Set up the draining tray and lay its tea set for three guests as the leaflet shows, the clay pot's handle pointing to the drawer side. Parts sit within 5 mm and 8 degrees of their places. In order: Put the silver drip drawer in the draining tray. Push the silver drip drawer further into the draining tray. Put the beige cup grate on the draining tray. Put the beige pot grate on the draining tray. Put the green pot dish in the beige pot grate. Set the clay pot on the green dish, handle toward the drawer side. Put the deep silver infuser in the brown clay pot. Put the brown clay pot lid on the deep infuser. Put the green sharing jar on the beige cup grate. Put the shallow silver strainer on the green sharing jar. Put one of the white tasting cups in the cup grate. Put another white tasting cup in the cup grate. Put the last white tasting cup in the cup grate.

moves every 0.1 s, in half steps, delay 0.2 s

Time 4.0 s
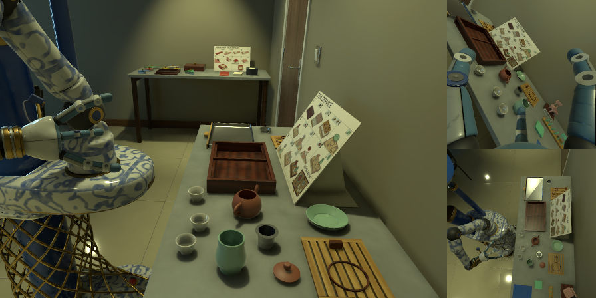C522 R437553404583508555555473421142t500418647i571541647m429541647e382487421

hold
R500494500
R500482500e500484500
R500468500e499466498
R500456500e500456500
R500448500e504454507
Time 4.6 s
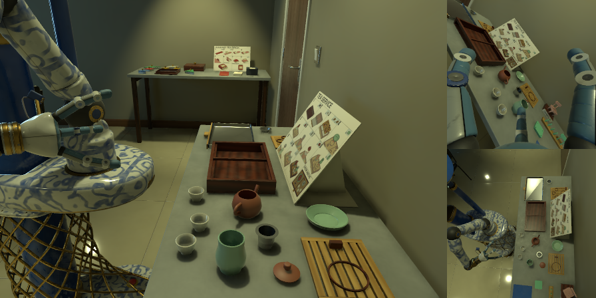C522 R437550404583508555555473421142t500418647i571541647m429541647e383485422

R500454500e503458505
R500462500e500462500
R500462500e499462498
R500460500e499460498
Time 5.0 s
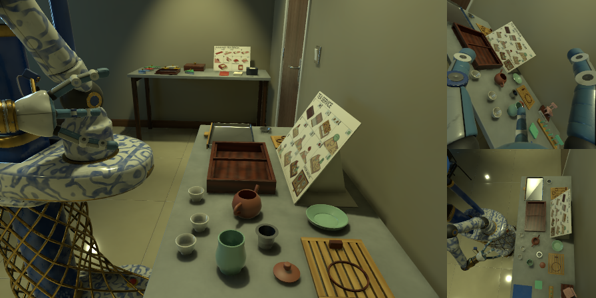C522 R437540404583508555555473421142t500418647i571541647m429541647e383475422

R500460500e499460498
R500468500e497464495
R500482500e495474491
hold
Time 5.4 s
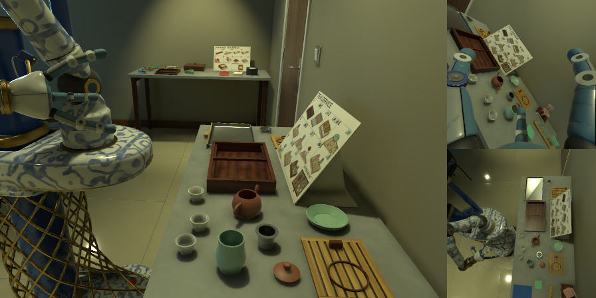C522 R437531404583508555555473421142t500418647i571541647m429541647e383467422

hold
R501498502
hold
hold
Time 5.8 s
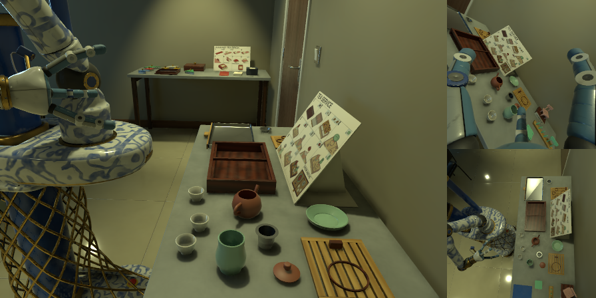C522 R437530404583508555555473421142t500418647i571541647m429541647e382464421

R515510502503492510500t500505500i495497500m505497500
R533522508507480519500t500511500i491495500m509495500
R553538515511470531500t500511500i490494500m510494500
R569552522511462542500t500509499i491495499m509495499
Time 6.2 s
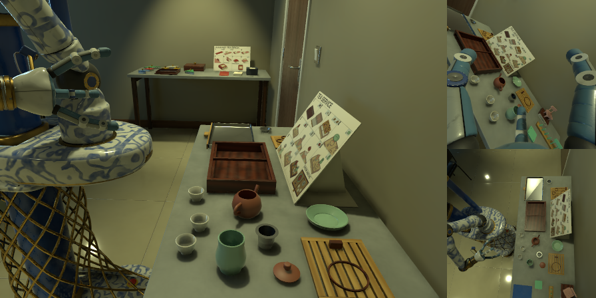C522 R439532405580511559560477423140t500421647i568539647m432539647e383464420

R580558529507458550500t500507500i491495500m509495500
R587558536501458553500t500505500i490494500m510495500
R588560545494460555500t500506500i490494500m510494500
R589560551486462555500t500507500i496498500m504498500
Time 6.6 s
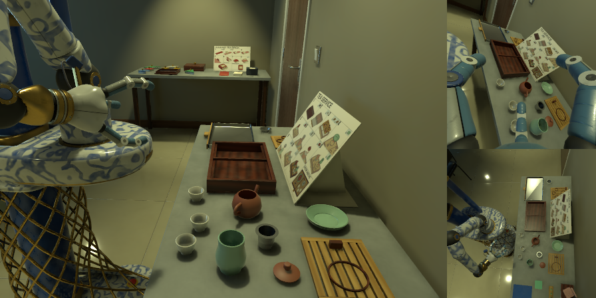C522 R454544411552528581583506445113t500434647i555532647m445532647e394468411

R593558561479462555500t500508500i496498500m504497500
R595554569473464551500t500503500i499500500m501499500
R595550580467468546500t500503500i489494499m511493499
R593548589460470538500t500499500i499499500m501499500e612516542
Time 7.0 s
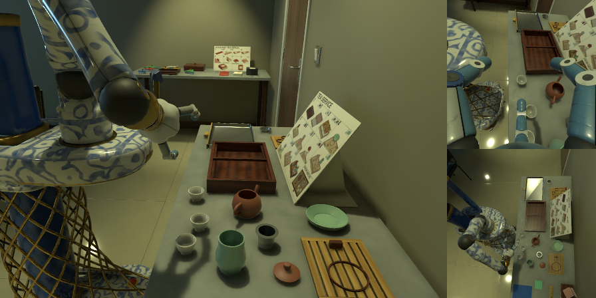C522 R473558423508551586587538469097t500442647i548528647m452528647e417473406

R588542596456472531500t500501500i500499500m501500500
R584536604453474523500t500503500i504502500m496503500
R576532611455478515500
R567528616457480507500m498501500
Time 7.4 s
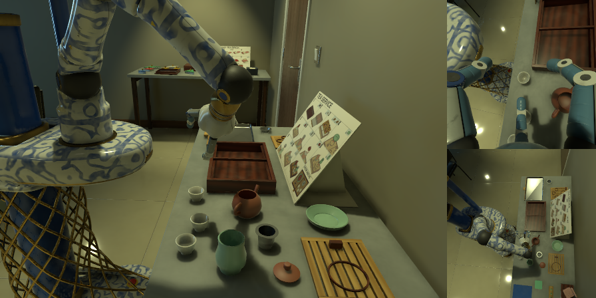C522 R492569441473571564580554474091t500443647i545526647m455526647e443477415

R560524618459482501500
R551520623462484495500
R543520626466484490500
R535518628469486488500e531514598
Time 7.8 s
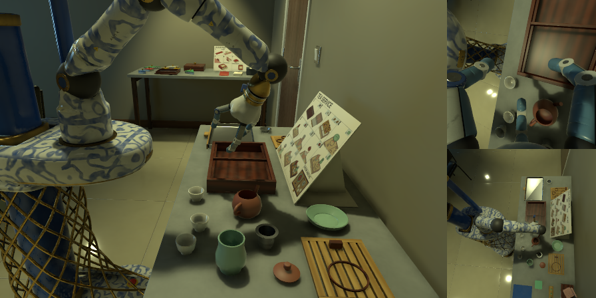C522 R507576466461586534582549470092t500446647i546527646m453527647e461481436

R526518632472486484500e521514597
R516518631475486482500
R509516632480488479500
R501518630485488479500
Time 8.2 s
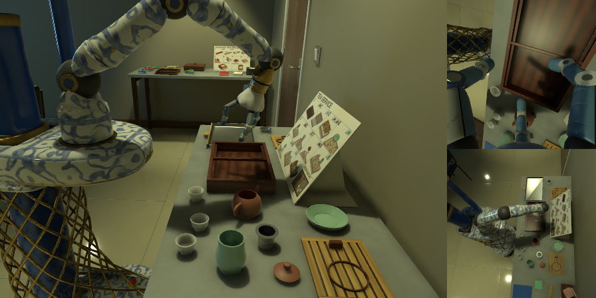C522 R515580494467594508589534470092t500446647i546527646m453527647e469484458

R492518631487488478500
R484518629489490478500
R474522628493490476500
R468524625496488477500
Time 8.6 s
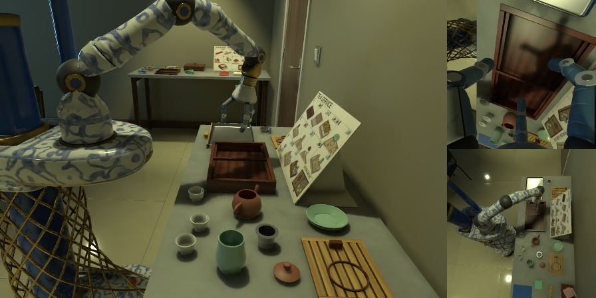C522 R515584524482598494596516476092t500446647i546527646m453527647e469488480

R461524621498488478500
R456524617501490478500e468518571
R449528617502488480500e465524570
R444530613505488481500e460524569
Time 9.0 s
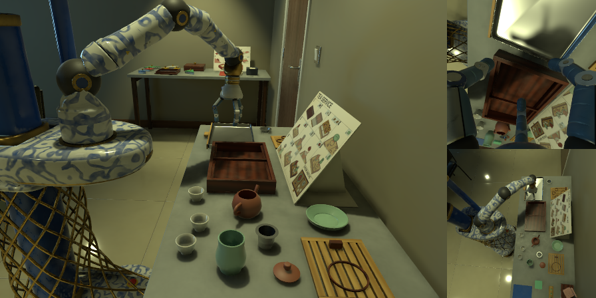C522 R509590552500600490599499484092t500446647i547527646m453527647e463492500

R437530605506490482500e457522564
R435530598506490482500
R444528581508492486500
R452526564507492489500
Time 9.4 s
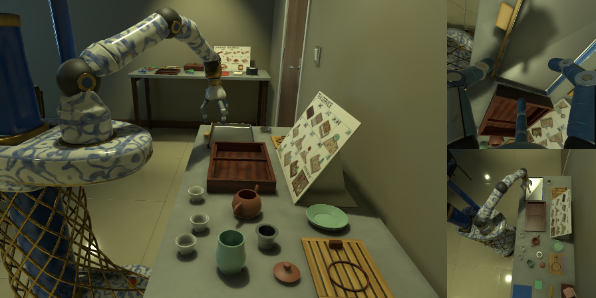C522 R496596577514599493599485492092t500446647i547527646m453527647e454499516

R465518542505494492500
R474512527504496495500
R488506514
hold
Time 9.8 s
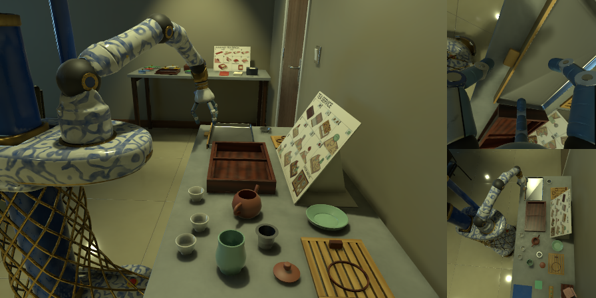C522 R486601591522598498598478496092t500446647i547527646m453527647e446503525

hold
hold
hold
hold
R506512494t500505500i495497500m504497500
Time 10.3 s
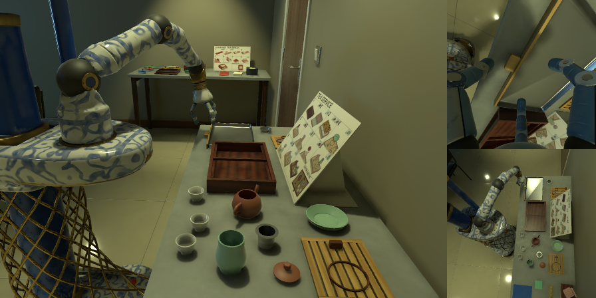C522 R486602592523597499597477497092t500446647i547527646m453527647e445504526

R511528491499500498500
R513538490497500499500t500505500m504498500
R511538491t500505500i496498500m504498500
R506536494t500505500i496498500m504498500
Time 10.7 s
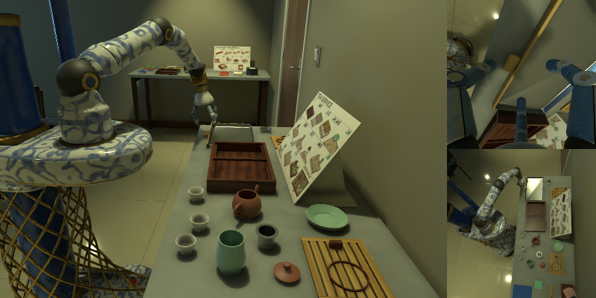C522 R487606591523597498597477497084t500450647i543525646m456525647e445505526

R502534499t500505500i496498500m504498500
R500530500t500505500i496497500m504498500
R501524497t500505500i496497500m504498500
R501514497t500505500i496498500m504497500
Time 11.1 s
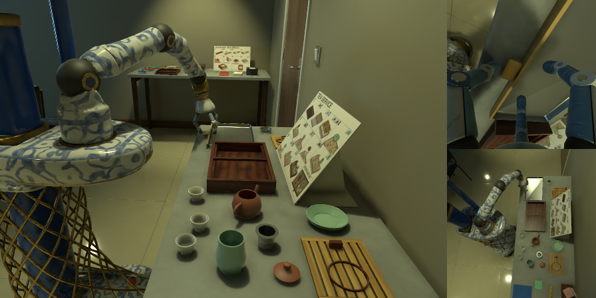C522 R488614590523597498597477497074t500456647i539522646m460523647e447511528

R500504500t500505500i496498500m504497500
Rt500505500i496498500m504497500
Rt500505500i496498500m505498500
Rt500501500i496498500m505498500
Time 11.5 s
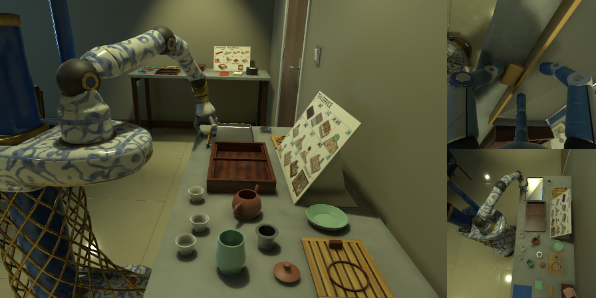C522 R488617590523597498597477497063t500462647i534520647m465520647e447513528

Rt500499500i496498500m505498500
Ri496498500m505497500
Ri496498500m504497500
Ri496498500m504497500
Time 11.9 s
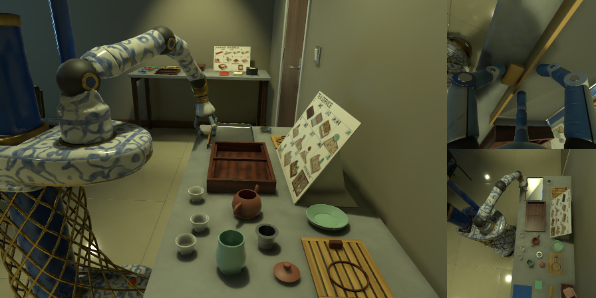C522 R488617590523597498597477497055t500463647i530517646m470517647e447513528

Ri496497500m505497500
Ri496497500
Ri496497500m505498500
Ri496498500m505497500
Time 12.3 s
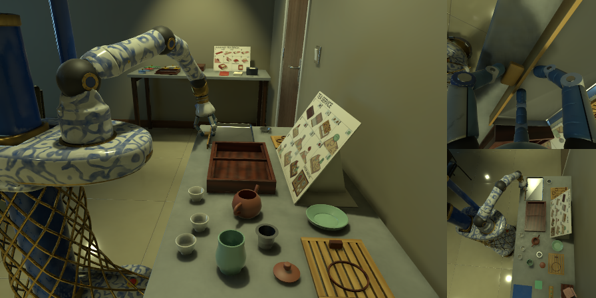C522 R488617590523597498597477497047t500462647i525515646m476514647e447513528

Ri496498500m505497500
Ri496498500m505497500
Ri496498500m505497500
Ri496497500m505497500
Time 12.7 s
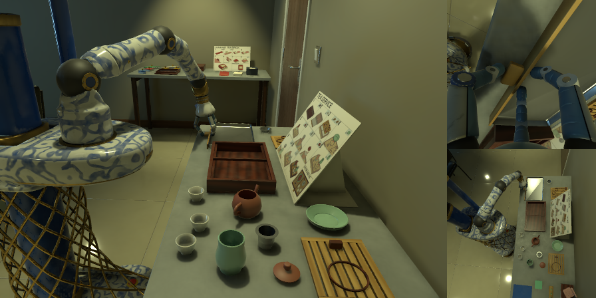C522 R489617590523597498597477497040t500462647i521512647m481511647e447513528

Ri496497500m506496499
Ri495497500m506496499
Ri495497500m506495499
Ri495496499m506496499
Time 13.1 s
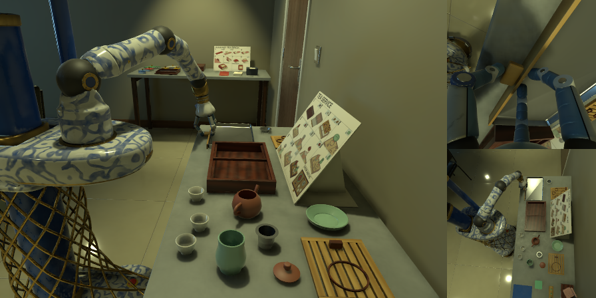C522 R489617590523597498597477497034t500462647i517510647m485510648e447513528

Ri494496499m506495499
Ri494496499m506495499
Rm506495498
Ri494496499m506495498
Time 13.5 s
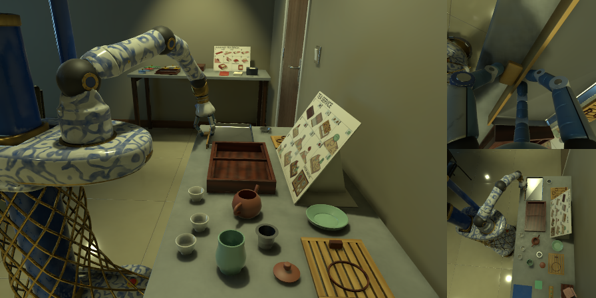C522 R489616590523597498597477497028t500461647i512508647m490508648e447513528

Ri494495499
hold
Rt500507498i493494495m508493495
Rt500517495i482488486m519487486
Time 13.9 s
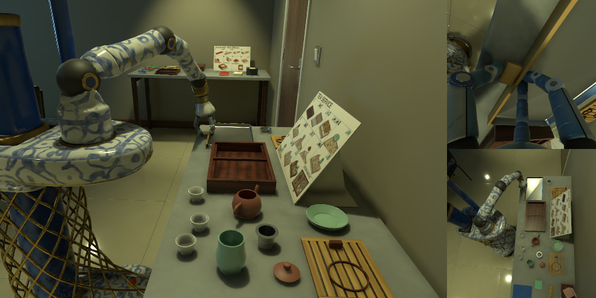C522 R489616590523597498597477497024t500460647i508506648m493506648e447513528

Rt500527491i473482476m528481475
R500498500t500529489i471481473m530480472
R500490500i472482474
R500480500m529481473
R500476500
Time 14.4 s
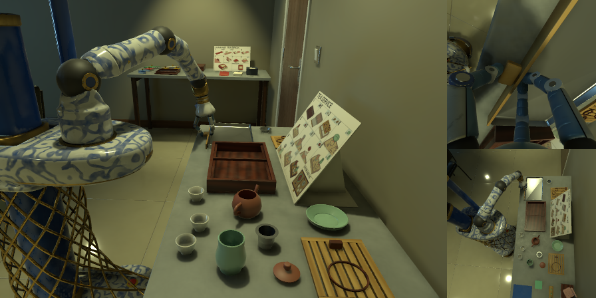C522 R488617590522597498597478497019t500462646i506505646m495505647e447513528

R500476500
R500484500501500497500
hold
hold
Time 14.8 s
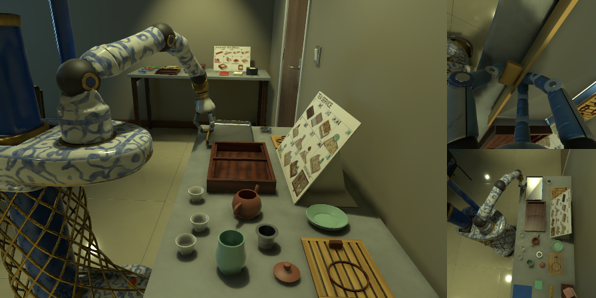C522 R488612590522597498597478497020t500462646i506506646m495506647e447510527

R500498500499500498500
hold
hold
R500482500
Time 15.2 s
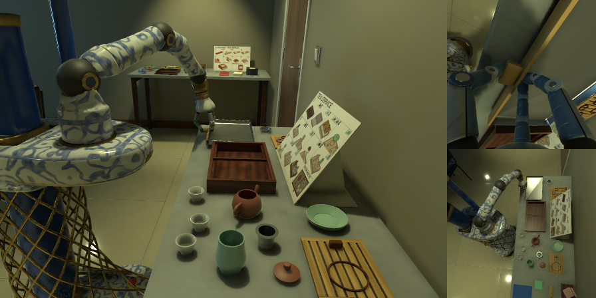C522 R488612590523597498597477497020t500462646i506506646m495506647e447510527

R501466497
R501448490
R500434481
R501430460
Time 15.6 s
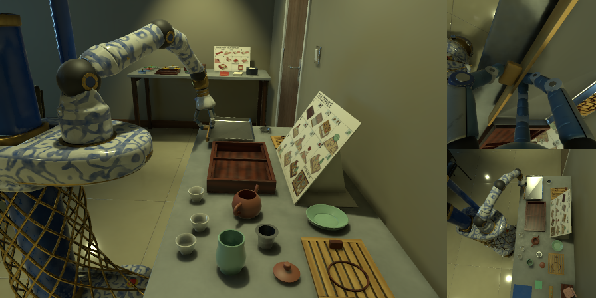C522 R488607589523597498597477497020t500462646i506506646m495506647e446507527

R504434437499502498500e502424450
R506448417
R507466407
R506480401
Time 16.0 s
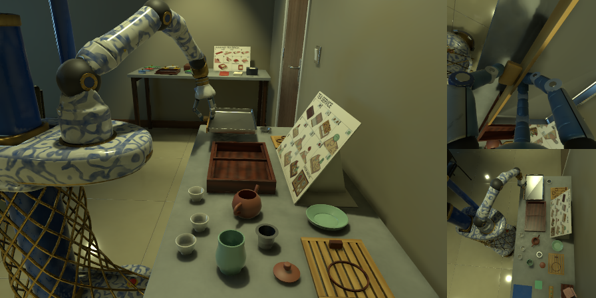C522 R489593578523597498597477496020t500462646i506506646m495506647e446493518

R506490398
R508494397499502498500
R506496398
R505496404
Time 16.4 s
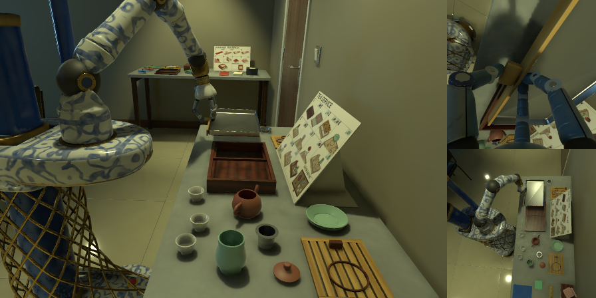C522 R490590556523597498597477496020t500462646i506506646m495506647e445479505

R507496411
R505498420
R504498430
R504498444
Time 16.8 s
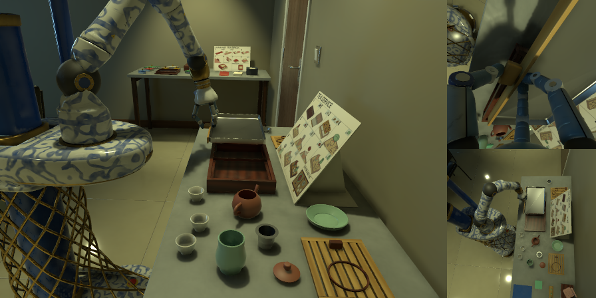C522 R492590536523597498597477496020t500462646i506506646m495506647e444471495

R503498454
R503496466
R501496474
R501498486
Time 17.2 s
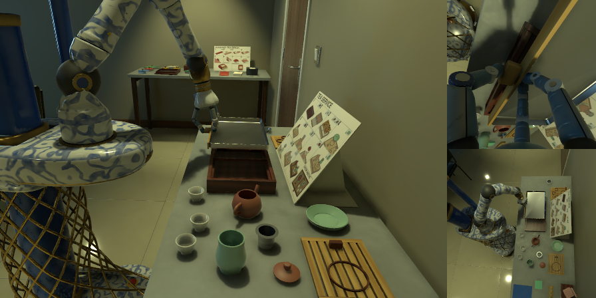C522 R492590524523597498597477496020t500462646i506506646m495506647e443467488

R500498496499502498500
hold
hold
hold
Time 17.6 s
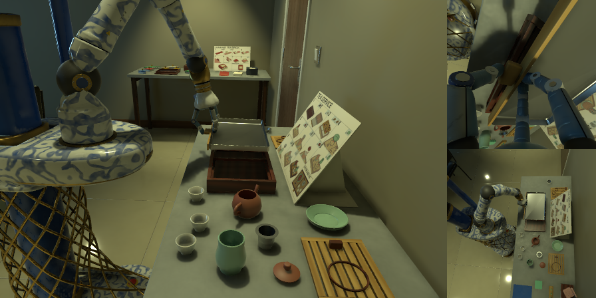C522 R492590521523597497597477495020t500462646i506506646m495506647e443466487

B497502501
B491504502
B485507502
B479510503
B474513504
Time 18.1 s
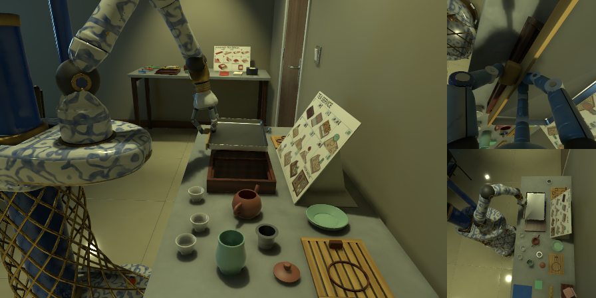C522 R491590522523597497597477495020t500462646i506506646m495506647e441466488

B469515505
B465517506
B461519507
B459520508
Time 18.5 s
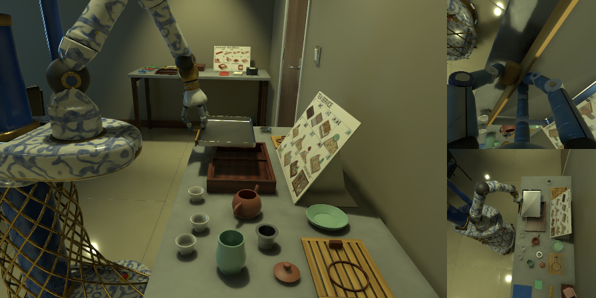C522 R479590531523597498597477496020t500462646i506506646m495506647e430466496

B457521508
B456521507
B455521507
B457521508
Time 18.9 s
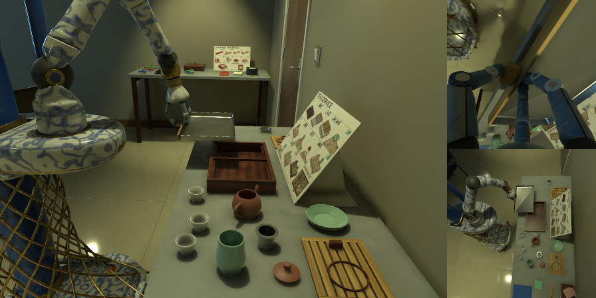C522 R461590544523597498597477499020t500462646i506506646m495506647e412466507

R502498499 B459521507
B462519506
B464517506
B468515506
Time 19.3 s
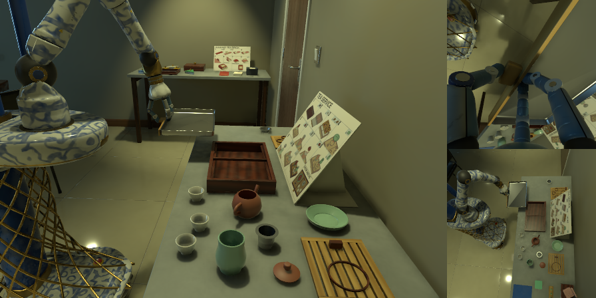C522 R441590557523597499597477501020t500462646i506506646m495506647e393466520

B474513505
B479510503
B485507502
B491504502
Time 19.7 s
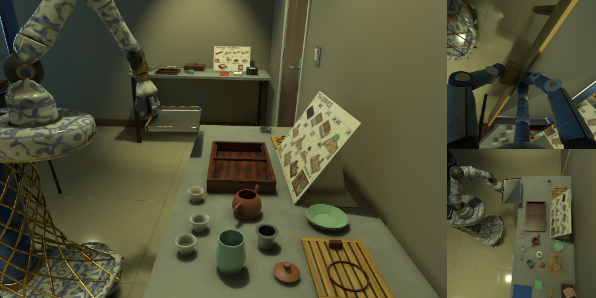C522 R426590566523597499597477503020t500462646i506506646m495506647e379466528

hold
hold
R502496485
R504496467
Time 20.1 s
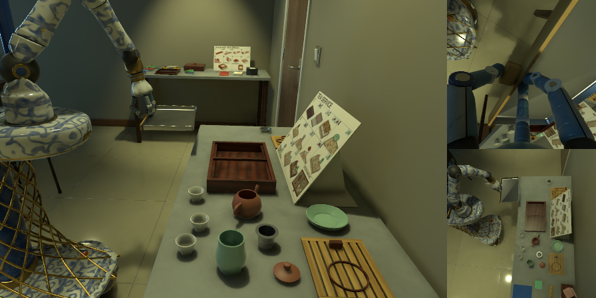C522 R421590569523597499597477503020t500462646i506506646m495506647e375466531

R508504448
R513516432
R514524419
R514528407
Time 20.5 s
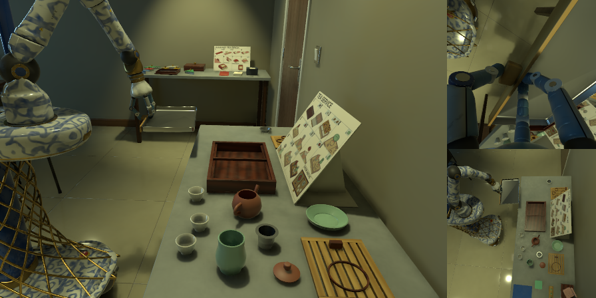C522 R423591562523597499597477503020t500462646i506506646m495506647e375465528

R514532403
R516534402499502498500
R517534404
R515534405
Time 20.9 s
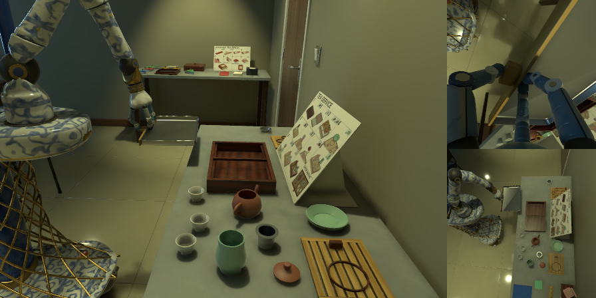C522 R426598542523597499597477503020t500462646i506506646m495506647e379466522

R513532406
R515530412500500496500
R512526423
R511522433
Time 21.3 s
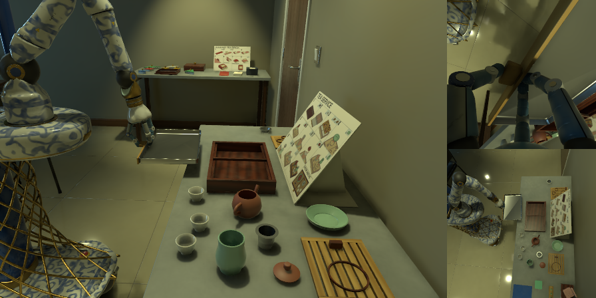C522 R429606521523597499597477502020t500462646i506506646m495506647e387470517

R510518443499502498500
R507514454
R506510464
R505506474
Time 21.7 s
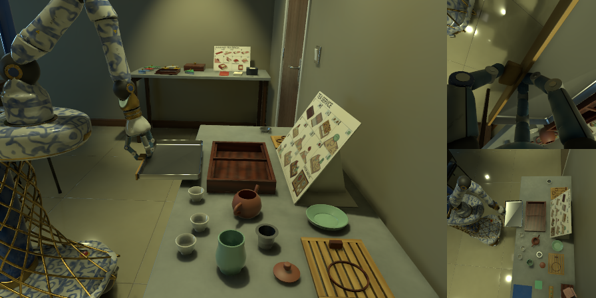C522 R431612506523597499597477502020t500462646i506506646m495506647e393474512

R503502486
hold
hold
hold
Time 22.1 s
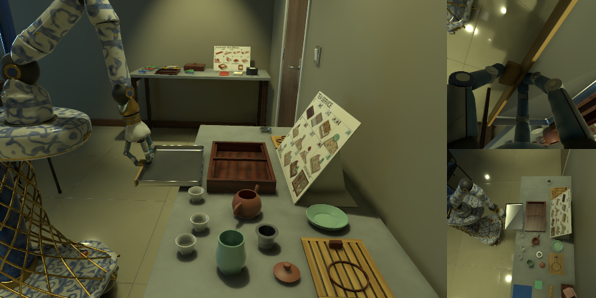C522 R432614500523597499597477502020t500462646i506506646m495506647e396476509

hold
hold
R500496500
hold
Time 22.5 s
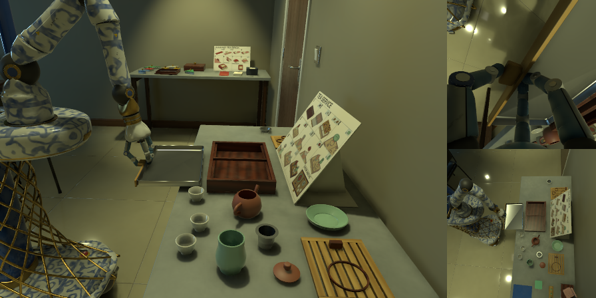C522 R432614500523597499597477502020t500462646i506506646m495506647e396476509

hold
R507502503500500500500
R511504507499500503500
R514506508
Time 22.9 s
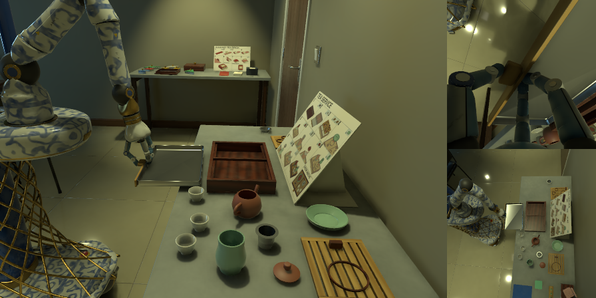C522 R432614500523597499597477502020t500462646i506506646m495506647e396476509

R514504508501500502500
R508502505
hold
hold
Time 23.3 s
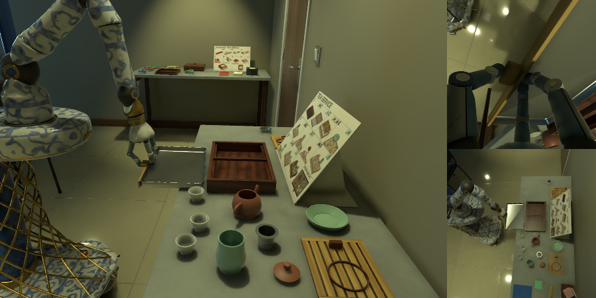C522 R435616502521598498598479502020t500462646i506506646m495506647e398478505

R500496500
hold
hold
R504494495500498496500
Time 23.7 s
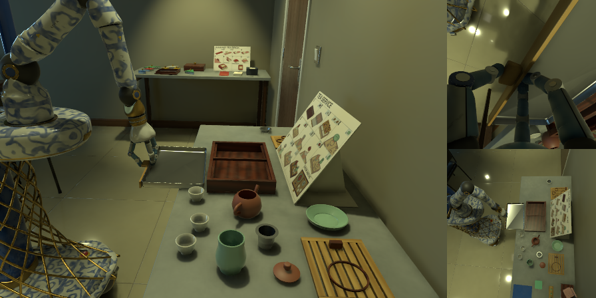C522 R435616502520598499598480502020t500462646i506506646m495506647e398478504

R508490493499498494500
R510492494
R513494494
R516496495
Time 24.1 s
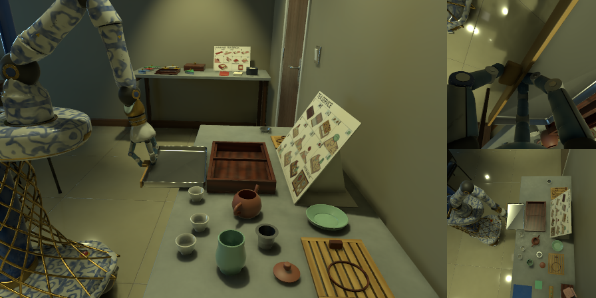C522 R436615501522598498597478503020t500462646i506506646m495506647e398477505

R517496497501500497500
R519496496
R520496498
R519498500501502497500
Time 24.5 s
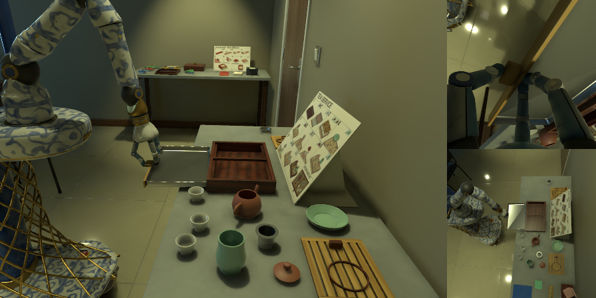C522 R439615500523597498597477503020t500462646i506506646m495506647e398478502

R519498505501504497500
R521498508501504497500
R521498508499504498500
R521498511500506500500
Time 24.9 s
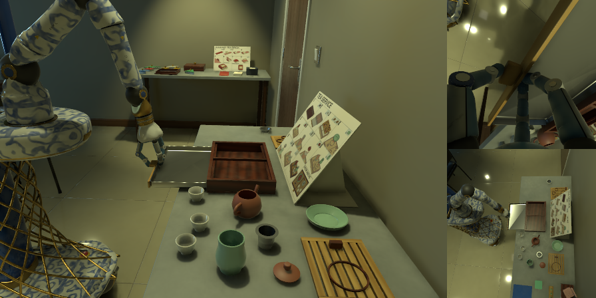C522 R444615500523597498597477501020t500462646i506506646m495506647e399479499

R518498510e507508484
R512498504501502497500e504504491
Re499500503
Re499500505
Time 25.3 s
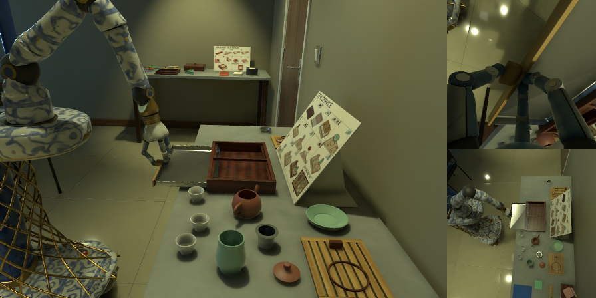C522 R448615502522597497597478498020t500462646i506506646m495506647e401481496

Re499498505
Re500498507
Re500500507
Re499500505
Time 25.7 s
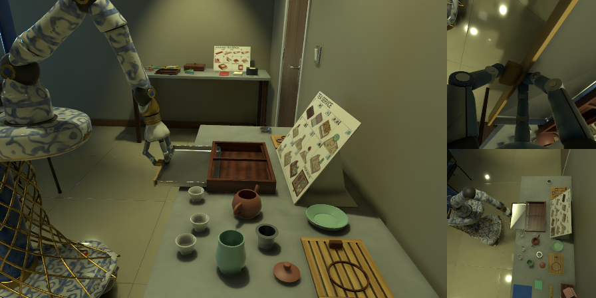C522 R449615502523597497597477498020t500462646i506506646m495506647e401481496

R503498501
R519498500
R539496500
R555498498
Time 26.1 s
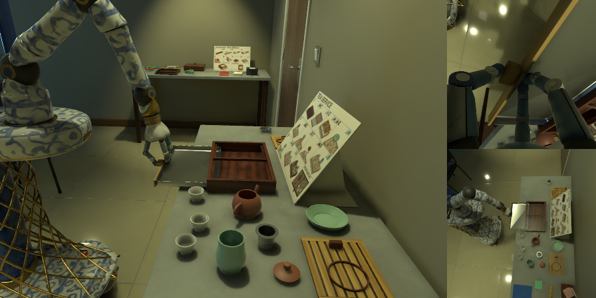C522 R449615503523597497597477498020t500462646i506506646m495506647e401481496

R562498498
R564498499
R563498497
R563498497
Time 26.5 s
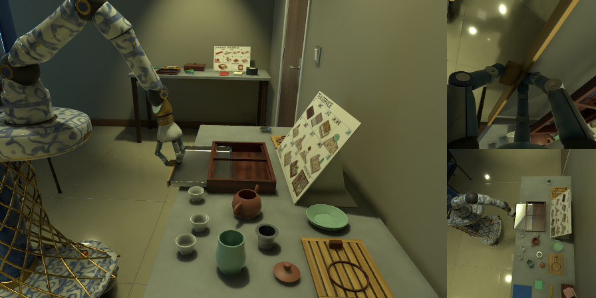C522 R462615502522597497597478498019t500462646i506506646m495506647e404487489

R562498498
R551498500
R537498499501500497500
R519498500
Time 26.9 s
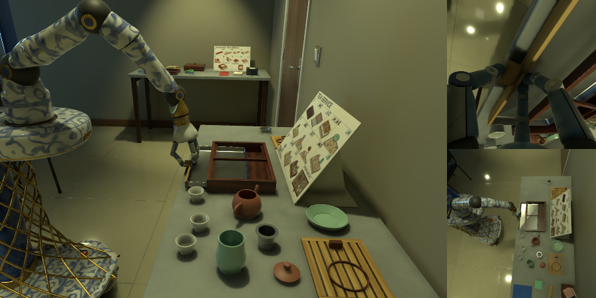C522 R475615502522597497597478498019t500462646i506506646m495506647e409495484

hold
R500498500
hold
R500498500500500500500t500527491i473482475m528481474
R500500500t500519494i485489486m515488485
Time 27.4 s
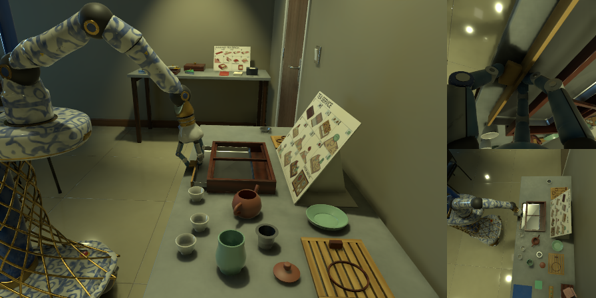C522 R479615502523597497597477498019t500462646i506506646m495506647e410498484

Rt500505499i512504498m488504498
Rt500494501i531515501m474512501
R500496500t500492501i531514502m466516501
Rt500491501i529514501m468515500
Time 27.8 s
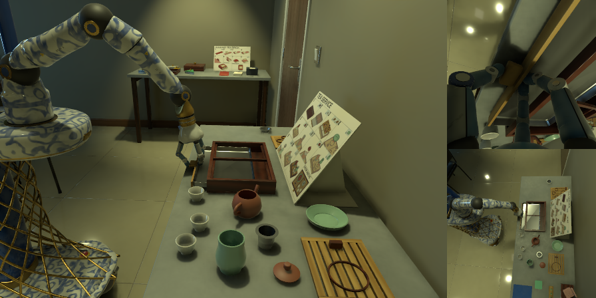C522 R479615502522597497597478498026t500462646i509509644m492509645e411499484

R500496500t500496500i512506499m485508499
R500482500501500497500t500499500i504502500m496502500
R497468499500500493500t500501500i499500500
R493472500500500484500
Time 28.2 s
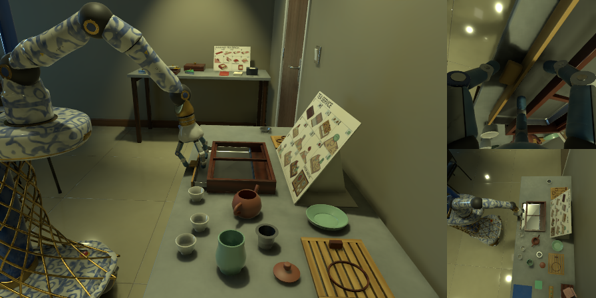C522 R479614502523597497597477498077t500454647i540523646m459524646e410498484

R488486500497500476500
R487494501499500475500
R484502500498498478500
R481504500499498479500
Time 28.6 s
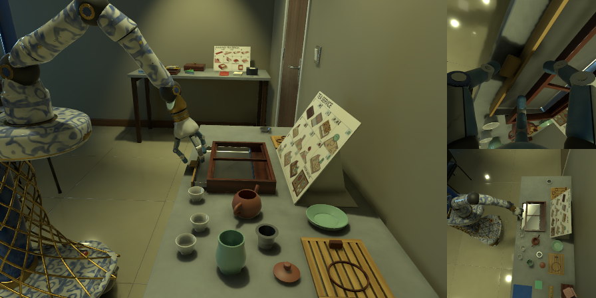C522 R478610502536593497593464498075t500455647i539523647m461523647e406490489

R485494502500500477500
R491486501497500472500
R496486498497500467500e481544631
R495492496498500469500e485550600
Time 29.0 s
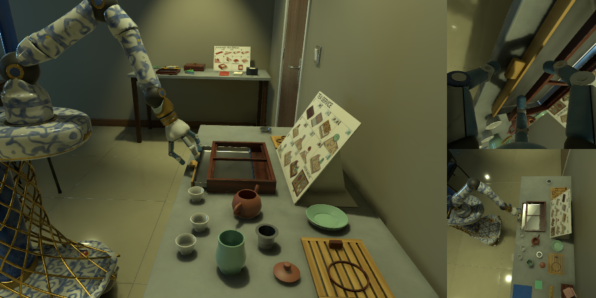C522 R474609502551586498586448498075t500455647i539523647m461523647e403487518

R498500497497500472500e494552571
R505508497497500479500
R517512497497500488500
R527512498
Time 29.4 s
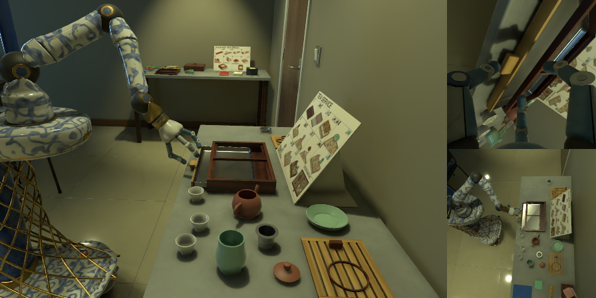C522 R474608502568573498573432499075t500455647i539523647m461523647e400496540

R529508499
R529502499
R529500499e509508492
R531500500e509508492
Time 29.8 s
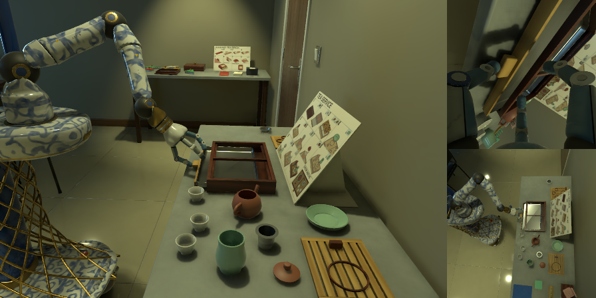C522 R480609502571571498571429499075t500455647i539523647m461523647e402501541

R529502499e510508489
R529502499e509506488
R528500500e509506488
R523498500t500501499e507502489
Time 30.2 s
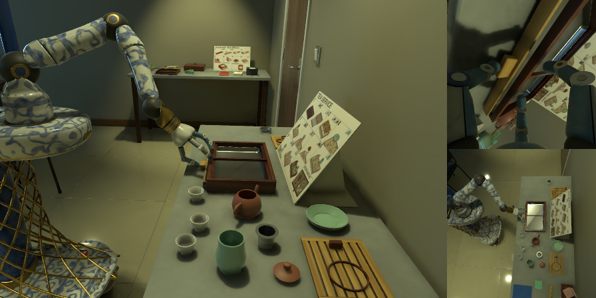C522 R487609502571571497571429499075t500454647i539523647m461523647e405503539

R516498500e504504495
R507500500t500504500e501504502
Rt500505500e501504502
Rt500506500
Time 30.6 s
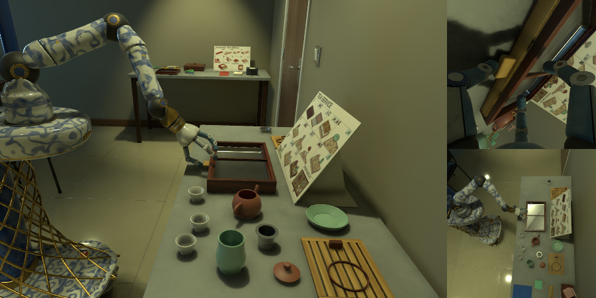C522 R490609502570571497571429499077t500452646i539523647m461523647e406503537

R503498501t500507500
R491488501
R482472501502500499500t500508500
R481444507504498500500
R479426520508496502500t500499500e464424482
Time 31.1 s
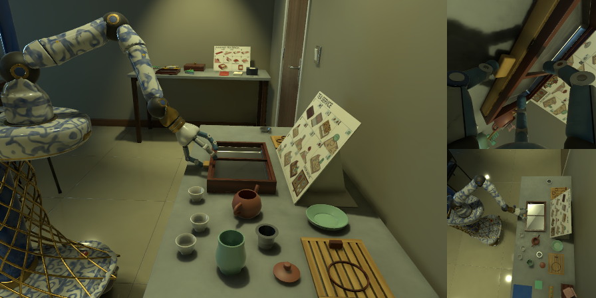C522 R489608502571571497571429499075t500454647i539523647m461523647e405502537

R468428552510494505500t500497500
R457440580513492506500t500496500
R454452591513492506500
R456462590513494506500
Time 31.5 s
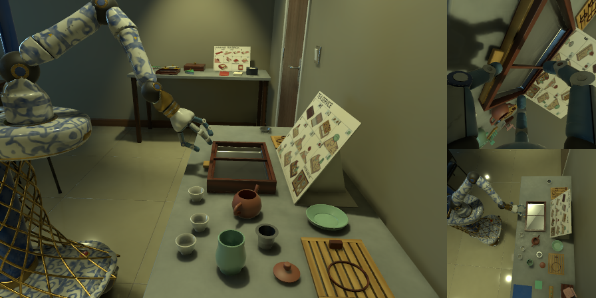C522 R484594508570572503572430497073t500457646i539523647m461523647e397487534

R460472578510496505500
R467478562508496505500
R476484545505496504500
R484490531504498502500e483490506
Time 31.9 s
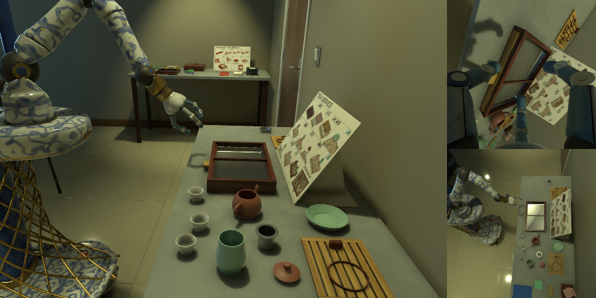C522 R474586526567573513574433495074t500455646i539523647m461523647e386475534

R493496516
hold
hold
hold
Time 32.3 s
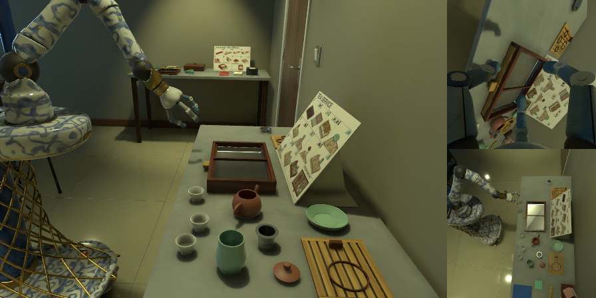C522 R470583534565574516576435494074t500455646i539523647m461523647e382473535

hold
B503501500
B507503500
B511505500
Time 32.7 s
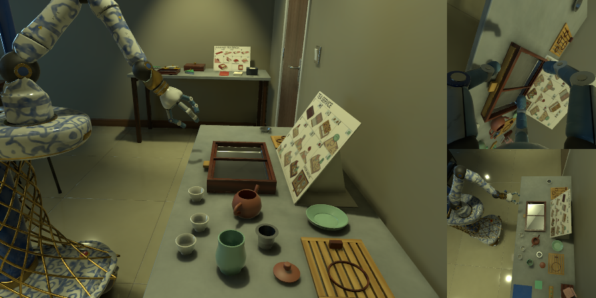C522 R471583534565574516576435494074t500455646i539523647m461523647e382473535

R500500500 B515507500
B519510500
B524512500
B527513500
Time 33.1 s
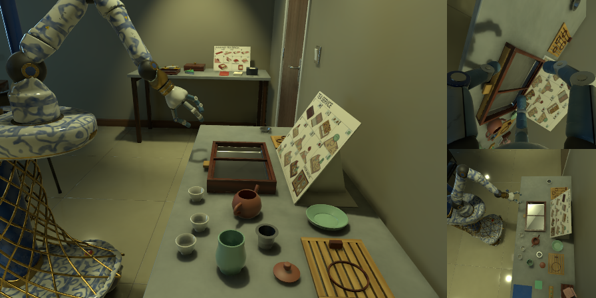C522 R476583536565574516576435494074t500455646i539523647m461523647e387473536

B531514500
B534516500
B537518500
B539518500
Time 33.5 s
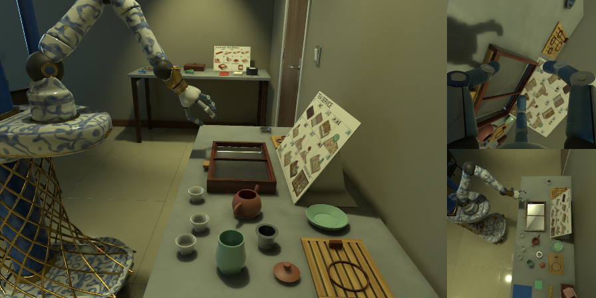C522 R489583542565574516576435494074t500455646i539523647m461523647e399473542

B541519500
B543521500
B544521500
B546522500
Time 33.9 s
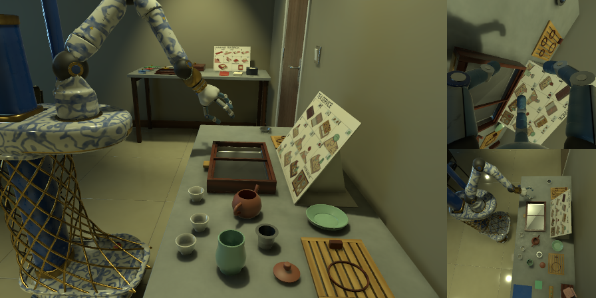C522 R507583549565574516576435494074t500455646i539523647m461523647e417473549

B546522500
B546522500
B545521500
B545521500
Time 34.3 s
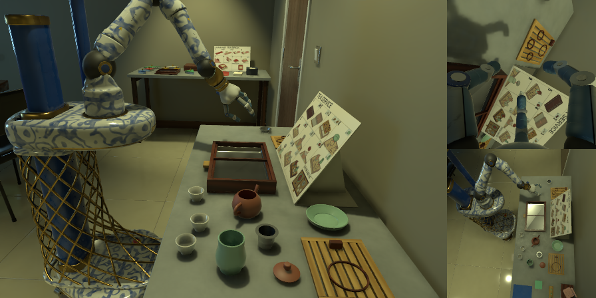C522 R528583558565574516576435494074t500455646i539523647m461523647e437473558

B543521500
B543521500
B540519500
B538518500
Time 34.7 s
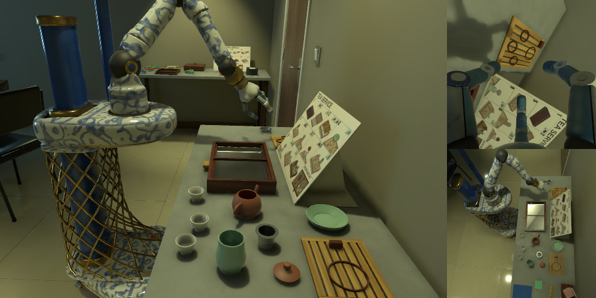C522 R548583567565574516576435494074t500455646i539523647m461523647e458473567

B535516500
B532515500
B529514500
B524511500
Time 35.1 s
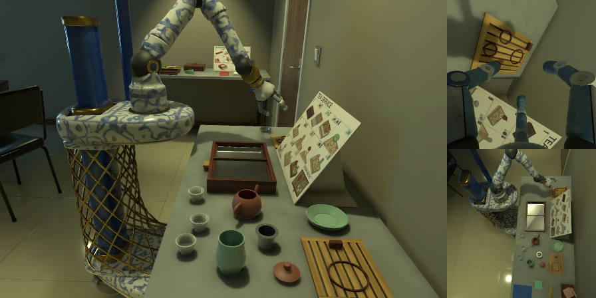C522 R565583574565574516576435494074t500455646i539523647m461523647e475473574

B520509500
B517508499
B513506500
B508504500
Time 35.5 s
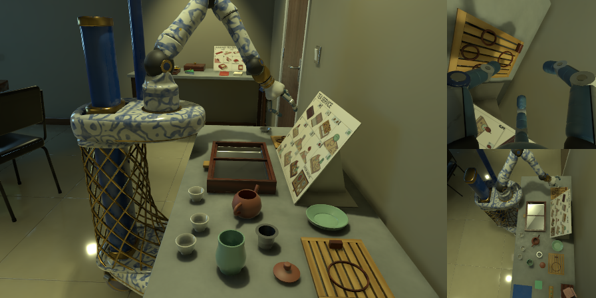C522 R575583578565574516576435494074t500455646i539523647m461523647e486473579

hold
hold
hold
hold
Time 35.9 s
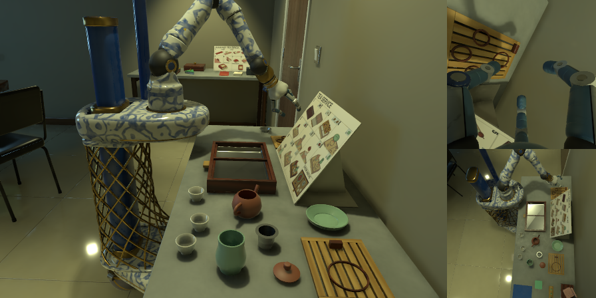C522 R579583580565574516576435494074t500455646i539523647m461523647e490473580

R500480500t500502500i499499500m501499500
R505466501499500503500t500503500i496497500m504498500
R523482507490500511500t500511498i486491497m515492497
R543508514480500517500t500502500i498499500m502499500
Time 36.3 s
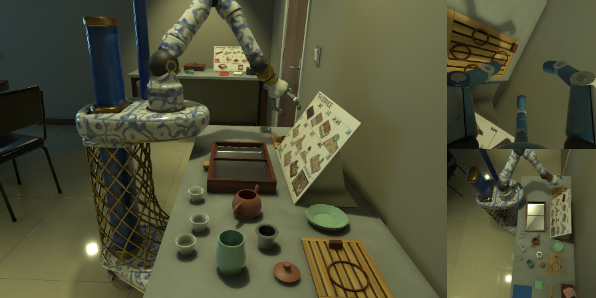C522 R579581580565574516576435494073t500456646i539522647m461523647e489471579

R554520516479502520500
R554518512486502523500t500496501e579536394
R552518508493502527500e574552418
R546526514497502530500
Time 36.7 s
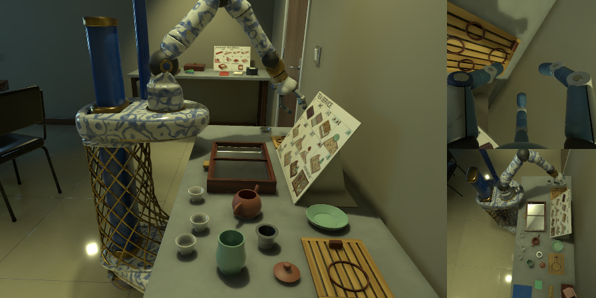C522 R588582582556583503583444501064t500460646i535520646m465520647e497472566

R547542516500502535500
R553560510505502544500
R546568507507500543500
R531566505501500532500
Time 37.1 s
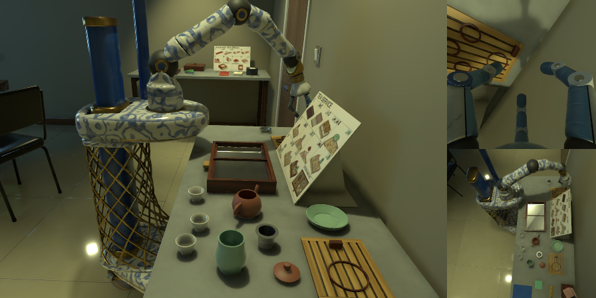C522 R599590584532595500595468501067t500459646i536521647m464521647e514488553

R514552503496500521500
R505538501496500512500
R504522500499500505500
R502508499
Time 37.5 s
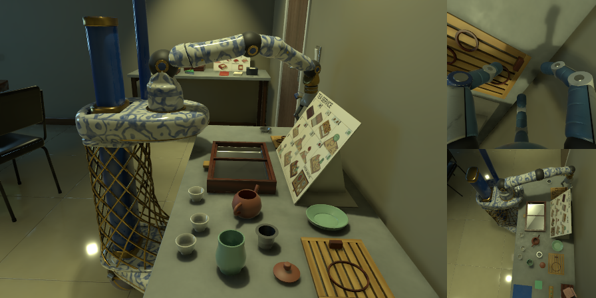C522 R604604585508600501600492500067t500459646i536521647m464521647e526516556

hold
hold
hold
hold
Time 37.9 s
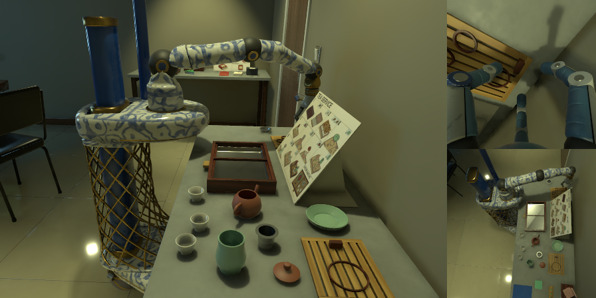C522 R604605585507600501600493500067t500459646i536521647m464521647e527521557

R502514499497500499500t500503500i497498500m503498500
R503528498t500505500i496497500m504497500
R504534500i496497500m504497500
R502534499t500505500i496498500m505497500
R502530499t500505500i495498500m505497500
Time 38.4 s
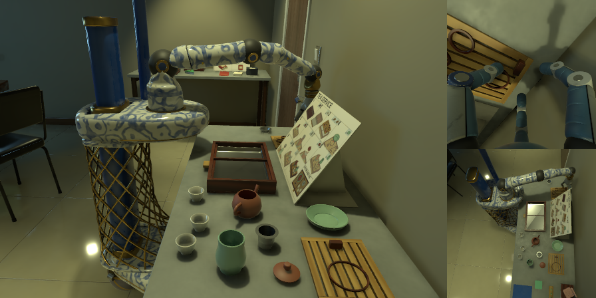C522 R604609585507600499600493501062t500461647i534519647m466520647e527523558

R500524500t500505500i495498500m505498500
R500512500t500505500i496497500m505498500
R499504498t500505500i496497500m505497500
Rt500505500i496497500m504497500
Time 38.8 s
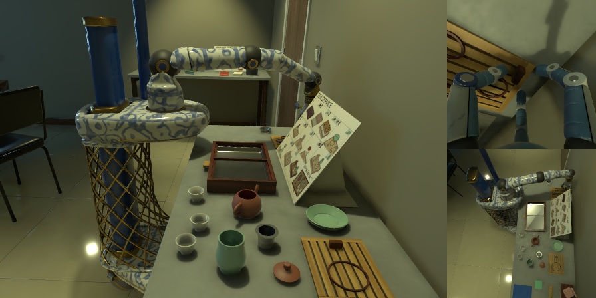C522 R605615585507600499600493501050t500467647i529517647m471516647e528529559

Rt500505500i495498500m504497500
Rt500505500i495498500m505497500
Rt500505500i495498500m505497500
Rt500505500i496497500m505497500
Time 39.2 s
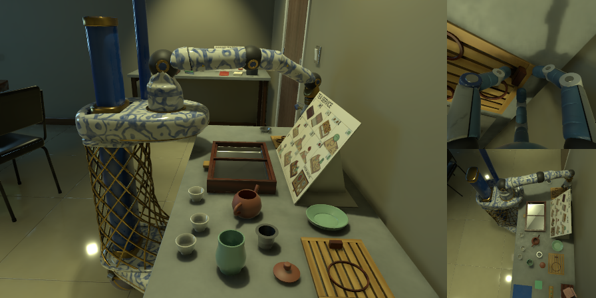C522 R605616585507600499600493501038t500473646i524514647m477513647e528529559

Rt500505500i496497500m505497500
Rt500505500i496497500m505497500
Rt500505500i495497500m505497500
Rt500499500i495497500m505497500
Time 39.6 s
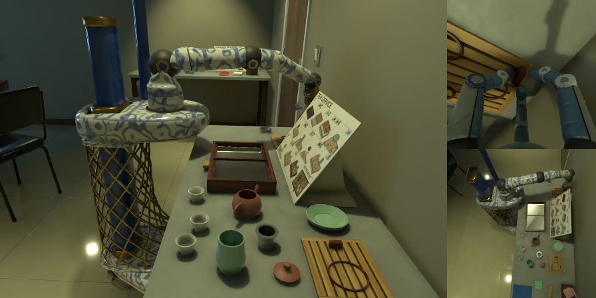C522 R605616585507600499600493501025t500480647i519511647m482510647e528529559

Ri495497500m501500500
Rt500506498i495497498m506496497
Rt500516493i484491490m517490489
Rt500524487i475485480m527484480
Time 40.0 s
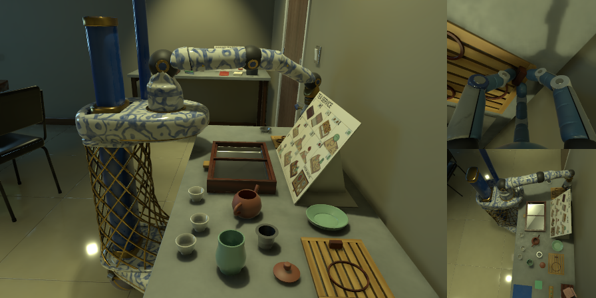C522 R605616585507600499600493501018t500480647i514508647m486508647e528529559

Rt500526485i475483479m525483479
Rt500526485i480483483m520483483
Ri481483483m519483483
hold
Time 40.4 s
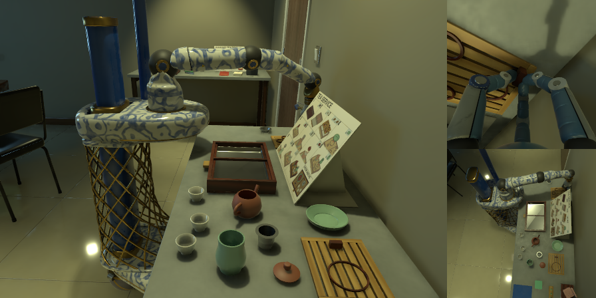C522 R605616585507600499600493501006t500484646i506507643m495507643e528529559

Rm518482483
hold
Ri482482484m518482484
hold
R500496500
R500482500i483482484m517481484
R500460500
R500436500
R498416501t500527484m516482485
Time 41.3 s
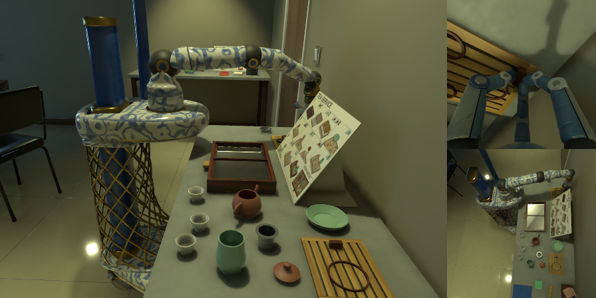C522 R605613585507600499600493501006t500483646i506506643m495506643e528528559

R487402506t500526485i479485482m521485481
R469400514
R443416525
R418440531e461402482
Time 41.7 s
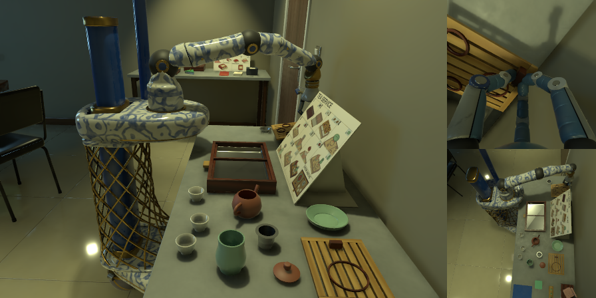C522 R603594586508600499600492500006t500483647i506506643m495506643e526515557

R401464529499502503500
R393484520
R391494498502502503500
R395494472502502503500
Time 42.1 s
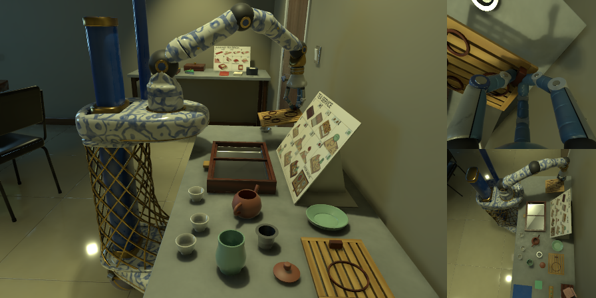C522 R584584592508600499600492500006t500483647i506506643m495506643e517492554

R399494453500502504500
R407496442
R421498438499502503500
R434498441
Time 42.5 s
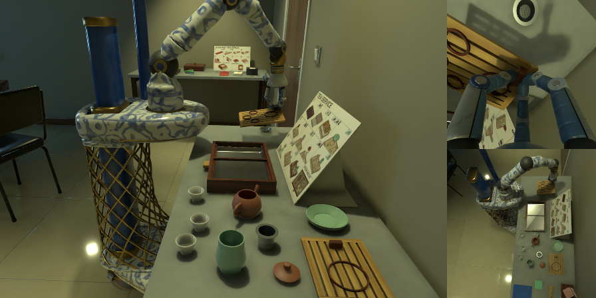C522 R561583585508600500600492498006t500483647i506506643m495506643e504475549

R453498456
R470498469
R484498484
hold
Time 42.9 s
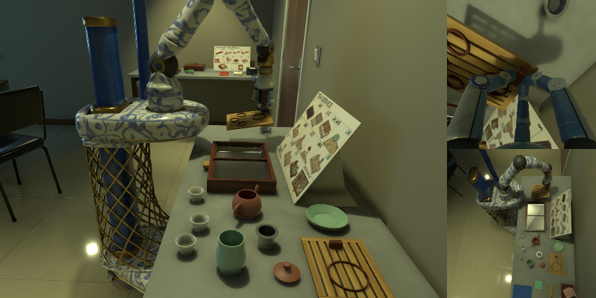C522 R548583573508600500600492498006t500483647i506506643m495506643e493466543

hold
R502500499499500503500
hold
hold
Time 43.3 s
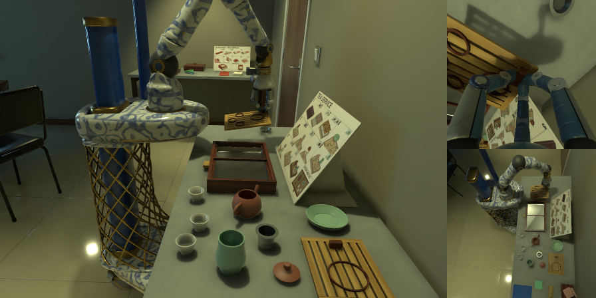C522 R547583572507600500600493498006t500483647i506506643m495506643e491465542

hold
B500496500
B499488500
R499498498 B499480500
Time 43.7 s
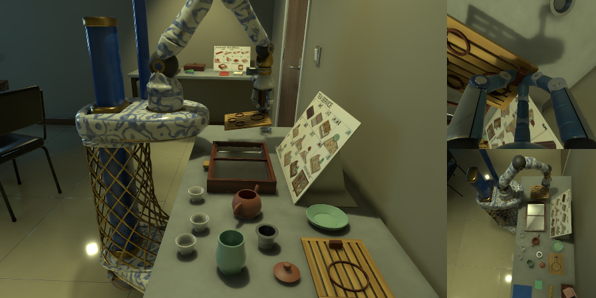C522 R547583572507600500600493497006t500483647i506506643m495506643e492466542

B498473500
B498466500
B497458500
B497453500
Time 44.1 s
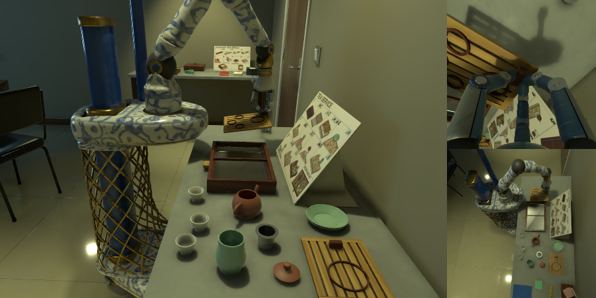C522 R546583562507600500600493497006t500483647i506506643m495506643e491466534

B497449500
B496447499
B496445499
B496444500
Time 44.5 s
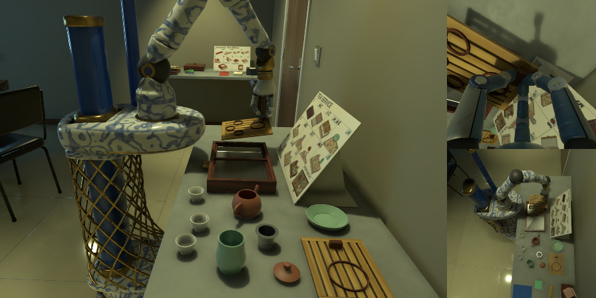C522 R544583541507600500600493497006t500483647i506506643m495506643e489466514

B496444500
B497446500
B497451500
B497456500
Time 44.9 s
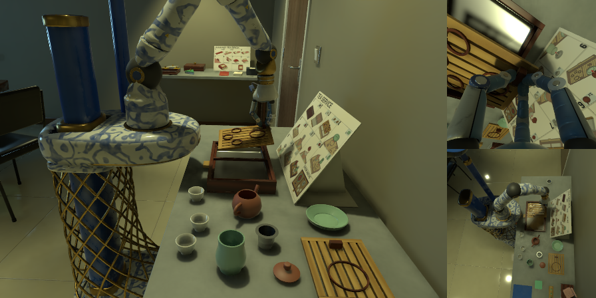C522 R541583516507600500600493497006t500483647i506506643m495506643e486466489

B497461500
B498466500
B498474499
B499482500
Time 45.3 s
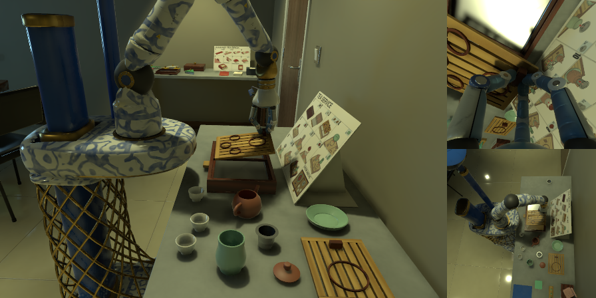C522 R539583497507600500600493497006t500483647i506506643m495506643e484466469

B499491500
hold
hold
hold
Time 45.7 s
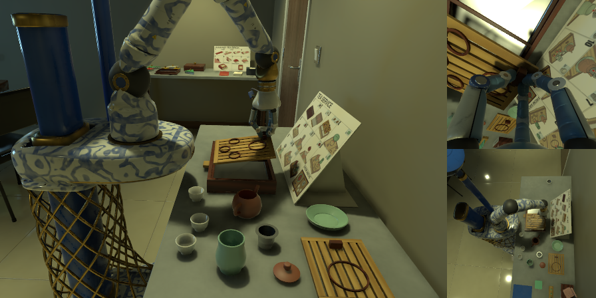C522 R538583490507600500600493497006t500483647i506506643m495506643e483466461

hold
hold
hold
R501496502
R504496502
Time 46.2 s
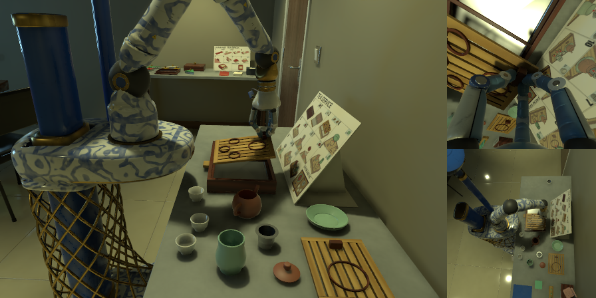C522 R538583490507600500600493497006t500483647i506506643m495506643e483466461

R502516503
R501538502
R500538500
R499526498
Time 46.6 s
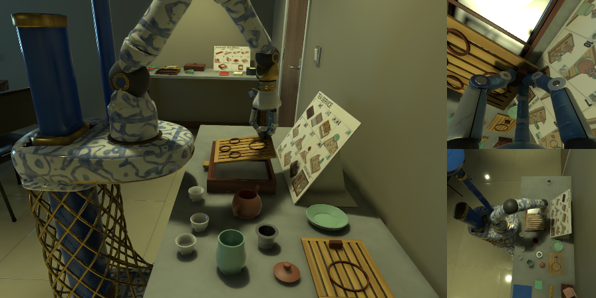C522 R539584491507600500600493497006t500483647i506506643m495506643e484466461

R497512499
hold
hold
hold
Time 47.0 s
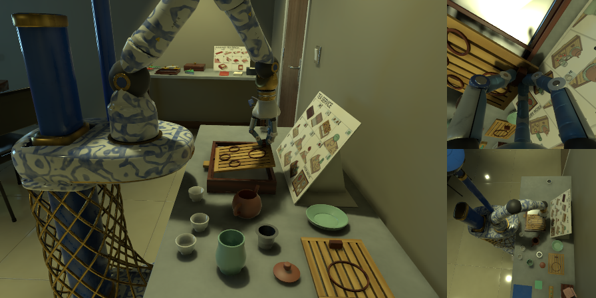C522 R539590491507600500600493497006t500483647i506506643m495506643e488469462

hold
hold
R501500497
hold
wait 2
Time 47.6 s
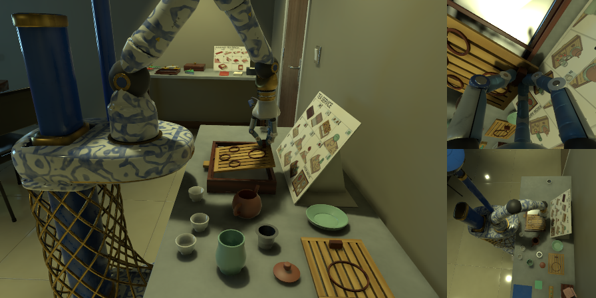C522 R539590491507600500600493497006t500483647i506506643m495506643e488469462

R500512504496500505500
R501528509495500510500
R502536511494500513500
R501536509495500510500
R500530504496500505500
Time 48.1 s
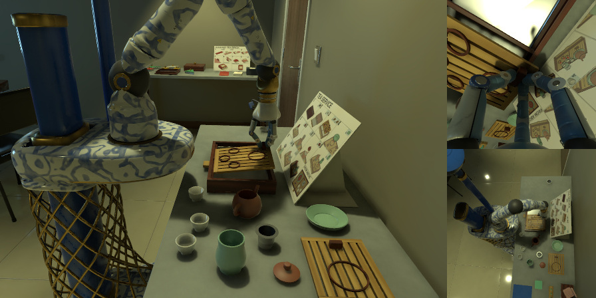C522 R539594492503600498600497497006t500483647i506506643m495506643e491472463

R498524501
R494514494
R490506492
R494502494499500503500
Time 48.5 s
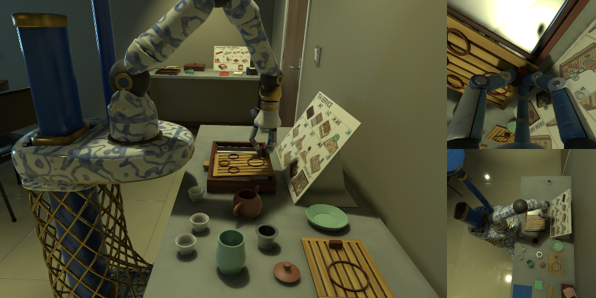C522 R539601493499600495600501497006t500483647i506506643m495506643e496477466

R496504498498500504500
R500508500497500502500
R501508502495500503500
R500508500496500505500
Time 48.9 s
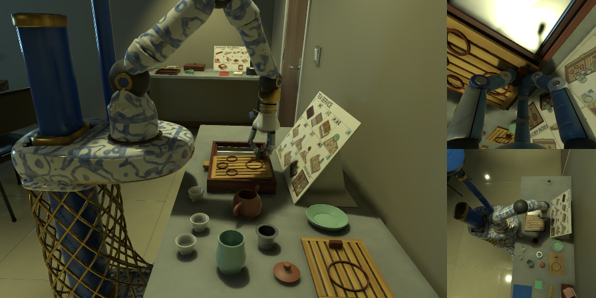C522 R538602491497600494600502497006t500483647i506506643m495506643e497478466

R500508500498500504500
R501508502498500504500
R501508502495500503500
R501508502495500503500
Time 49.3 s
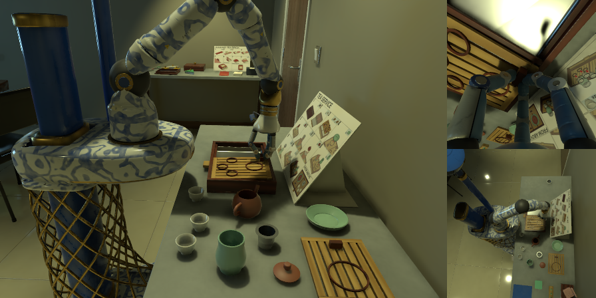C522 R538604492495600492600504497006t500483647i506506643m496506643e499480467

R499508503496500505500
R501510502498500504500
R501510502497500502500
hold
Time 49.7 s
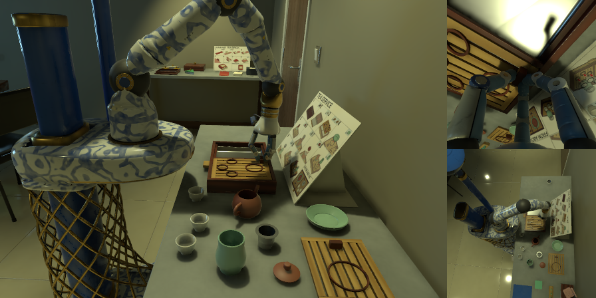C522 R538606492493599489600507497006t500483647i506506643m495506643e501482469

hold
R500506500t500520489i484488487m516488486
Rt500507497i494496496m506496496
Rt500499500i501500500m500500501
Rt500499500i501501500m499501500
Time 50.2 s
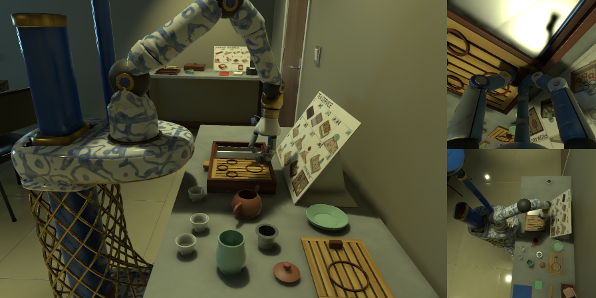C522 R538607492492599487600508497006t500483647i506506643m495506643e502483470

R500502500t500498500i501501500m499501500
R500496500t500498500i501501500m498501500
R499478498t500495500i506503501m493503501
R500462493502504499500t500495500i509503502m490504502
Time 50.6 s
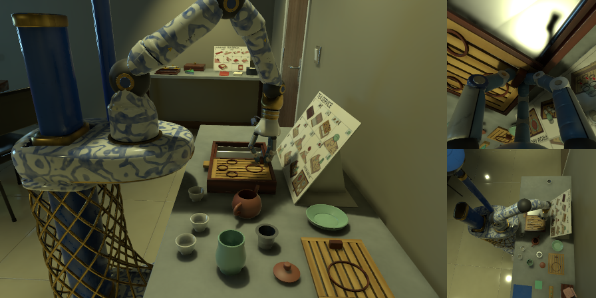C522 R538607492492599487600508497012t500480647i508508644m493508644e502484470

R511450463510514489500t500497500i510503502m490503502
R522450428518526480500i507502502m492502502
R528464406525536468500i505501501
R529482401528540457500
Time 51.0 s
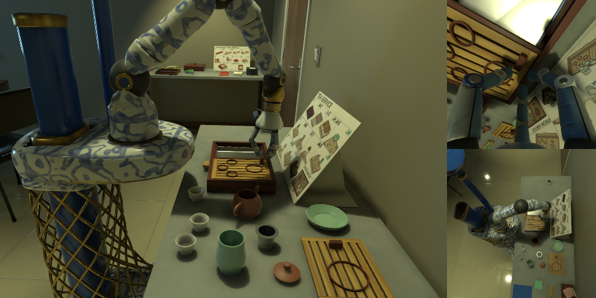C522 R540599487497600493599502490027t500475647i517511645m484511646e497478466

R526492403526542450500m498500500
R523498409520542448500
R524500408517546450500
R527502402515550451500
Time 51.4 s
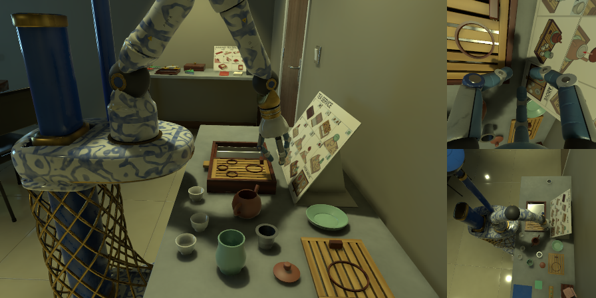C522 R546595466530595509588476459032t500475647i520512646m480512646e486469452

R530502391511554463500e517516490
R535500381509556480500e520518486
R542500379510556505500e512516477
R541502382513554529500
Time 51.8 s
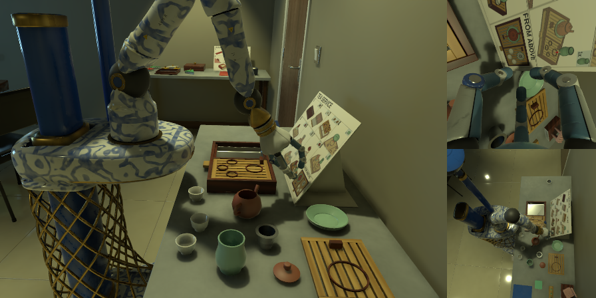C522 R554595444559581500555460427032t500475647i521512646m479512646e485470448

R542502391515550545500
R540502399518544550500
R540508399521542550500
R538516400521540546500
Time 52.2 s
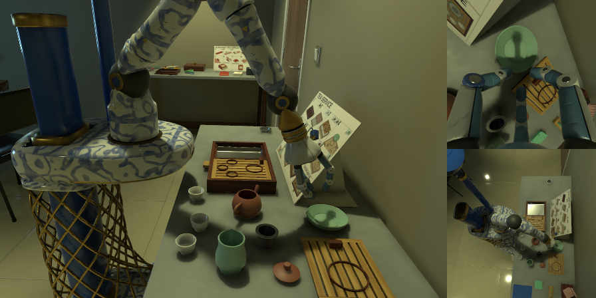C522 R562595418536593490529478407032t500475647i521512646m479512646e488475440

R532526413516536535500
R525536429512530523500
R515538456504520511500
R508534479502512503500
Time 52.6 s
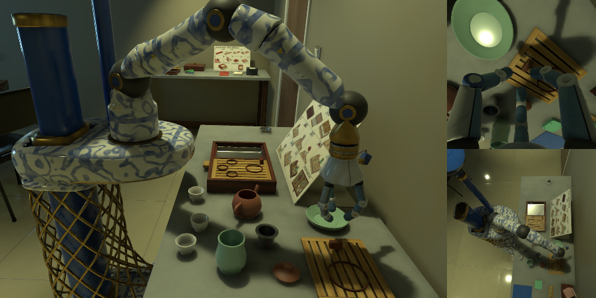C522 R569600397503600498504498400032t500475647i521512646m479512646e501496429

R503518493
hold
hold
hold
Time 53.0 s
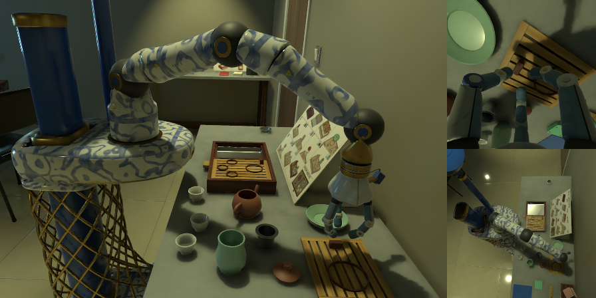C522 R570606393500600501496501400032t500475647i521512646m479512646e505509426

R498512501t500495499i505503500m495503500
R496526500498500501500t500494499i506504500m494504500
R496534500t500495500
R497534502499500498500
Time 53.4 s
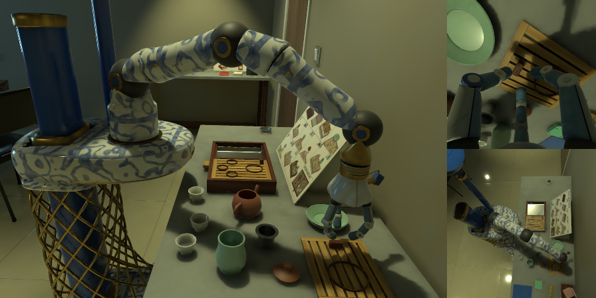C522 R570608393500600500496500400037t500473646i523513646m477513646e505509426

R498530501
R500524500
R500512500
hold
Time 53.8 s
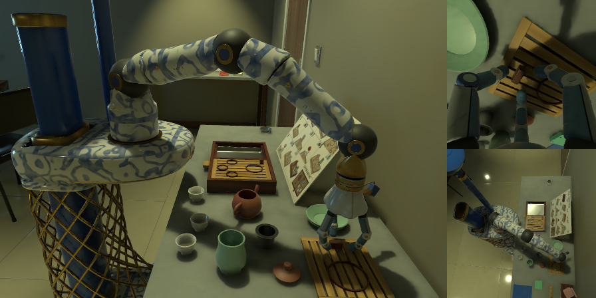C522 R569615393500600500496500400045t500469647i526515646m473516646e506513425

hold
Rt500505500i497498500m504498500
hold
Rt500505500i497498500m504498500
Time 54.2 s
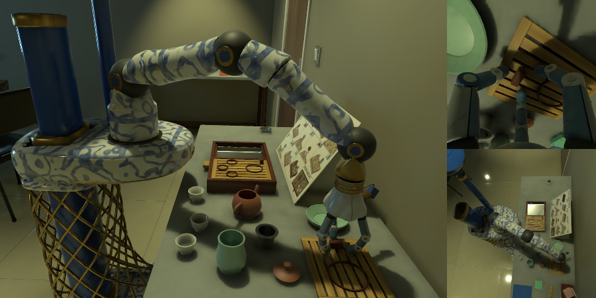C522 R569616393500600499496499400045t500470647i526515646m473516646e506513425

Rt500505500i497498500m504498500
Rt500505500i497498500m504498500
Rt500505500i497498500m504497500
Rt500505500i496498500m504497500
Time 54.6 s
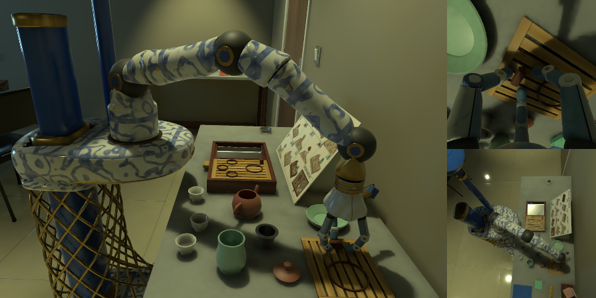C522 R569616393500600499496499400034t500477647i523513646m478513646e506513425

Rt500505500m504497500
Rt500503500i496498500m504498500
R500500500t500500499i496498500m504498500
Rm504498500
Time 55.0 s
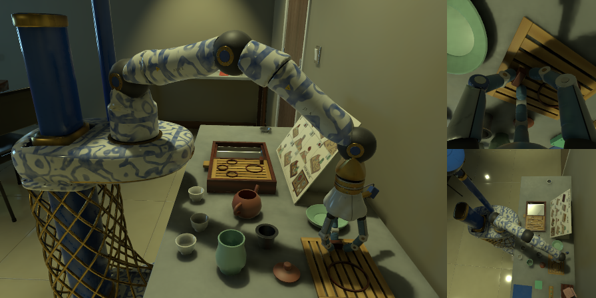C522 R569616393500600499496499400024t500482647i519511646m483510647e506513425

Rt500499500i496498501m500499500
Ri496498500
Ri496497500m499500500
hold
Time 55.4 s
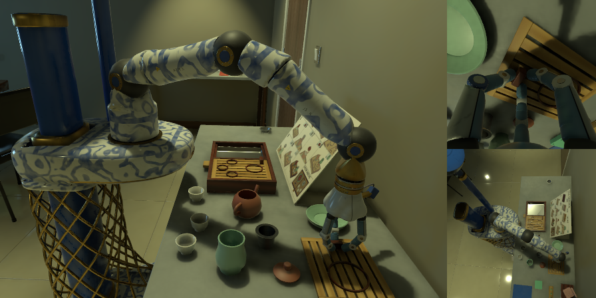C522 R569616393500600499496499400020t500481647i515509647m485509647e506513425

Rt500510496i489493494m512493494
Rt500519490i478487484m523486485
Rt500525485i472483477m529483478
Rt500525485i480484482m520485483
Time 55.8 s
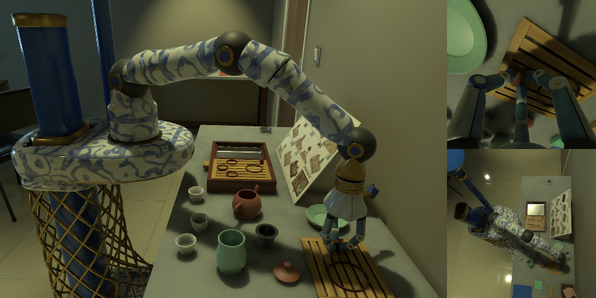C522 R569616393500600499496499400012t500482646i509507645m490507645e507513425

Rt500525485i481483483m519484484
Rm518484485
hold
Ri482482484m518483485
R500488500
R500470500
R498446501500498500500i483481483m517482484
R498422504500492500500
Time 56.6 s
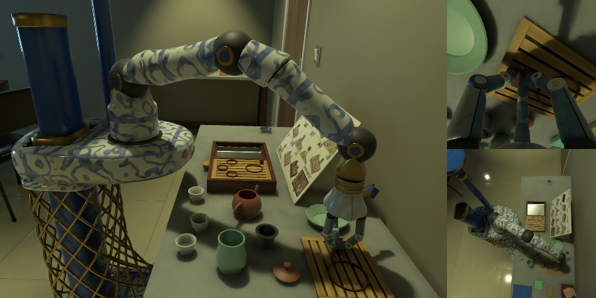C522 R569615393500600500496500400006t500483646i505506643m494506643e506513425

R492406510498486501500
R484402519498482501500m516482485
R471406534500478500500
R454420548501476502500i484481484
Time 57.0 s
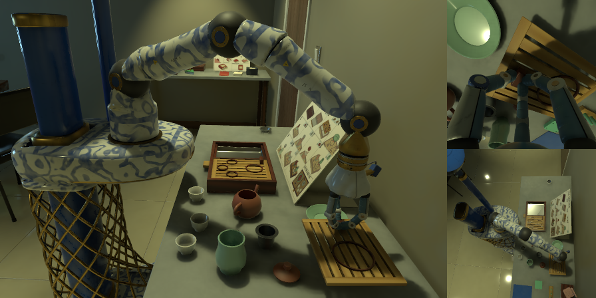C522 R568600394500600499502499400006t500483646i505506643m494506643e503502427

R443438560501474502500
R436458571501472502500
R432474576499470503500t500524486i478485481m522485481
R430488577499470503500
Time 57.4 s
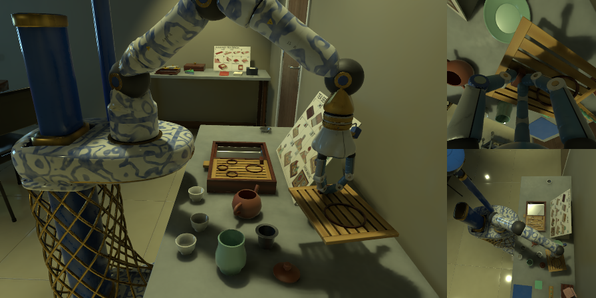C522 R559582404501600499520499402006t500483646i505506643m494506643e493483433

R428496578501468502500
R429498580501468502500
R431498583501468502500
R435498586501466502500
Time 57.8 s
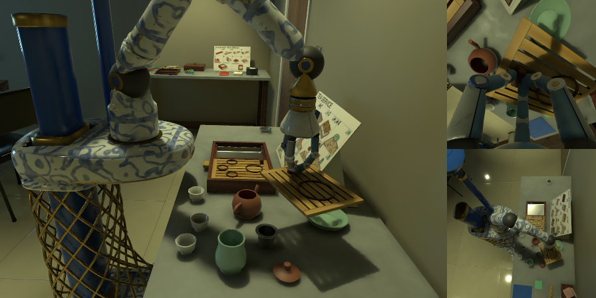C522 R544579421501600499542499409006t500484646i505507643m494507643e481469441

R439498588501466502500
R443498591501466502500
R446498593501466502500
R452498594501466502500
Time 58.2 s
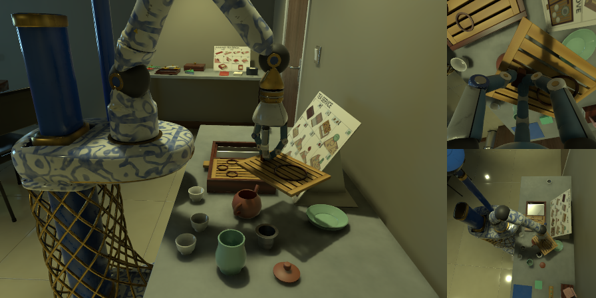C522 R529579440501600499564499423006t500484646i505507643m494507643e472461450

R457498599501466502500e476488526
R460500601501466502500
R465500601501468502500
R469498603503468501500
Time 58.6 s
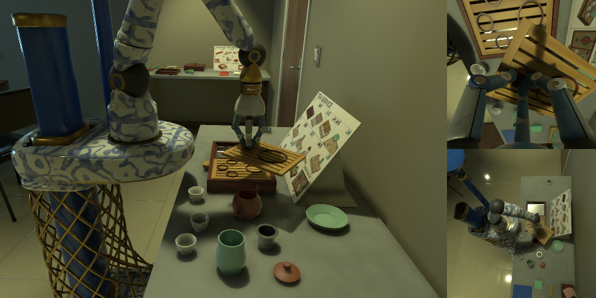C522 R519579461501600499581499442006t500484646i505507643m494507643e464457457

R472498605503470501500
R475500606501470502500
R479502604501472502500
R478506607503474501500
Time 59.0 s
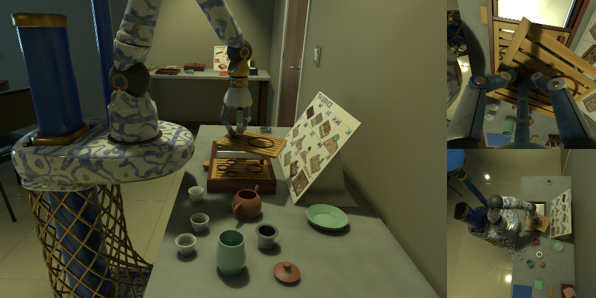C522 R511579484500600499593499463006t500484646i505507643m494507643e463455464

R477514605502476499500
R478524600502476499500
R481538584503478501500
R487552559503482501500e554532535
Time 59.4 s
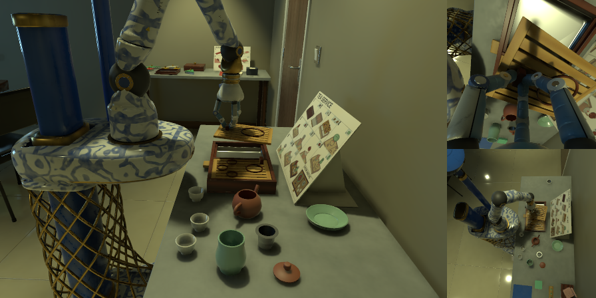C522 R507581507500600499599500483006t500484646i505507643m494507643e468458471

R493552535502490499500e548532529
R497542514502496499500e532524523
R499528503
hold
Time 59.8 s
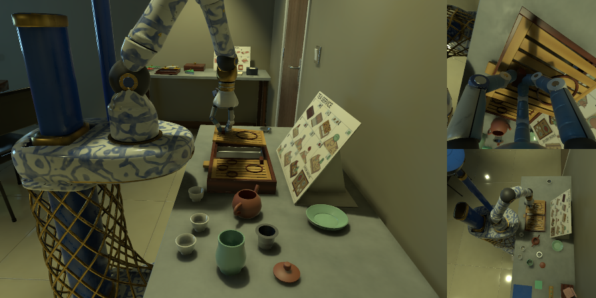C522 R504591521500600499600500496006t500484646i505507643m494507643e479464479

hold
hold
hold
R499508498495498499500
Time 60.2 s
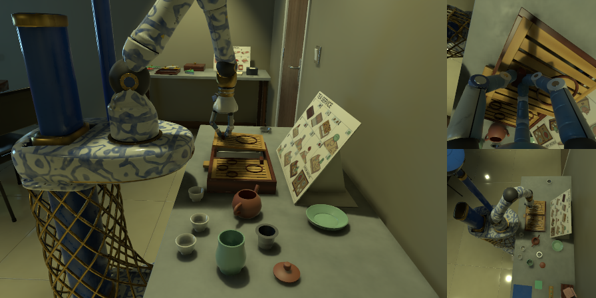C522 R504595521500600500600500497006t500484646i505507643m494507643e481466481

R499516498488498500500
R499522498489498502500
R501522497491498501500
R502522499
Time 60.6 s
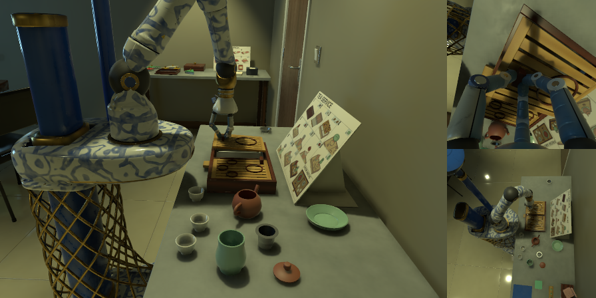C522 R504597521500600496600500498006t500484646i505507643m494507643e482467484

R503518505
R506510506
R506502506
R505502504
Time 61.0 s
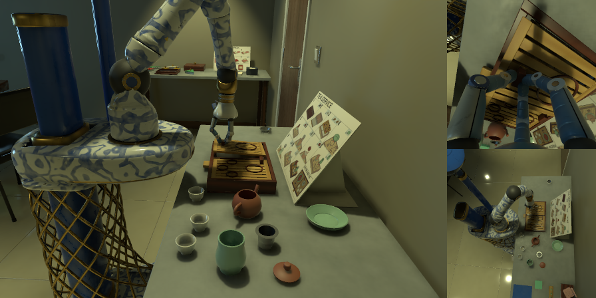C522 R504602521499600492600501498006t500484646i505507643m494507643e485471488

R501504502502500496500
R500504500504500495500
R499504498
R498506497503500498500
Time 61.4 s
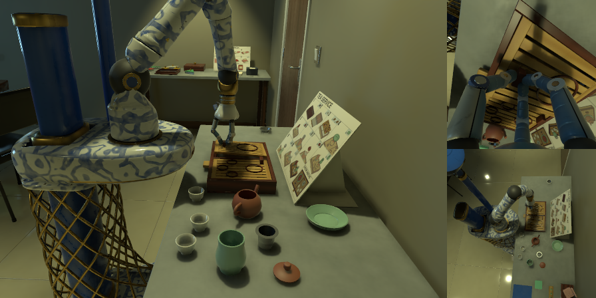C522 R505603522500600493600500498006t500484646i505507643m494507643e486472489

R498506497504500495500
R499504498504500495500
R497504499502500496500
R499506498502500496500
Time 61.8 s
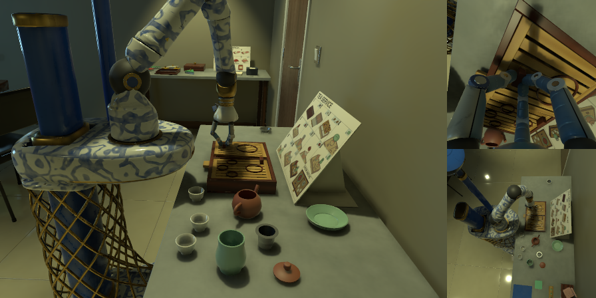C522 R505604521502600495600498498006t500484646i505507643m494507643e485471490

R499506498503500498500
R498508497503500498500
R498506497502500496500
R497502499502500496500
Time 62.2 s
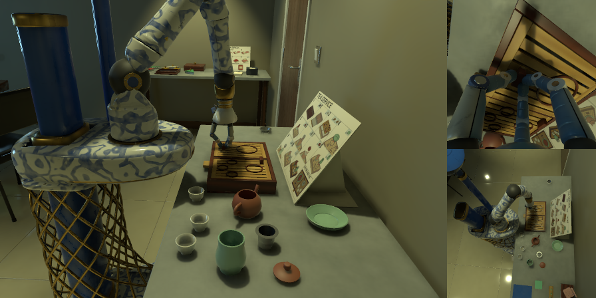C522 R505606521504600498600496498006t500484646i505507643m494507643e485472491

hold
hold
R500502500t500523487i479484481m521484482
R500504500t500515492i488489489m512490489
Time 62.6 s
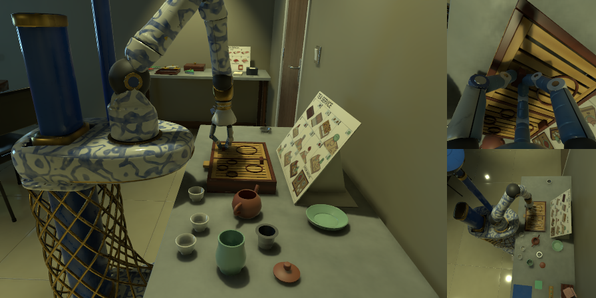C522 R505607521506600500600494498006t500484645i505507643m494507643e484471492

R502502499t500498498i507500499m494500499
Rt500486501i521508503m480508503
R500500500t500485501i523509504m477509504
R498494501500500500500t500487502i520509504m480509504
R500478500t500495501i508504501m492504501
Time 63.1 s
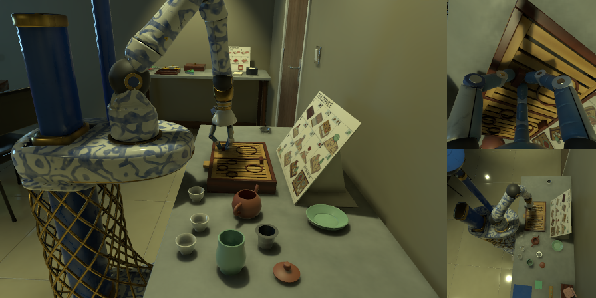C522 R505607521506600499600494498025t500476645i516510644m484510644e484472492

R501458497500498500500t500499500i502501500m499501500
R504430491493492497500t500501500i499500500
R506410480484484493500
R515408451476476491500
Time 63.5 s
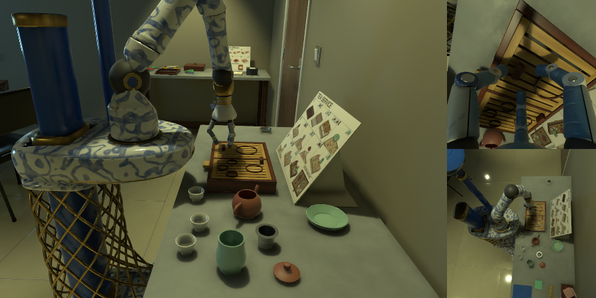C522 R505600520507600499600493500049t500468647i528516647m472516647e482469488

R524418420470470492500
R533442396468468498500
R538466384471468506500
R543484378479466515500
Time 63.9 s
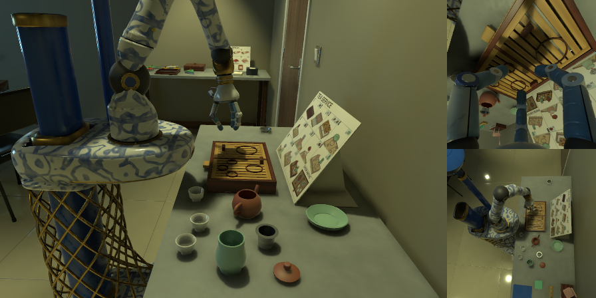C522 R509581507514597483597489521048t500468647i528516647m472516646e468459480

R547496376486464520500
R554500376495462522500
R562500378502462522500
R572500382507460519500
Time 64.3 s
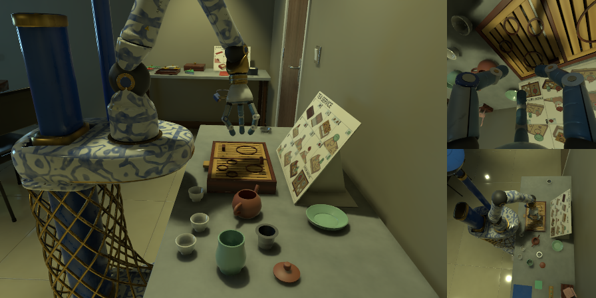C522 R518578480508596474589505546048t500468647i528516647m472516646e467457471

R578500390512460516500
R587500396514460512500e544536418
R595500401516460507500
R600500410515460502500
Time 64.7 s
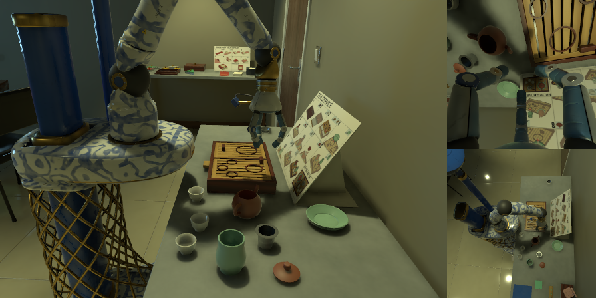C522 R534578455500598482569513571048t500468647i527516647m472516646e475461457

R604506416514460501500
R601522420513462499500
R597540425511464498500
R584566438507466496500
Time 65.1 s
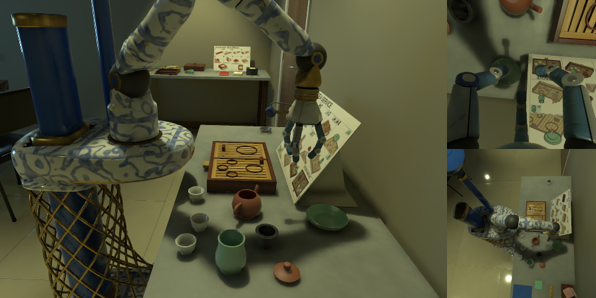C522 R556579436499600494544506590048t500468647i527516647m472516646e486473439

R567588453504470495500
R541590471502478496500
R521582488501484497500
R511562496498488497500
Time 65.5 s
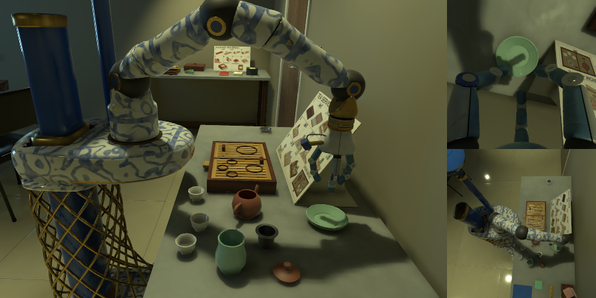C522 R572594424499600500521500598047t500468647i527516647m472516646e499495428

R504542500498492497500
R501522502
hold
hold
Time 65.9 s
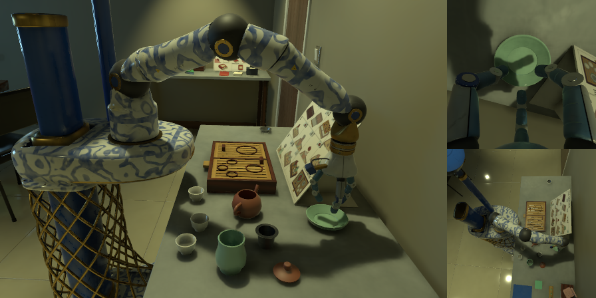C522 R574606422500600500512500599047t500468647i527516647m472516646e504505426

hold
R500502500t500497500i502501500m498501500
Rt500491500i507504500m493504500
Rt500486500i512507500m488507500
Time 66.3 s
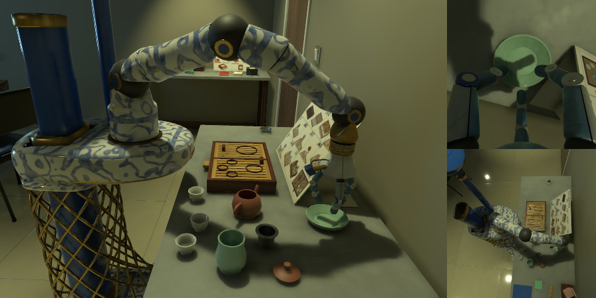C522 R575607422500600500512500599048t500468647i527516647m472516646e504505426

R500498500t500484500i515508500m485509500
R500496500t500483500i516509500m484509500
Rt500483500i516509500m484509500
R498498501t500482500i516509500m484509500
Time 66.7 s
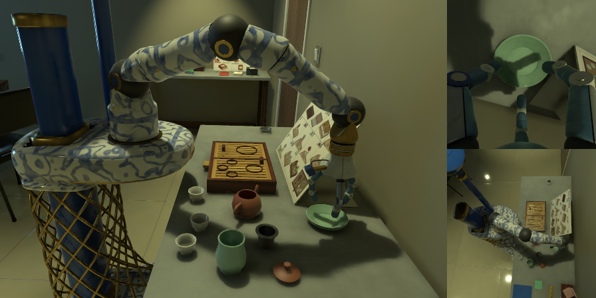C522 R575607422500600500513500599078t500452647i540523647m459524647e504506426

R500496500t500486500i513508500m487507500
R500496500i508505499
R500500500
R495516499
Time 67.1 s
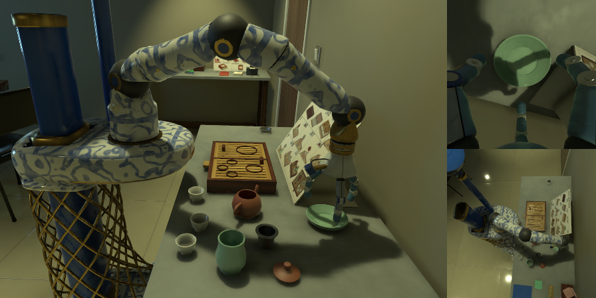C522 R575606422500600500513500599120t500432647i559534647m441534647e504505426

R490532499
R490540499
R493538500498500501500
R497532499
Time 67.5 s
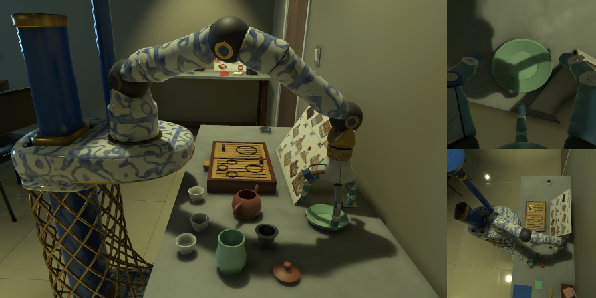C522 R573611422500600500513500599124t500430647i561535646m439535647e504506425

R500526500
R500514500
hold
hold
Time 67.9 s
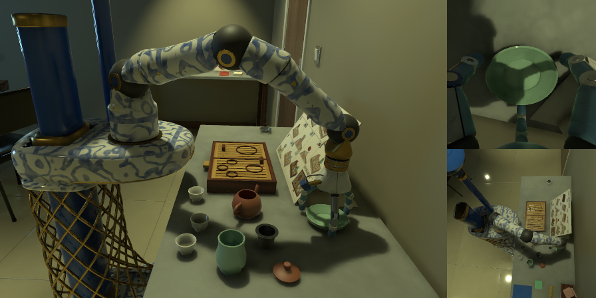C522 R573618422500600499512501599124t500430647i561535646m439535647e506511425

Rt500503500i497498500m502499500
Rt500506500i495497500m504498500
hold
Ri495497501m504498500
Ri495497501m504498500
Rt500501500i496497500
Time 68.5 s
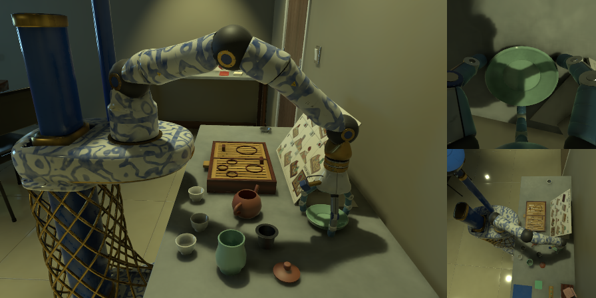C522 R573618422500600499513501599115t500435647i557533646m442533647e506511426

Rt500502500i497498500m504498500
Rt500503500i497498500m504498500
Rt500504500i501501500m504498500
Rt500504500m499501500
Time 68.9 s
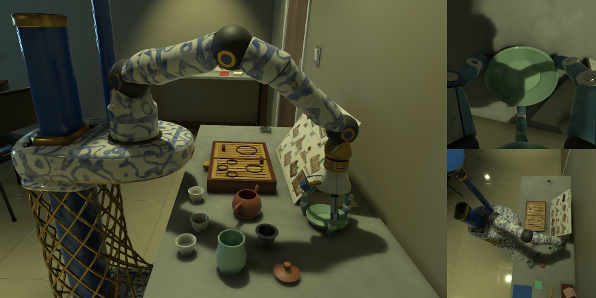C522 R573618422500600499513501599108t500437647i552530647m446531647e506511426

Rt500504500m499501500
Rt500501500i496498500m504498500
Rt500506500i489494500m512493500
Rt500512500i482490499m519489499
Rt500514499i482490499m519489499
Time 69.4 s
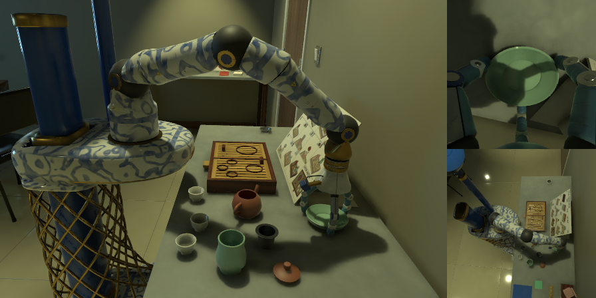C522 R573618422500600499513501599104t500441647i552530647m448531647e506511425

hold
Rt500512500
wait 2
R500476500
R500448500
R500420500
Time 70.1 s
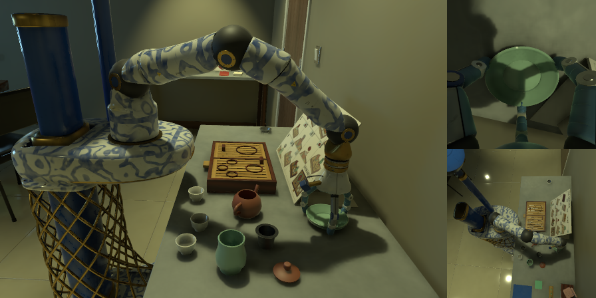C522 R573617422500600499513501599100t500442647i550529647m449530646e506511426

R498402501
R498392504503496501500m517488500e471446499
R498392504503492501500e469450500
R495392503500490500500e471450506
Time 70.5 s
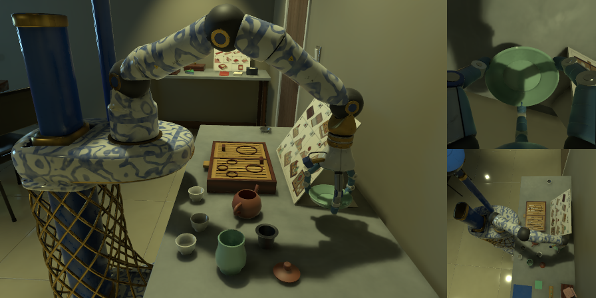C522 R572599422500600499512501599100t500442647i550529647m449530646e502501426

R493392509500490500500
R487392513501490502500
R481398519501488502500
R463422539500488500500i484490500m518489499
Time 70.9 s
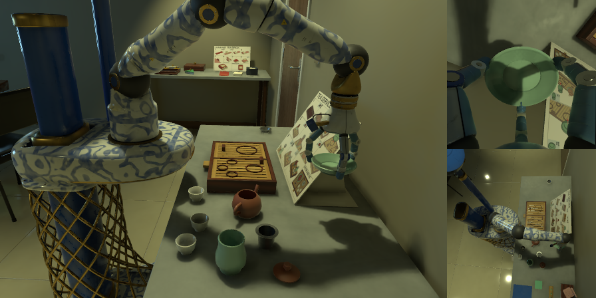C522 R571575424501600499505500600100t500442647i550529647m449529647e495489427

R442450556500488500500
R432474569501486502500
R426490575501486502500
R425496578501486502500
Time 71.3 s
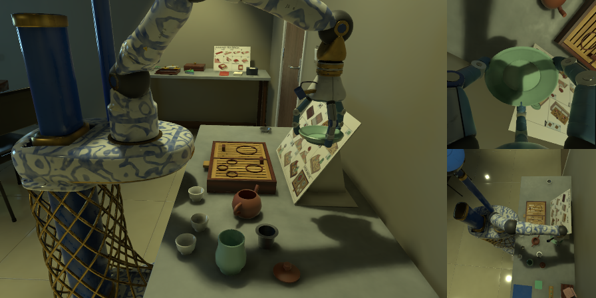C522 R561561433501600499496501600100t500442647i550528647m449529647e485476432

R426496579501486502500
R432498585501486502500
R437500589501486502500
R445498594502486503500
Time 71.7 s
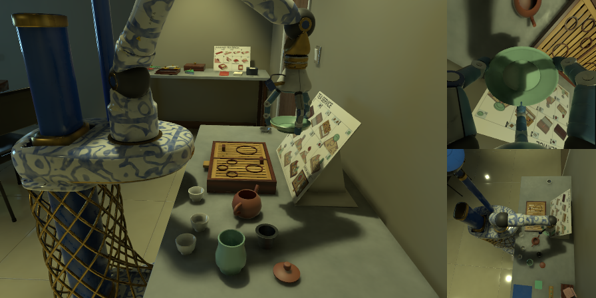C522 R545560451501600499485501599100t500442647i550528647m449529647e473465439

R452498599502486503500
R460500601501486502500i485490499m517489499
R469498603503486501500e501494525
R475498606503486501500e514502520
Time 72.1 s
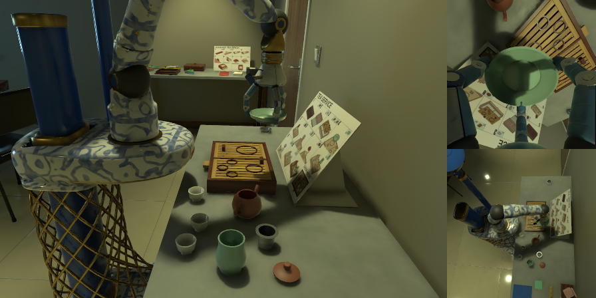C522 R533560472500600499475501597100t500442647i550528647m449529647e466459449

R481500607501486502500
R486500609501488502500
R488502608503488501500
R490516599503488501500
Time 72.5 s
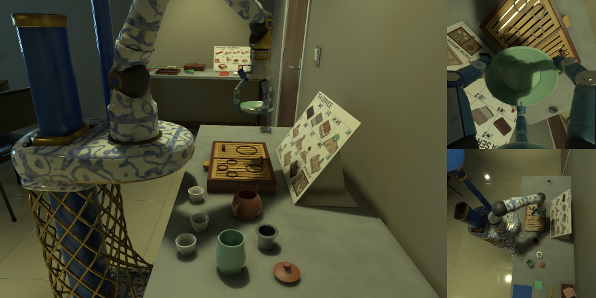C522 R528560495500600499465501594100t500442647i550528647m449529647e469459454

R491536590500490500500
R494566564500490500500
R495590538502492499500
R497602518502494499500
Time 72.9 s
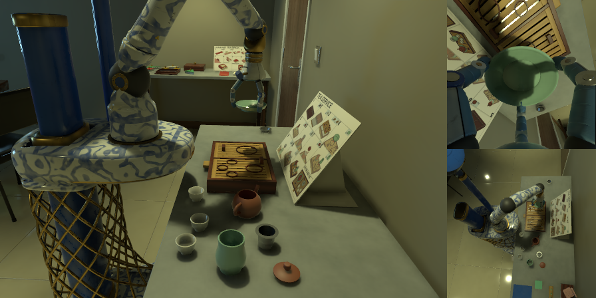C522 R526566516500600499457501590100t500442647i550528647m449529647e479463462

R498604508502496499500
R498594504502498499500
R497580499
R499560498t500513500i485490499m516488499
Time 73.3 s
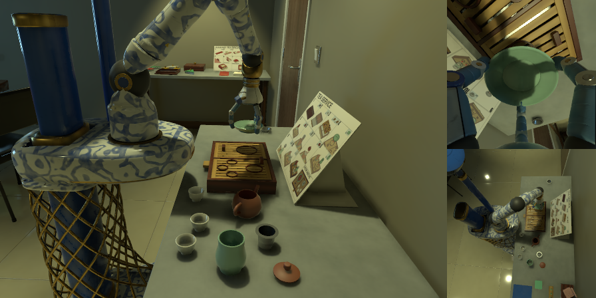C522 R526589520500600499453500588100t500442647i550528647m449529647e492473468

R501540497e520522506
R501520497
hold
hold
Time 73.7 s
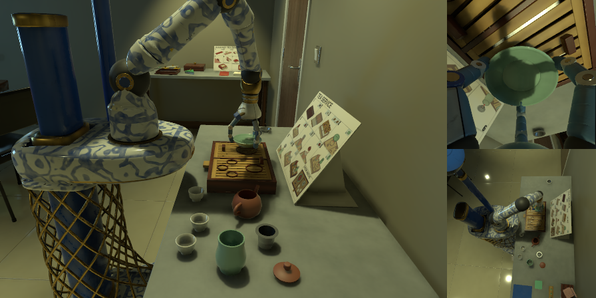C522 R526601520500600500452500588100t500441647i550528647m449528647e499480472

hold
R498512497
R497524495
R498524497
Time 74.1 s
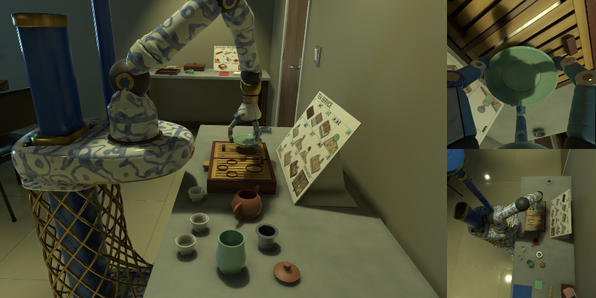C522 R526601520500600500453500588100t500441647i550528647m449528647e499480472

R499520498
R499512498
hold
hold
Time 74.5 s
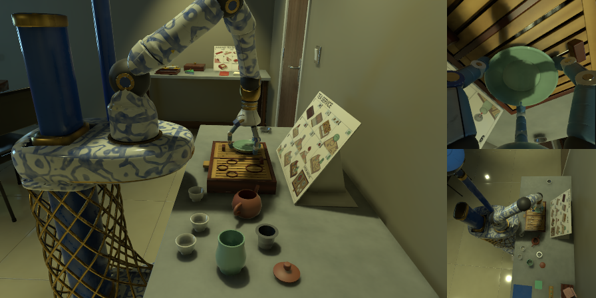C522 R526606520500600500453500588100t500442647i550528647m449528647e501483473

R500502500t500507500i493495500m508494500
Rt500501500i500500501m500500501
Rt500499500i501500500m499500500
Rt500499500i501501500m499501500
R500498500t500498500i501501500m499501500
R500494500t500497500i502501500m498501500
R499480498t500492500i507505500m493504500
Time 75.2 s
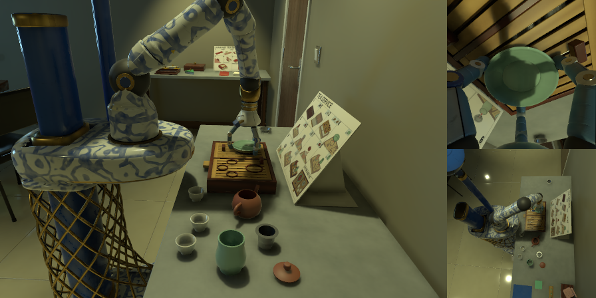C522 R526607520500600500453500588104t500440647i552529647m447529647e501483473

R499466491500502500500t500491500i508506500m492505500
R499464459500516500500
R496468420500532500500m498502500
R495480391501548502500
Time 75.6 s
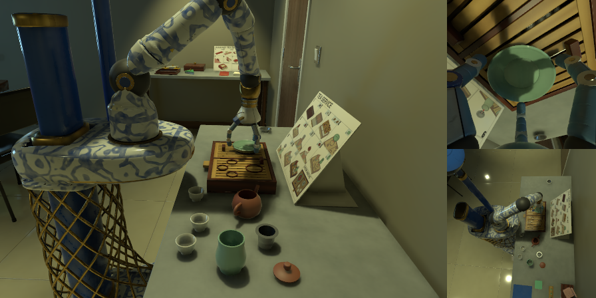C522 R526603519501600500453500588119t500432647i558533647m441533647e499480472

R494492378501560502500
R494496378498564501500
R493498380498566501500
R495500384499566503500
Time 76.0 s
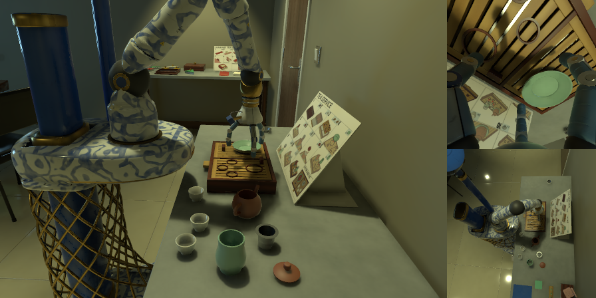C522 R524598497501600501486499599125t500430647i561535647m439535647e491471460

R495500384499568503500
R494500385498568501500
R494500385498566501500
R495504379498564501500
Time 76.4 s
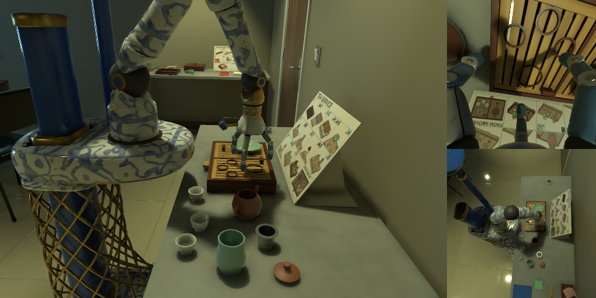C522 R523598470500600501538499593125t500430647i561535647m439535647e483467451

R494508382498558501500
R496512400498546501500
R495518419498534501500
R496522446497522499500
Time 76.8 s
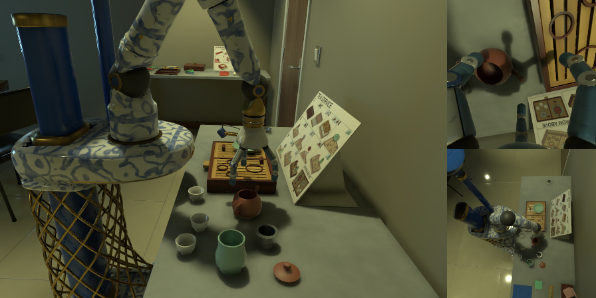C522 R521599444500600501577499564125t500430647i561535647m439535647e479467441

R499522471497514499500
R500512488
R500504496500502500500
hold
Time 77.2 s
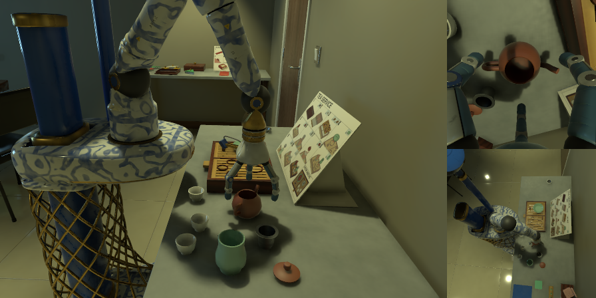C522 R520603432500600500588500547125t500430647i561535647m439535647e481471436

hold
R494512506t500505500i499499500m501499500
R489528509t500507500i497498500m503498500
R490536506498502501500
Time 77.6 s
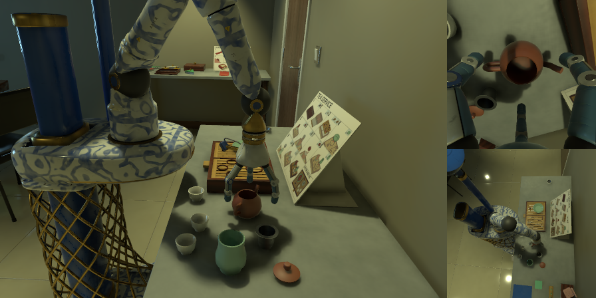C522 R520604431500600500589500547125t500430647i561535647m439535647e481471435

R491536505i497498500m503498500
R495532503i497498500m504498500
R497526499
R500514500t500501500i497498500m504498500
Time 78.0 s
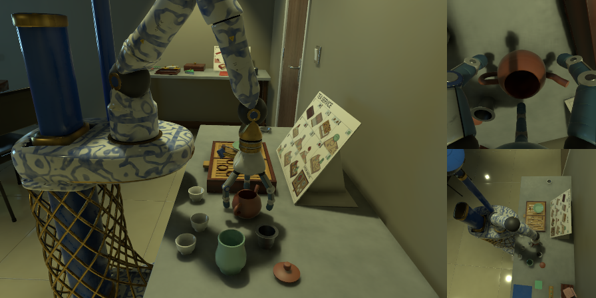C522 R518611432500600500589501546116t500436647i558533647m442533647e486475436

Rt500502500i497498500m504498500
Rt500502500i497498500
Rt500503500i497498500m504498500
Rt500503500i497498500m504498500
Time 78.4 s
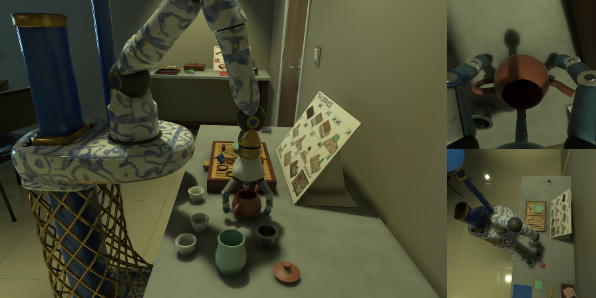C522 R518615432500600500589500546108t500438647i554531647m447531647e489477436

Rt500503500i497498500m504498500
Rt500503500i496498500m504498500
Rt500503500m504498500
Rt500503500i496498500m504498500
Rt500503500i496498500m504498500
Rt500503500m504497500
Rt500503500i496498500m504497500
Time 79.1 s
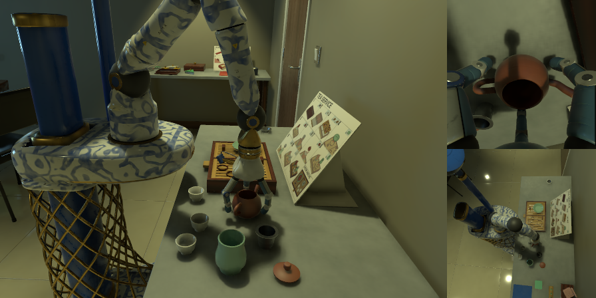C522 R518615432500600500589500546094t500444647i548528647m454527647e489477436

Rt500503500i496498500m500500499
Rt500504500i496498500m499501500
Rt500505500i496498500m499501500
Rt500505500i500500499
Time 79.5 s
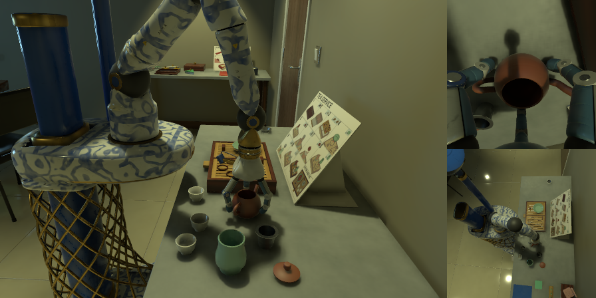C522 R518615432500600500589500546086t500447647i544525647m457525647e489477436

Rt500505500
Rt500503500i495497500m505497500
Rt500508499i486492498m513492498
Rt500514497i478487495m521488496
Rt500516497i478487495m521489496
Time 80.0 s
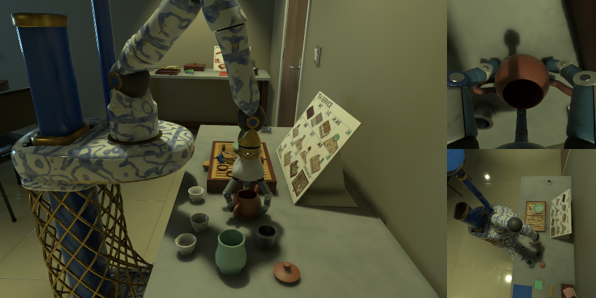C522 R518615432500600500589500546081t500452647i542525647m457525647e489477436

hold
hold
Rm520490496
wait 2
R500474500500502500500
R500448504500506500500
R502426522500514500500
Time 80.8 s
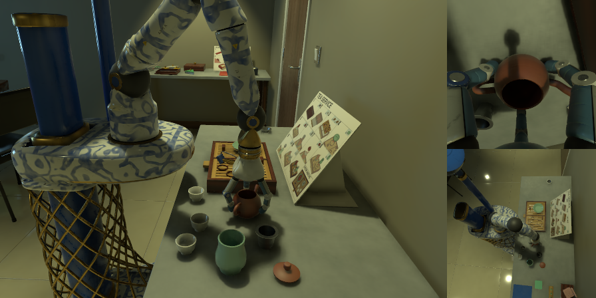C522 R518614432500600500589501546078t500453646i541523646m458524646e489477436

R505412544500522500500
R507422570500528500500e454454548
R508444591501532502500m521491496e472468554
R510464602501534502500
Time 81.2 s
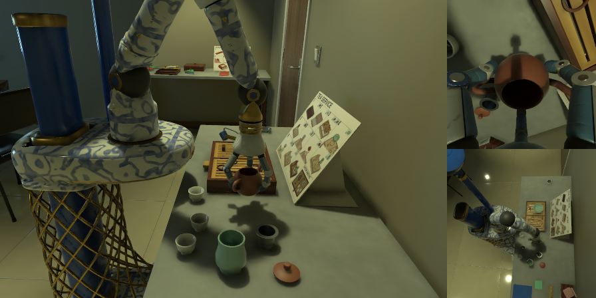C522 R519597439500600499594500533078t500453646i541523646m458524646e479467442

R509478609503536501500
R509488611503538501500
R509494611501538502500
R510496610501538502500
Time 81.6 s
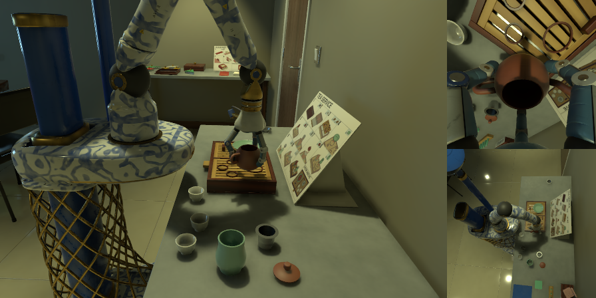C522 R521590462500600499600500507078t500454646i541523646m459524646e475462455

R510496610502538499500
R508496610502536499500
R508496610501534502500
R509498609501534502500
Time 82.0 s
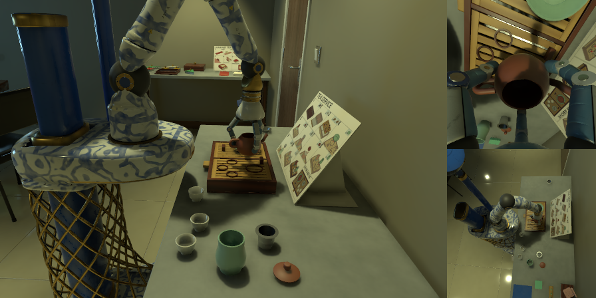C522 R523590486500600499597500477078t500454646i541523646m459524646e478462468

R508500607502530499500
R507504596502524499500
R506510580502520499500
R506520548
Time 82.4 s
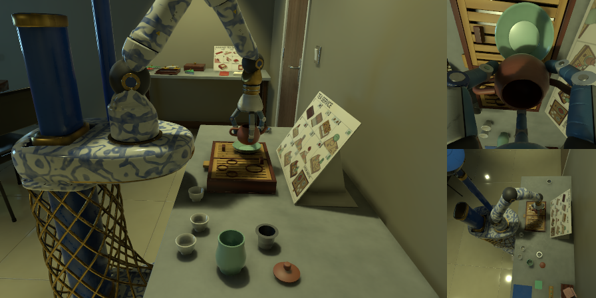C522 R525590510499600499589500455078t500454646i541523646m459524646e480466481

R501526518502504499500e519518512
R499518503e514510501
Re503502498
hold
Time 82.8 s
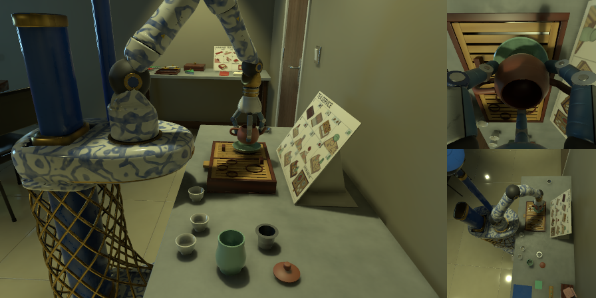C522 R526594519500600500585500448078t500454646i541523646m459524646e484470489

hold
R499514503501500497500
R496530505
R496530505501500497500i478489496m521492496
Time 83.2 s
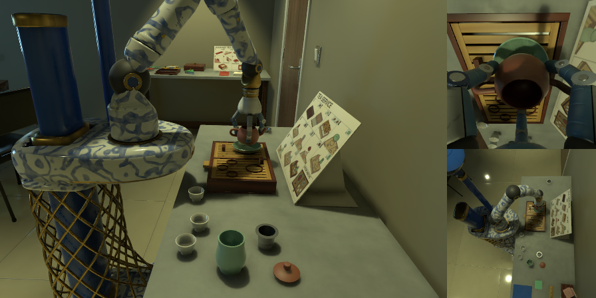C522 R526595520500600500585500448078t500454646i541523646m459524646e484470489

R498524501
R499512498
hold
R500500500
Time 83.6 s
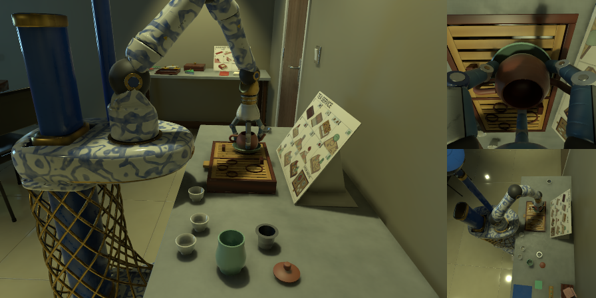C522 R525601520502600501585499448078t500454646i542524647m459525646e486473491

hold
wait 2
R500502500t500507499i488494499m510495499
Rt500501500i500500501m500500501
Rt500499500i501500500m499500500
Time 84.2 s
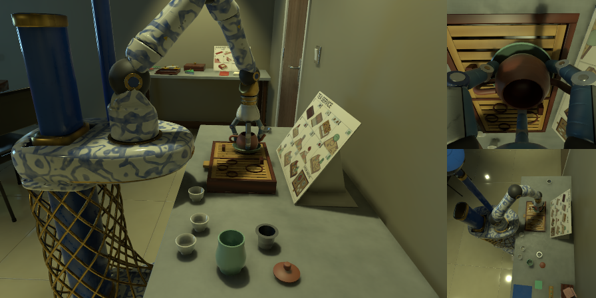C522 R525601520502600501585499448078t500454646i542524647m459525646e487473492

R500500500t500498500i501501500m499501500
R500498500t500498500i501501500m499501500
R500494500t500497500i502501500m498501500
R500480500t500491500i507504500m493504500
R502466499t500491500m493503499
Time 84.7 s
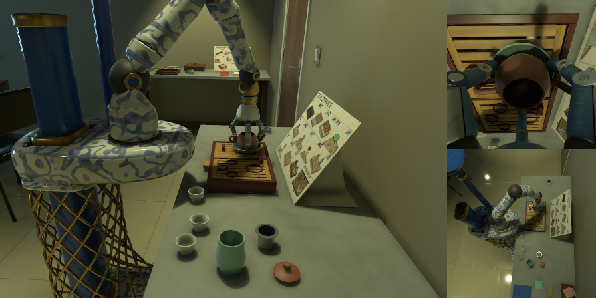C522 R525601520502600501585499448084t500452646i544525647m457527647e487473492

R501450495500502500500i504502499m495502500
R504442484502504499500m498500500
R512454442505512492500
R521474399506520487500
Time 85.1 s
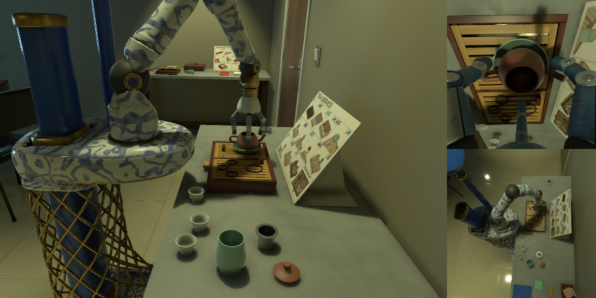C522 R526592519502600501585499447099t500443646i550529647m450530646e483470489

R526488377507526484500
R527496374506530480500
R526500372506534475500
R525500371505536474500
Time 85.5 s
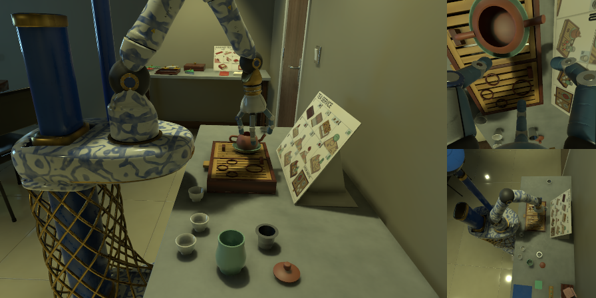C522 R531587497513599505574493433099t500442646i550528646m450529647e476463478

R527500370502538473500
R526500372502538473500
R524500373500538472500
R525500371497538472500
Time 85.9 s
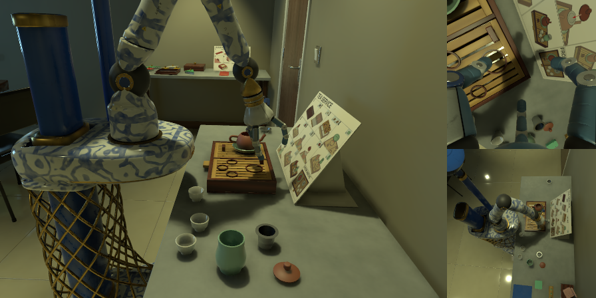C522 R537587469534594503551484415099t500442646i550528646m450529647e473460466

R526502372495536473500
R525502375492534475500
R526502377491534477500e528520476
R526502384492530479500e529522475
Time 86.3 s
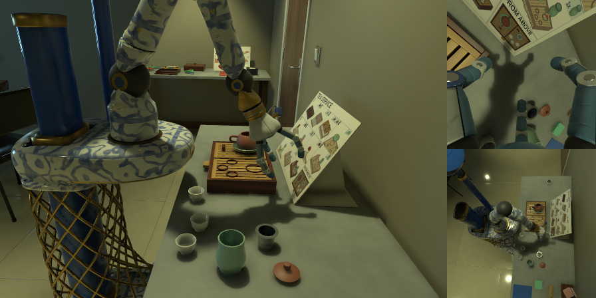C522 R543587441552585490521476405099t500442646i550528646m450529647e475461455

R522504400492522484500
R517510420493516488500
R511518449495510491500
R509520472497506495500
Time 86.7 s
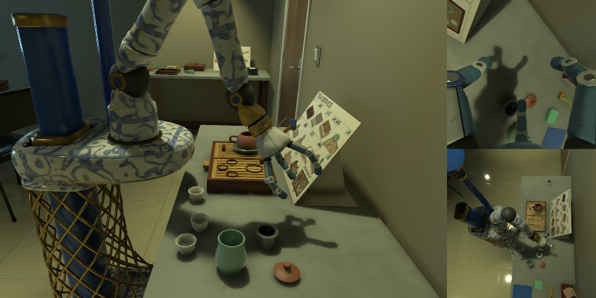C522 R548588416559577475499470405099t500442646i550528646m450529647e480466448

R504514488
hold
hold
hold
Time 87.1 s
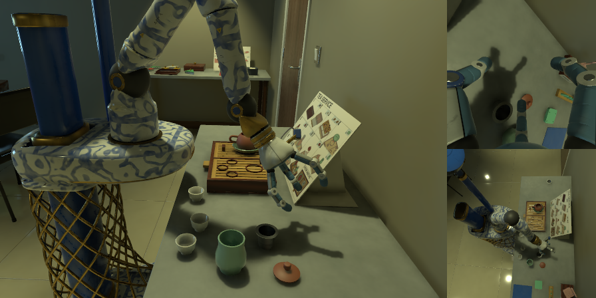C522 R549591410560574471494468405099t500442646i550528646m450529647e485470444

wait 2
B495503500
B487509500
B480516500
B474521500
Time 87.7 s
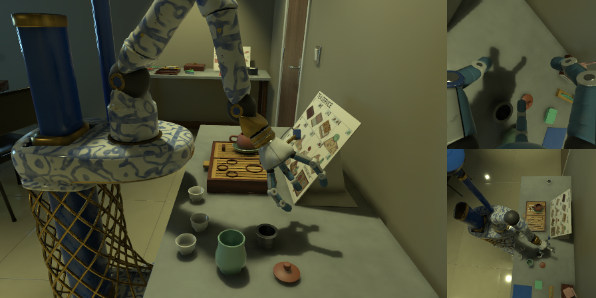C522 R549591411560574471494468405099t500442646i550528646m450529647e484470445

B469524500
B466526500
B466526500
B470524500
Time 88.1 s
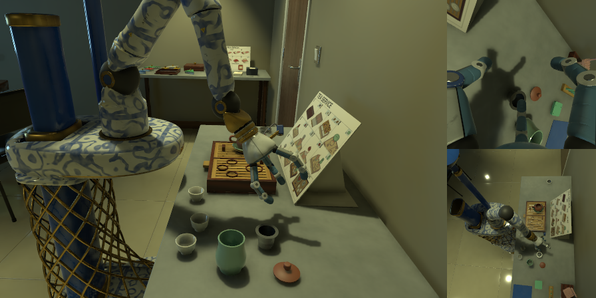C522 R538591420560574471494468405099t500442646i550528646m450529647e473470454

B475520500
B482514500
B490507500
hold
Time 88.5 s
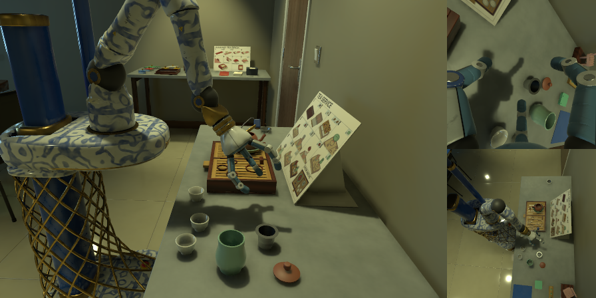C522 R525591431560574471494468406099t500442646i550528646m450529647e460470465

hold
hold
hold
hold
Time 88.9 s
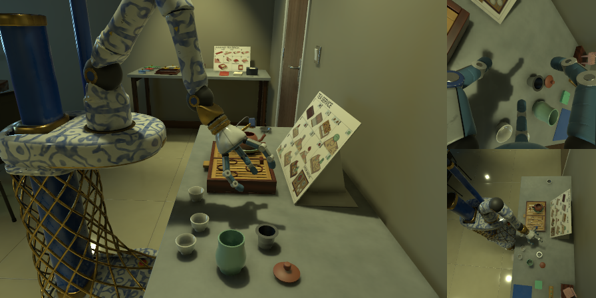C522 R523591433560574471494468405099t500442646i550528646m450529647e458470467

R500496500t500502500i499500500
R501478497t500506500i495497500m504497500
R502466487500502500500
R511484452500506500500i495497500m504497500
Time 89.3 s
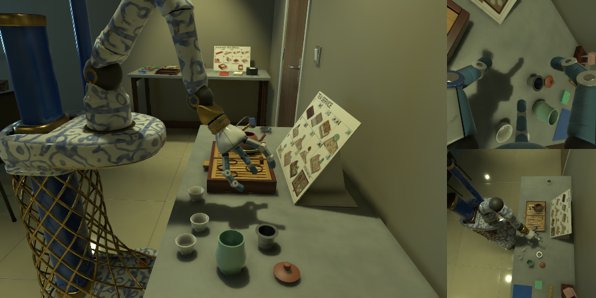C522 R523591433560574471494468406099t500443646i550528646m450529647e458470467

R521514415501512502500m504498500
R526532396499516503500
R522536398499518503500t500501500i497498500m504498500
R518532414498516501500t500506500i492495500m508495500
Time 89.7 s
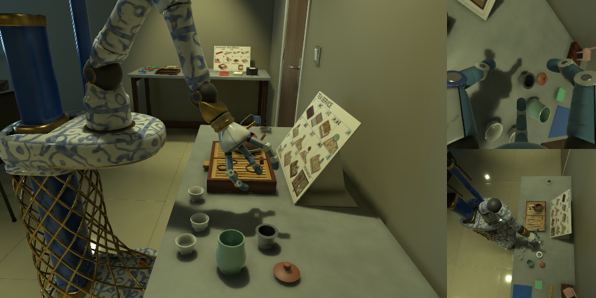C522 R525588423558575468490468406088t500448646i544525646m455526647e457471463

R516528430498512501500t500501500i500501500m499500500
R511522449i502502500m498501500
R507514465500504500500
R501506483i502501500
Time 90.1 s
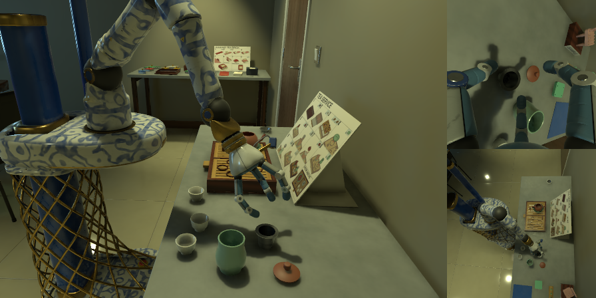C522 R530595403553576462480467408077t500452646i540523646m460523647e463480454

R500502496
R500500500499500498500
hold
hold
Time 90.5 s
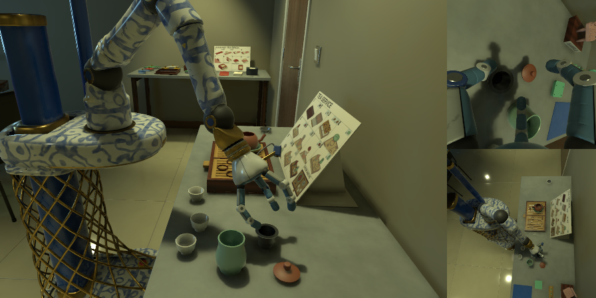C522 R530597398552576461478467408084t500450646i543525646m457525647e464483451

hold
hold
R499500503
hold
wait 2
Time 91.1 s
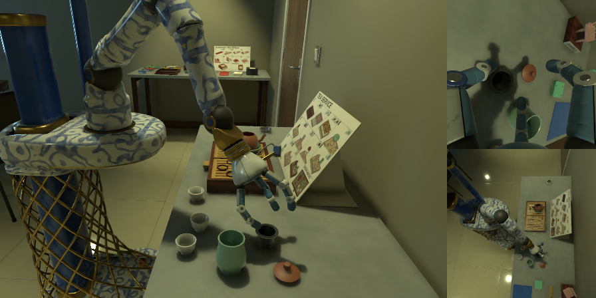C522 R530598398552575460478467408084t500450646i543525646m457525647e464483451

R499514498
R499530498
R501536497
R499534498
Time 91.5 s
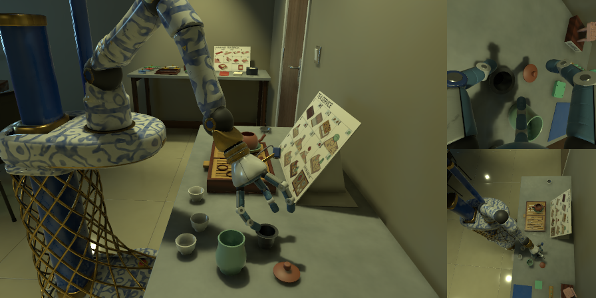C522 R530600398552576460478467408084t500450646i543525646m457525647e464484451

R499530498
R500526500
R498514501
R498504501
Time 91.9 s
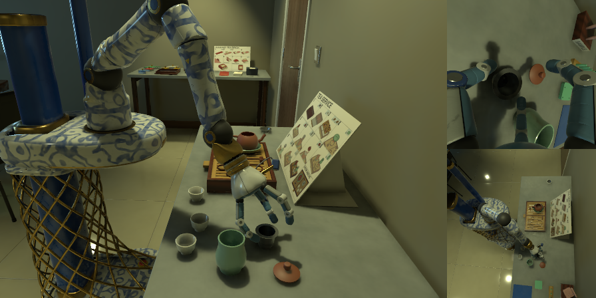C522 R530607398552575460478467408084t500450646i543525646m457525647e467489448

hold
hold
Rt500506500i495497500m505497500
Rt500511500i490494500m510495500
Rt500501500i499499500m502499500
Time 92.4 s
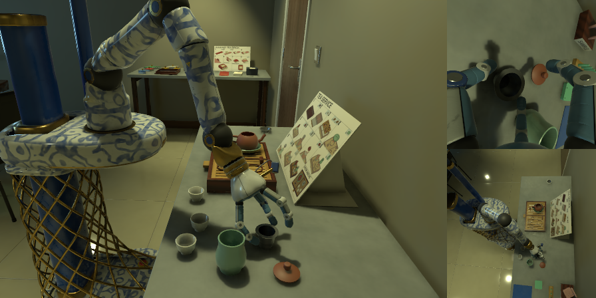C522 R530608398552575460478467408084t500450646i543525646m457525647e468491448

Rt500503500i495497500m505497500
Rt500502500i498499500m502499500
Rt500505500i496497500m504497500
Rt500505500i497498500m503498500
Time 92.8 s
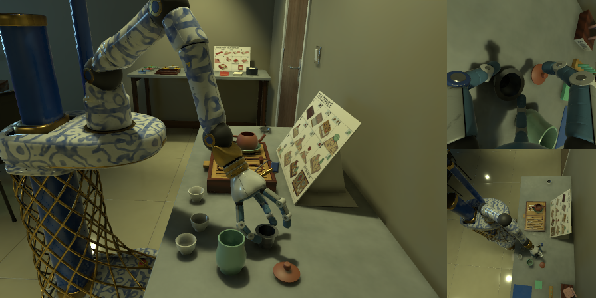C522 R530608398552575460478467408070t500456646i537522646m463521647e468491448

Rt500502500i497498500m504498500
Rt500503499i496498499m505497499
Rt500504499i495497499m505496499
hold
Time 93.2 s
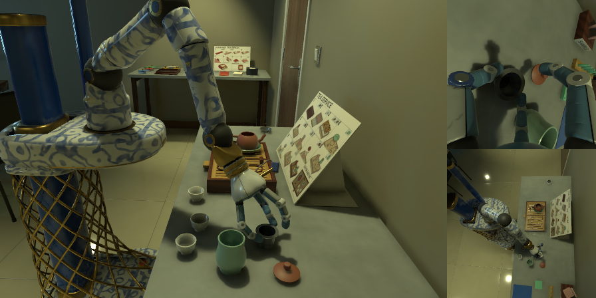C522 R530608398552575460478467408062t500460647i533519647m466520647e468491448

hold
hold
R500476500500498500500
R501448502500496500500
R500420507500492500500
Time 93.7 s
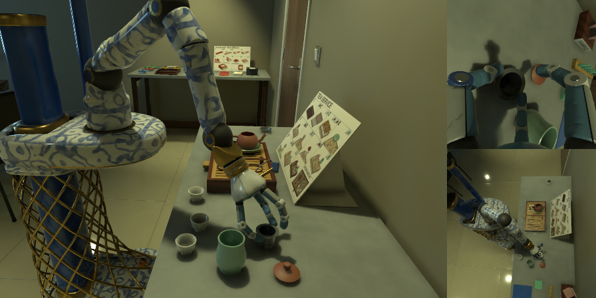C522 R530608398552575460478467408058t500461646i529517646m468520647e468491448

R501402513500488500500
R499398529501486502500
R499402545501484502500
R499418564502482499500
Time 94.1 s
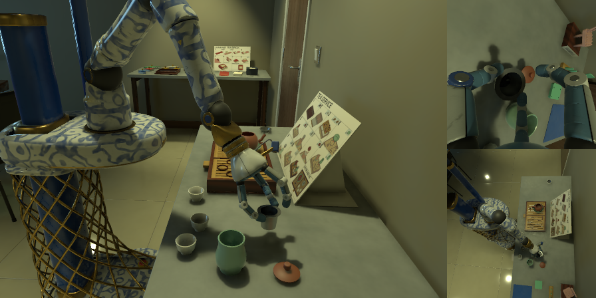C522 R530592400555575463483467407058t500461646i529517646m468520647e459479450

R499432580502480499500t500503500m502495499
R498454594500478500500
R499472603500478500500i501500500
R499486608503478501500i501501500
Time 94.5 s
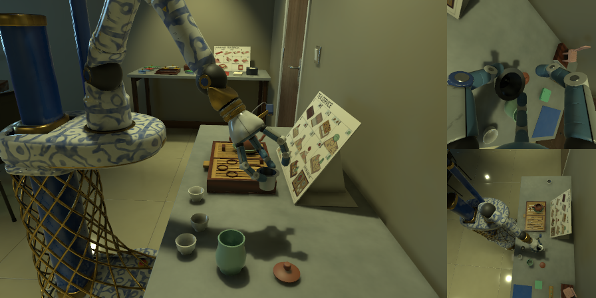C522 R530574413559575471496467406058t500461646i529517646m468520647e446466457

R498494609503478501500t500503499m502497499
R496498610500476500500
R497498611500476500500m503497499
R499498610501478502500i499499500m504496499
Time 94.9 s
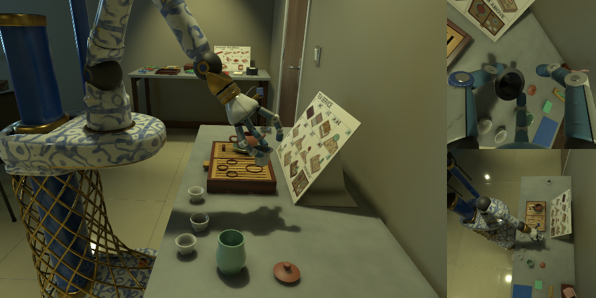C522 R529570437563575481511467406059t500460647i530517646m467519647e441461465

R497498607501478502500t500503500
R498498609502476499500
R498496609502476499500e497494537
R497498607501478502500t500504499e499494540
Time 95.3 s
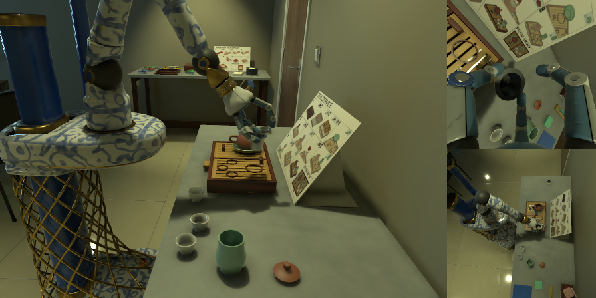C522 R528569461565575492527467410058t500461646i529517646m467519646e439458474

R498498609501480502500
R497498607500480500500t500503499i501501500m502497499
R496498610500480500500t500502500
R498500609500482500500
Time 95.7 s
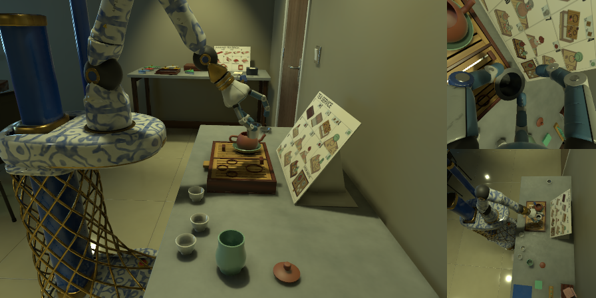C522 R528569486566575503542467415058t500461646i529516646m467519646e439457482

R497502607500484500500t500503499m504496499
R497506595500486500500t500504499i499499500
R496512579500490500500
R498522548503494501500
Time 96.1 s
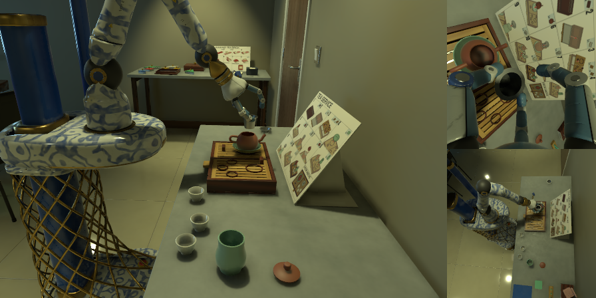C522 R527569510565575512553467422059t500460647i530517646m467519646e440457492

R500526519
R500516504
R498506501
hold
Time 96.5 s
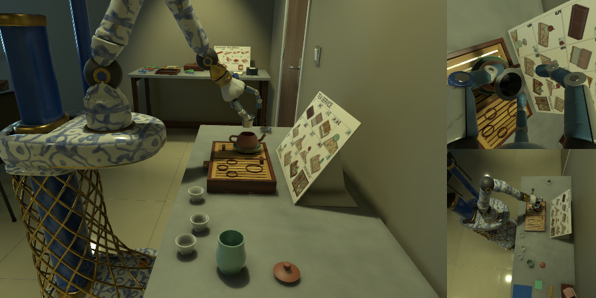C522 R527573521564575516557468424058t500461646i529516646m467519646e444459498

hold
hold
hold
R505512497
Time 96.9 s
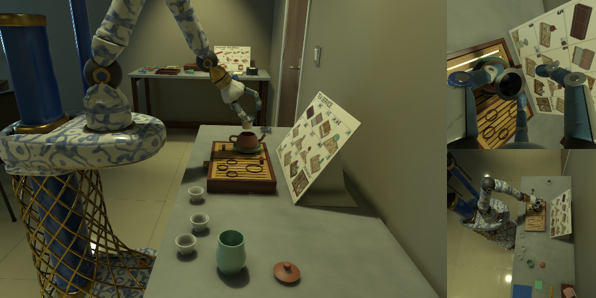C522 R527574522564575516557468424058t500461646i529516646m467519646e445460498

R509526495
R505538497
R502542499
R500544500
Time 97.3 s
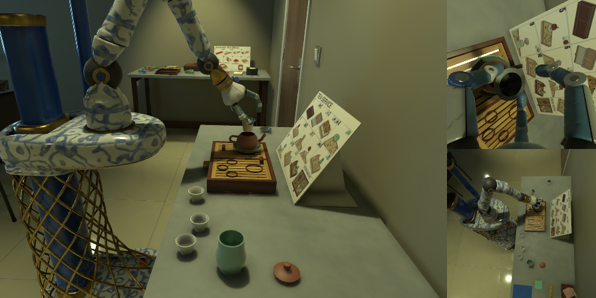C522 R528577521564575516557468424058t500461646i529516646m467519646e448461497

R500542500
R499534498
R497524499
R497514499
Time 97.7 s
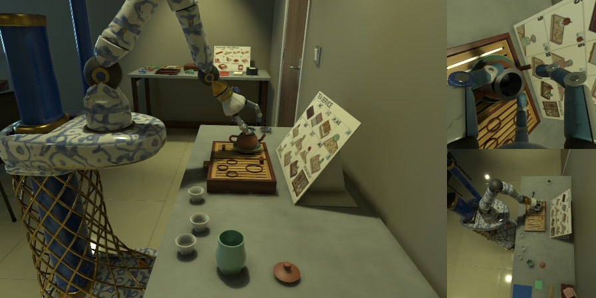C522 R528587521564575516557468424058t500461646i529516646m467519646e456467498

hold
R502504499498500501500m503494500
hold
hold
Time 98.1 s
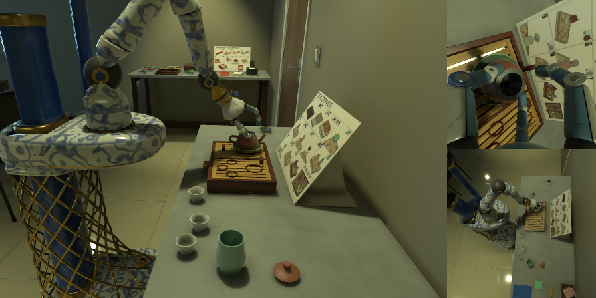C522 R528589521564575516557468424057t500462646i529516646m468521646e459468499

R500500500
R500494500499500503500m502494499
Rt500502500i501501500m502495499
R501496502499500503500m502496499
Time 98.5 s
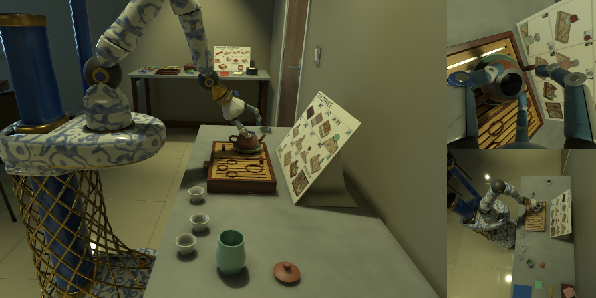C522 R528589521564576516557468424057t500461646i529516646m468520647e459468499

R501498502499500503500t500501501i503502501m502498500
Rt500502500i501501500m503497499
Rt500504499
Rt500503499
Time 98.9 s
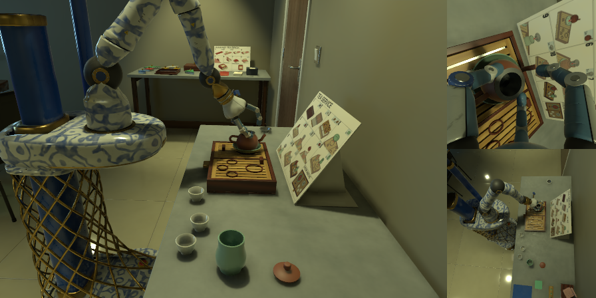C522 R528589521562577515558469425059t500460647i530517646m467519647e458468499

Rm502497499
R500504500
R502508499503500501500t500503499i499499500m503496499
Rt500504499i498498500m504495499
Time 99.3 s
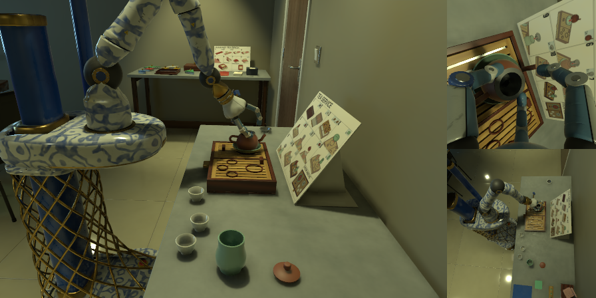C522 R528589521562577515558469425059t500461647i530518646m467519647e458468499

hold
Rm503494499
hold
Rt500503500i501501500m502494499
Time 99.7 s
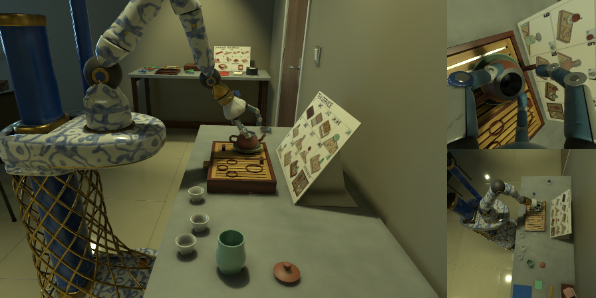C522 R528589521562577516558470424057t500461646i529516646m468521646e459468498

R500498500m502495500
R499492503t500502500
Ri501501501m502496500
Ri502501501
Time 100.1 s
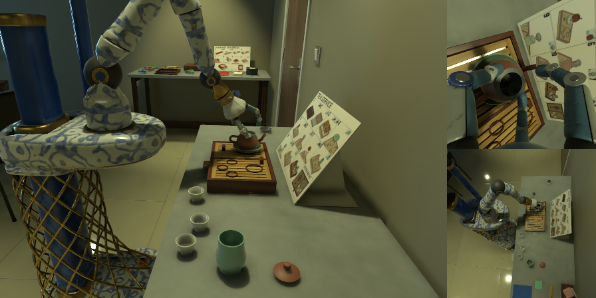C522 R528589521562577516558470424058t500461647i529516646m468520646e458468498

Rt500501500m501498500
Ri502501500
hold
R500504500
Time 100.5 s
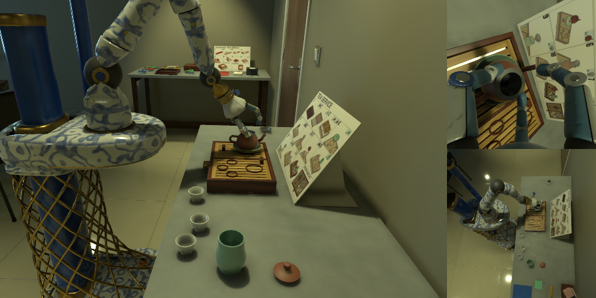C522 R528589522562577516558470424059t500461647i531518647m467520647e458467498

R500510500
R500508500t500502500i499500500m502496499
Ri498499500m502495499
Rm503496499
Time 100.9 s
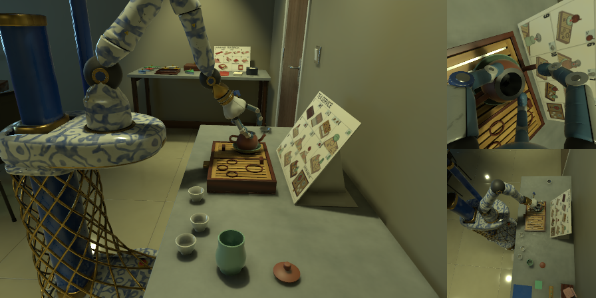C522 R528589521562577516558470424061t500461647i532518646m467521647e459468498

hold
Ri501500500
R500504500t500499500i503502500m499498500
Rt500494500i508505500m494501500
Rt500490500i511506500m490503500
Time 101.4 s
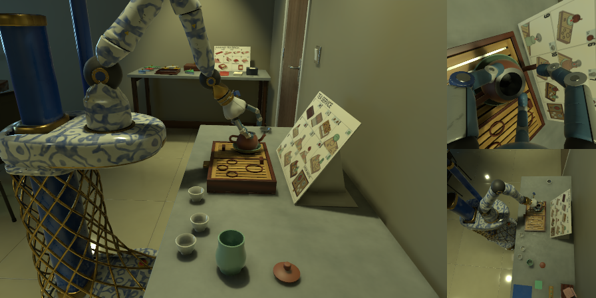C522 R528590522562577516558470424059t500461647i530517646m468522647e459468498

R500502500t500491500i509505500m490503500
R500498500t500494500m493502500
R499494498t500498500m497501500
R499480498
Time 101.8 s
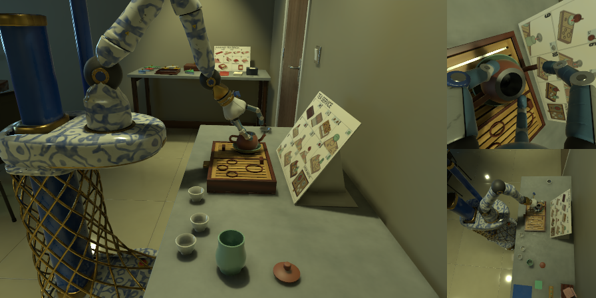C522 R528590522562577516558470424078t500453647i540523647m460524647e459468498

R500468493
R503464463500504500500
R507468426502508499500
R508480397502512499500
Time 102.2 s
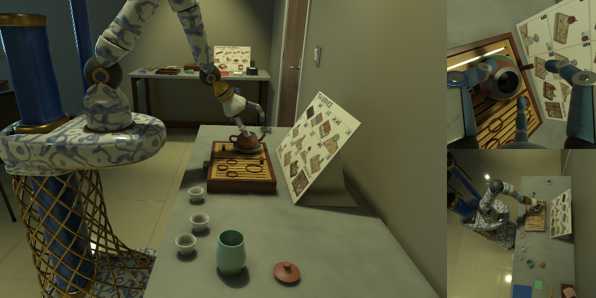C522 R528586521562577516558470424082t500451647i542524646m457525647e456466497

R509490383501516497500
R508496378500518496500
R507500377500520496500
R509500375500520496500
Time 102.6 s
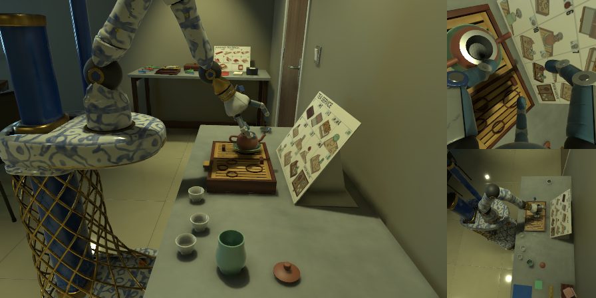C522 R530581500564576511550470419082t500451647i542524646m457525647e452463485

R510500377498520497500
R508500378498522497500
R509500375498524497500e501510462
R509500375499524498500e502512464
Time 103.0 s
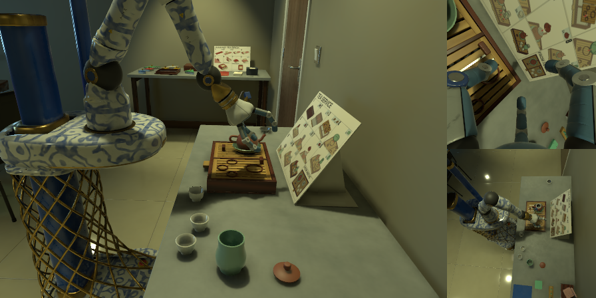C522 R532581472567574501537468413082t500451647i542524646m457525647e451464472

R508500378499524498500
R509500375498524501500
R509500375499524503500
R508498378499524503500
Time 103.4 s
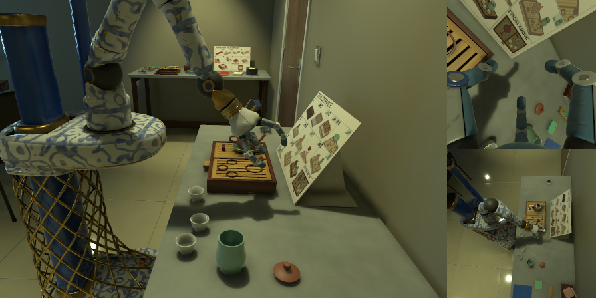C522 R534581444567573488520467408082t500451647i542524646m457525647e451467463

R508498378500524504500
R508500378501522506500
R510502377501522506500
R509510380502522503500
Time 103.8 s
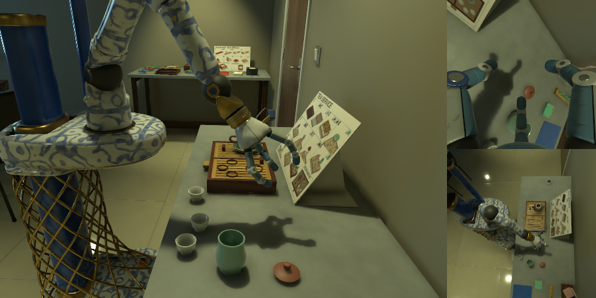C522 R536581416562575477504468406082t500451647i542524646m457525647e451472452

R510524384502520503500
R507544395500516504500
R507564411500516504500
R505572443501514502500
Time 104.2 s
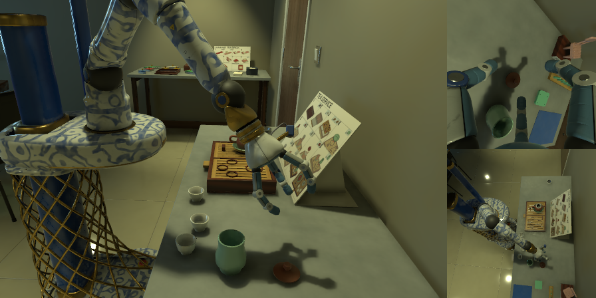C522 R537584389554578469490470405082t500451647i542524646m457525647e452482439

R504568472500508500500
R500556488497506499500
R502540499497504499500
R501518502
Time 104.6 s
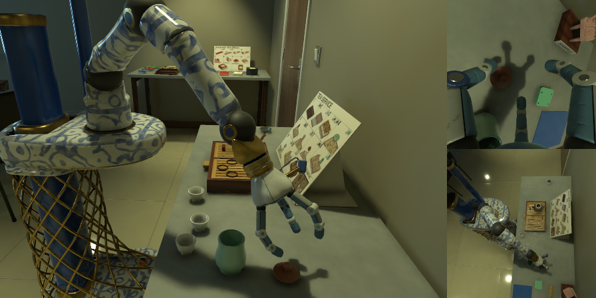C522 R538598375549580466482471406082t500451647i542524646m457525647e458496432

hold
hold
R501500502
R499502503t500503500i497499500m502499500
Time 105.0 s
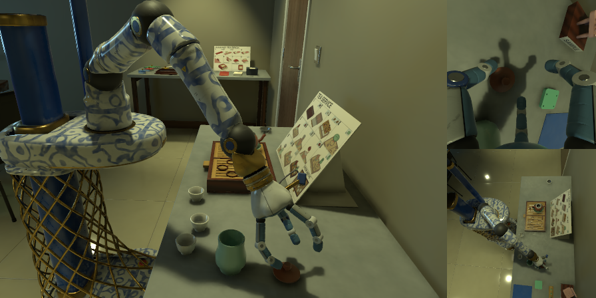C522 R538604374548580464480470407082t500451647i542524646m457525647e461499433

R494514501t500508500i493496500m507496500
R491526501500502500500t500512500i490494500m510494500
R491532501t500512500i490494500m510494500
R493534500t500512500i490494500m511494500
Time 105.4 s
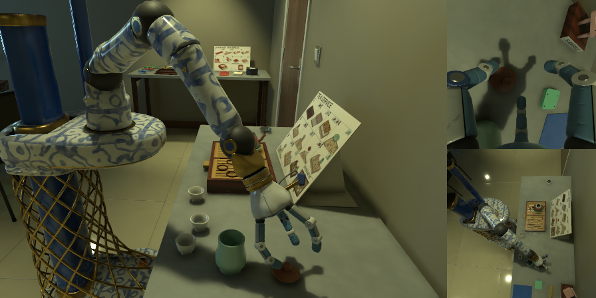C522 R538605375548580464481470407077t500454647i540523646m459524647e462500433

R496530500
R498524501t500505499i495497499m506497498
Rt500502500i499499500m502499500
R500504500t500501500i499500500m502499500
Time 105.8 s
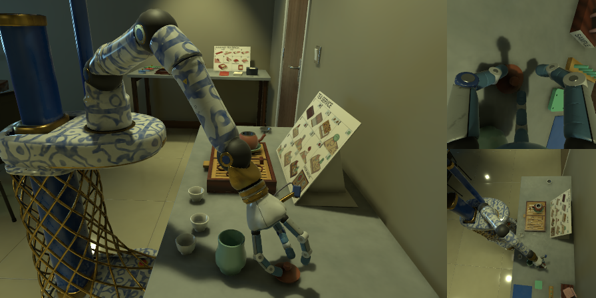C522 R537612374548580464480470407049t500469647i528516647m471517647e463504432

Rt500504499i495497499m505497499
Rt500507498i491495497m508494497
Rt500507498m508494497
Rt500505498i494497498
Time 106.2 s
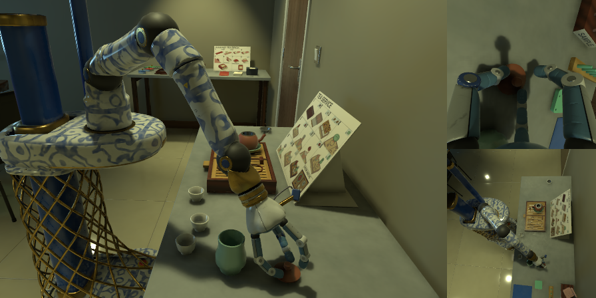C522 R536614374548580464480470407042t500471646i526515646m475515646e464505432

Rt500504499i497498499m504498499
Ri497498500
Rt500496502i504502503m496502503
Rt500500502i500500503m500500503
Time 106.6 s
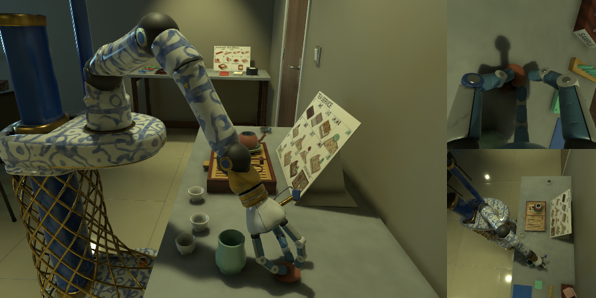C522 R537614374548580464480470407024t500479644i517510643m484510643e464505432

Rt500507502i495497502m504497502
Rt500500501i498499500m501499500
Rt500504499i494496498m506497498
Rt500503499i495497498m505497498
Rt500503499i496498499
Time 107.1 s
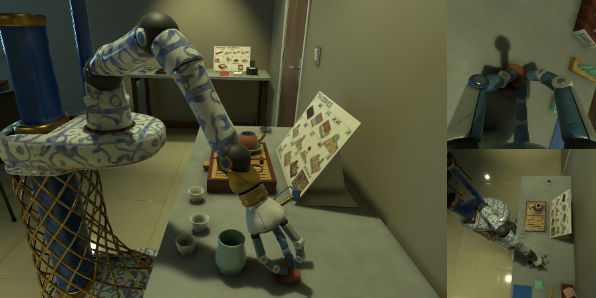C522 R537614374548580464480470407020t500481646i515509646m484509646e464505432

hold
Rm502498499
Rt500502499
hold
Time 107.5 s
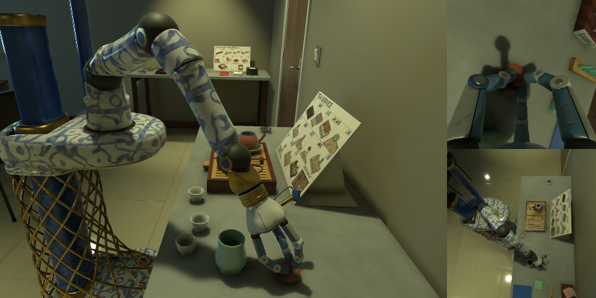C522 R537614374548580464480470407014t500483646i511506645m487508645e464505432

hold
R500484500
R500462500500498500500
R499436505500494500500
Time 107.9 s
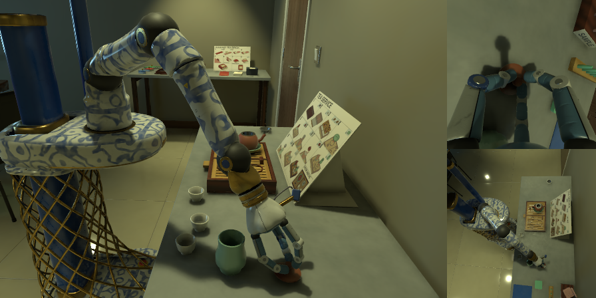C522 R537614375548580464480470407014t500483646i511506645m487508645e464505432

R500410512500492500500m502497499
R498400524500488500500t500503499i499499500
R496404540501486502500i498499499m503496498
R497414560503484501500t500504499i497498499m504496498
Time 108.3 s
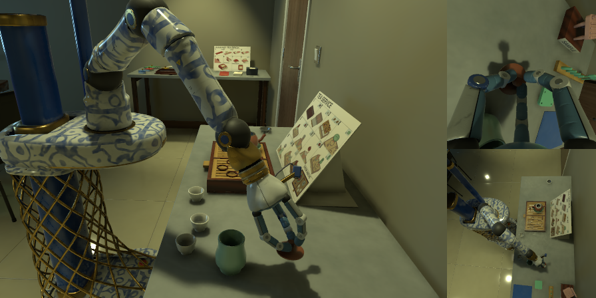C522 R537598377550579465484469406014t500483646i511506645m487508645e459495433

R496430579502484499500t500505498i497498498m505495497
R494450590500484500500m505495497
R494470602501482502500t500505498i498499499m506495497
R494484606503482501500
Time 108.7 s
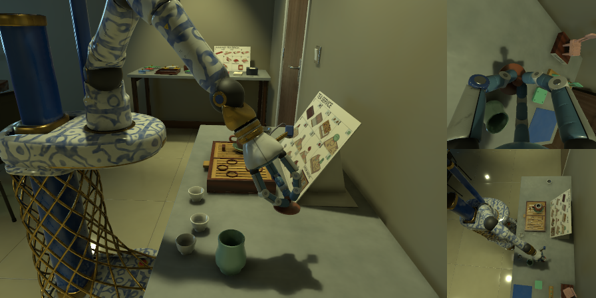C522 R535581391554579471495469405011t500483646i508505643m488508645e449480439

R494492606503482501500t500505498m505494497
R493496609501480502500
R492498610501480502500
R492498607500480500500
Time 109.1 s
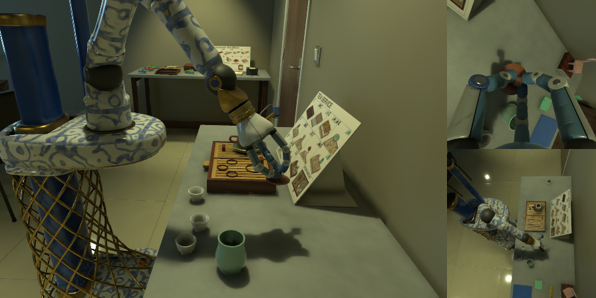C522 R534578415557580479508470405010t500484646i507504643m488508645e446471448

R493498605500480500500
R494498606503480501500
R494498606503480501500
R491498606501480502500
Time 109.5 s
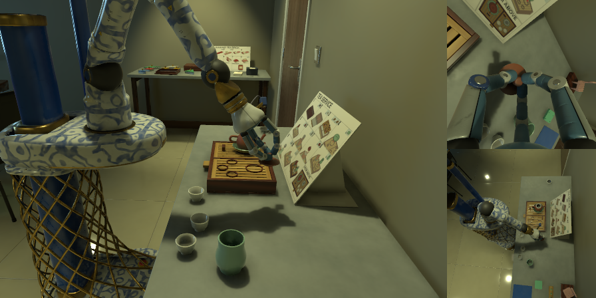C522 R532577439560579488522469408010t500484646i507504643m488508645e445466458

R492498607501480502500m504493497
R494498606500480500500
R493498605500482500500
R491498606501482502500
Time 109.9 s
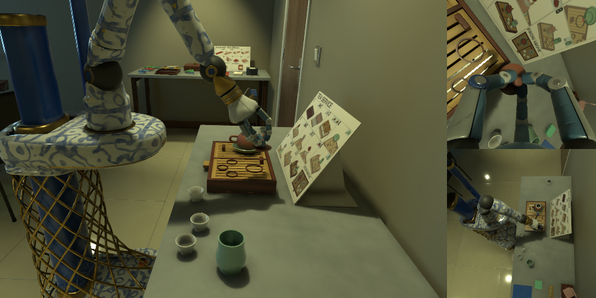C522 R531577463560580497536470412010t500483646i507504643m488508645e445462467

R492498607501482502500e501492553
R494498606500482500500
R492498607500484500500
R491500606500486500500
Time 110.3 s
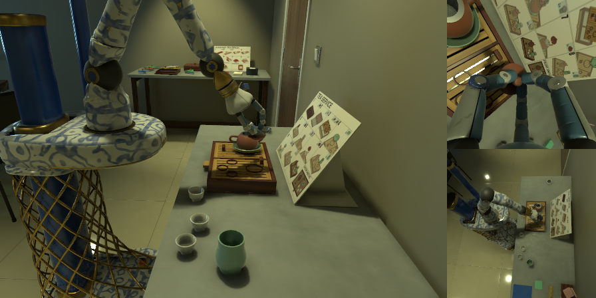C522 R529576487560580505548470418010t500483646i507504643m488508645e446460479

R493500605500486500500
R493504597501486502500
R493510586501490502500
R495520557500494500500
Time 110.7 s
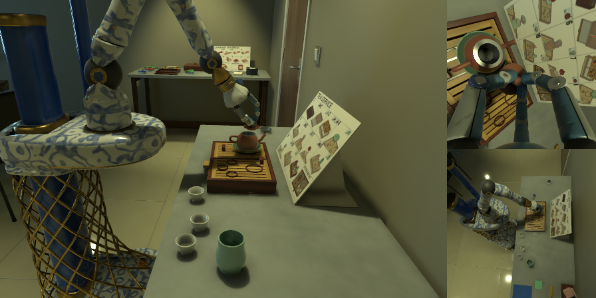C522 R528576510559580512557470423010t500483646i507504643m488508645e446460492

R498526527
R500522507502498499500
hold
hold
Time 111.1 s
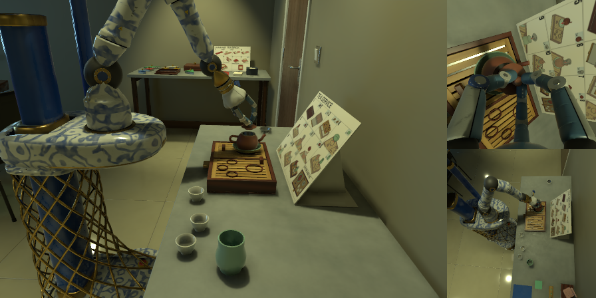C522 R527581521558580514560470426010t500483646i507504643m488508645e449462500

Rm503493497
hold
hold
R502500499
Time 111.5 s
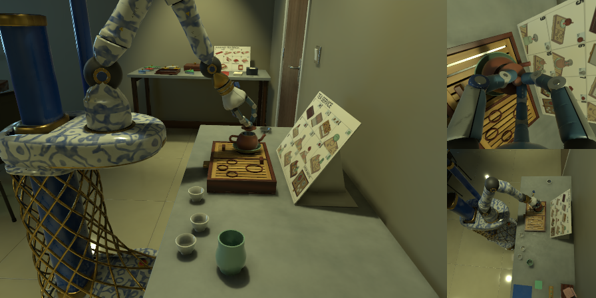C522 R527582521558580515560470426010t500483646i507504643m488507645e450463499

hold
hold
R499500498
R497510499
R496522500499500498500
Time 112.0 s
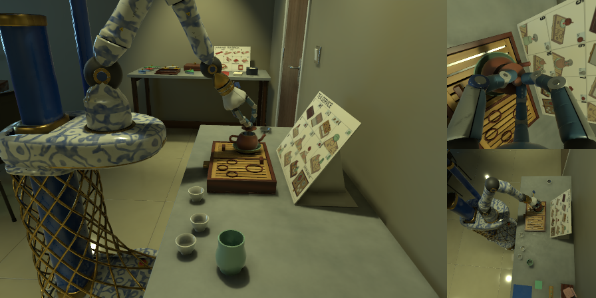C522 R527582521558580515560470426010t500483646i507504643m487507645e450463499

R496524500
R497520499
R497512499
hold
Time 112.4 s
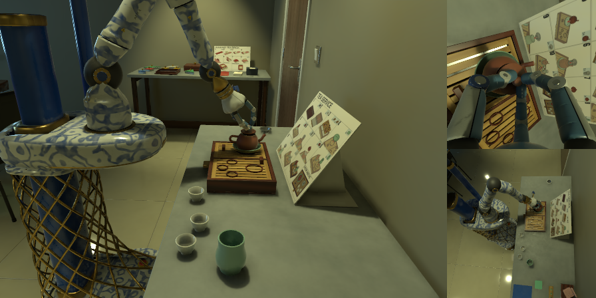C522 R526585521559579515560469426010t500483646i507504643m487507645e453465500

hold
R500500500
Rt500504499m504495498
Rt500501499m501498499
R500502500t500499500i501500500m499500500
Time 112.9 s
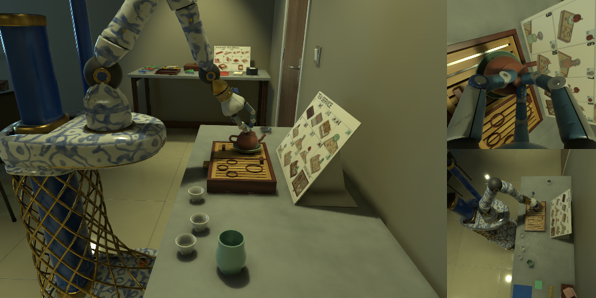C522 R526587521559579515560469426010t500483646i507504643m487507646e454465500

Rt500499500i501501500m499500500
R500500500t500498500i502501500m498501500
Rt500497500i503502500m497501500
R502496499t500493500i508504501m494503500
R502480499t500485501i515508503m489506501
R498464492500502500500t500482501i519511503m486508501
R494462459500508500500t500483501i520512503m484509501
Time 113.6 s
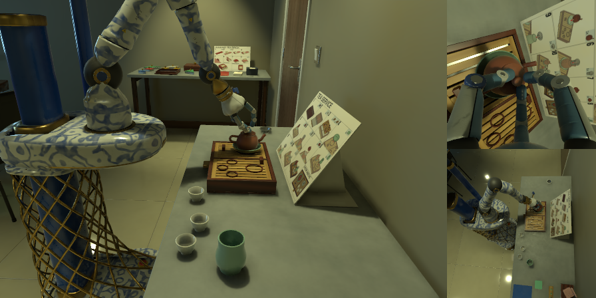C522 R526586521559579515560470426022t500478646i512507643m482510646e454465500

R490470422500514500500t500484500i519511501m483510500
R490480394501518497500t500487500i516509501m485509500
R486490380501522495500
R485498374501526495500
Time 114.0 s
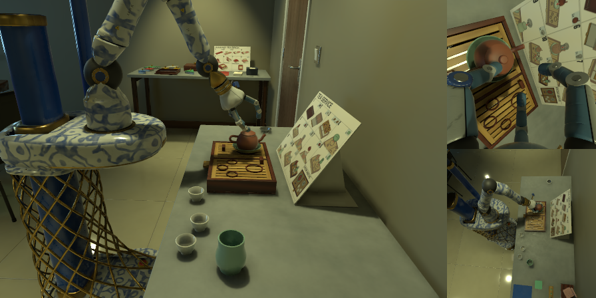C522 R524579508560579510554469421069t500456647i535520647m464521647e447461495

R485500374499528494500e491496470
R484500372499530494500e494498475
R483500375499532494500
R483500375499532494500
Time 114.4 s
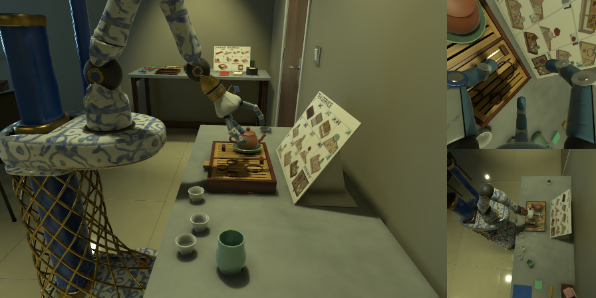C522 R521578480565576499536468412083t500450647i543524647m457525647e444459485

R484500372497534495500
R485500374498534497500
R486500376499534498500
R486500373498534501500
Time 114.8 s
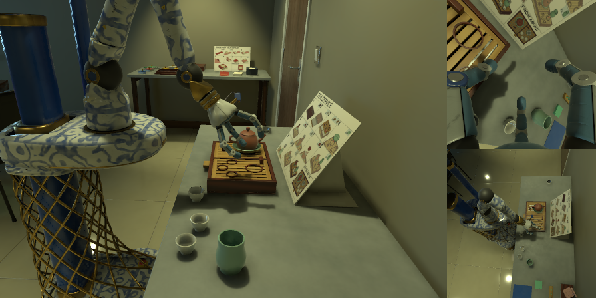C522 R517578452566573482512467406084t500450647i543524647m457525647e444459478

R485500374498534501500
R486500376500534500500
R486500376499532503500
R485502374500530504500
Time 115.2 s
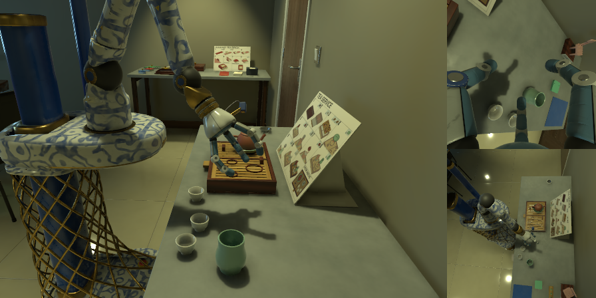C522 R514578424559573466488467406084t500450647i543524647m457525647e445462470

R486506376501528502500
R487516382501526502500
R490528390501524502500
R492542416498520501500
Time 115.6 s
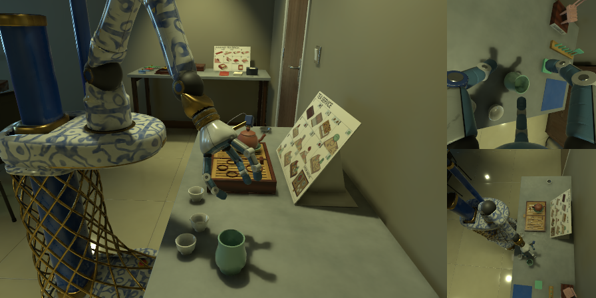C522 R510580395548575455468467411084t500450647i543524647m457525647e448466460

R494550443498514501500
R499546471498508501500
R500536488499506498500
R501520497
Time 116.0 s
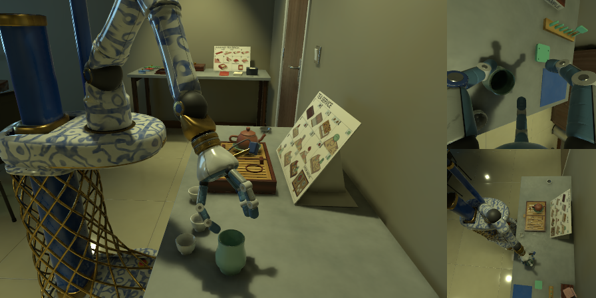C522 R508589378541576449457467416084t500450647i543524647m457525647e454476449

hold
hold
hold
hold
R498514504
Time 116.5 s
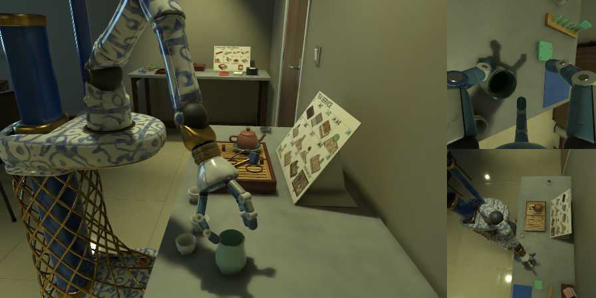C522 R508593377541575448455467417084t500450647i543524647m457525647e457479448

R496528505
R498534504e522522498
R497534502e522524498
R497530502e517520494
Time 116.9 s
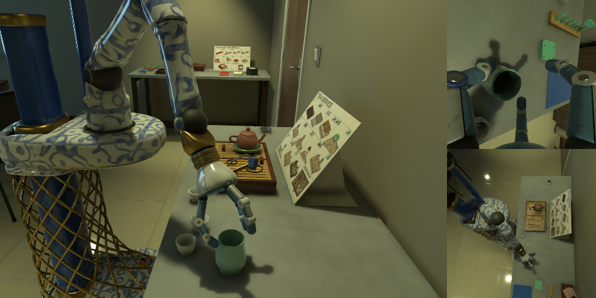C522 R508597378541575448455467417084t500450647i543524647m457525647e459481447

R498524501e512516493
R500514500e505510497
Re502504499
hold
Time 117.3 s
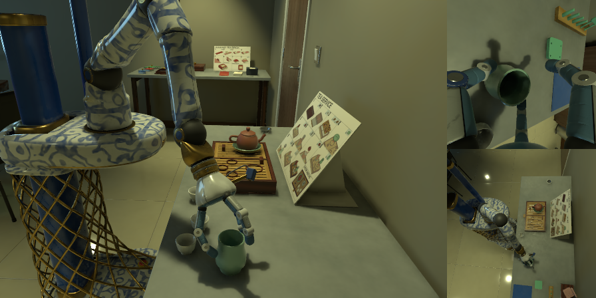C522 R507603378541575448455467417084t500450647i543524647m457525647e463486446

hold
Rt500503500i498499500m502499500
Rt500508500i493496500m507496500
Rt500512500i490494500m510494500
Rt500512500i490494500m510494500
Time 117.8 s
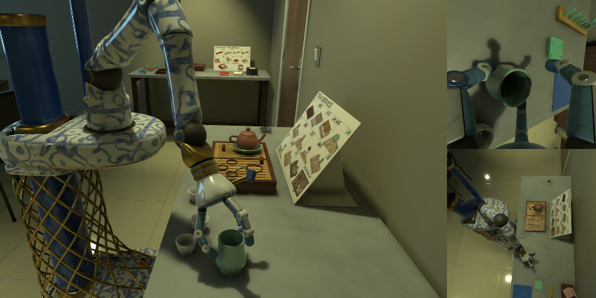C522 R507603378541575448455467417081t500451647i542524647m457525647e463486446

Rt500503499i496498499m503498499
Rt500506498i492496497m508495498
Rt500510497i488493496m513492496
Rt500511497i488493496m514491496
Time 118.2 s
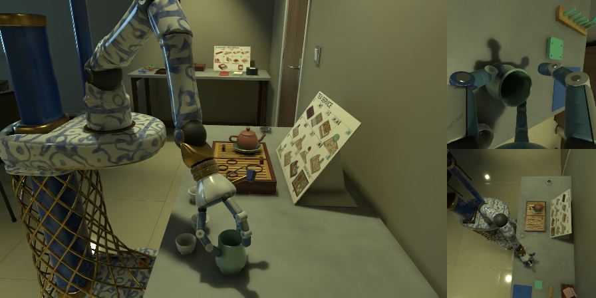C522 R507603378541575448455467417062t500461647i532518647m465521647e463486446

Rt500512497i491495497m513490496
Rt500513498i494497499m512488497
Ri497498500m511487497
Rt500511498
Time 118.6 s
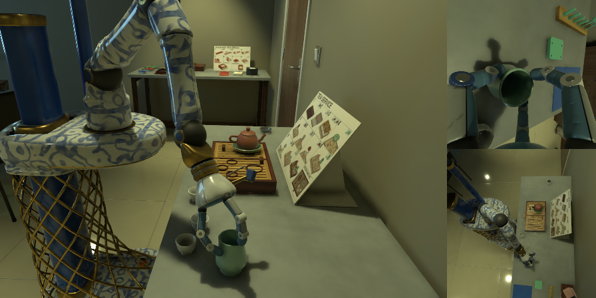C522 R507603378541575448455467417049t500463646i520511642m470522646e463486446

Rt500508498i503502501m508487497
R500494500t500505498i507504502m504490498
R501474502t500503499i508505503m502491499
R502450508501496502500t500503499i507504502m501493499
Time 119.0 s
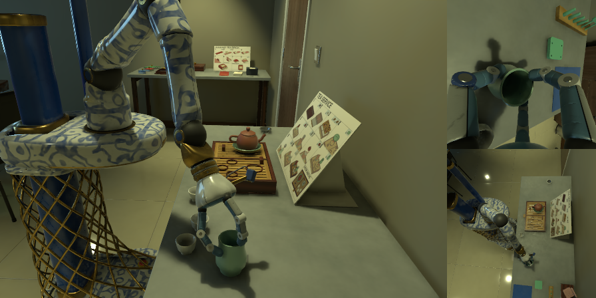C522 R507603378541575448455467417048t500464647i519511643m469522647e463486446

R507430531501488502500t500506499i502501501m504492499
R511422557500482500500t500510498i496498499m510491497
R517436579500478500500t500513497i492495497m515489495
R523460596500476500500i492495497
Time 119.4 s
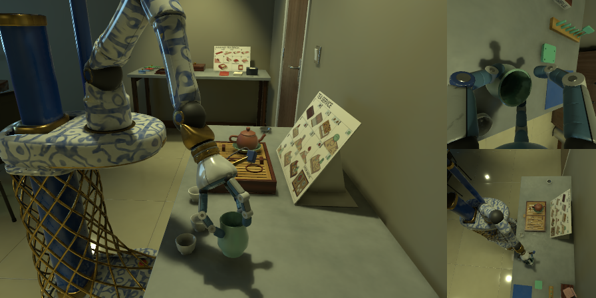C522 R508591383543576451460467414055t500462647i526515645m466519647e457478449

R525478604500474500500i496498498m513488495
R526488608500472500500t500509498i502501501m508488497
R524492609503472501500t500507498i505503502m505490498
R524494609503470501500t500505499i507504503m503491499
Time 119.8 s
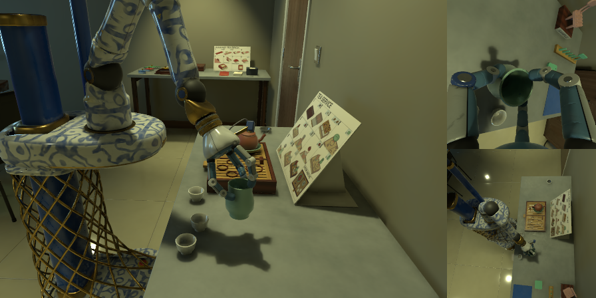C522 R513583404552575459477467409048t500464647i518511642m469521646e451468459

R525496607500470500500t500504499i506504502m503493499
R526498608500470500500t500505499i504502501
R526496608502470499500t500507499i499500500m508492498
R524496609502470499500t500510498i495497499m512490497
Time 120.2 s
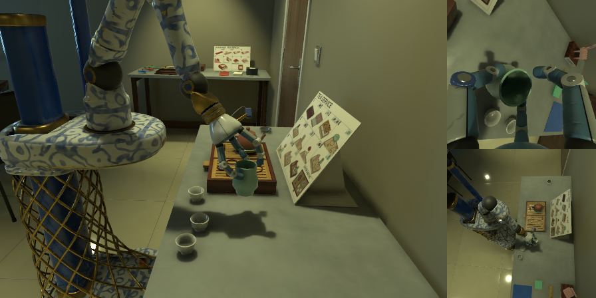C522 R519582429559575472497467406055t500463647i525515645m466520647e449464467

R524496609501470502500t500511497i493496498m513489496
R524498609501472502500t500510497i496497498m511490496
R526500608502474499500t500508498i501500500m508490497
R525500607502476499500t500506499i505503501m505491498
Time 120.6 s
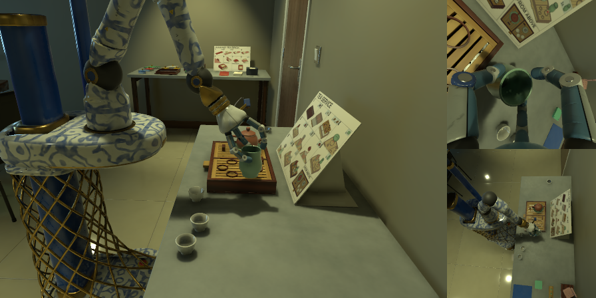C522 R525581453564576486519467408050t500463647i521512644m468521647e449463473

R521506597500480500500t500504499i506504502m503493499
R518512580500486500500i505503501m503494499e520510537
R511520549502492499500t500505499i502501501m505494499e524514525
R504526519502496499500t500508498i497498499m509492497
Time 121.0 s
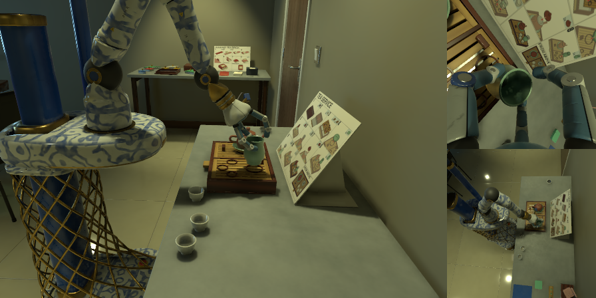C522 R530582476566575496533467412054t500463647i525514645m466520647e452463481

R499518503t500512497i493496498m513489496
Ri493496498m514489496
R498500501t500511498i496498499m512489497
Rt500508498i501501500m508490497
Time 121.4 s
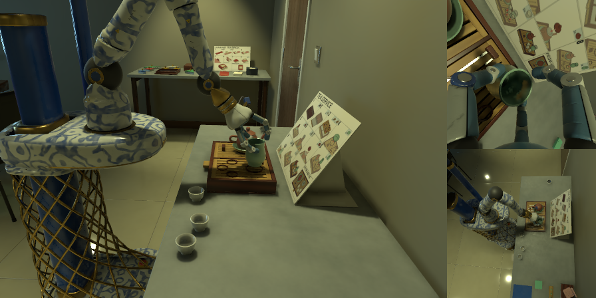C522 R531587480566575499536467412051t500463647i522513644m467520647e456466484

R500500500t500505499i505503502m504491499
R501510502499500503500t500504499i507504502m503493499
R499522503500500504500t500504499i506503502m502494499
R499524503t500503499i504502501m503495499
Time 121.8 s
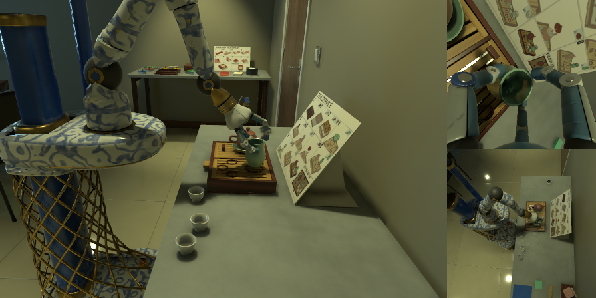C522 R531587480566575499536467412052t500463647i523513645m467521647e457466484

R500518500t500505499i501500500m506494498
R500510500t500508498i496498498m510492497
Rt500509498i493496498m512489496
Rt500507498m510488496
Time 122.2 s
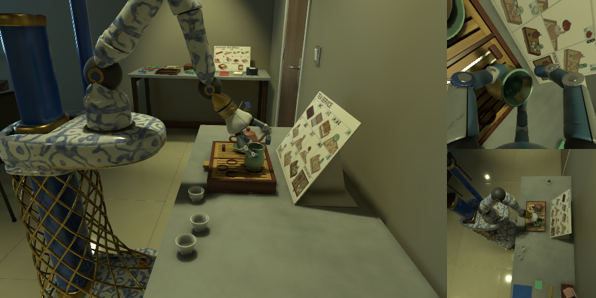C522 R531591481565576499536468412055t500464646i527515646m467521647e460469484

Rt500506499i498499500m509488497
Rt500504500i503502501m506490498
R499498498t500503500i505503502m505491499
R497494499t500502500i505503501m504492499
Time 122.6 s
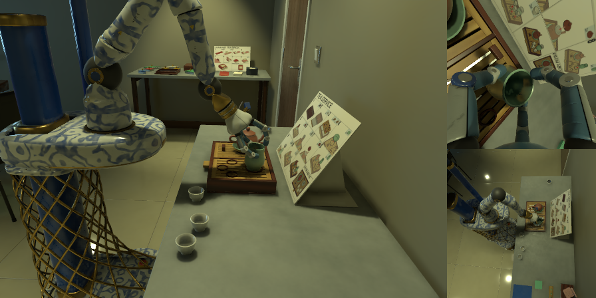C522 R531591481565576499536468412050t500465646i521512644m467522647e461469484

R497496499498500497500i504503501m503494499
Rt500502499i503502500
Rt500505499i501500500m506494499
Rt500508498i496497499m509491497
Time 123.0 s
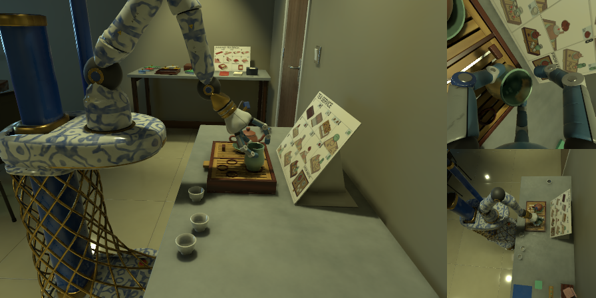C522 R531591481566575499536467412056t500463647i527516646m466521647e460468484

Rt500511497i492495497m513489496
Rt500512497i491495497m514488495
R500498500499500498500t500510498i496498499m511490497
R502498499498500497500t500508498i501501501m508490497
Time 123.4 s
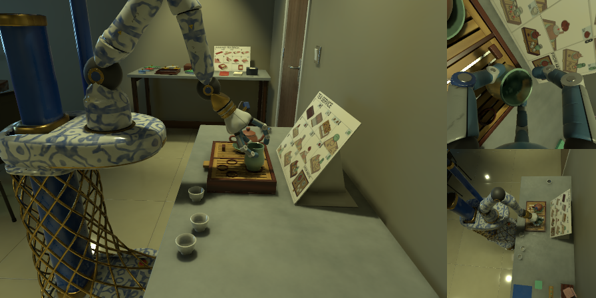C522 R531591481566575499536467412051t500463647i522513644m468521647e460469484

R502498499495500496500t500506499i505503502m505491498
R500504500t500505499i506503502m503492499
R498508501t500504499i506503501m503493499
R500506500t500503499i504503501m502494499
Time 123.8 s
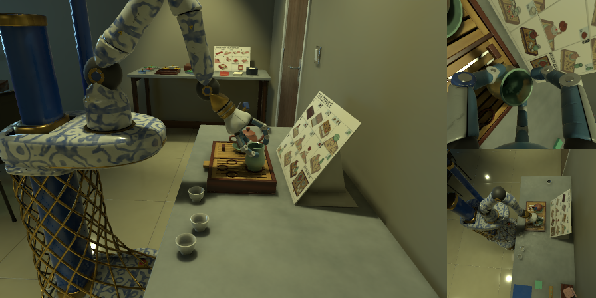C522 R531591481567574497535465413052t500463647i523513645m468521647e460469485

Rt500505499i502501500m502493499
R502504499t500509498i497498499m505491499
Rt500513497i492495497m509488497
Rt500515496i490494496m511486496
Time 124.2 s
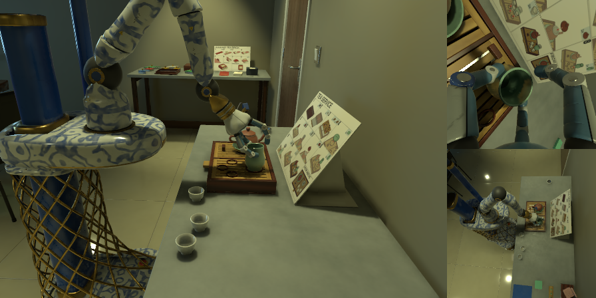C522 R531591481567574497535464413055t500462647i527516645m469521646e461469486

R502500496501500502500t500513497i493496498
R502496496504500502500t500511497i499500500m508486497
R502496496505500501500t500509498i504502502m505488498
R501498497504500502500t500507499i506504503m503490499
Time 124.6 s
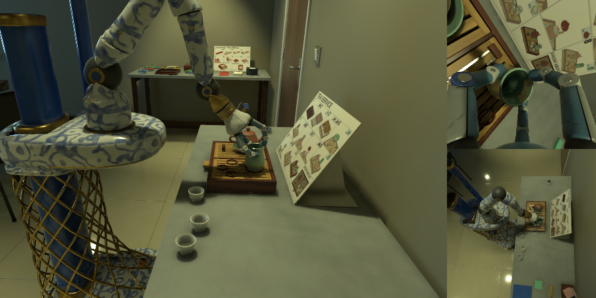C522 R531591481567574497535465413047t500463647i518510642m469521646e461469486

R501498497505500504500t500505499i507504502m502493499
hold
R502500499503500501500t500505499i504502501m502494499
Rt500507498i499500500m505492498
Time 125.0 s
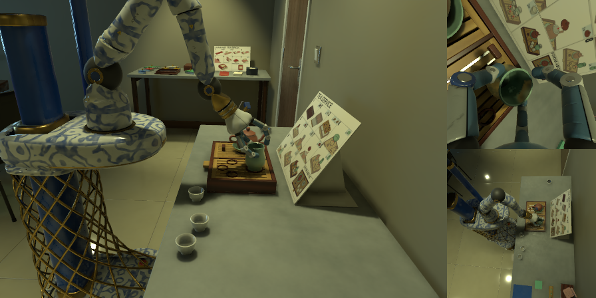C522 R531591480565576500536469412053t500462647i524514645m468520647e460469483

R500500500t500510498i496498499m509489498
Rt500511497i494496498m510489497
Ri496497498
R498502501t500509498i499499500m508489498
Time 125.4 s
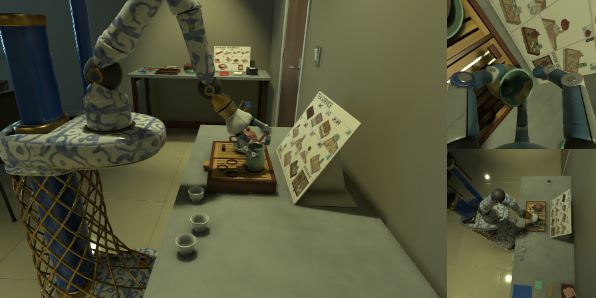C522 R531591480565576500536469412052t500463647i524514645m468521646e460469482

R497504502t500507498i503502501m505490498
R497506502t500505499i505503502m503492499
R499508503t500504499i505503501m502493499
Rt500505499i503502501
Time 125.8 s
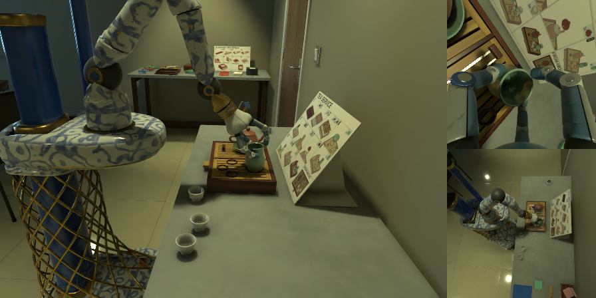C522 R531591480565576500536469412051t500463647i523513644m468521646e460469482

Rt500508499i499499500m504490499
R502504499t500512497i494497498m507487498
Rt500514496i492496497m509486497
Rt500511497i495498498m506486497
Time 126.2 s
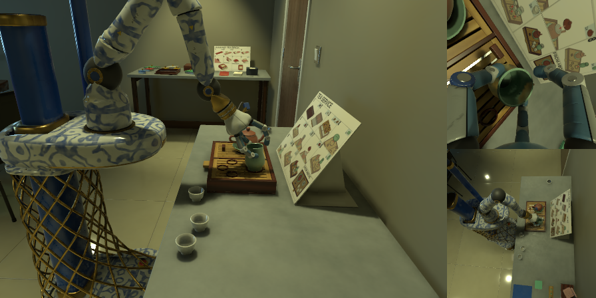C522 R530592480565576500536469412053t500462647i525514645m470521646e461469482

R502496499t500509498i500500501m504487498
R502488499t500508499i503502502m503489499
Rt500507498i504502501m503491499
Rt500507499i504502501m505493499
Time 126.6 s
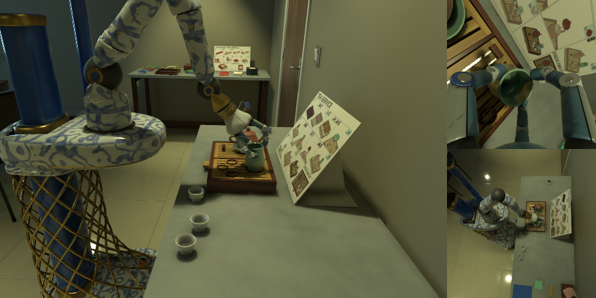C522 R531591480565576500536469412050t500463647i521512644m467520646e460469482

Rt500505499i504502501m505494499
R500498500t500506499i502501501m506493499
Rm507493498
Rt500507498i499499499m508492497
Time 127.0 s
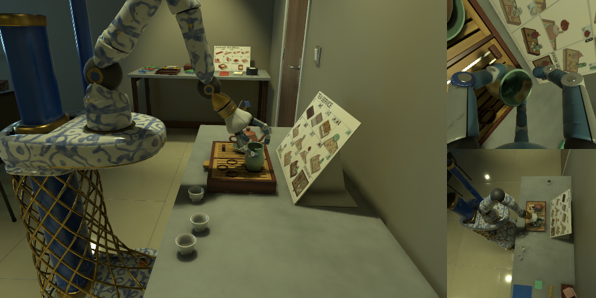C522 R531590480565576500536470412055t500463647i525515645m466520647e459468482

R501498502498500501500
R501498502496500500500m507493498
R499498503494498501500i499499500m508492498
Rt500509498i497498499m510490497
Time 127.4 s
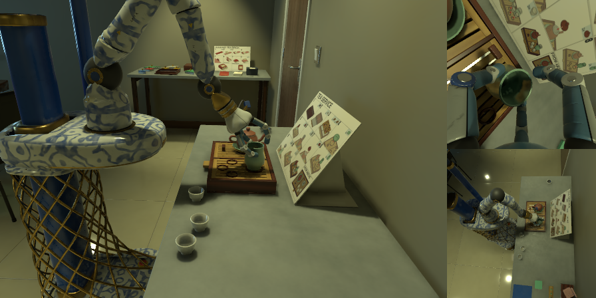C522 R531590480565576500536469412054t500463647i525514645m466520647e459468483

R500500500m511490497
R500504500m510490497
R500506500
R500506500t500508499i501501501m507491498
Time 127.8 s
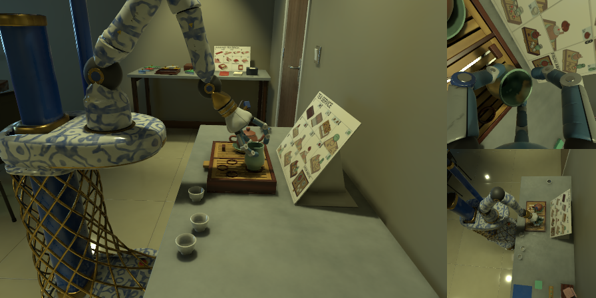C522 R531590481564576498537467413051t500463647i522513644m467520647e459468484

R500504500t500507499i502502501m506492498
R500502500t500506498i503502501m505492498
Rt500505499i504502501m504493499
Rt500504499i504502501m503494499
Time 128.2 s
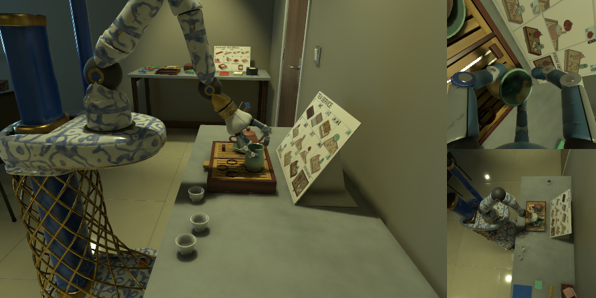C522 R531592481564576498537467413052t500463647i523513645m467520647e460469484

Rt500506498i501500500m506493498
Rt500503499m503496499
R500502500t500501500i498499500m501500500
Rt500499500i499500500m499500500
R500500500t500498500i501501500m498501500
R500498500t500497500i502502500m497501500
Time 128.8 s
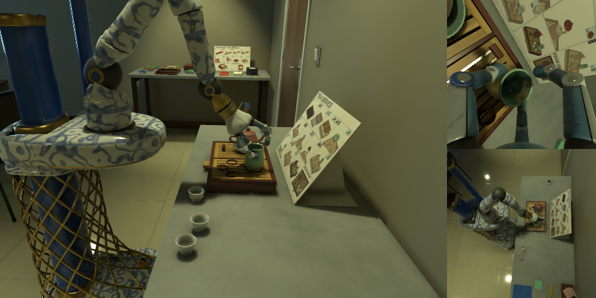C522 R531592481564576498537467413056t500462647i525514645m466521647e461469484

Rt500497500i503502500m497501500
R500488500t500492500i512507501m493503500
R500472500t500488500i517509501m489505500
R502456511i516509501
R507442531500496500500m495502500
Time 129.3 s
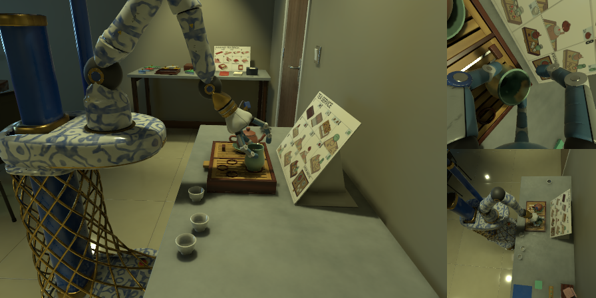C522 R531590481564576498537467413069t500455647i532519646m461523647e460468484

R512448563499492498500
R520466600501490497500
R525482623501488497500
R525492630500484496500
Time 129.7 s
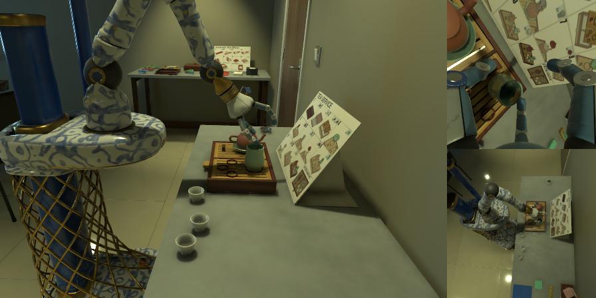C522 R533579491565576501540467415089t500448647i545526647m454526647e451463489

R525496630500482496500
R526498629500482496500
R524500628501482495500
R524500628502480496500
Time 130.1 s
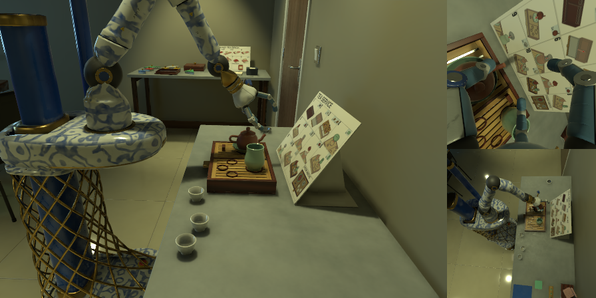C522 R539577520567574509549466420089t500448647i545526647m454526647e451464503

R525500627502478496500
R525500627501478495500
R525500630503480493500
R525500627504480495500
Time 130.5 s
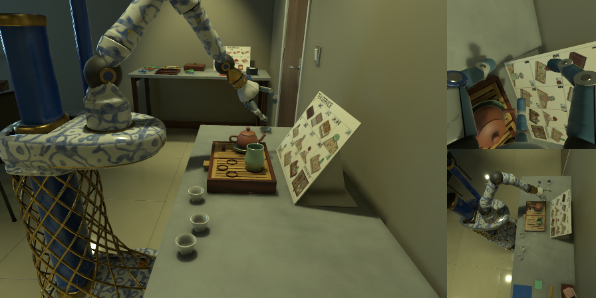C522 R545577549566572520560465428089t500448647i545526647m454526647e453470517

R527502626504480495500
R525502627504480495500
R525508627502480496500
R525520623502480496500
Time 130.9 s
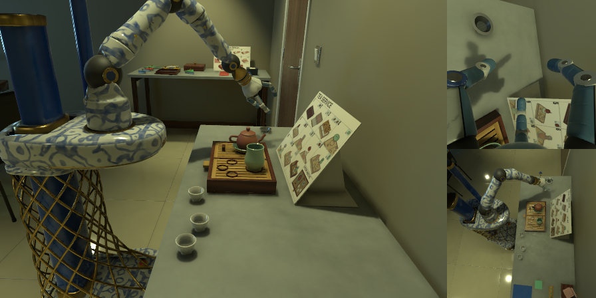C522 R550577578565570531569464437089t500448647i545526647m454526647e456479529

R523544612504482495500
R521570593504484495500
R517582567504486495500
R513584537505490497500
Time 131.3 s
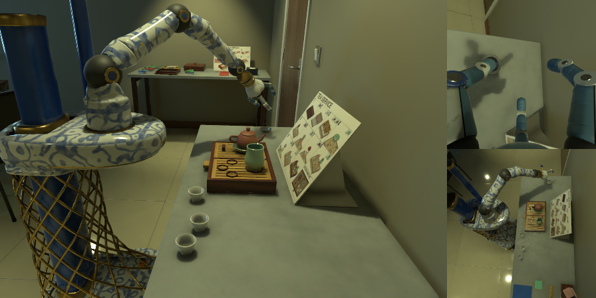C522 R555584605561568540576463447089t500448647i545526647m454526647e460495541

R507572515503494498500
R505552501503496498500
R503532498502496499500
R502514496
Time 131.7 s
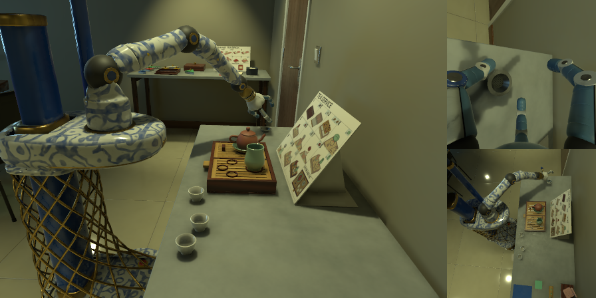C522 R557601614560566545579462452089t500448647i545526647m454526647e467512545

hold
hold
hold
R506512499
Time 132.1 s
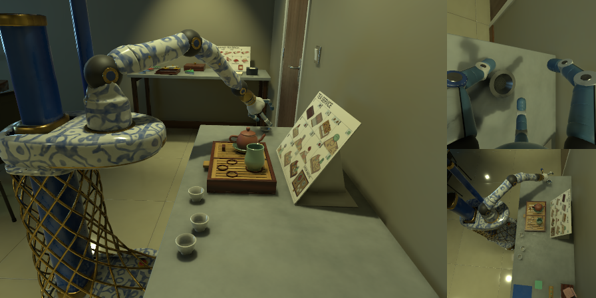C522 R557604614559566546579462453089t500448647i545526647m454526647e469515543

R510524497
R510530497
R507532496
R505528497
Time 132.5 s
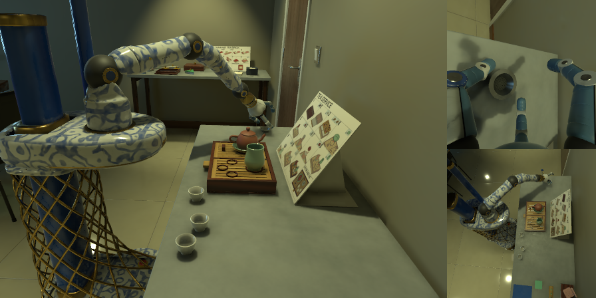C522 R559607613559566546580462453089t500448647i545526647m454526647e470518543

R502522499
R499512498
hold
hold
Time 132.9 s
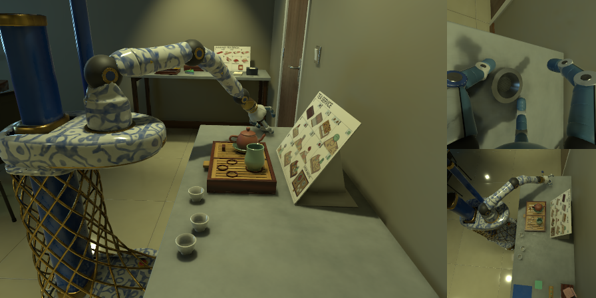C522 R560613613559566546580462453089t500448647i545526647m454526647e472524543

hold
Rt500506500i495497500m505498500
Rt500511500i490494500m509495500
Rt500511500m510494500
Rt500503499i496498499m504498499
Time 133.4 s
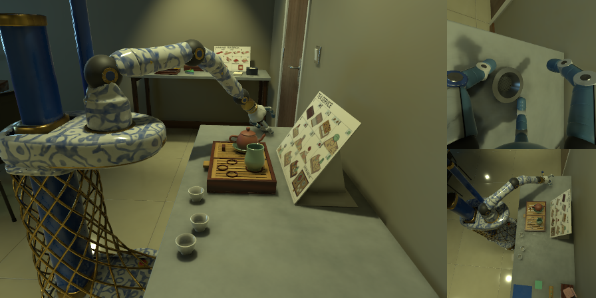C522 R560613613559566547580462453084t500451647i543525647m456525647e472524543

Rt500504499i495497499m505497499
Rt500501500i499500500m501499500
Rt500504500i496498500m505497500
hold
R500500500t500504499
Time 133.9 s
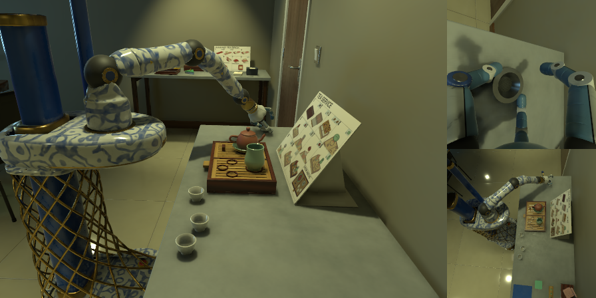C522 R560613613559566547580462453066t500459646i535520646m464521646e472524543

Ri498498499m503497499
Rt500503500i499499500m502497499
Rt500502500m501497499
Ri501501501
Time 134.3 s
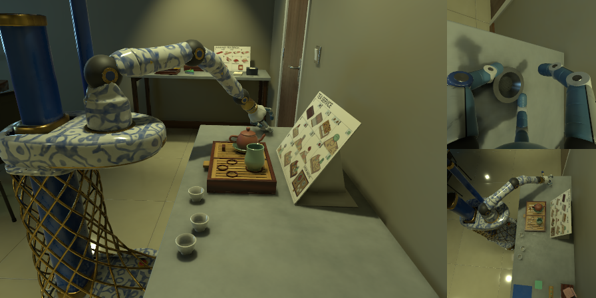C522 R560613613559566547580462453062t500460646i532519646m466521647e472524543

R500488500t500501500i502501501m500498500
R501468497500502500500
R508452481500506500500m501499500
R517444455500510500500t500499500i502501500m500501500
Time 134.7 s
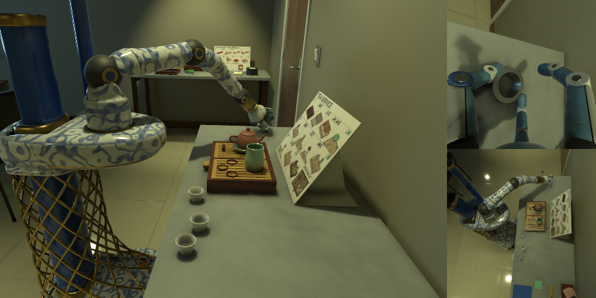C522 R560612613559566547580462453062t500460646i532519646m465520646e472523543

R526448431500514500500
R526466435500512500500
R514488466
hold
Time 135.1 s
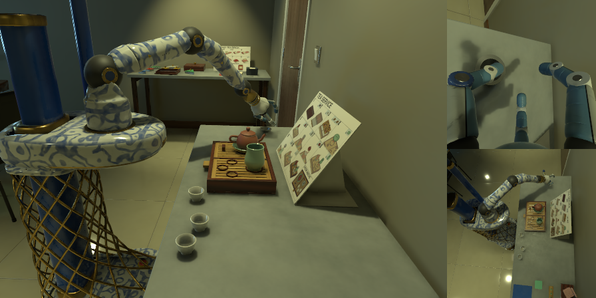C522 R563601604562566543576462447063t500460646i534520647m466520646e471512539

hold
R493496516500496500500t500499500i501501500m499500500
R486496534500494500500t500493500i506504500m494503500
R481504546500492500500t500488500i511506500m489506500
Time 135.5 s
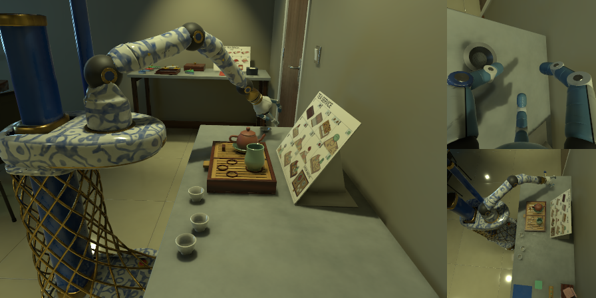C522 R565600599563566541575462445064t500460646i535520647m466520646e472510537

R480512552500490500500t500489500
R484514543500490500500
R485512530
R492506514i501501500
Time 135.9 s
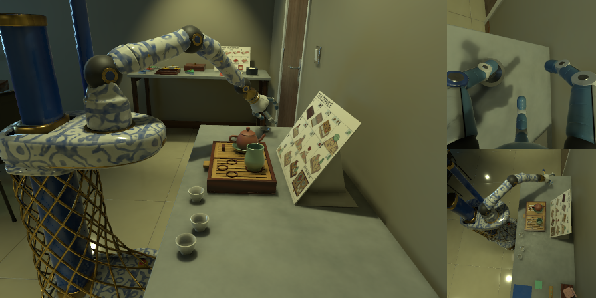C522 R561601609561566545578462450084t500449646i543525647m457525646e471513541

R499500505500498500500
hold
hold
R499516498
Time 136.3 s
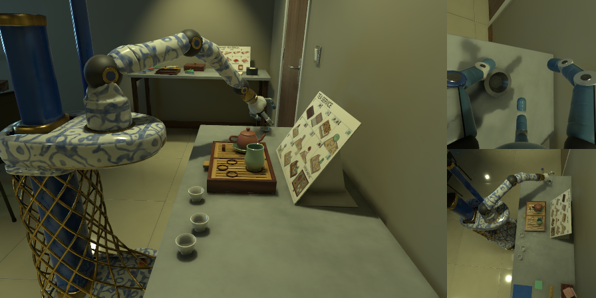C522 R559602613559566546579462452089t500447646i546526647m455526646e470515543

R500532500
R502538499
R502538499
R499532498
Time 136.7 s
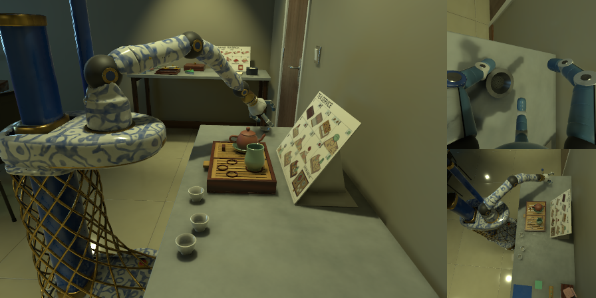C522 R559606613559566547580462453089t500447646i546526647m455526646e471518543

R499526498
R499516498
hold
hold
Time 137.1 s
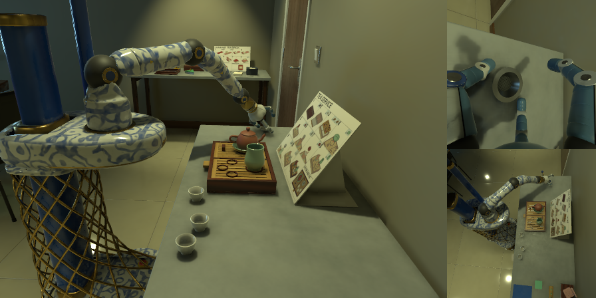C522 R559613613559566546580462453089t500447646i546526647m455526646e472524543

Rt500503500i498499500m503498500
Rt500509500i493496500m507495500
Rt500512500i490494500m510494500
Rt500502500i497498500m504498500
Rt500503500i495497500m505497500
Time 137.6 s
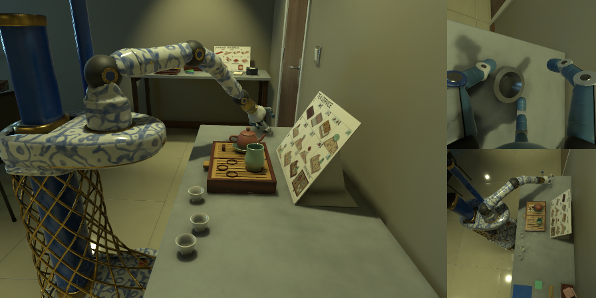C522 R559614613559566547580462453083t500451646i544525647m457525646e472524543

Rt500503500m503499500
Ri496498499m503498500
Rt500502500i498499500m501499500
Rt500502500i497498500m503498500
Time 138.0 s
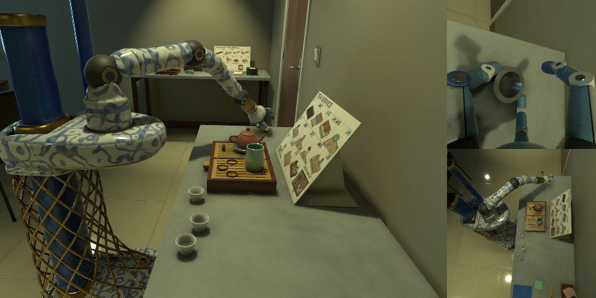C522 R559614613559566547580462453068t500457647i537521647m464521646e472524543

Rt500503499i496498499m504497499
Rt500504499i496498499m505497499
Rm504496499
Rt500503500
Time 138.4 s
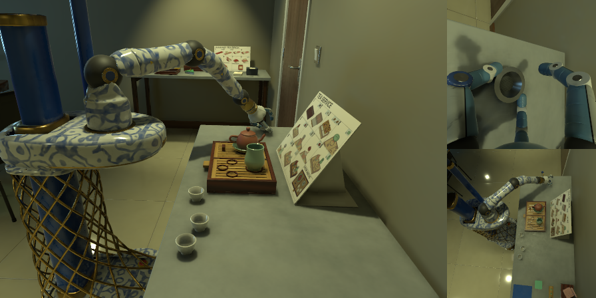C522 R559614613559566547580462453063t500459646i532519646m465521646e472524543

Rt500502500i500500501m502497500
Ri501501501m501497500
R500496500t500502500i502501500
R502478499500502500500t500501500m501498500
R503458493500504500500m501498500
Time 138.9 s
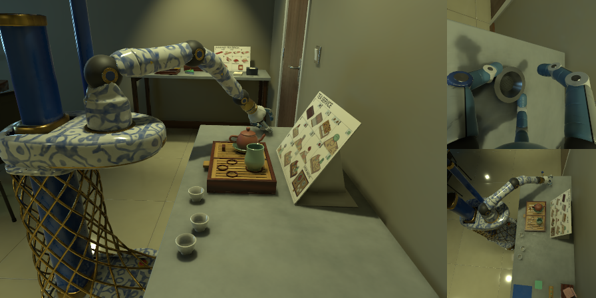C522 R559614613559566547580462453063t500459647i532518646m466521646e472524543

R512444469500506500500
R523442442500510500500
R530454421500514500500t500502500
R533468415500516500500m502497499
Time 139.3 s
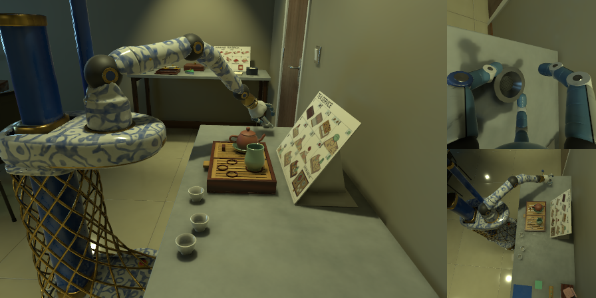C522 R560606610560566545578462450064t500459647i533519646m465521647e471517542

R530482421500514500500i499500500
R527490432498512501500
R520492448498508501500i500500501m501498500
R513496464500504500500
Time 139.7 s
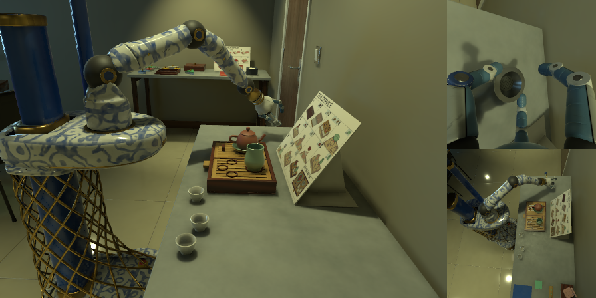C522 R567598592565565539572462442064t500459647i533519646m465520646e474507534

R508498481500502500500i501500500
hold
Rm501499500
Rt500501500
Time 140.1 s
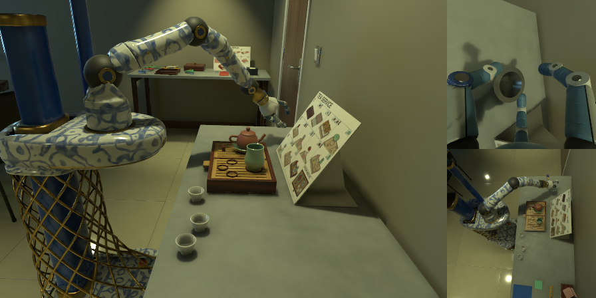C522 R571598584566566536570462439064t500459647i533519647m465521647e476505529

hold
B494498500
B484495500
B473492500
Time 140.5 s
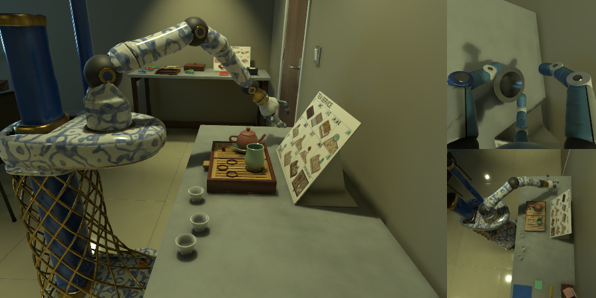C522 R571598584566566536570462439065t500459647i533519646m464521647e476505530

B463489499
B455487499
B448485499
B442483499
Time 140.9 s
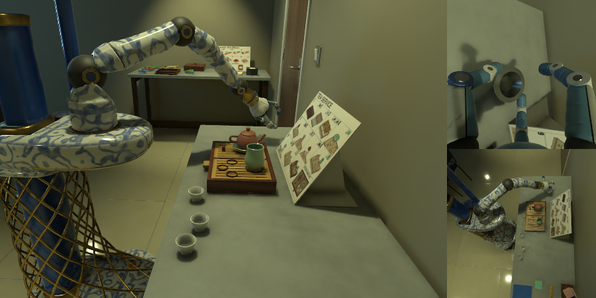C522 R557598580566566535570462439065t500458647i533519646m464521647e464505527

B439482499
B439482499
B441482499
B444483499
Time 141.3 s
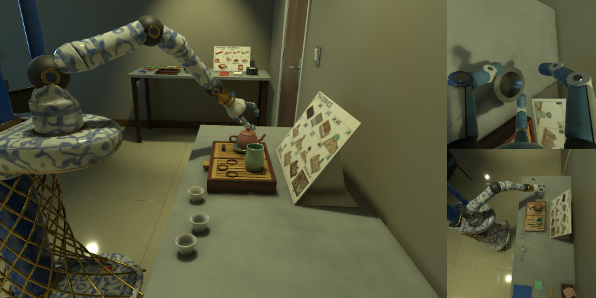C522 R531597573567566535570462439065t500458647i533519646m464521647e439505520

B451486500
B457488500
B468490499
B478493499
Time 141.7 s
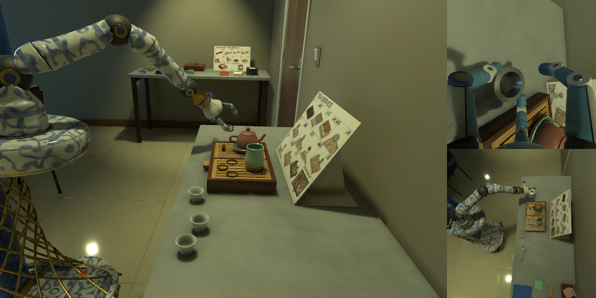C522 R507597567567566535570462439065t500458647i533519646m464521647e414505514

B489497500
hold
R503502501
hold
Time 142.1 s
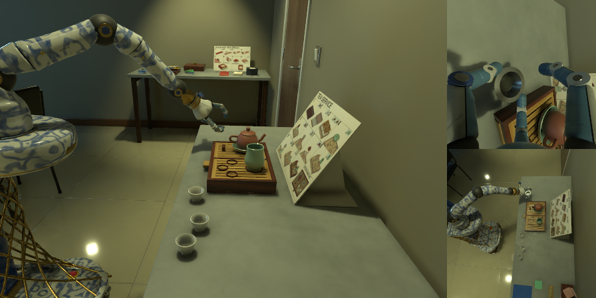C522 R499597565567566535569462439065t500458647i533519646m464521647e404505511

hold
hold
hold
hold
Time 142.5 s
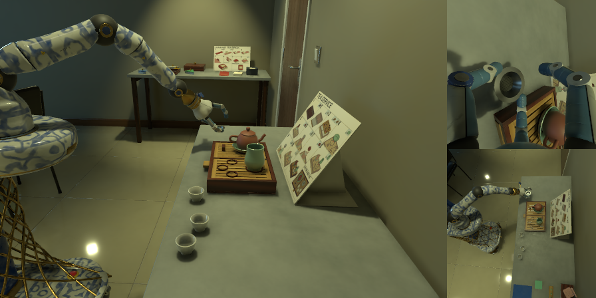C522 R499597565567566535569462439065t500458647i533519646m464521647e404505512

R501478497500502500500
R501452495500504500500
R505430485500508500500
R512418469500510500500
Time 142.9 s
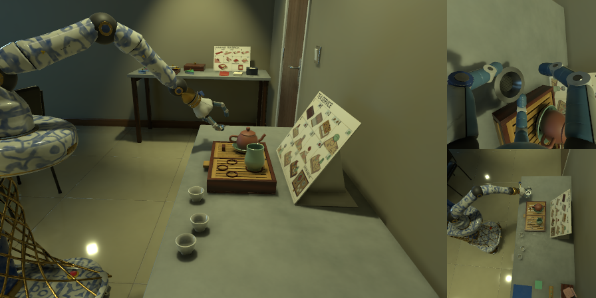C522 R500594564567566534569462438065t500458647i533519646m464521647e403504512

R520422448500512500500
R529434431500514500500
R532454418498516501500m502499500
R535470411498516501500
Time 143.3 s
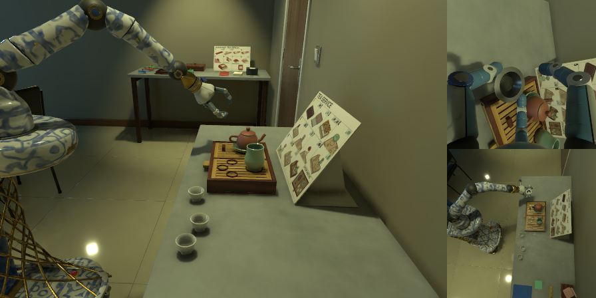C522 R503578555570565529563462432065t500458647i533519646m464521647e398493511

R537482406500516500500
R537492406500518500500
R537496406500518500500
R537496406499516498500
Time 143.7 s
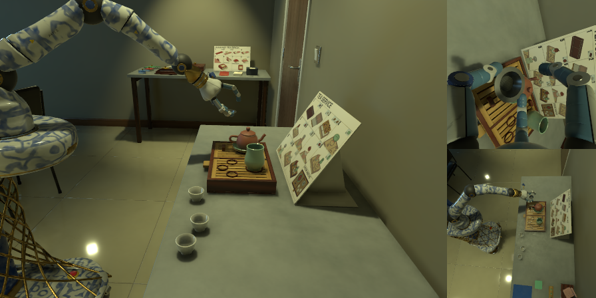C522 R511572535573566520555463425065t500458647i533519646m465521647e398489505

R537496403499518498500
R537496406500518500500
R537498406500516500500
R536498404500514500500
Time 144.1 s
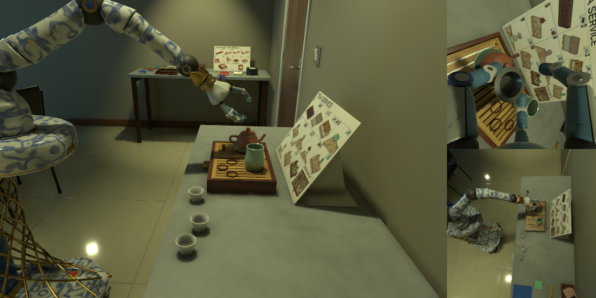C522 R519571514575566510544462419065t500458647i533519646m465521647e402490498

R537498406500514500500
R534502409499512498500
R530506419499510498500
R524512432500508500500
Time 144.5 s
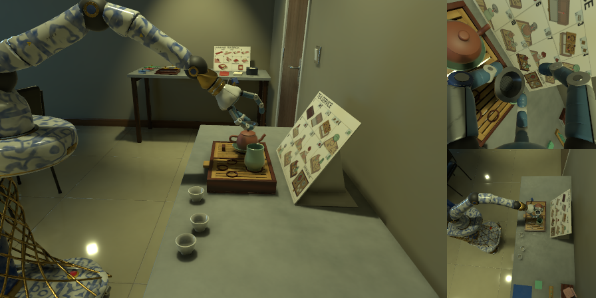C522 R527571493575566502535463414065t500458647i533519646m465521647e407493491

R515520458
R505526485
R501516497499502498500
hold
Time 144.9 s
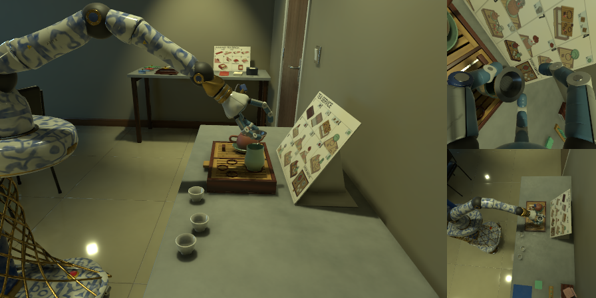C522 R532574480575566499531463413065t500458647i533519646m465521647e411498485

R500500500500500500500
hold
R498500501
R493510500
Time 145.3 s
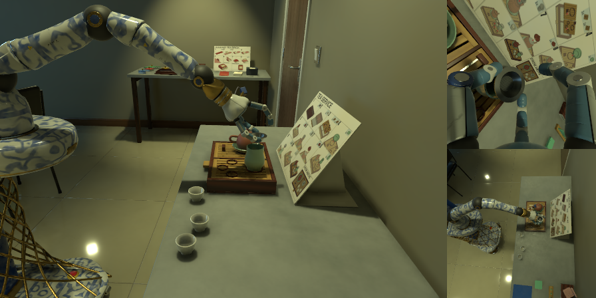C522 R532576480576566498531462413065t500458647i533519646m465521647e412500485

R491522496
R493532497
R497536499
R498530501
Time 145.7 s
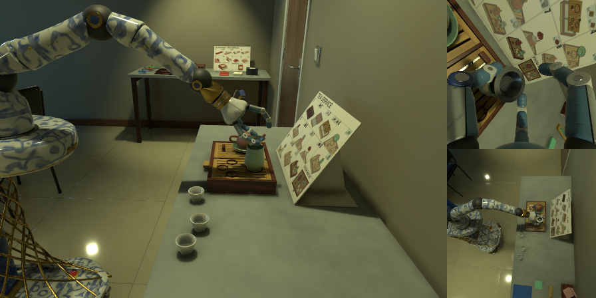C522 R531579480576566498531462413065t500458647i533519646m465521647e412500484

R500520500
R499510498
hold
hold
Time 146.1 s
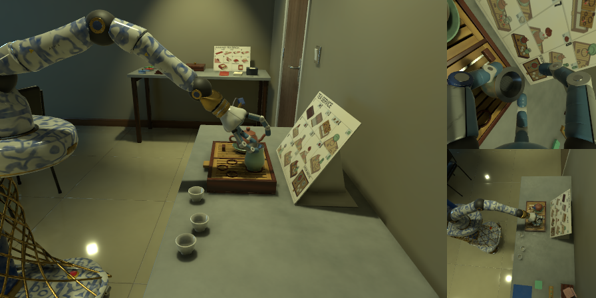C522 R531585480576566498531462413065t500458647i533519646m465521647e414503483

R500500500
Rm500499500
Rt500501500
R500500500t500499500m499500500
Rt500498500i501501500m499501500
Rt500497500i502501500m498501500
R500498500t500497500i503502500m497502500
R500494500t500495500i507504500m495503500
R500482500t500493500i509505501m492504500
R495468496m494503500
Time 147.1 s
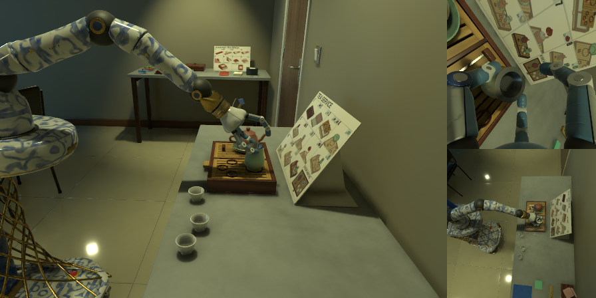C522 R530585480576566498531462413069t500456647i535520646m463522647e414503483

R474464480500502500500i505503500
R447468462
R423476446499504503500
R408488436500506504500
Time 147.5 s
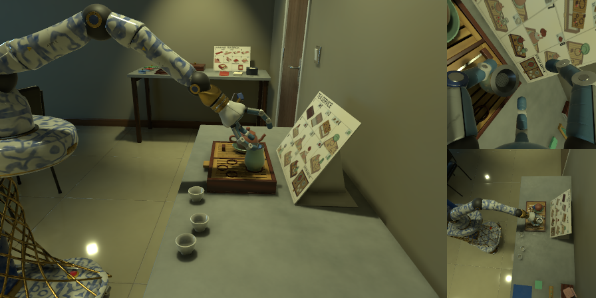C522 R528580478576565498530462413085t500449647i543525647m456526647e411498482

R402498435501506506500
R403504432501504506500
R404516434501504506500
R409534438501506506500
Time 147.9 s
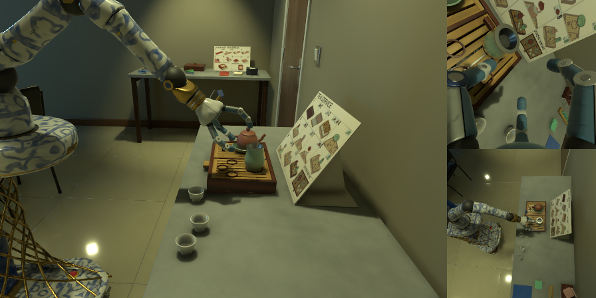C522 R509577465574567495528463411086t500449647i545526647m456526647e402482468

R424558448500506504500
R443574460500504504500
R464576475500502504500
R480568486499502503500
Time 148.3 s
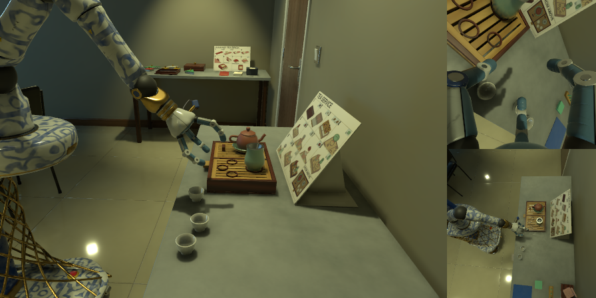C522 R489584452572569493525464410086t500449647i545526647m456526647e396477454

R490550495501502502500
R496534498501502502500
R499516498
hold
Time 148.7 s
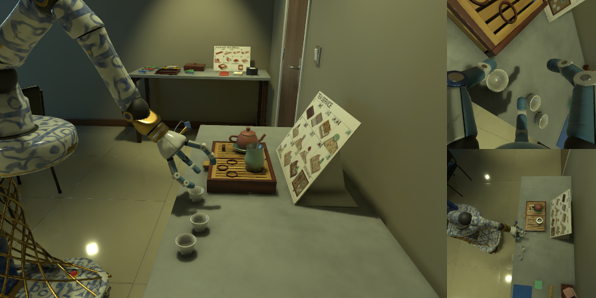C522 R484599448571570492525464410086t500449647i545526647m456526647e401485447

R498500501
hold
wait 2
R499514503t500505500i496497500m504497500
R499532505
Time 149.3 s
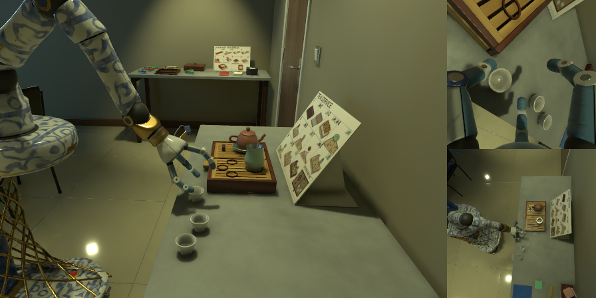C522 R484601448570571491524465410086t500449647i545526647m456526647e402487447

R500540504i496498500
R499538503499498498500
R498534501t500505499i493496499m506496499
R498526501t500501500i499499500m501499500
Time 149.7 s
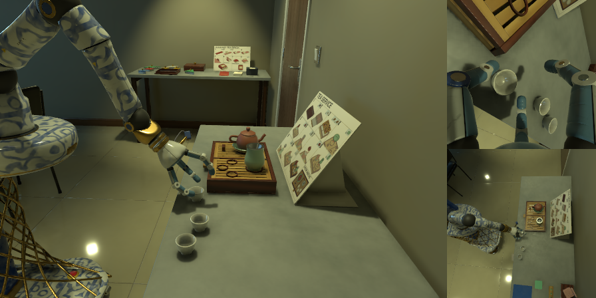C522 R484607449570571491525465410078t500453647i541523647m459524647e405491447

R498514501t500505499i494497499m506497499
Rt500499500i501501500m499501500
R500500500
hold
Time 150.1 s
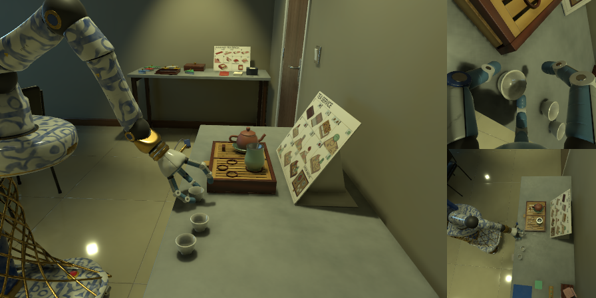C522 R484613449571570492525464410070t500456647i537521646m463521647e407496445

Rt500503500i498499500m503498500
Rt500509500i492495500m508495500
Rt500512500i490494500m510494500
Rt500505500i497498500m503498500
Rt500504499i495497499m505497499
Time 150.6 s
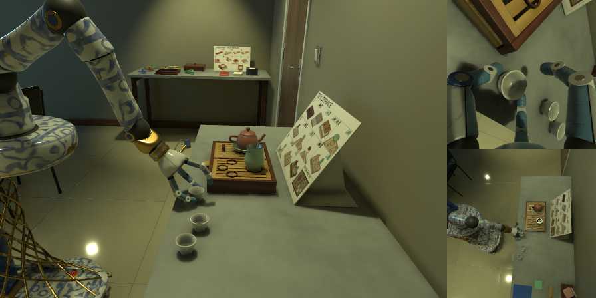C522 R484613449571570492525464410061t500462647i534519646m467519647e407496445

Rt500505499i493496499m508496498
Rt500506499m508495498
Rt500506499i495497499
Rt500506498i497498499m505494498
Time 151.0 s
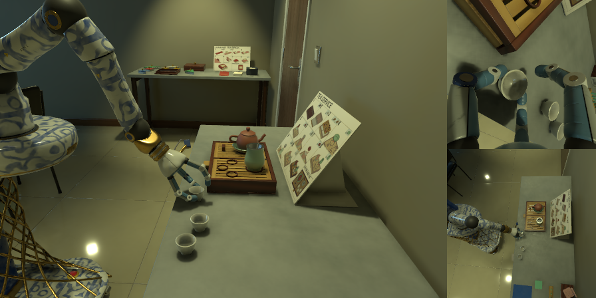C522 R484613449571570492525464410048t500467646i526515645m472517646e407496445

Rm505493498
Rt500506499
R500496500
R500476500
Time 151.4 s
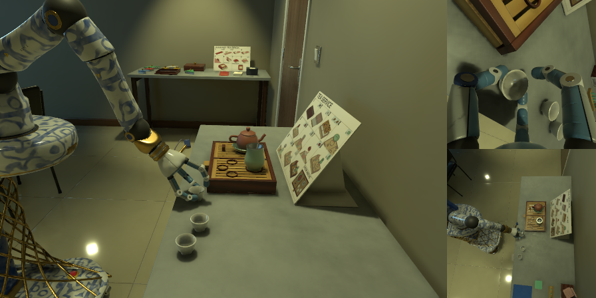C522 R484613449571570492525464410044t500468646i522513644m473518646e407496445

R503452505500496500500
R515430521500490500500
R528420539501486502500
R542432561500482500500m504492498
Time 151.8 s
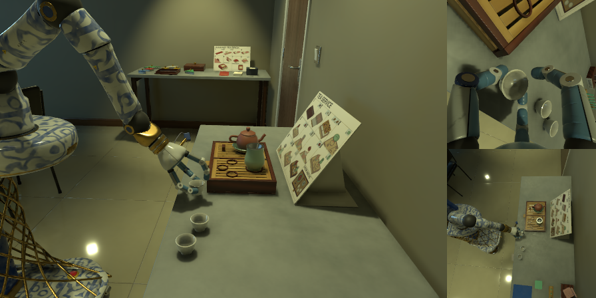C522 R484606450571570493527464411044t500468647i522513644m473518646e405492446

R552452578500480500500
R557472587500480500500
R557484591502478499500
R557492591502478499500
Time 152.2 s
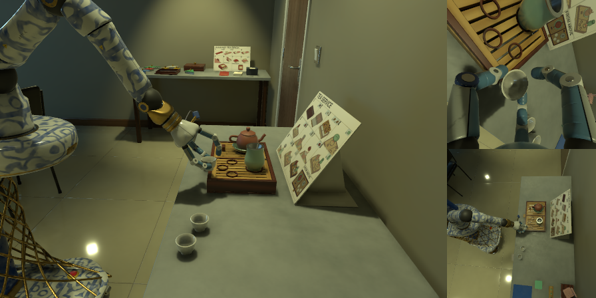C522 R494592465571570503539464415044t500468647i522513644m473517646e402484453

R556498585500480500500
R550504580500484500500
R542510566502488499500
R526520540
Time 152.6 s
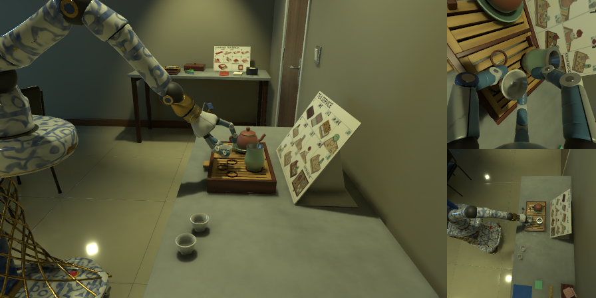C522 R507591485569571514552464422044t500468647i522513644m473517646e407489462

R511528514499498498500
R501520502
hold
hold
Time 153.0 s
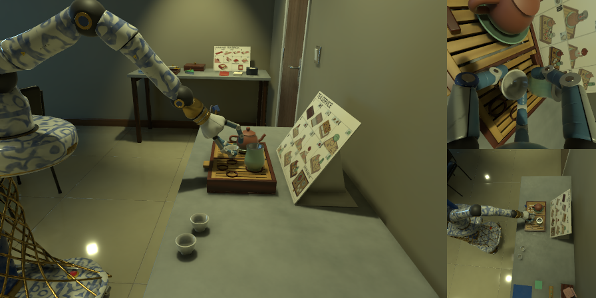C522 R512596493569570517555464425044t500468647i522513644m473517646e412496467

hold
R502504499504500502500t500506498m504492499
R502508499505500504500
R500516500505500504500
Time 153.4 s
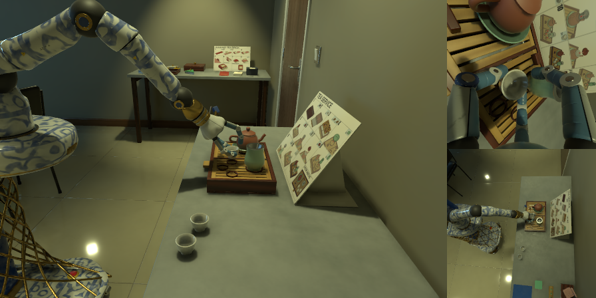C522 R512596493569570517555464425044t500468647i522513644m473517646e412497467

R501522502
R502520499
R499514498
R497506499
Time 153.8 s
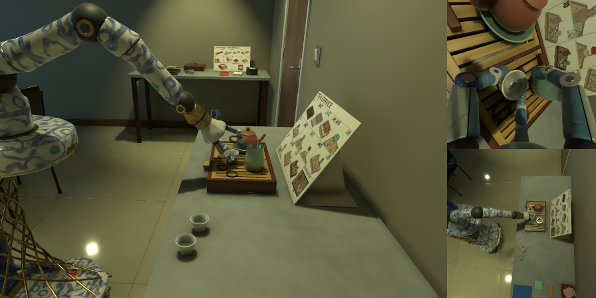C522 R512600493567572519556468424045t500468646i522513644m471517647e413500465

hold
hold
R500502500
Rt500504499m504494498
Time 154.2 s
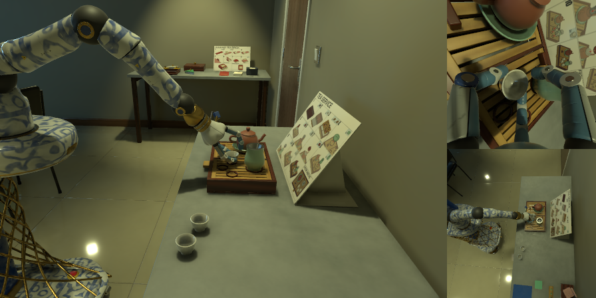C522 R512601493567571519556468424044t500468646i522513644m472517647e414501465

R500504500t500501500m501498500
Rt500499500m499500500
Rt500499500i501501500m498500500
R500500500t500498500i502501500m498501500
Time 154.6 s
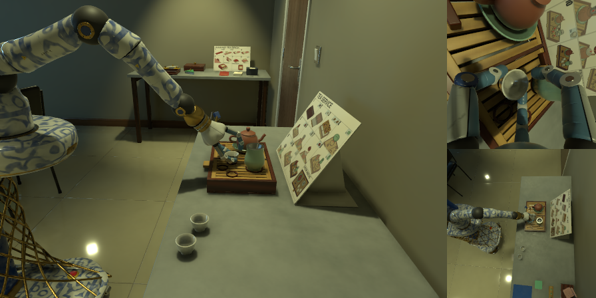C522 R512601493567571519556468424045t500467647i522513644m473518647e414501465

R500496500t500498500i503502500m497501500
R500494500t500495500i507504501m495503500
R500482500t500490500i513507502m491504500
R500464496t500492500i512507502
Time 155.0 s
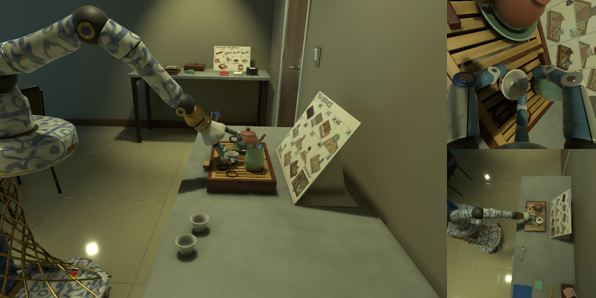C522 R512601493567571519556468424050t500465647i525514644m470519647e414501465

R491452470500506500500
R482450439500512500500i504503500
R476462409498518501500t500499500
R471480389498522501500
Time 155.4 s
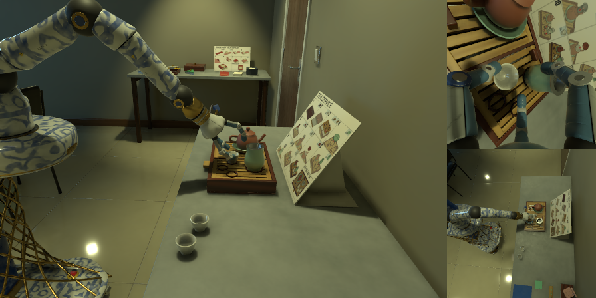C522 R511593488568571517553468422070t500456647i537521647m462522647e411496464

R469492383498524501500i501500500
R468496381498526501500
R466498381497530499500
R466500381497530499500
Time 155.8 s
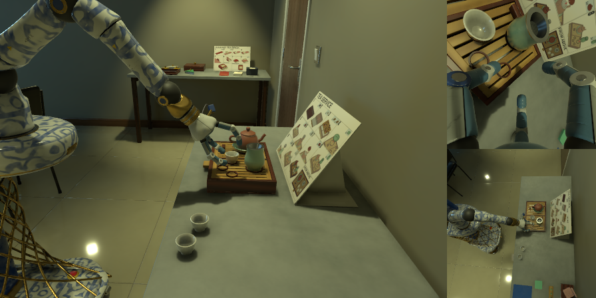C522 R504589463570572504539467414072t500456647i538522646m462522647e405488456

R467504380498528501500
R468506381498528501500
R469514386497526499500
R470524396497524499500
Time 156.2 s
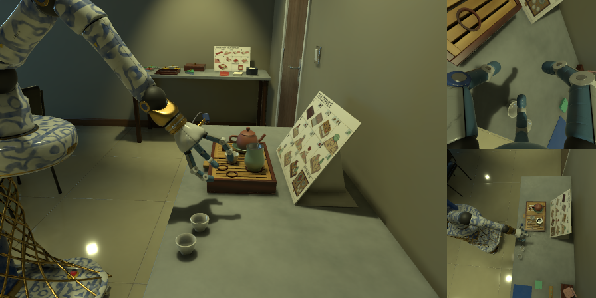C522 R497589436569571488520466408072t500456647i538522646m462522647e401485449

R477538418497518499500
R482546443498514501500
R490542468500510500500e516528492
R496534489499506498500
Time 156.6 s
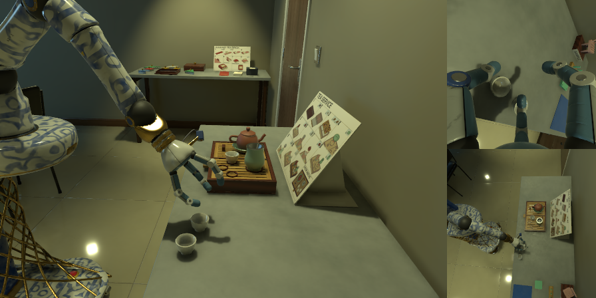C522 R491596415567571477505465407072t500456647i538522646m462522647e400488441

R498520497
hold
hold
hold
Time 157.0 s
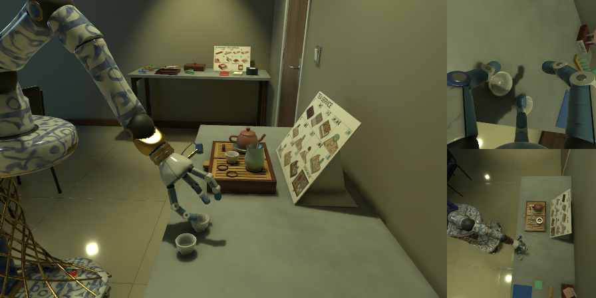C522 R490602412566570474501465406072t500456647i538522646m462522647e403493440

hold
R497512502
R494528501
R494534501
R495534503
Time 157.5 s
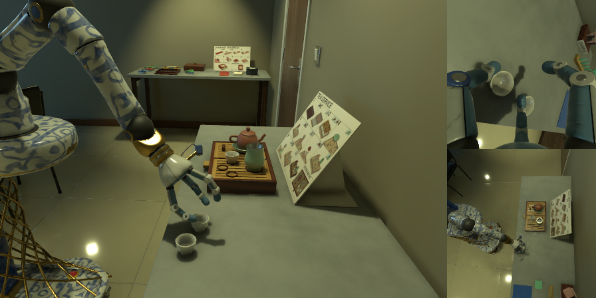C522 R489604413566570474501464407072t500456647i538522646m462522647e403493439

R497530502
R500524500
R500514500
hold
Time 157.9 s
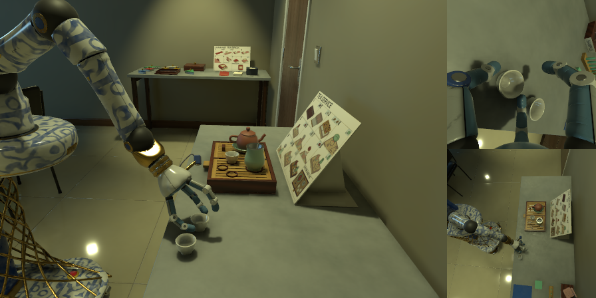C522 R489611413566570474501465407072t500456647i538522646m462522647e405499437

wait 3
Rt500503500i498499500m502498500
Rt500508500i493496500m507495500
Rt500512500i490494500m511494500
Rt500508500i493496500m507496500
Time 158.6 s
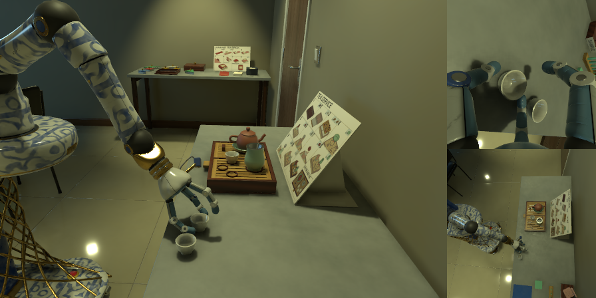C522 R489613413566570474501465407072t500456647i538522646m462522647e406500437

Rt500504499i495497499m506497499
Rt500506498i493496498m508495497
hold
Rt500506499i495497499m506495498
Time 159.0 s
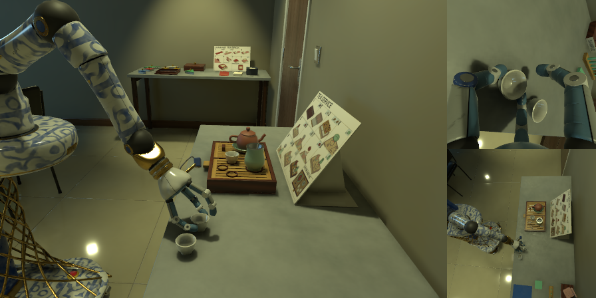C522 R489613413566570474501465407052t500466647i529517646m471517647e406500437

hold
Rm504494499
hold
R500496500
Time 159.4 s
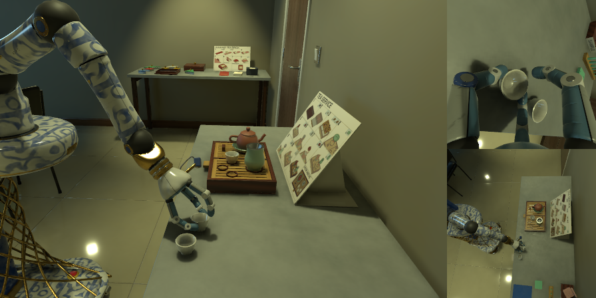C522 R489613413566570474501465407045t500467646i523513645m473518646e406500437

R500476500
R503454505500496500500
R510436524500492500500
R520428544500490500500
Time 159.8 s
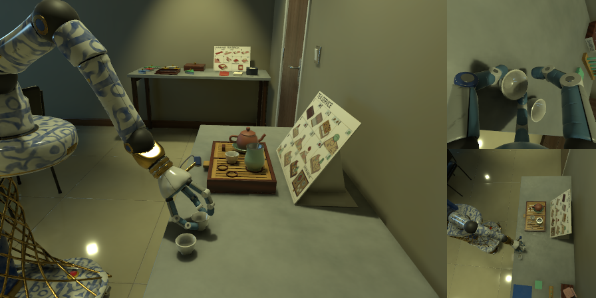C522 R489610413566570474501465407045t500468646i523513645m473518646e405498437

R529438567500486500500m505493498
R535454582500482500500
R538472589500482500500
R537484592501482502500
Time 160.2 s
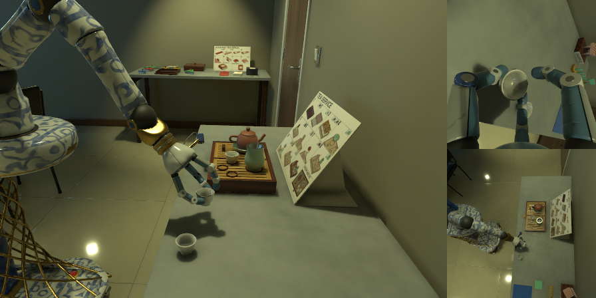C522 R492596423568570479508464407045t500468646i523513645m473517646e402489444

R539490596500482500500
R539494596500482500500
R539496596500482500500
R539500591502484499500
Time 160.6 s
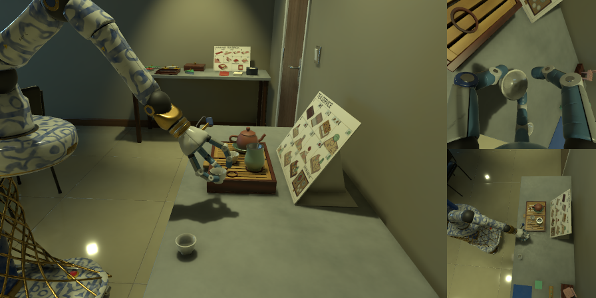C522 R501592443570570489521464409045t500468646i523513645m472517646e404487454

R532506581502488499500m504492498
R526510566500490500500
R515518540
R507526515
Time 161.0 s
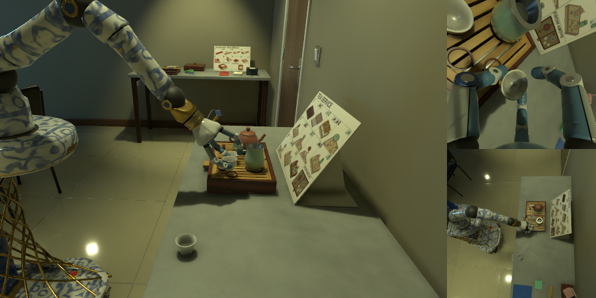C522 R509592464571571497532465412045t500467646i523513645m472517646e408491464

R502518503
hold
hold
hold
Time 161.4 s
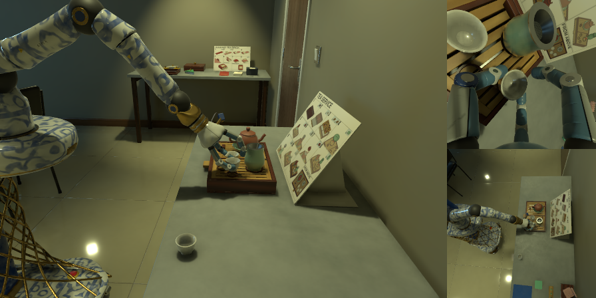C522 R512597469571571499534465413045t500467647i523513645m472516646e411495467

hold
R499508498501500502500
R498518497502500503500
R499520498
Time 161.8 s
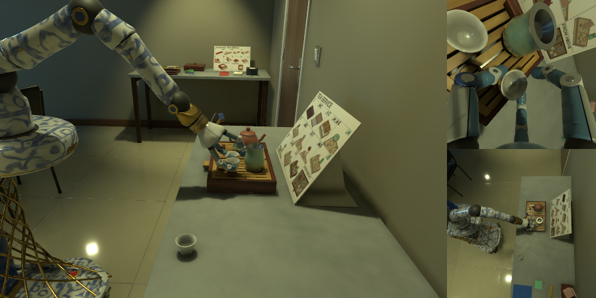C522 R512597469571571499534465413045t500467647i523513645m472516646e411495467

R499516498
R499510498
hold
hold
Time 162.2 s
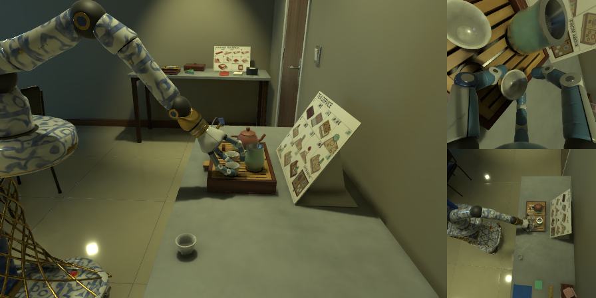C522 R511601469570572500534466413045t500467647i523513645m472516646e412498466

R500502500t500503499m503497499
Rt500499500m500499500
Ri501501500m499500500
R500500500t500498500i502501500m498500500
Rt500498500i503502500m497501500
R500494500t500497500i503502500m497501500
R500480500t500492500i510506501m493504500
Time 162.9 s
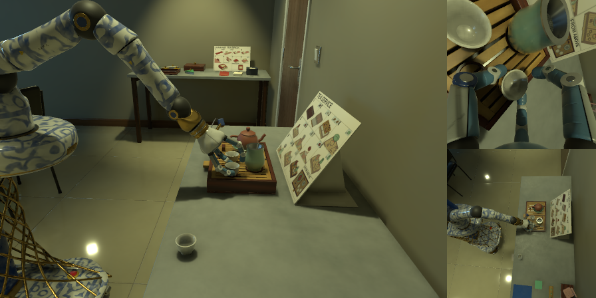C522 R511601469570572500534466412048t500465647i524513645m471517646e412498466

R498464497t500492500i512507502m492504500
R490454471500502500500t500494500
R480450440500506500500i506504501m497502500
R468462412500510500500i503502500
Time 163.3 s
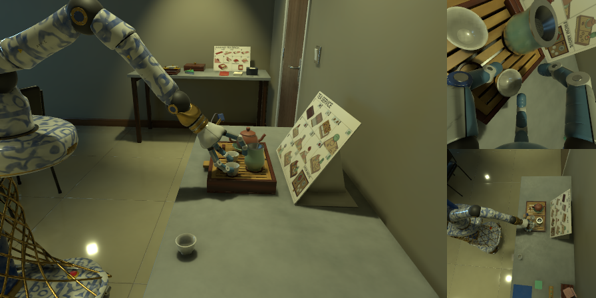C522 R511596468570572499534466412066t500457647i534519646m464521647e411495466

R461478393500514500500
R459490385500516500500
R458496383500516500500
R458498383500516500500
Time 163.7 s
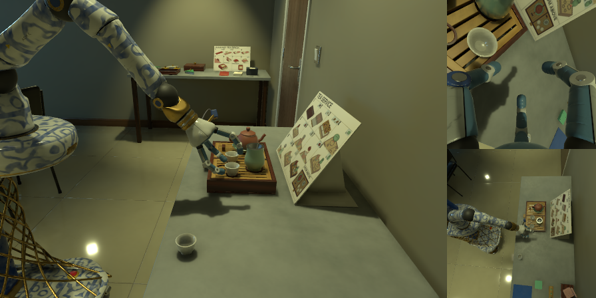C522 R503589447570571493526466410072t500456647i538522646m462522646e404487455

R458500383500518500500
R459502385500518500500
R459506385497516499500
R459516389497514499500
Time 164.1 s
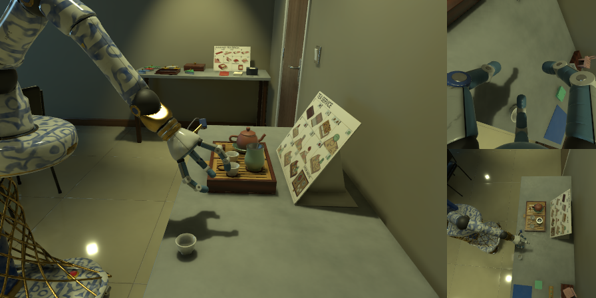C522 R494589421568571484514466407072t500456647i538522646m462522646e398485441

R462526399500514500500
R471536421500510500500
R478546443500508500500
R489542469499506498500
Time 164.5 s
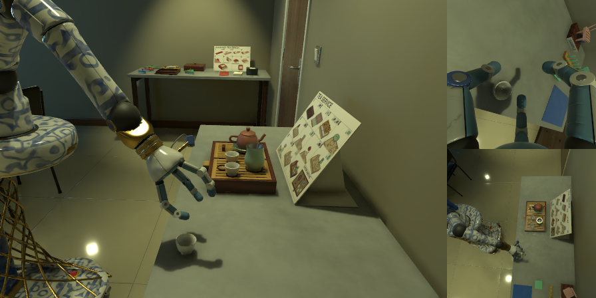C522 R485593397566571476504465406072t500456647i538522646m462522646e392488428

R494534487
R498518497498502501500
hold
hold
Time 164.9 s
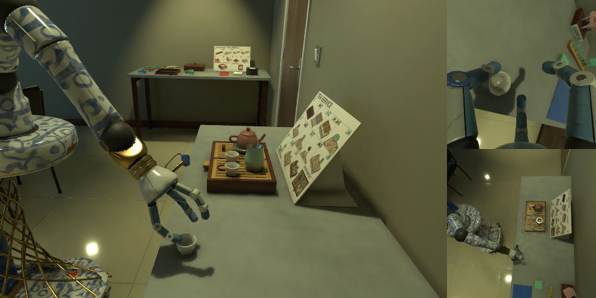C522 R483602391566571474501465406072t500456647i538522646m462522646e392495421

hold
R498514504
R494530506
R493536504
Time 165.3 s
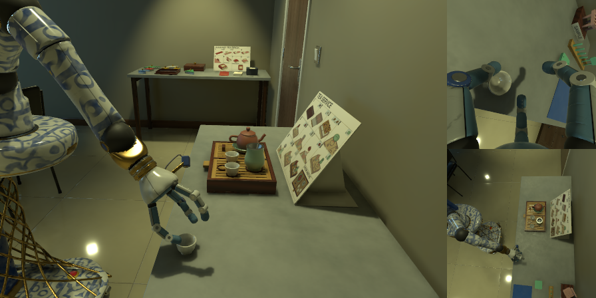C522 R483602391566571473501464407072t500456647i538522646m462522646e393495422

R495536503
R498532504
R498526501
R500514500
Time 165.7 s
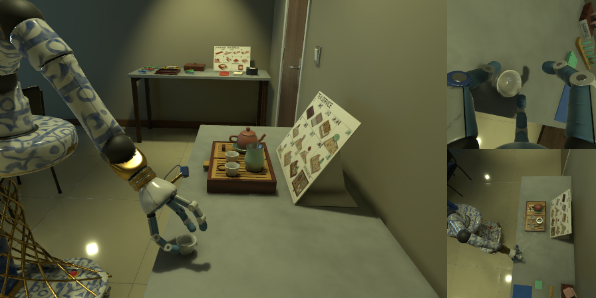C522 R482610392565571474501464407072t500456647i538522646m462522646e395500420

hold
hold
hold
hold
Rt500503500i498499500m502499500
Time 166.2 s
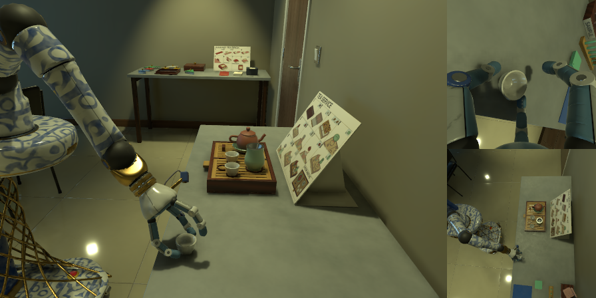C522 R482613392566571474501464407072t500456647i538522646m462522646e395503419

Rt500508500i493496500m507496500
Rt500512500i490494500m510494500
Rt500508500i493496500m507496500
Rt500504499i495497499m505497499
Rt500505498i493496498m507496498
hold
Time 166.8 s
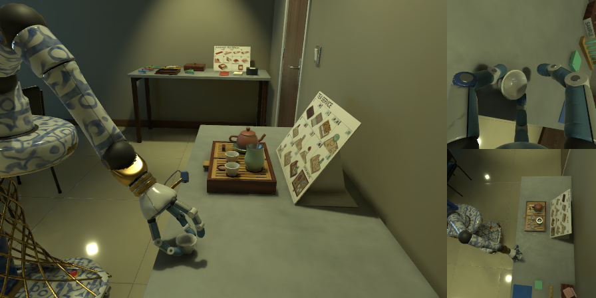C522 R482613392566571474501464407053t500466647i530517647m470518647e395503419

Rt500506499i495497499m506495498
hold
Rm505494498
hold
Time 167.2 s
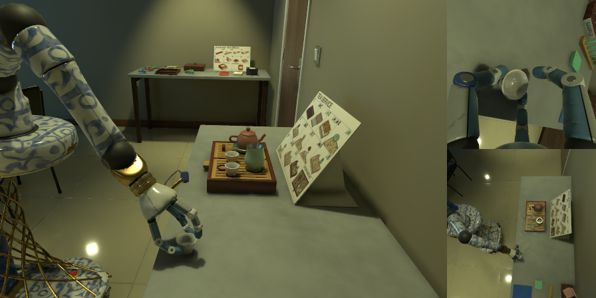C522 R482613392566571474501464407046t500468646i524514645m472518646e395503419

R500496500
R500476500
R499452505500498500500
R496432524500494500500m505493499
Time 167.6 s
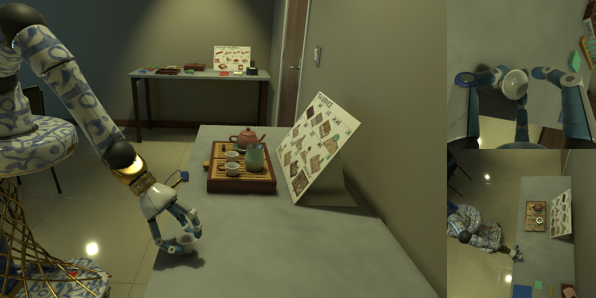C522 R482612392566571474501464407045t500468646i523513645m472518646e395503419

R493424546500492500500
R488436570500492500500
R485458591500490500500
R484476601501490502500
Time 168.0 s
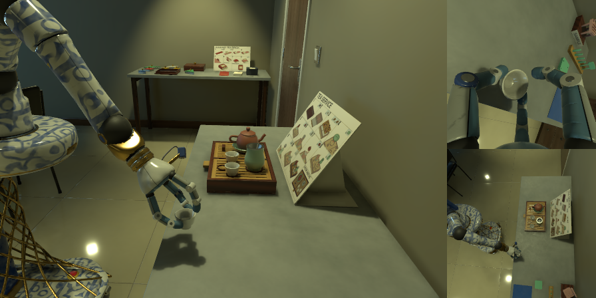C522 R480597399567570476505464407045t500468646i523513645m472518647e391491424

R485488603501488502500m504492498
R490494604500488500500
R500496605500488500500
R510498606500488500500
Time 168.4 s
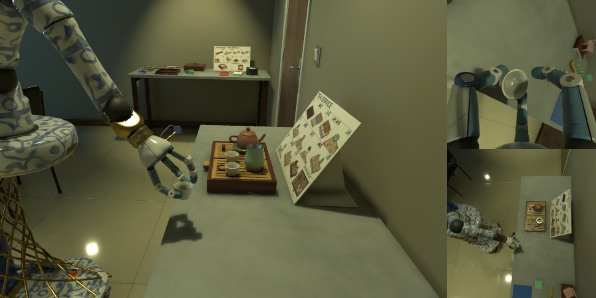C522 R477592422569571482512464407045t500468646i523513645m472517647e390481434

R520498603501488502500
R529496599501488502500
R541496595500488500500
R550498591500488500500
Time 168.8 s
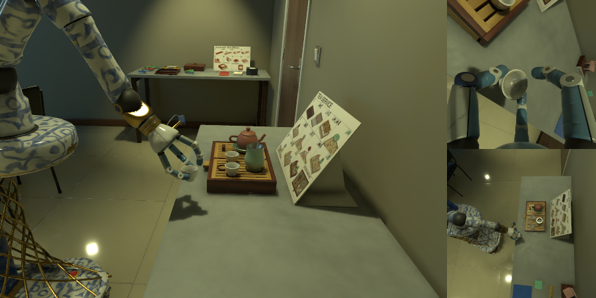C522 R480592445570571488521464409045t500468646i523513645m472517647e394479445

R557498587500488500500
R560498585500488500500
R561500582500490500500
R556506574500492500500
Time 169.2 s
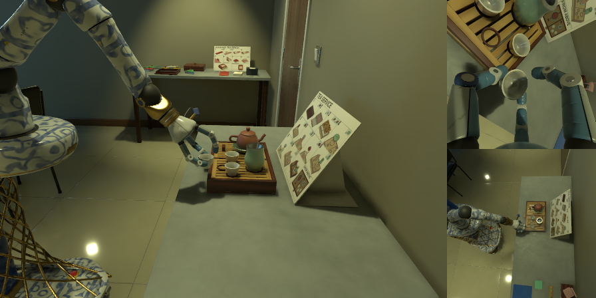C522 R492591465570571495529464411045t500468646i523513645m472517647e400481458

R543512560500494500500
R525520534
R509526511
R501518502
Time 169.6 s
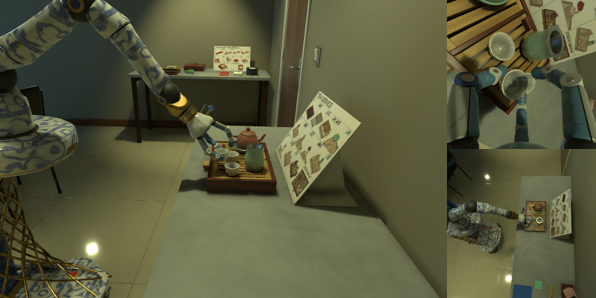C522 R503593480570571499534464413045t500468646i523513645m472517647e406487472

hold
hold
hold
R500510500
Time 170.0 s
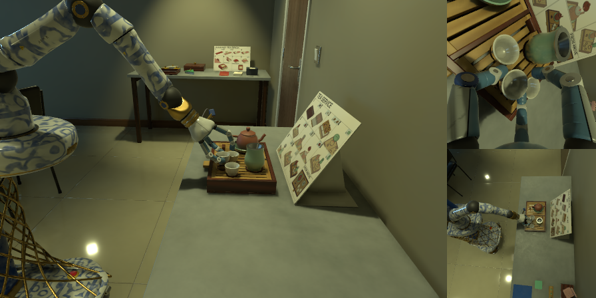C522 R504596481571571499534464413045t500468646i523513645m472517647e408491472

R500520500501500502500
R500522500
R499518498
hold
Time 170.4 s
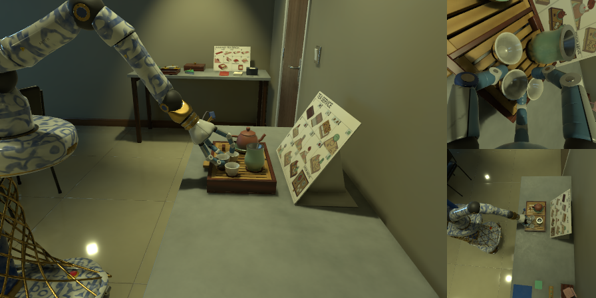C522 R504599481570571499534465413045t500468646i523513645m472517647e409492472

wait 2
R500502500t500504499m503494498
Rt500501500m501498500
Rt500499500m499500500
Rt500498500i501501500m499500500
R500498500t500498500i502501500m498501500
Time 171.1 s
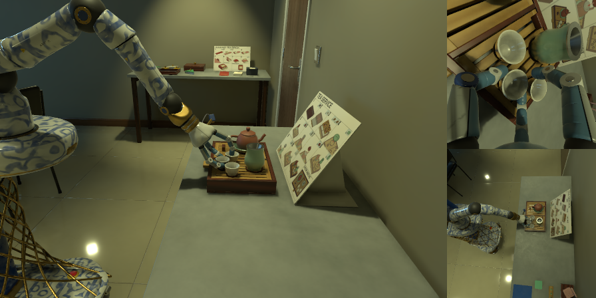C522 R504601481570571499534465413045t500468646i523513645m472517647e410494471

R502494499t500498500i503502500m498501500
R500478500t500495500i508504501m495502500
R497458499t500493500i510506501m494503500
R481434500501500502500i509505502
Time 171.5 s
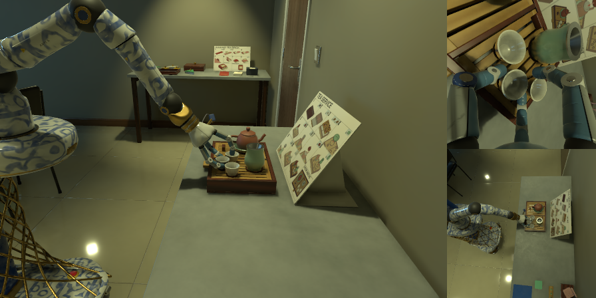C522 R504601481570571499534465413049t500465647i524514645m470518647e410494471

R461414498504500502500
R427418495504500502500i503502501
R397432492505500504500
R384452490506500506500
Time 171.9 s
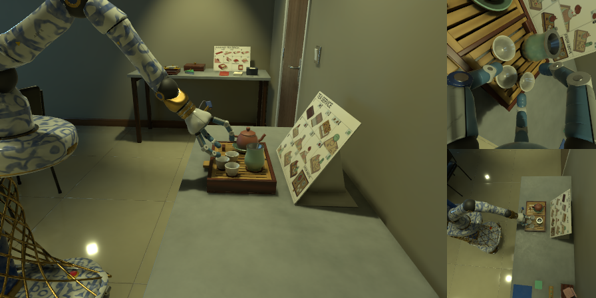C522 R499587481570572500535466412065t500459647i534520647m464521647e402482472

R381466492506500506500
R394478494505500504500
R413486494504500502500
R437490496
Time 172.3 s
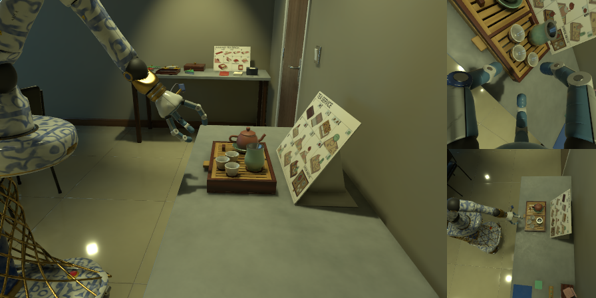C522 R475575479568573502535470411067t500458647i535520647m464521647e384466465

R457494498502500503500
R477498497
hold
R500500500
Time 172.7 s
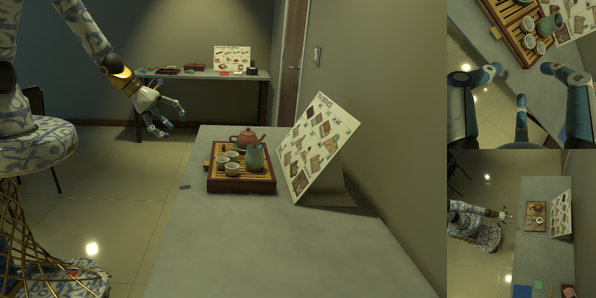C522 R460573478567574504535472411067t500458647i535521647m464521647e374460462

hold
hold
hold
hold
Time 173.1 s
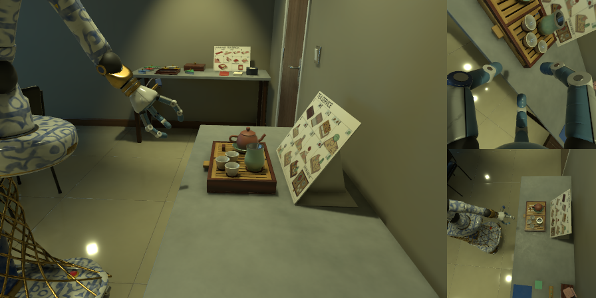C522 R459573478567574504536473411067t500458647i535521647m464521647e374460462

hold
hold
hold
hold
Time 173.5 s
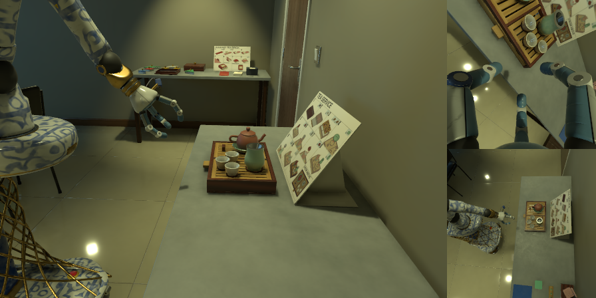C522 R459573478567574504536473411067t500458647i535521647m464521647e374460462

done
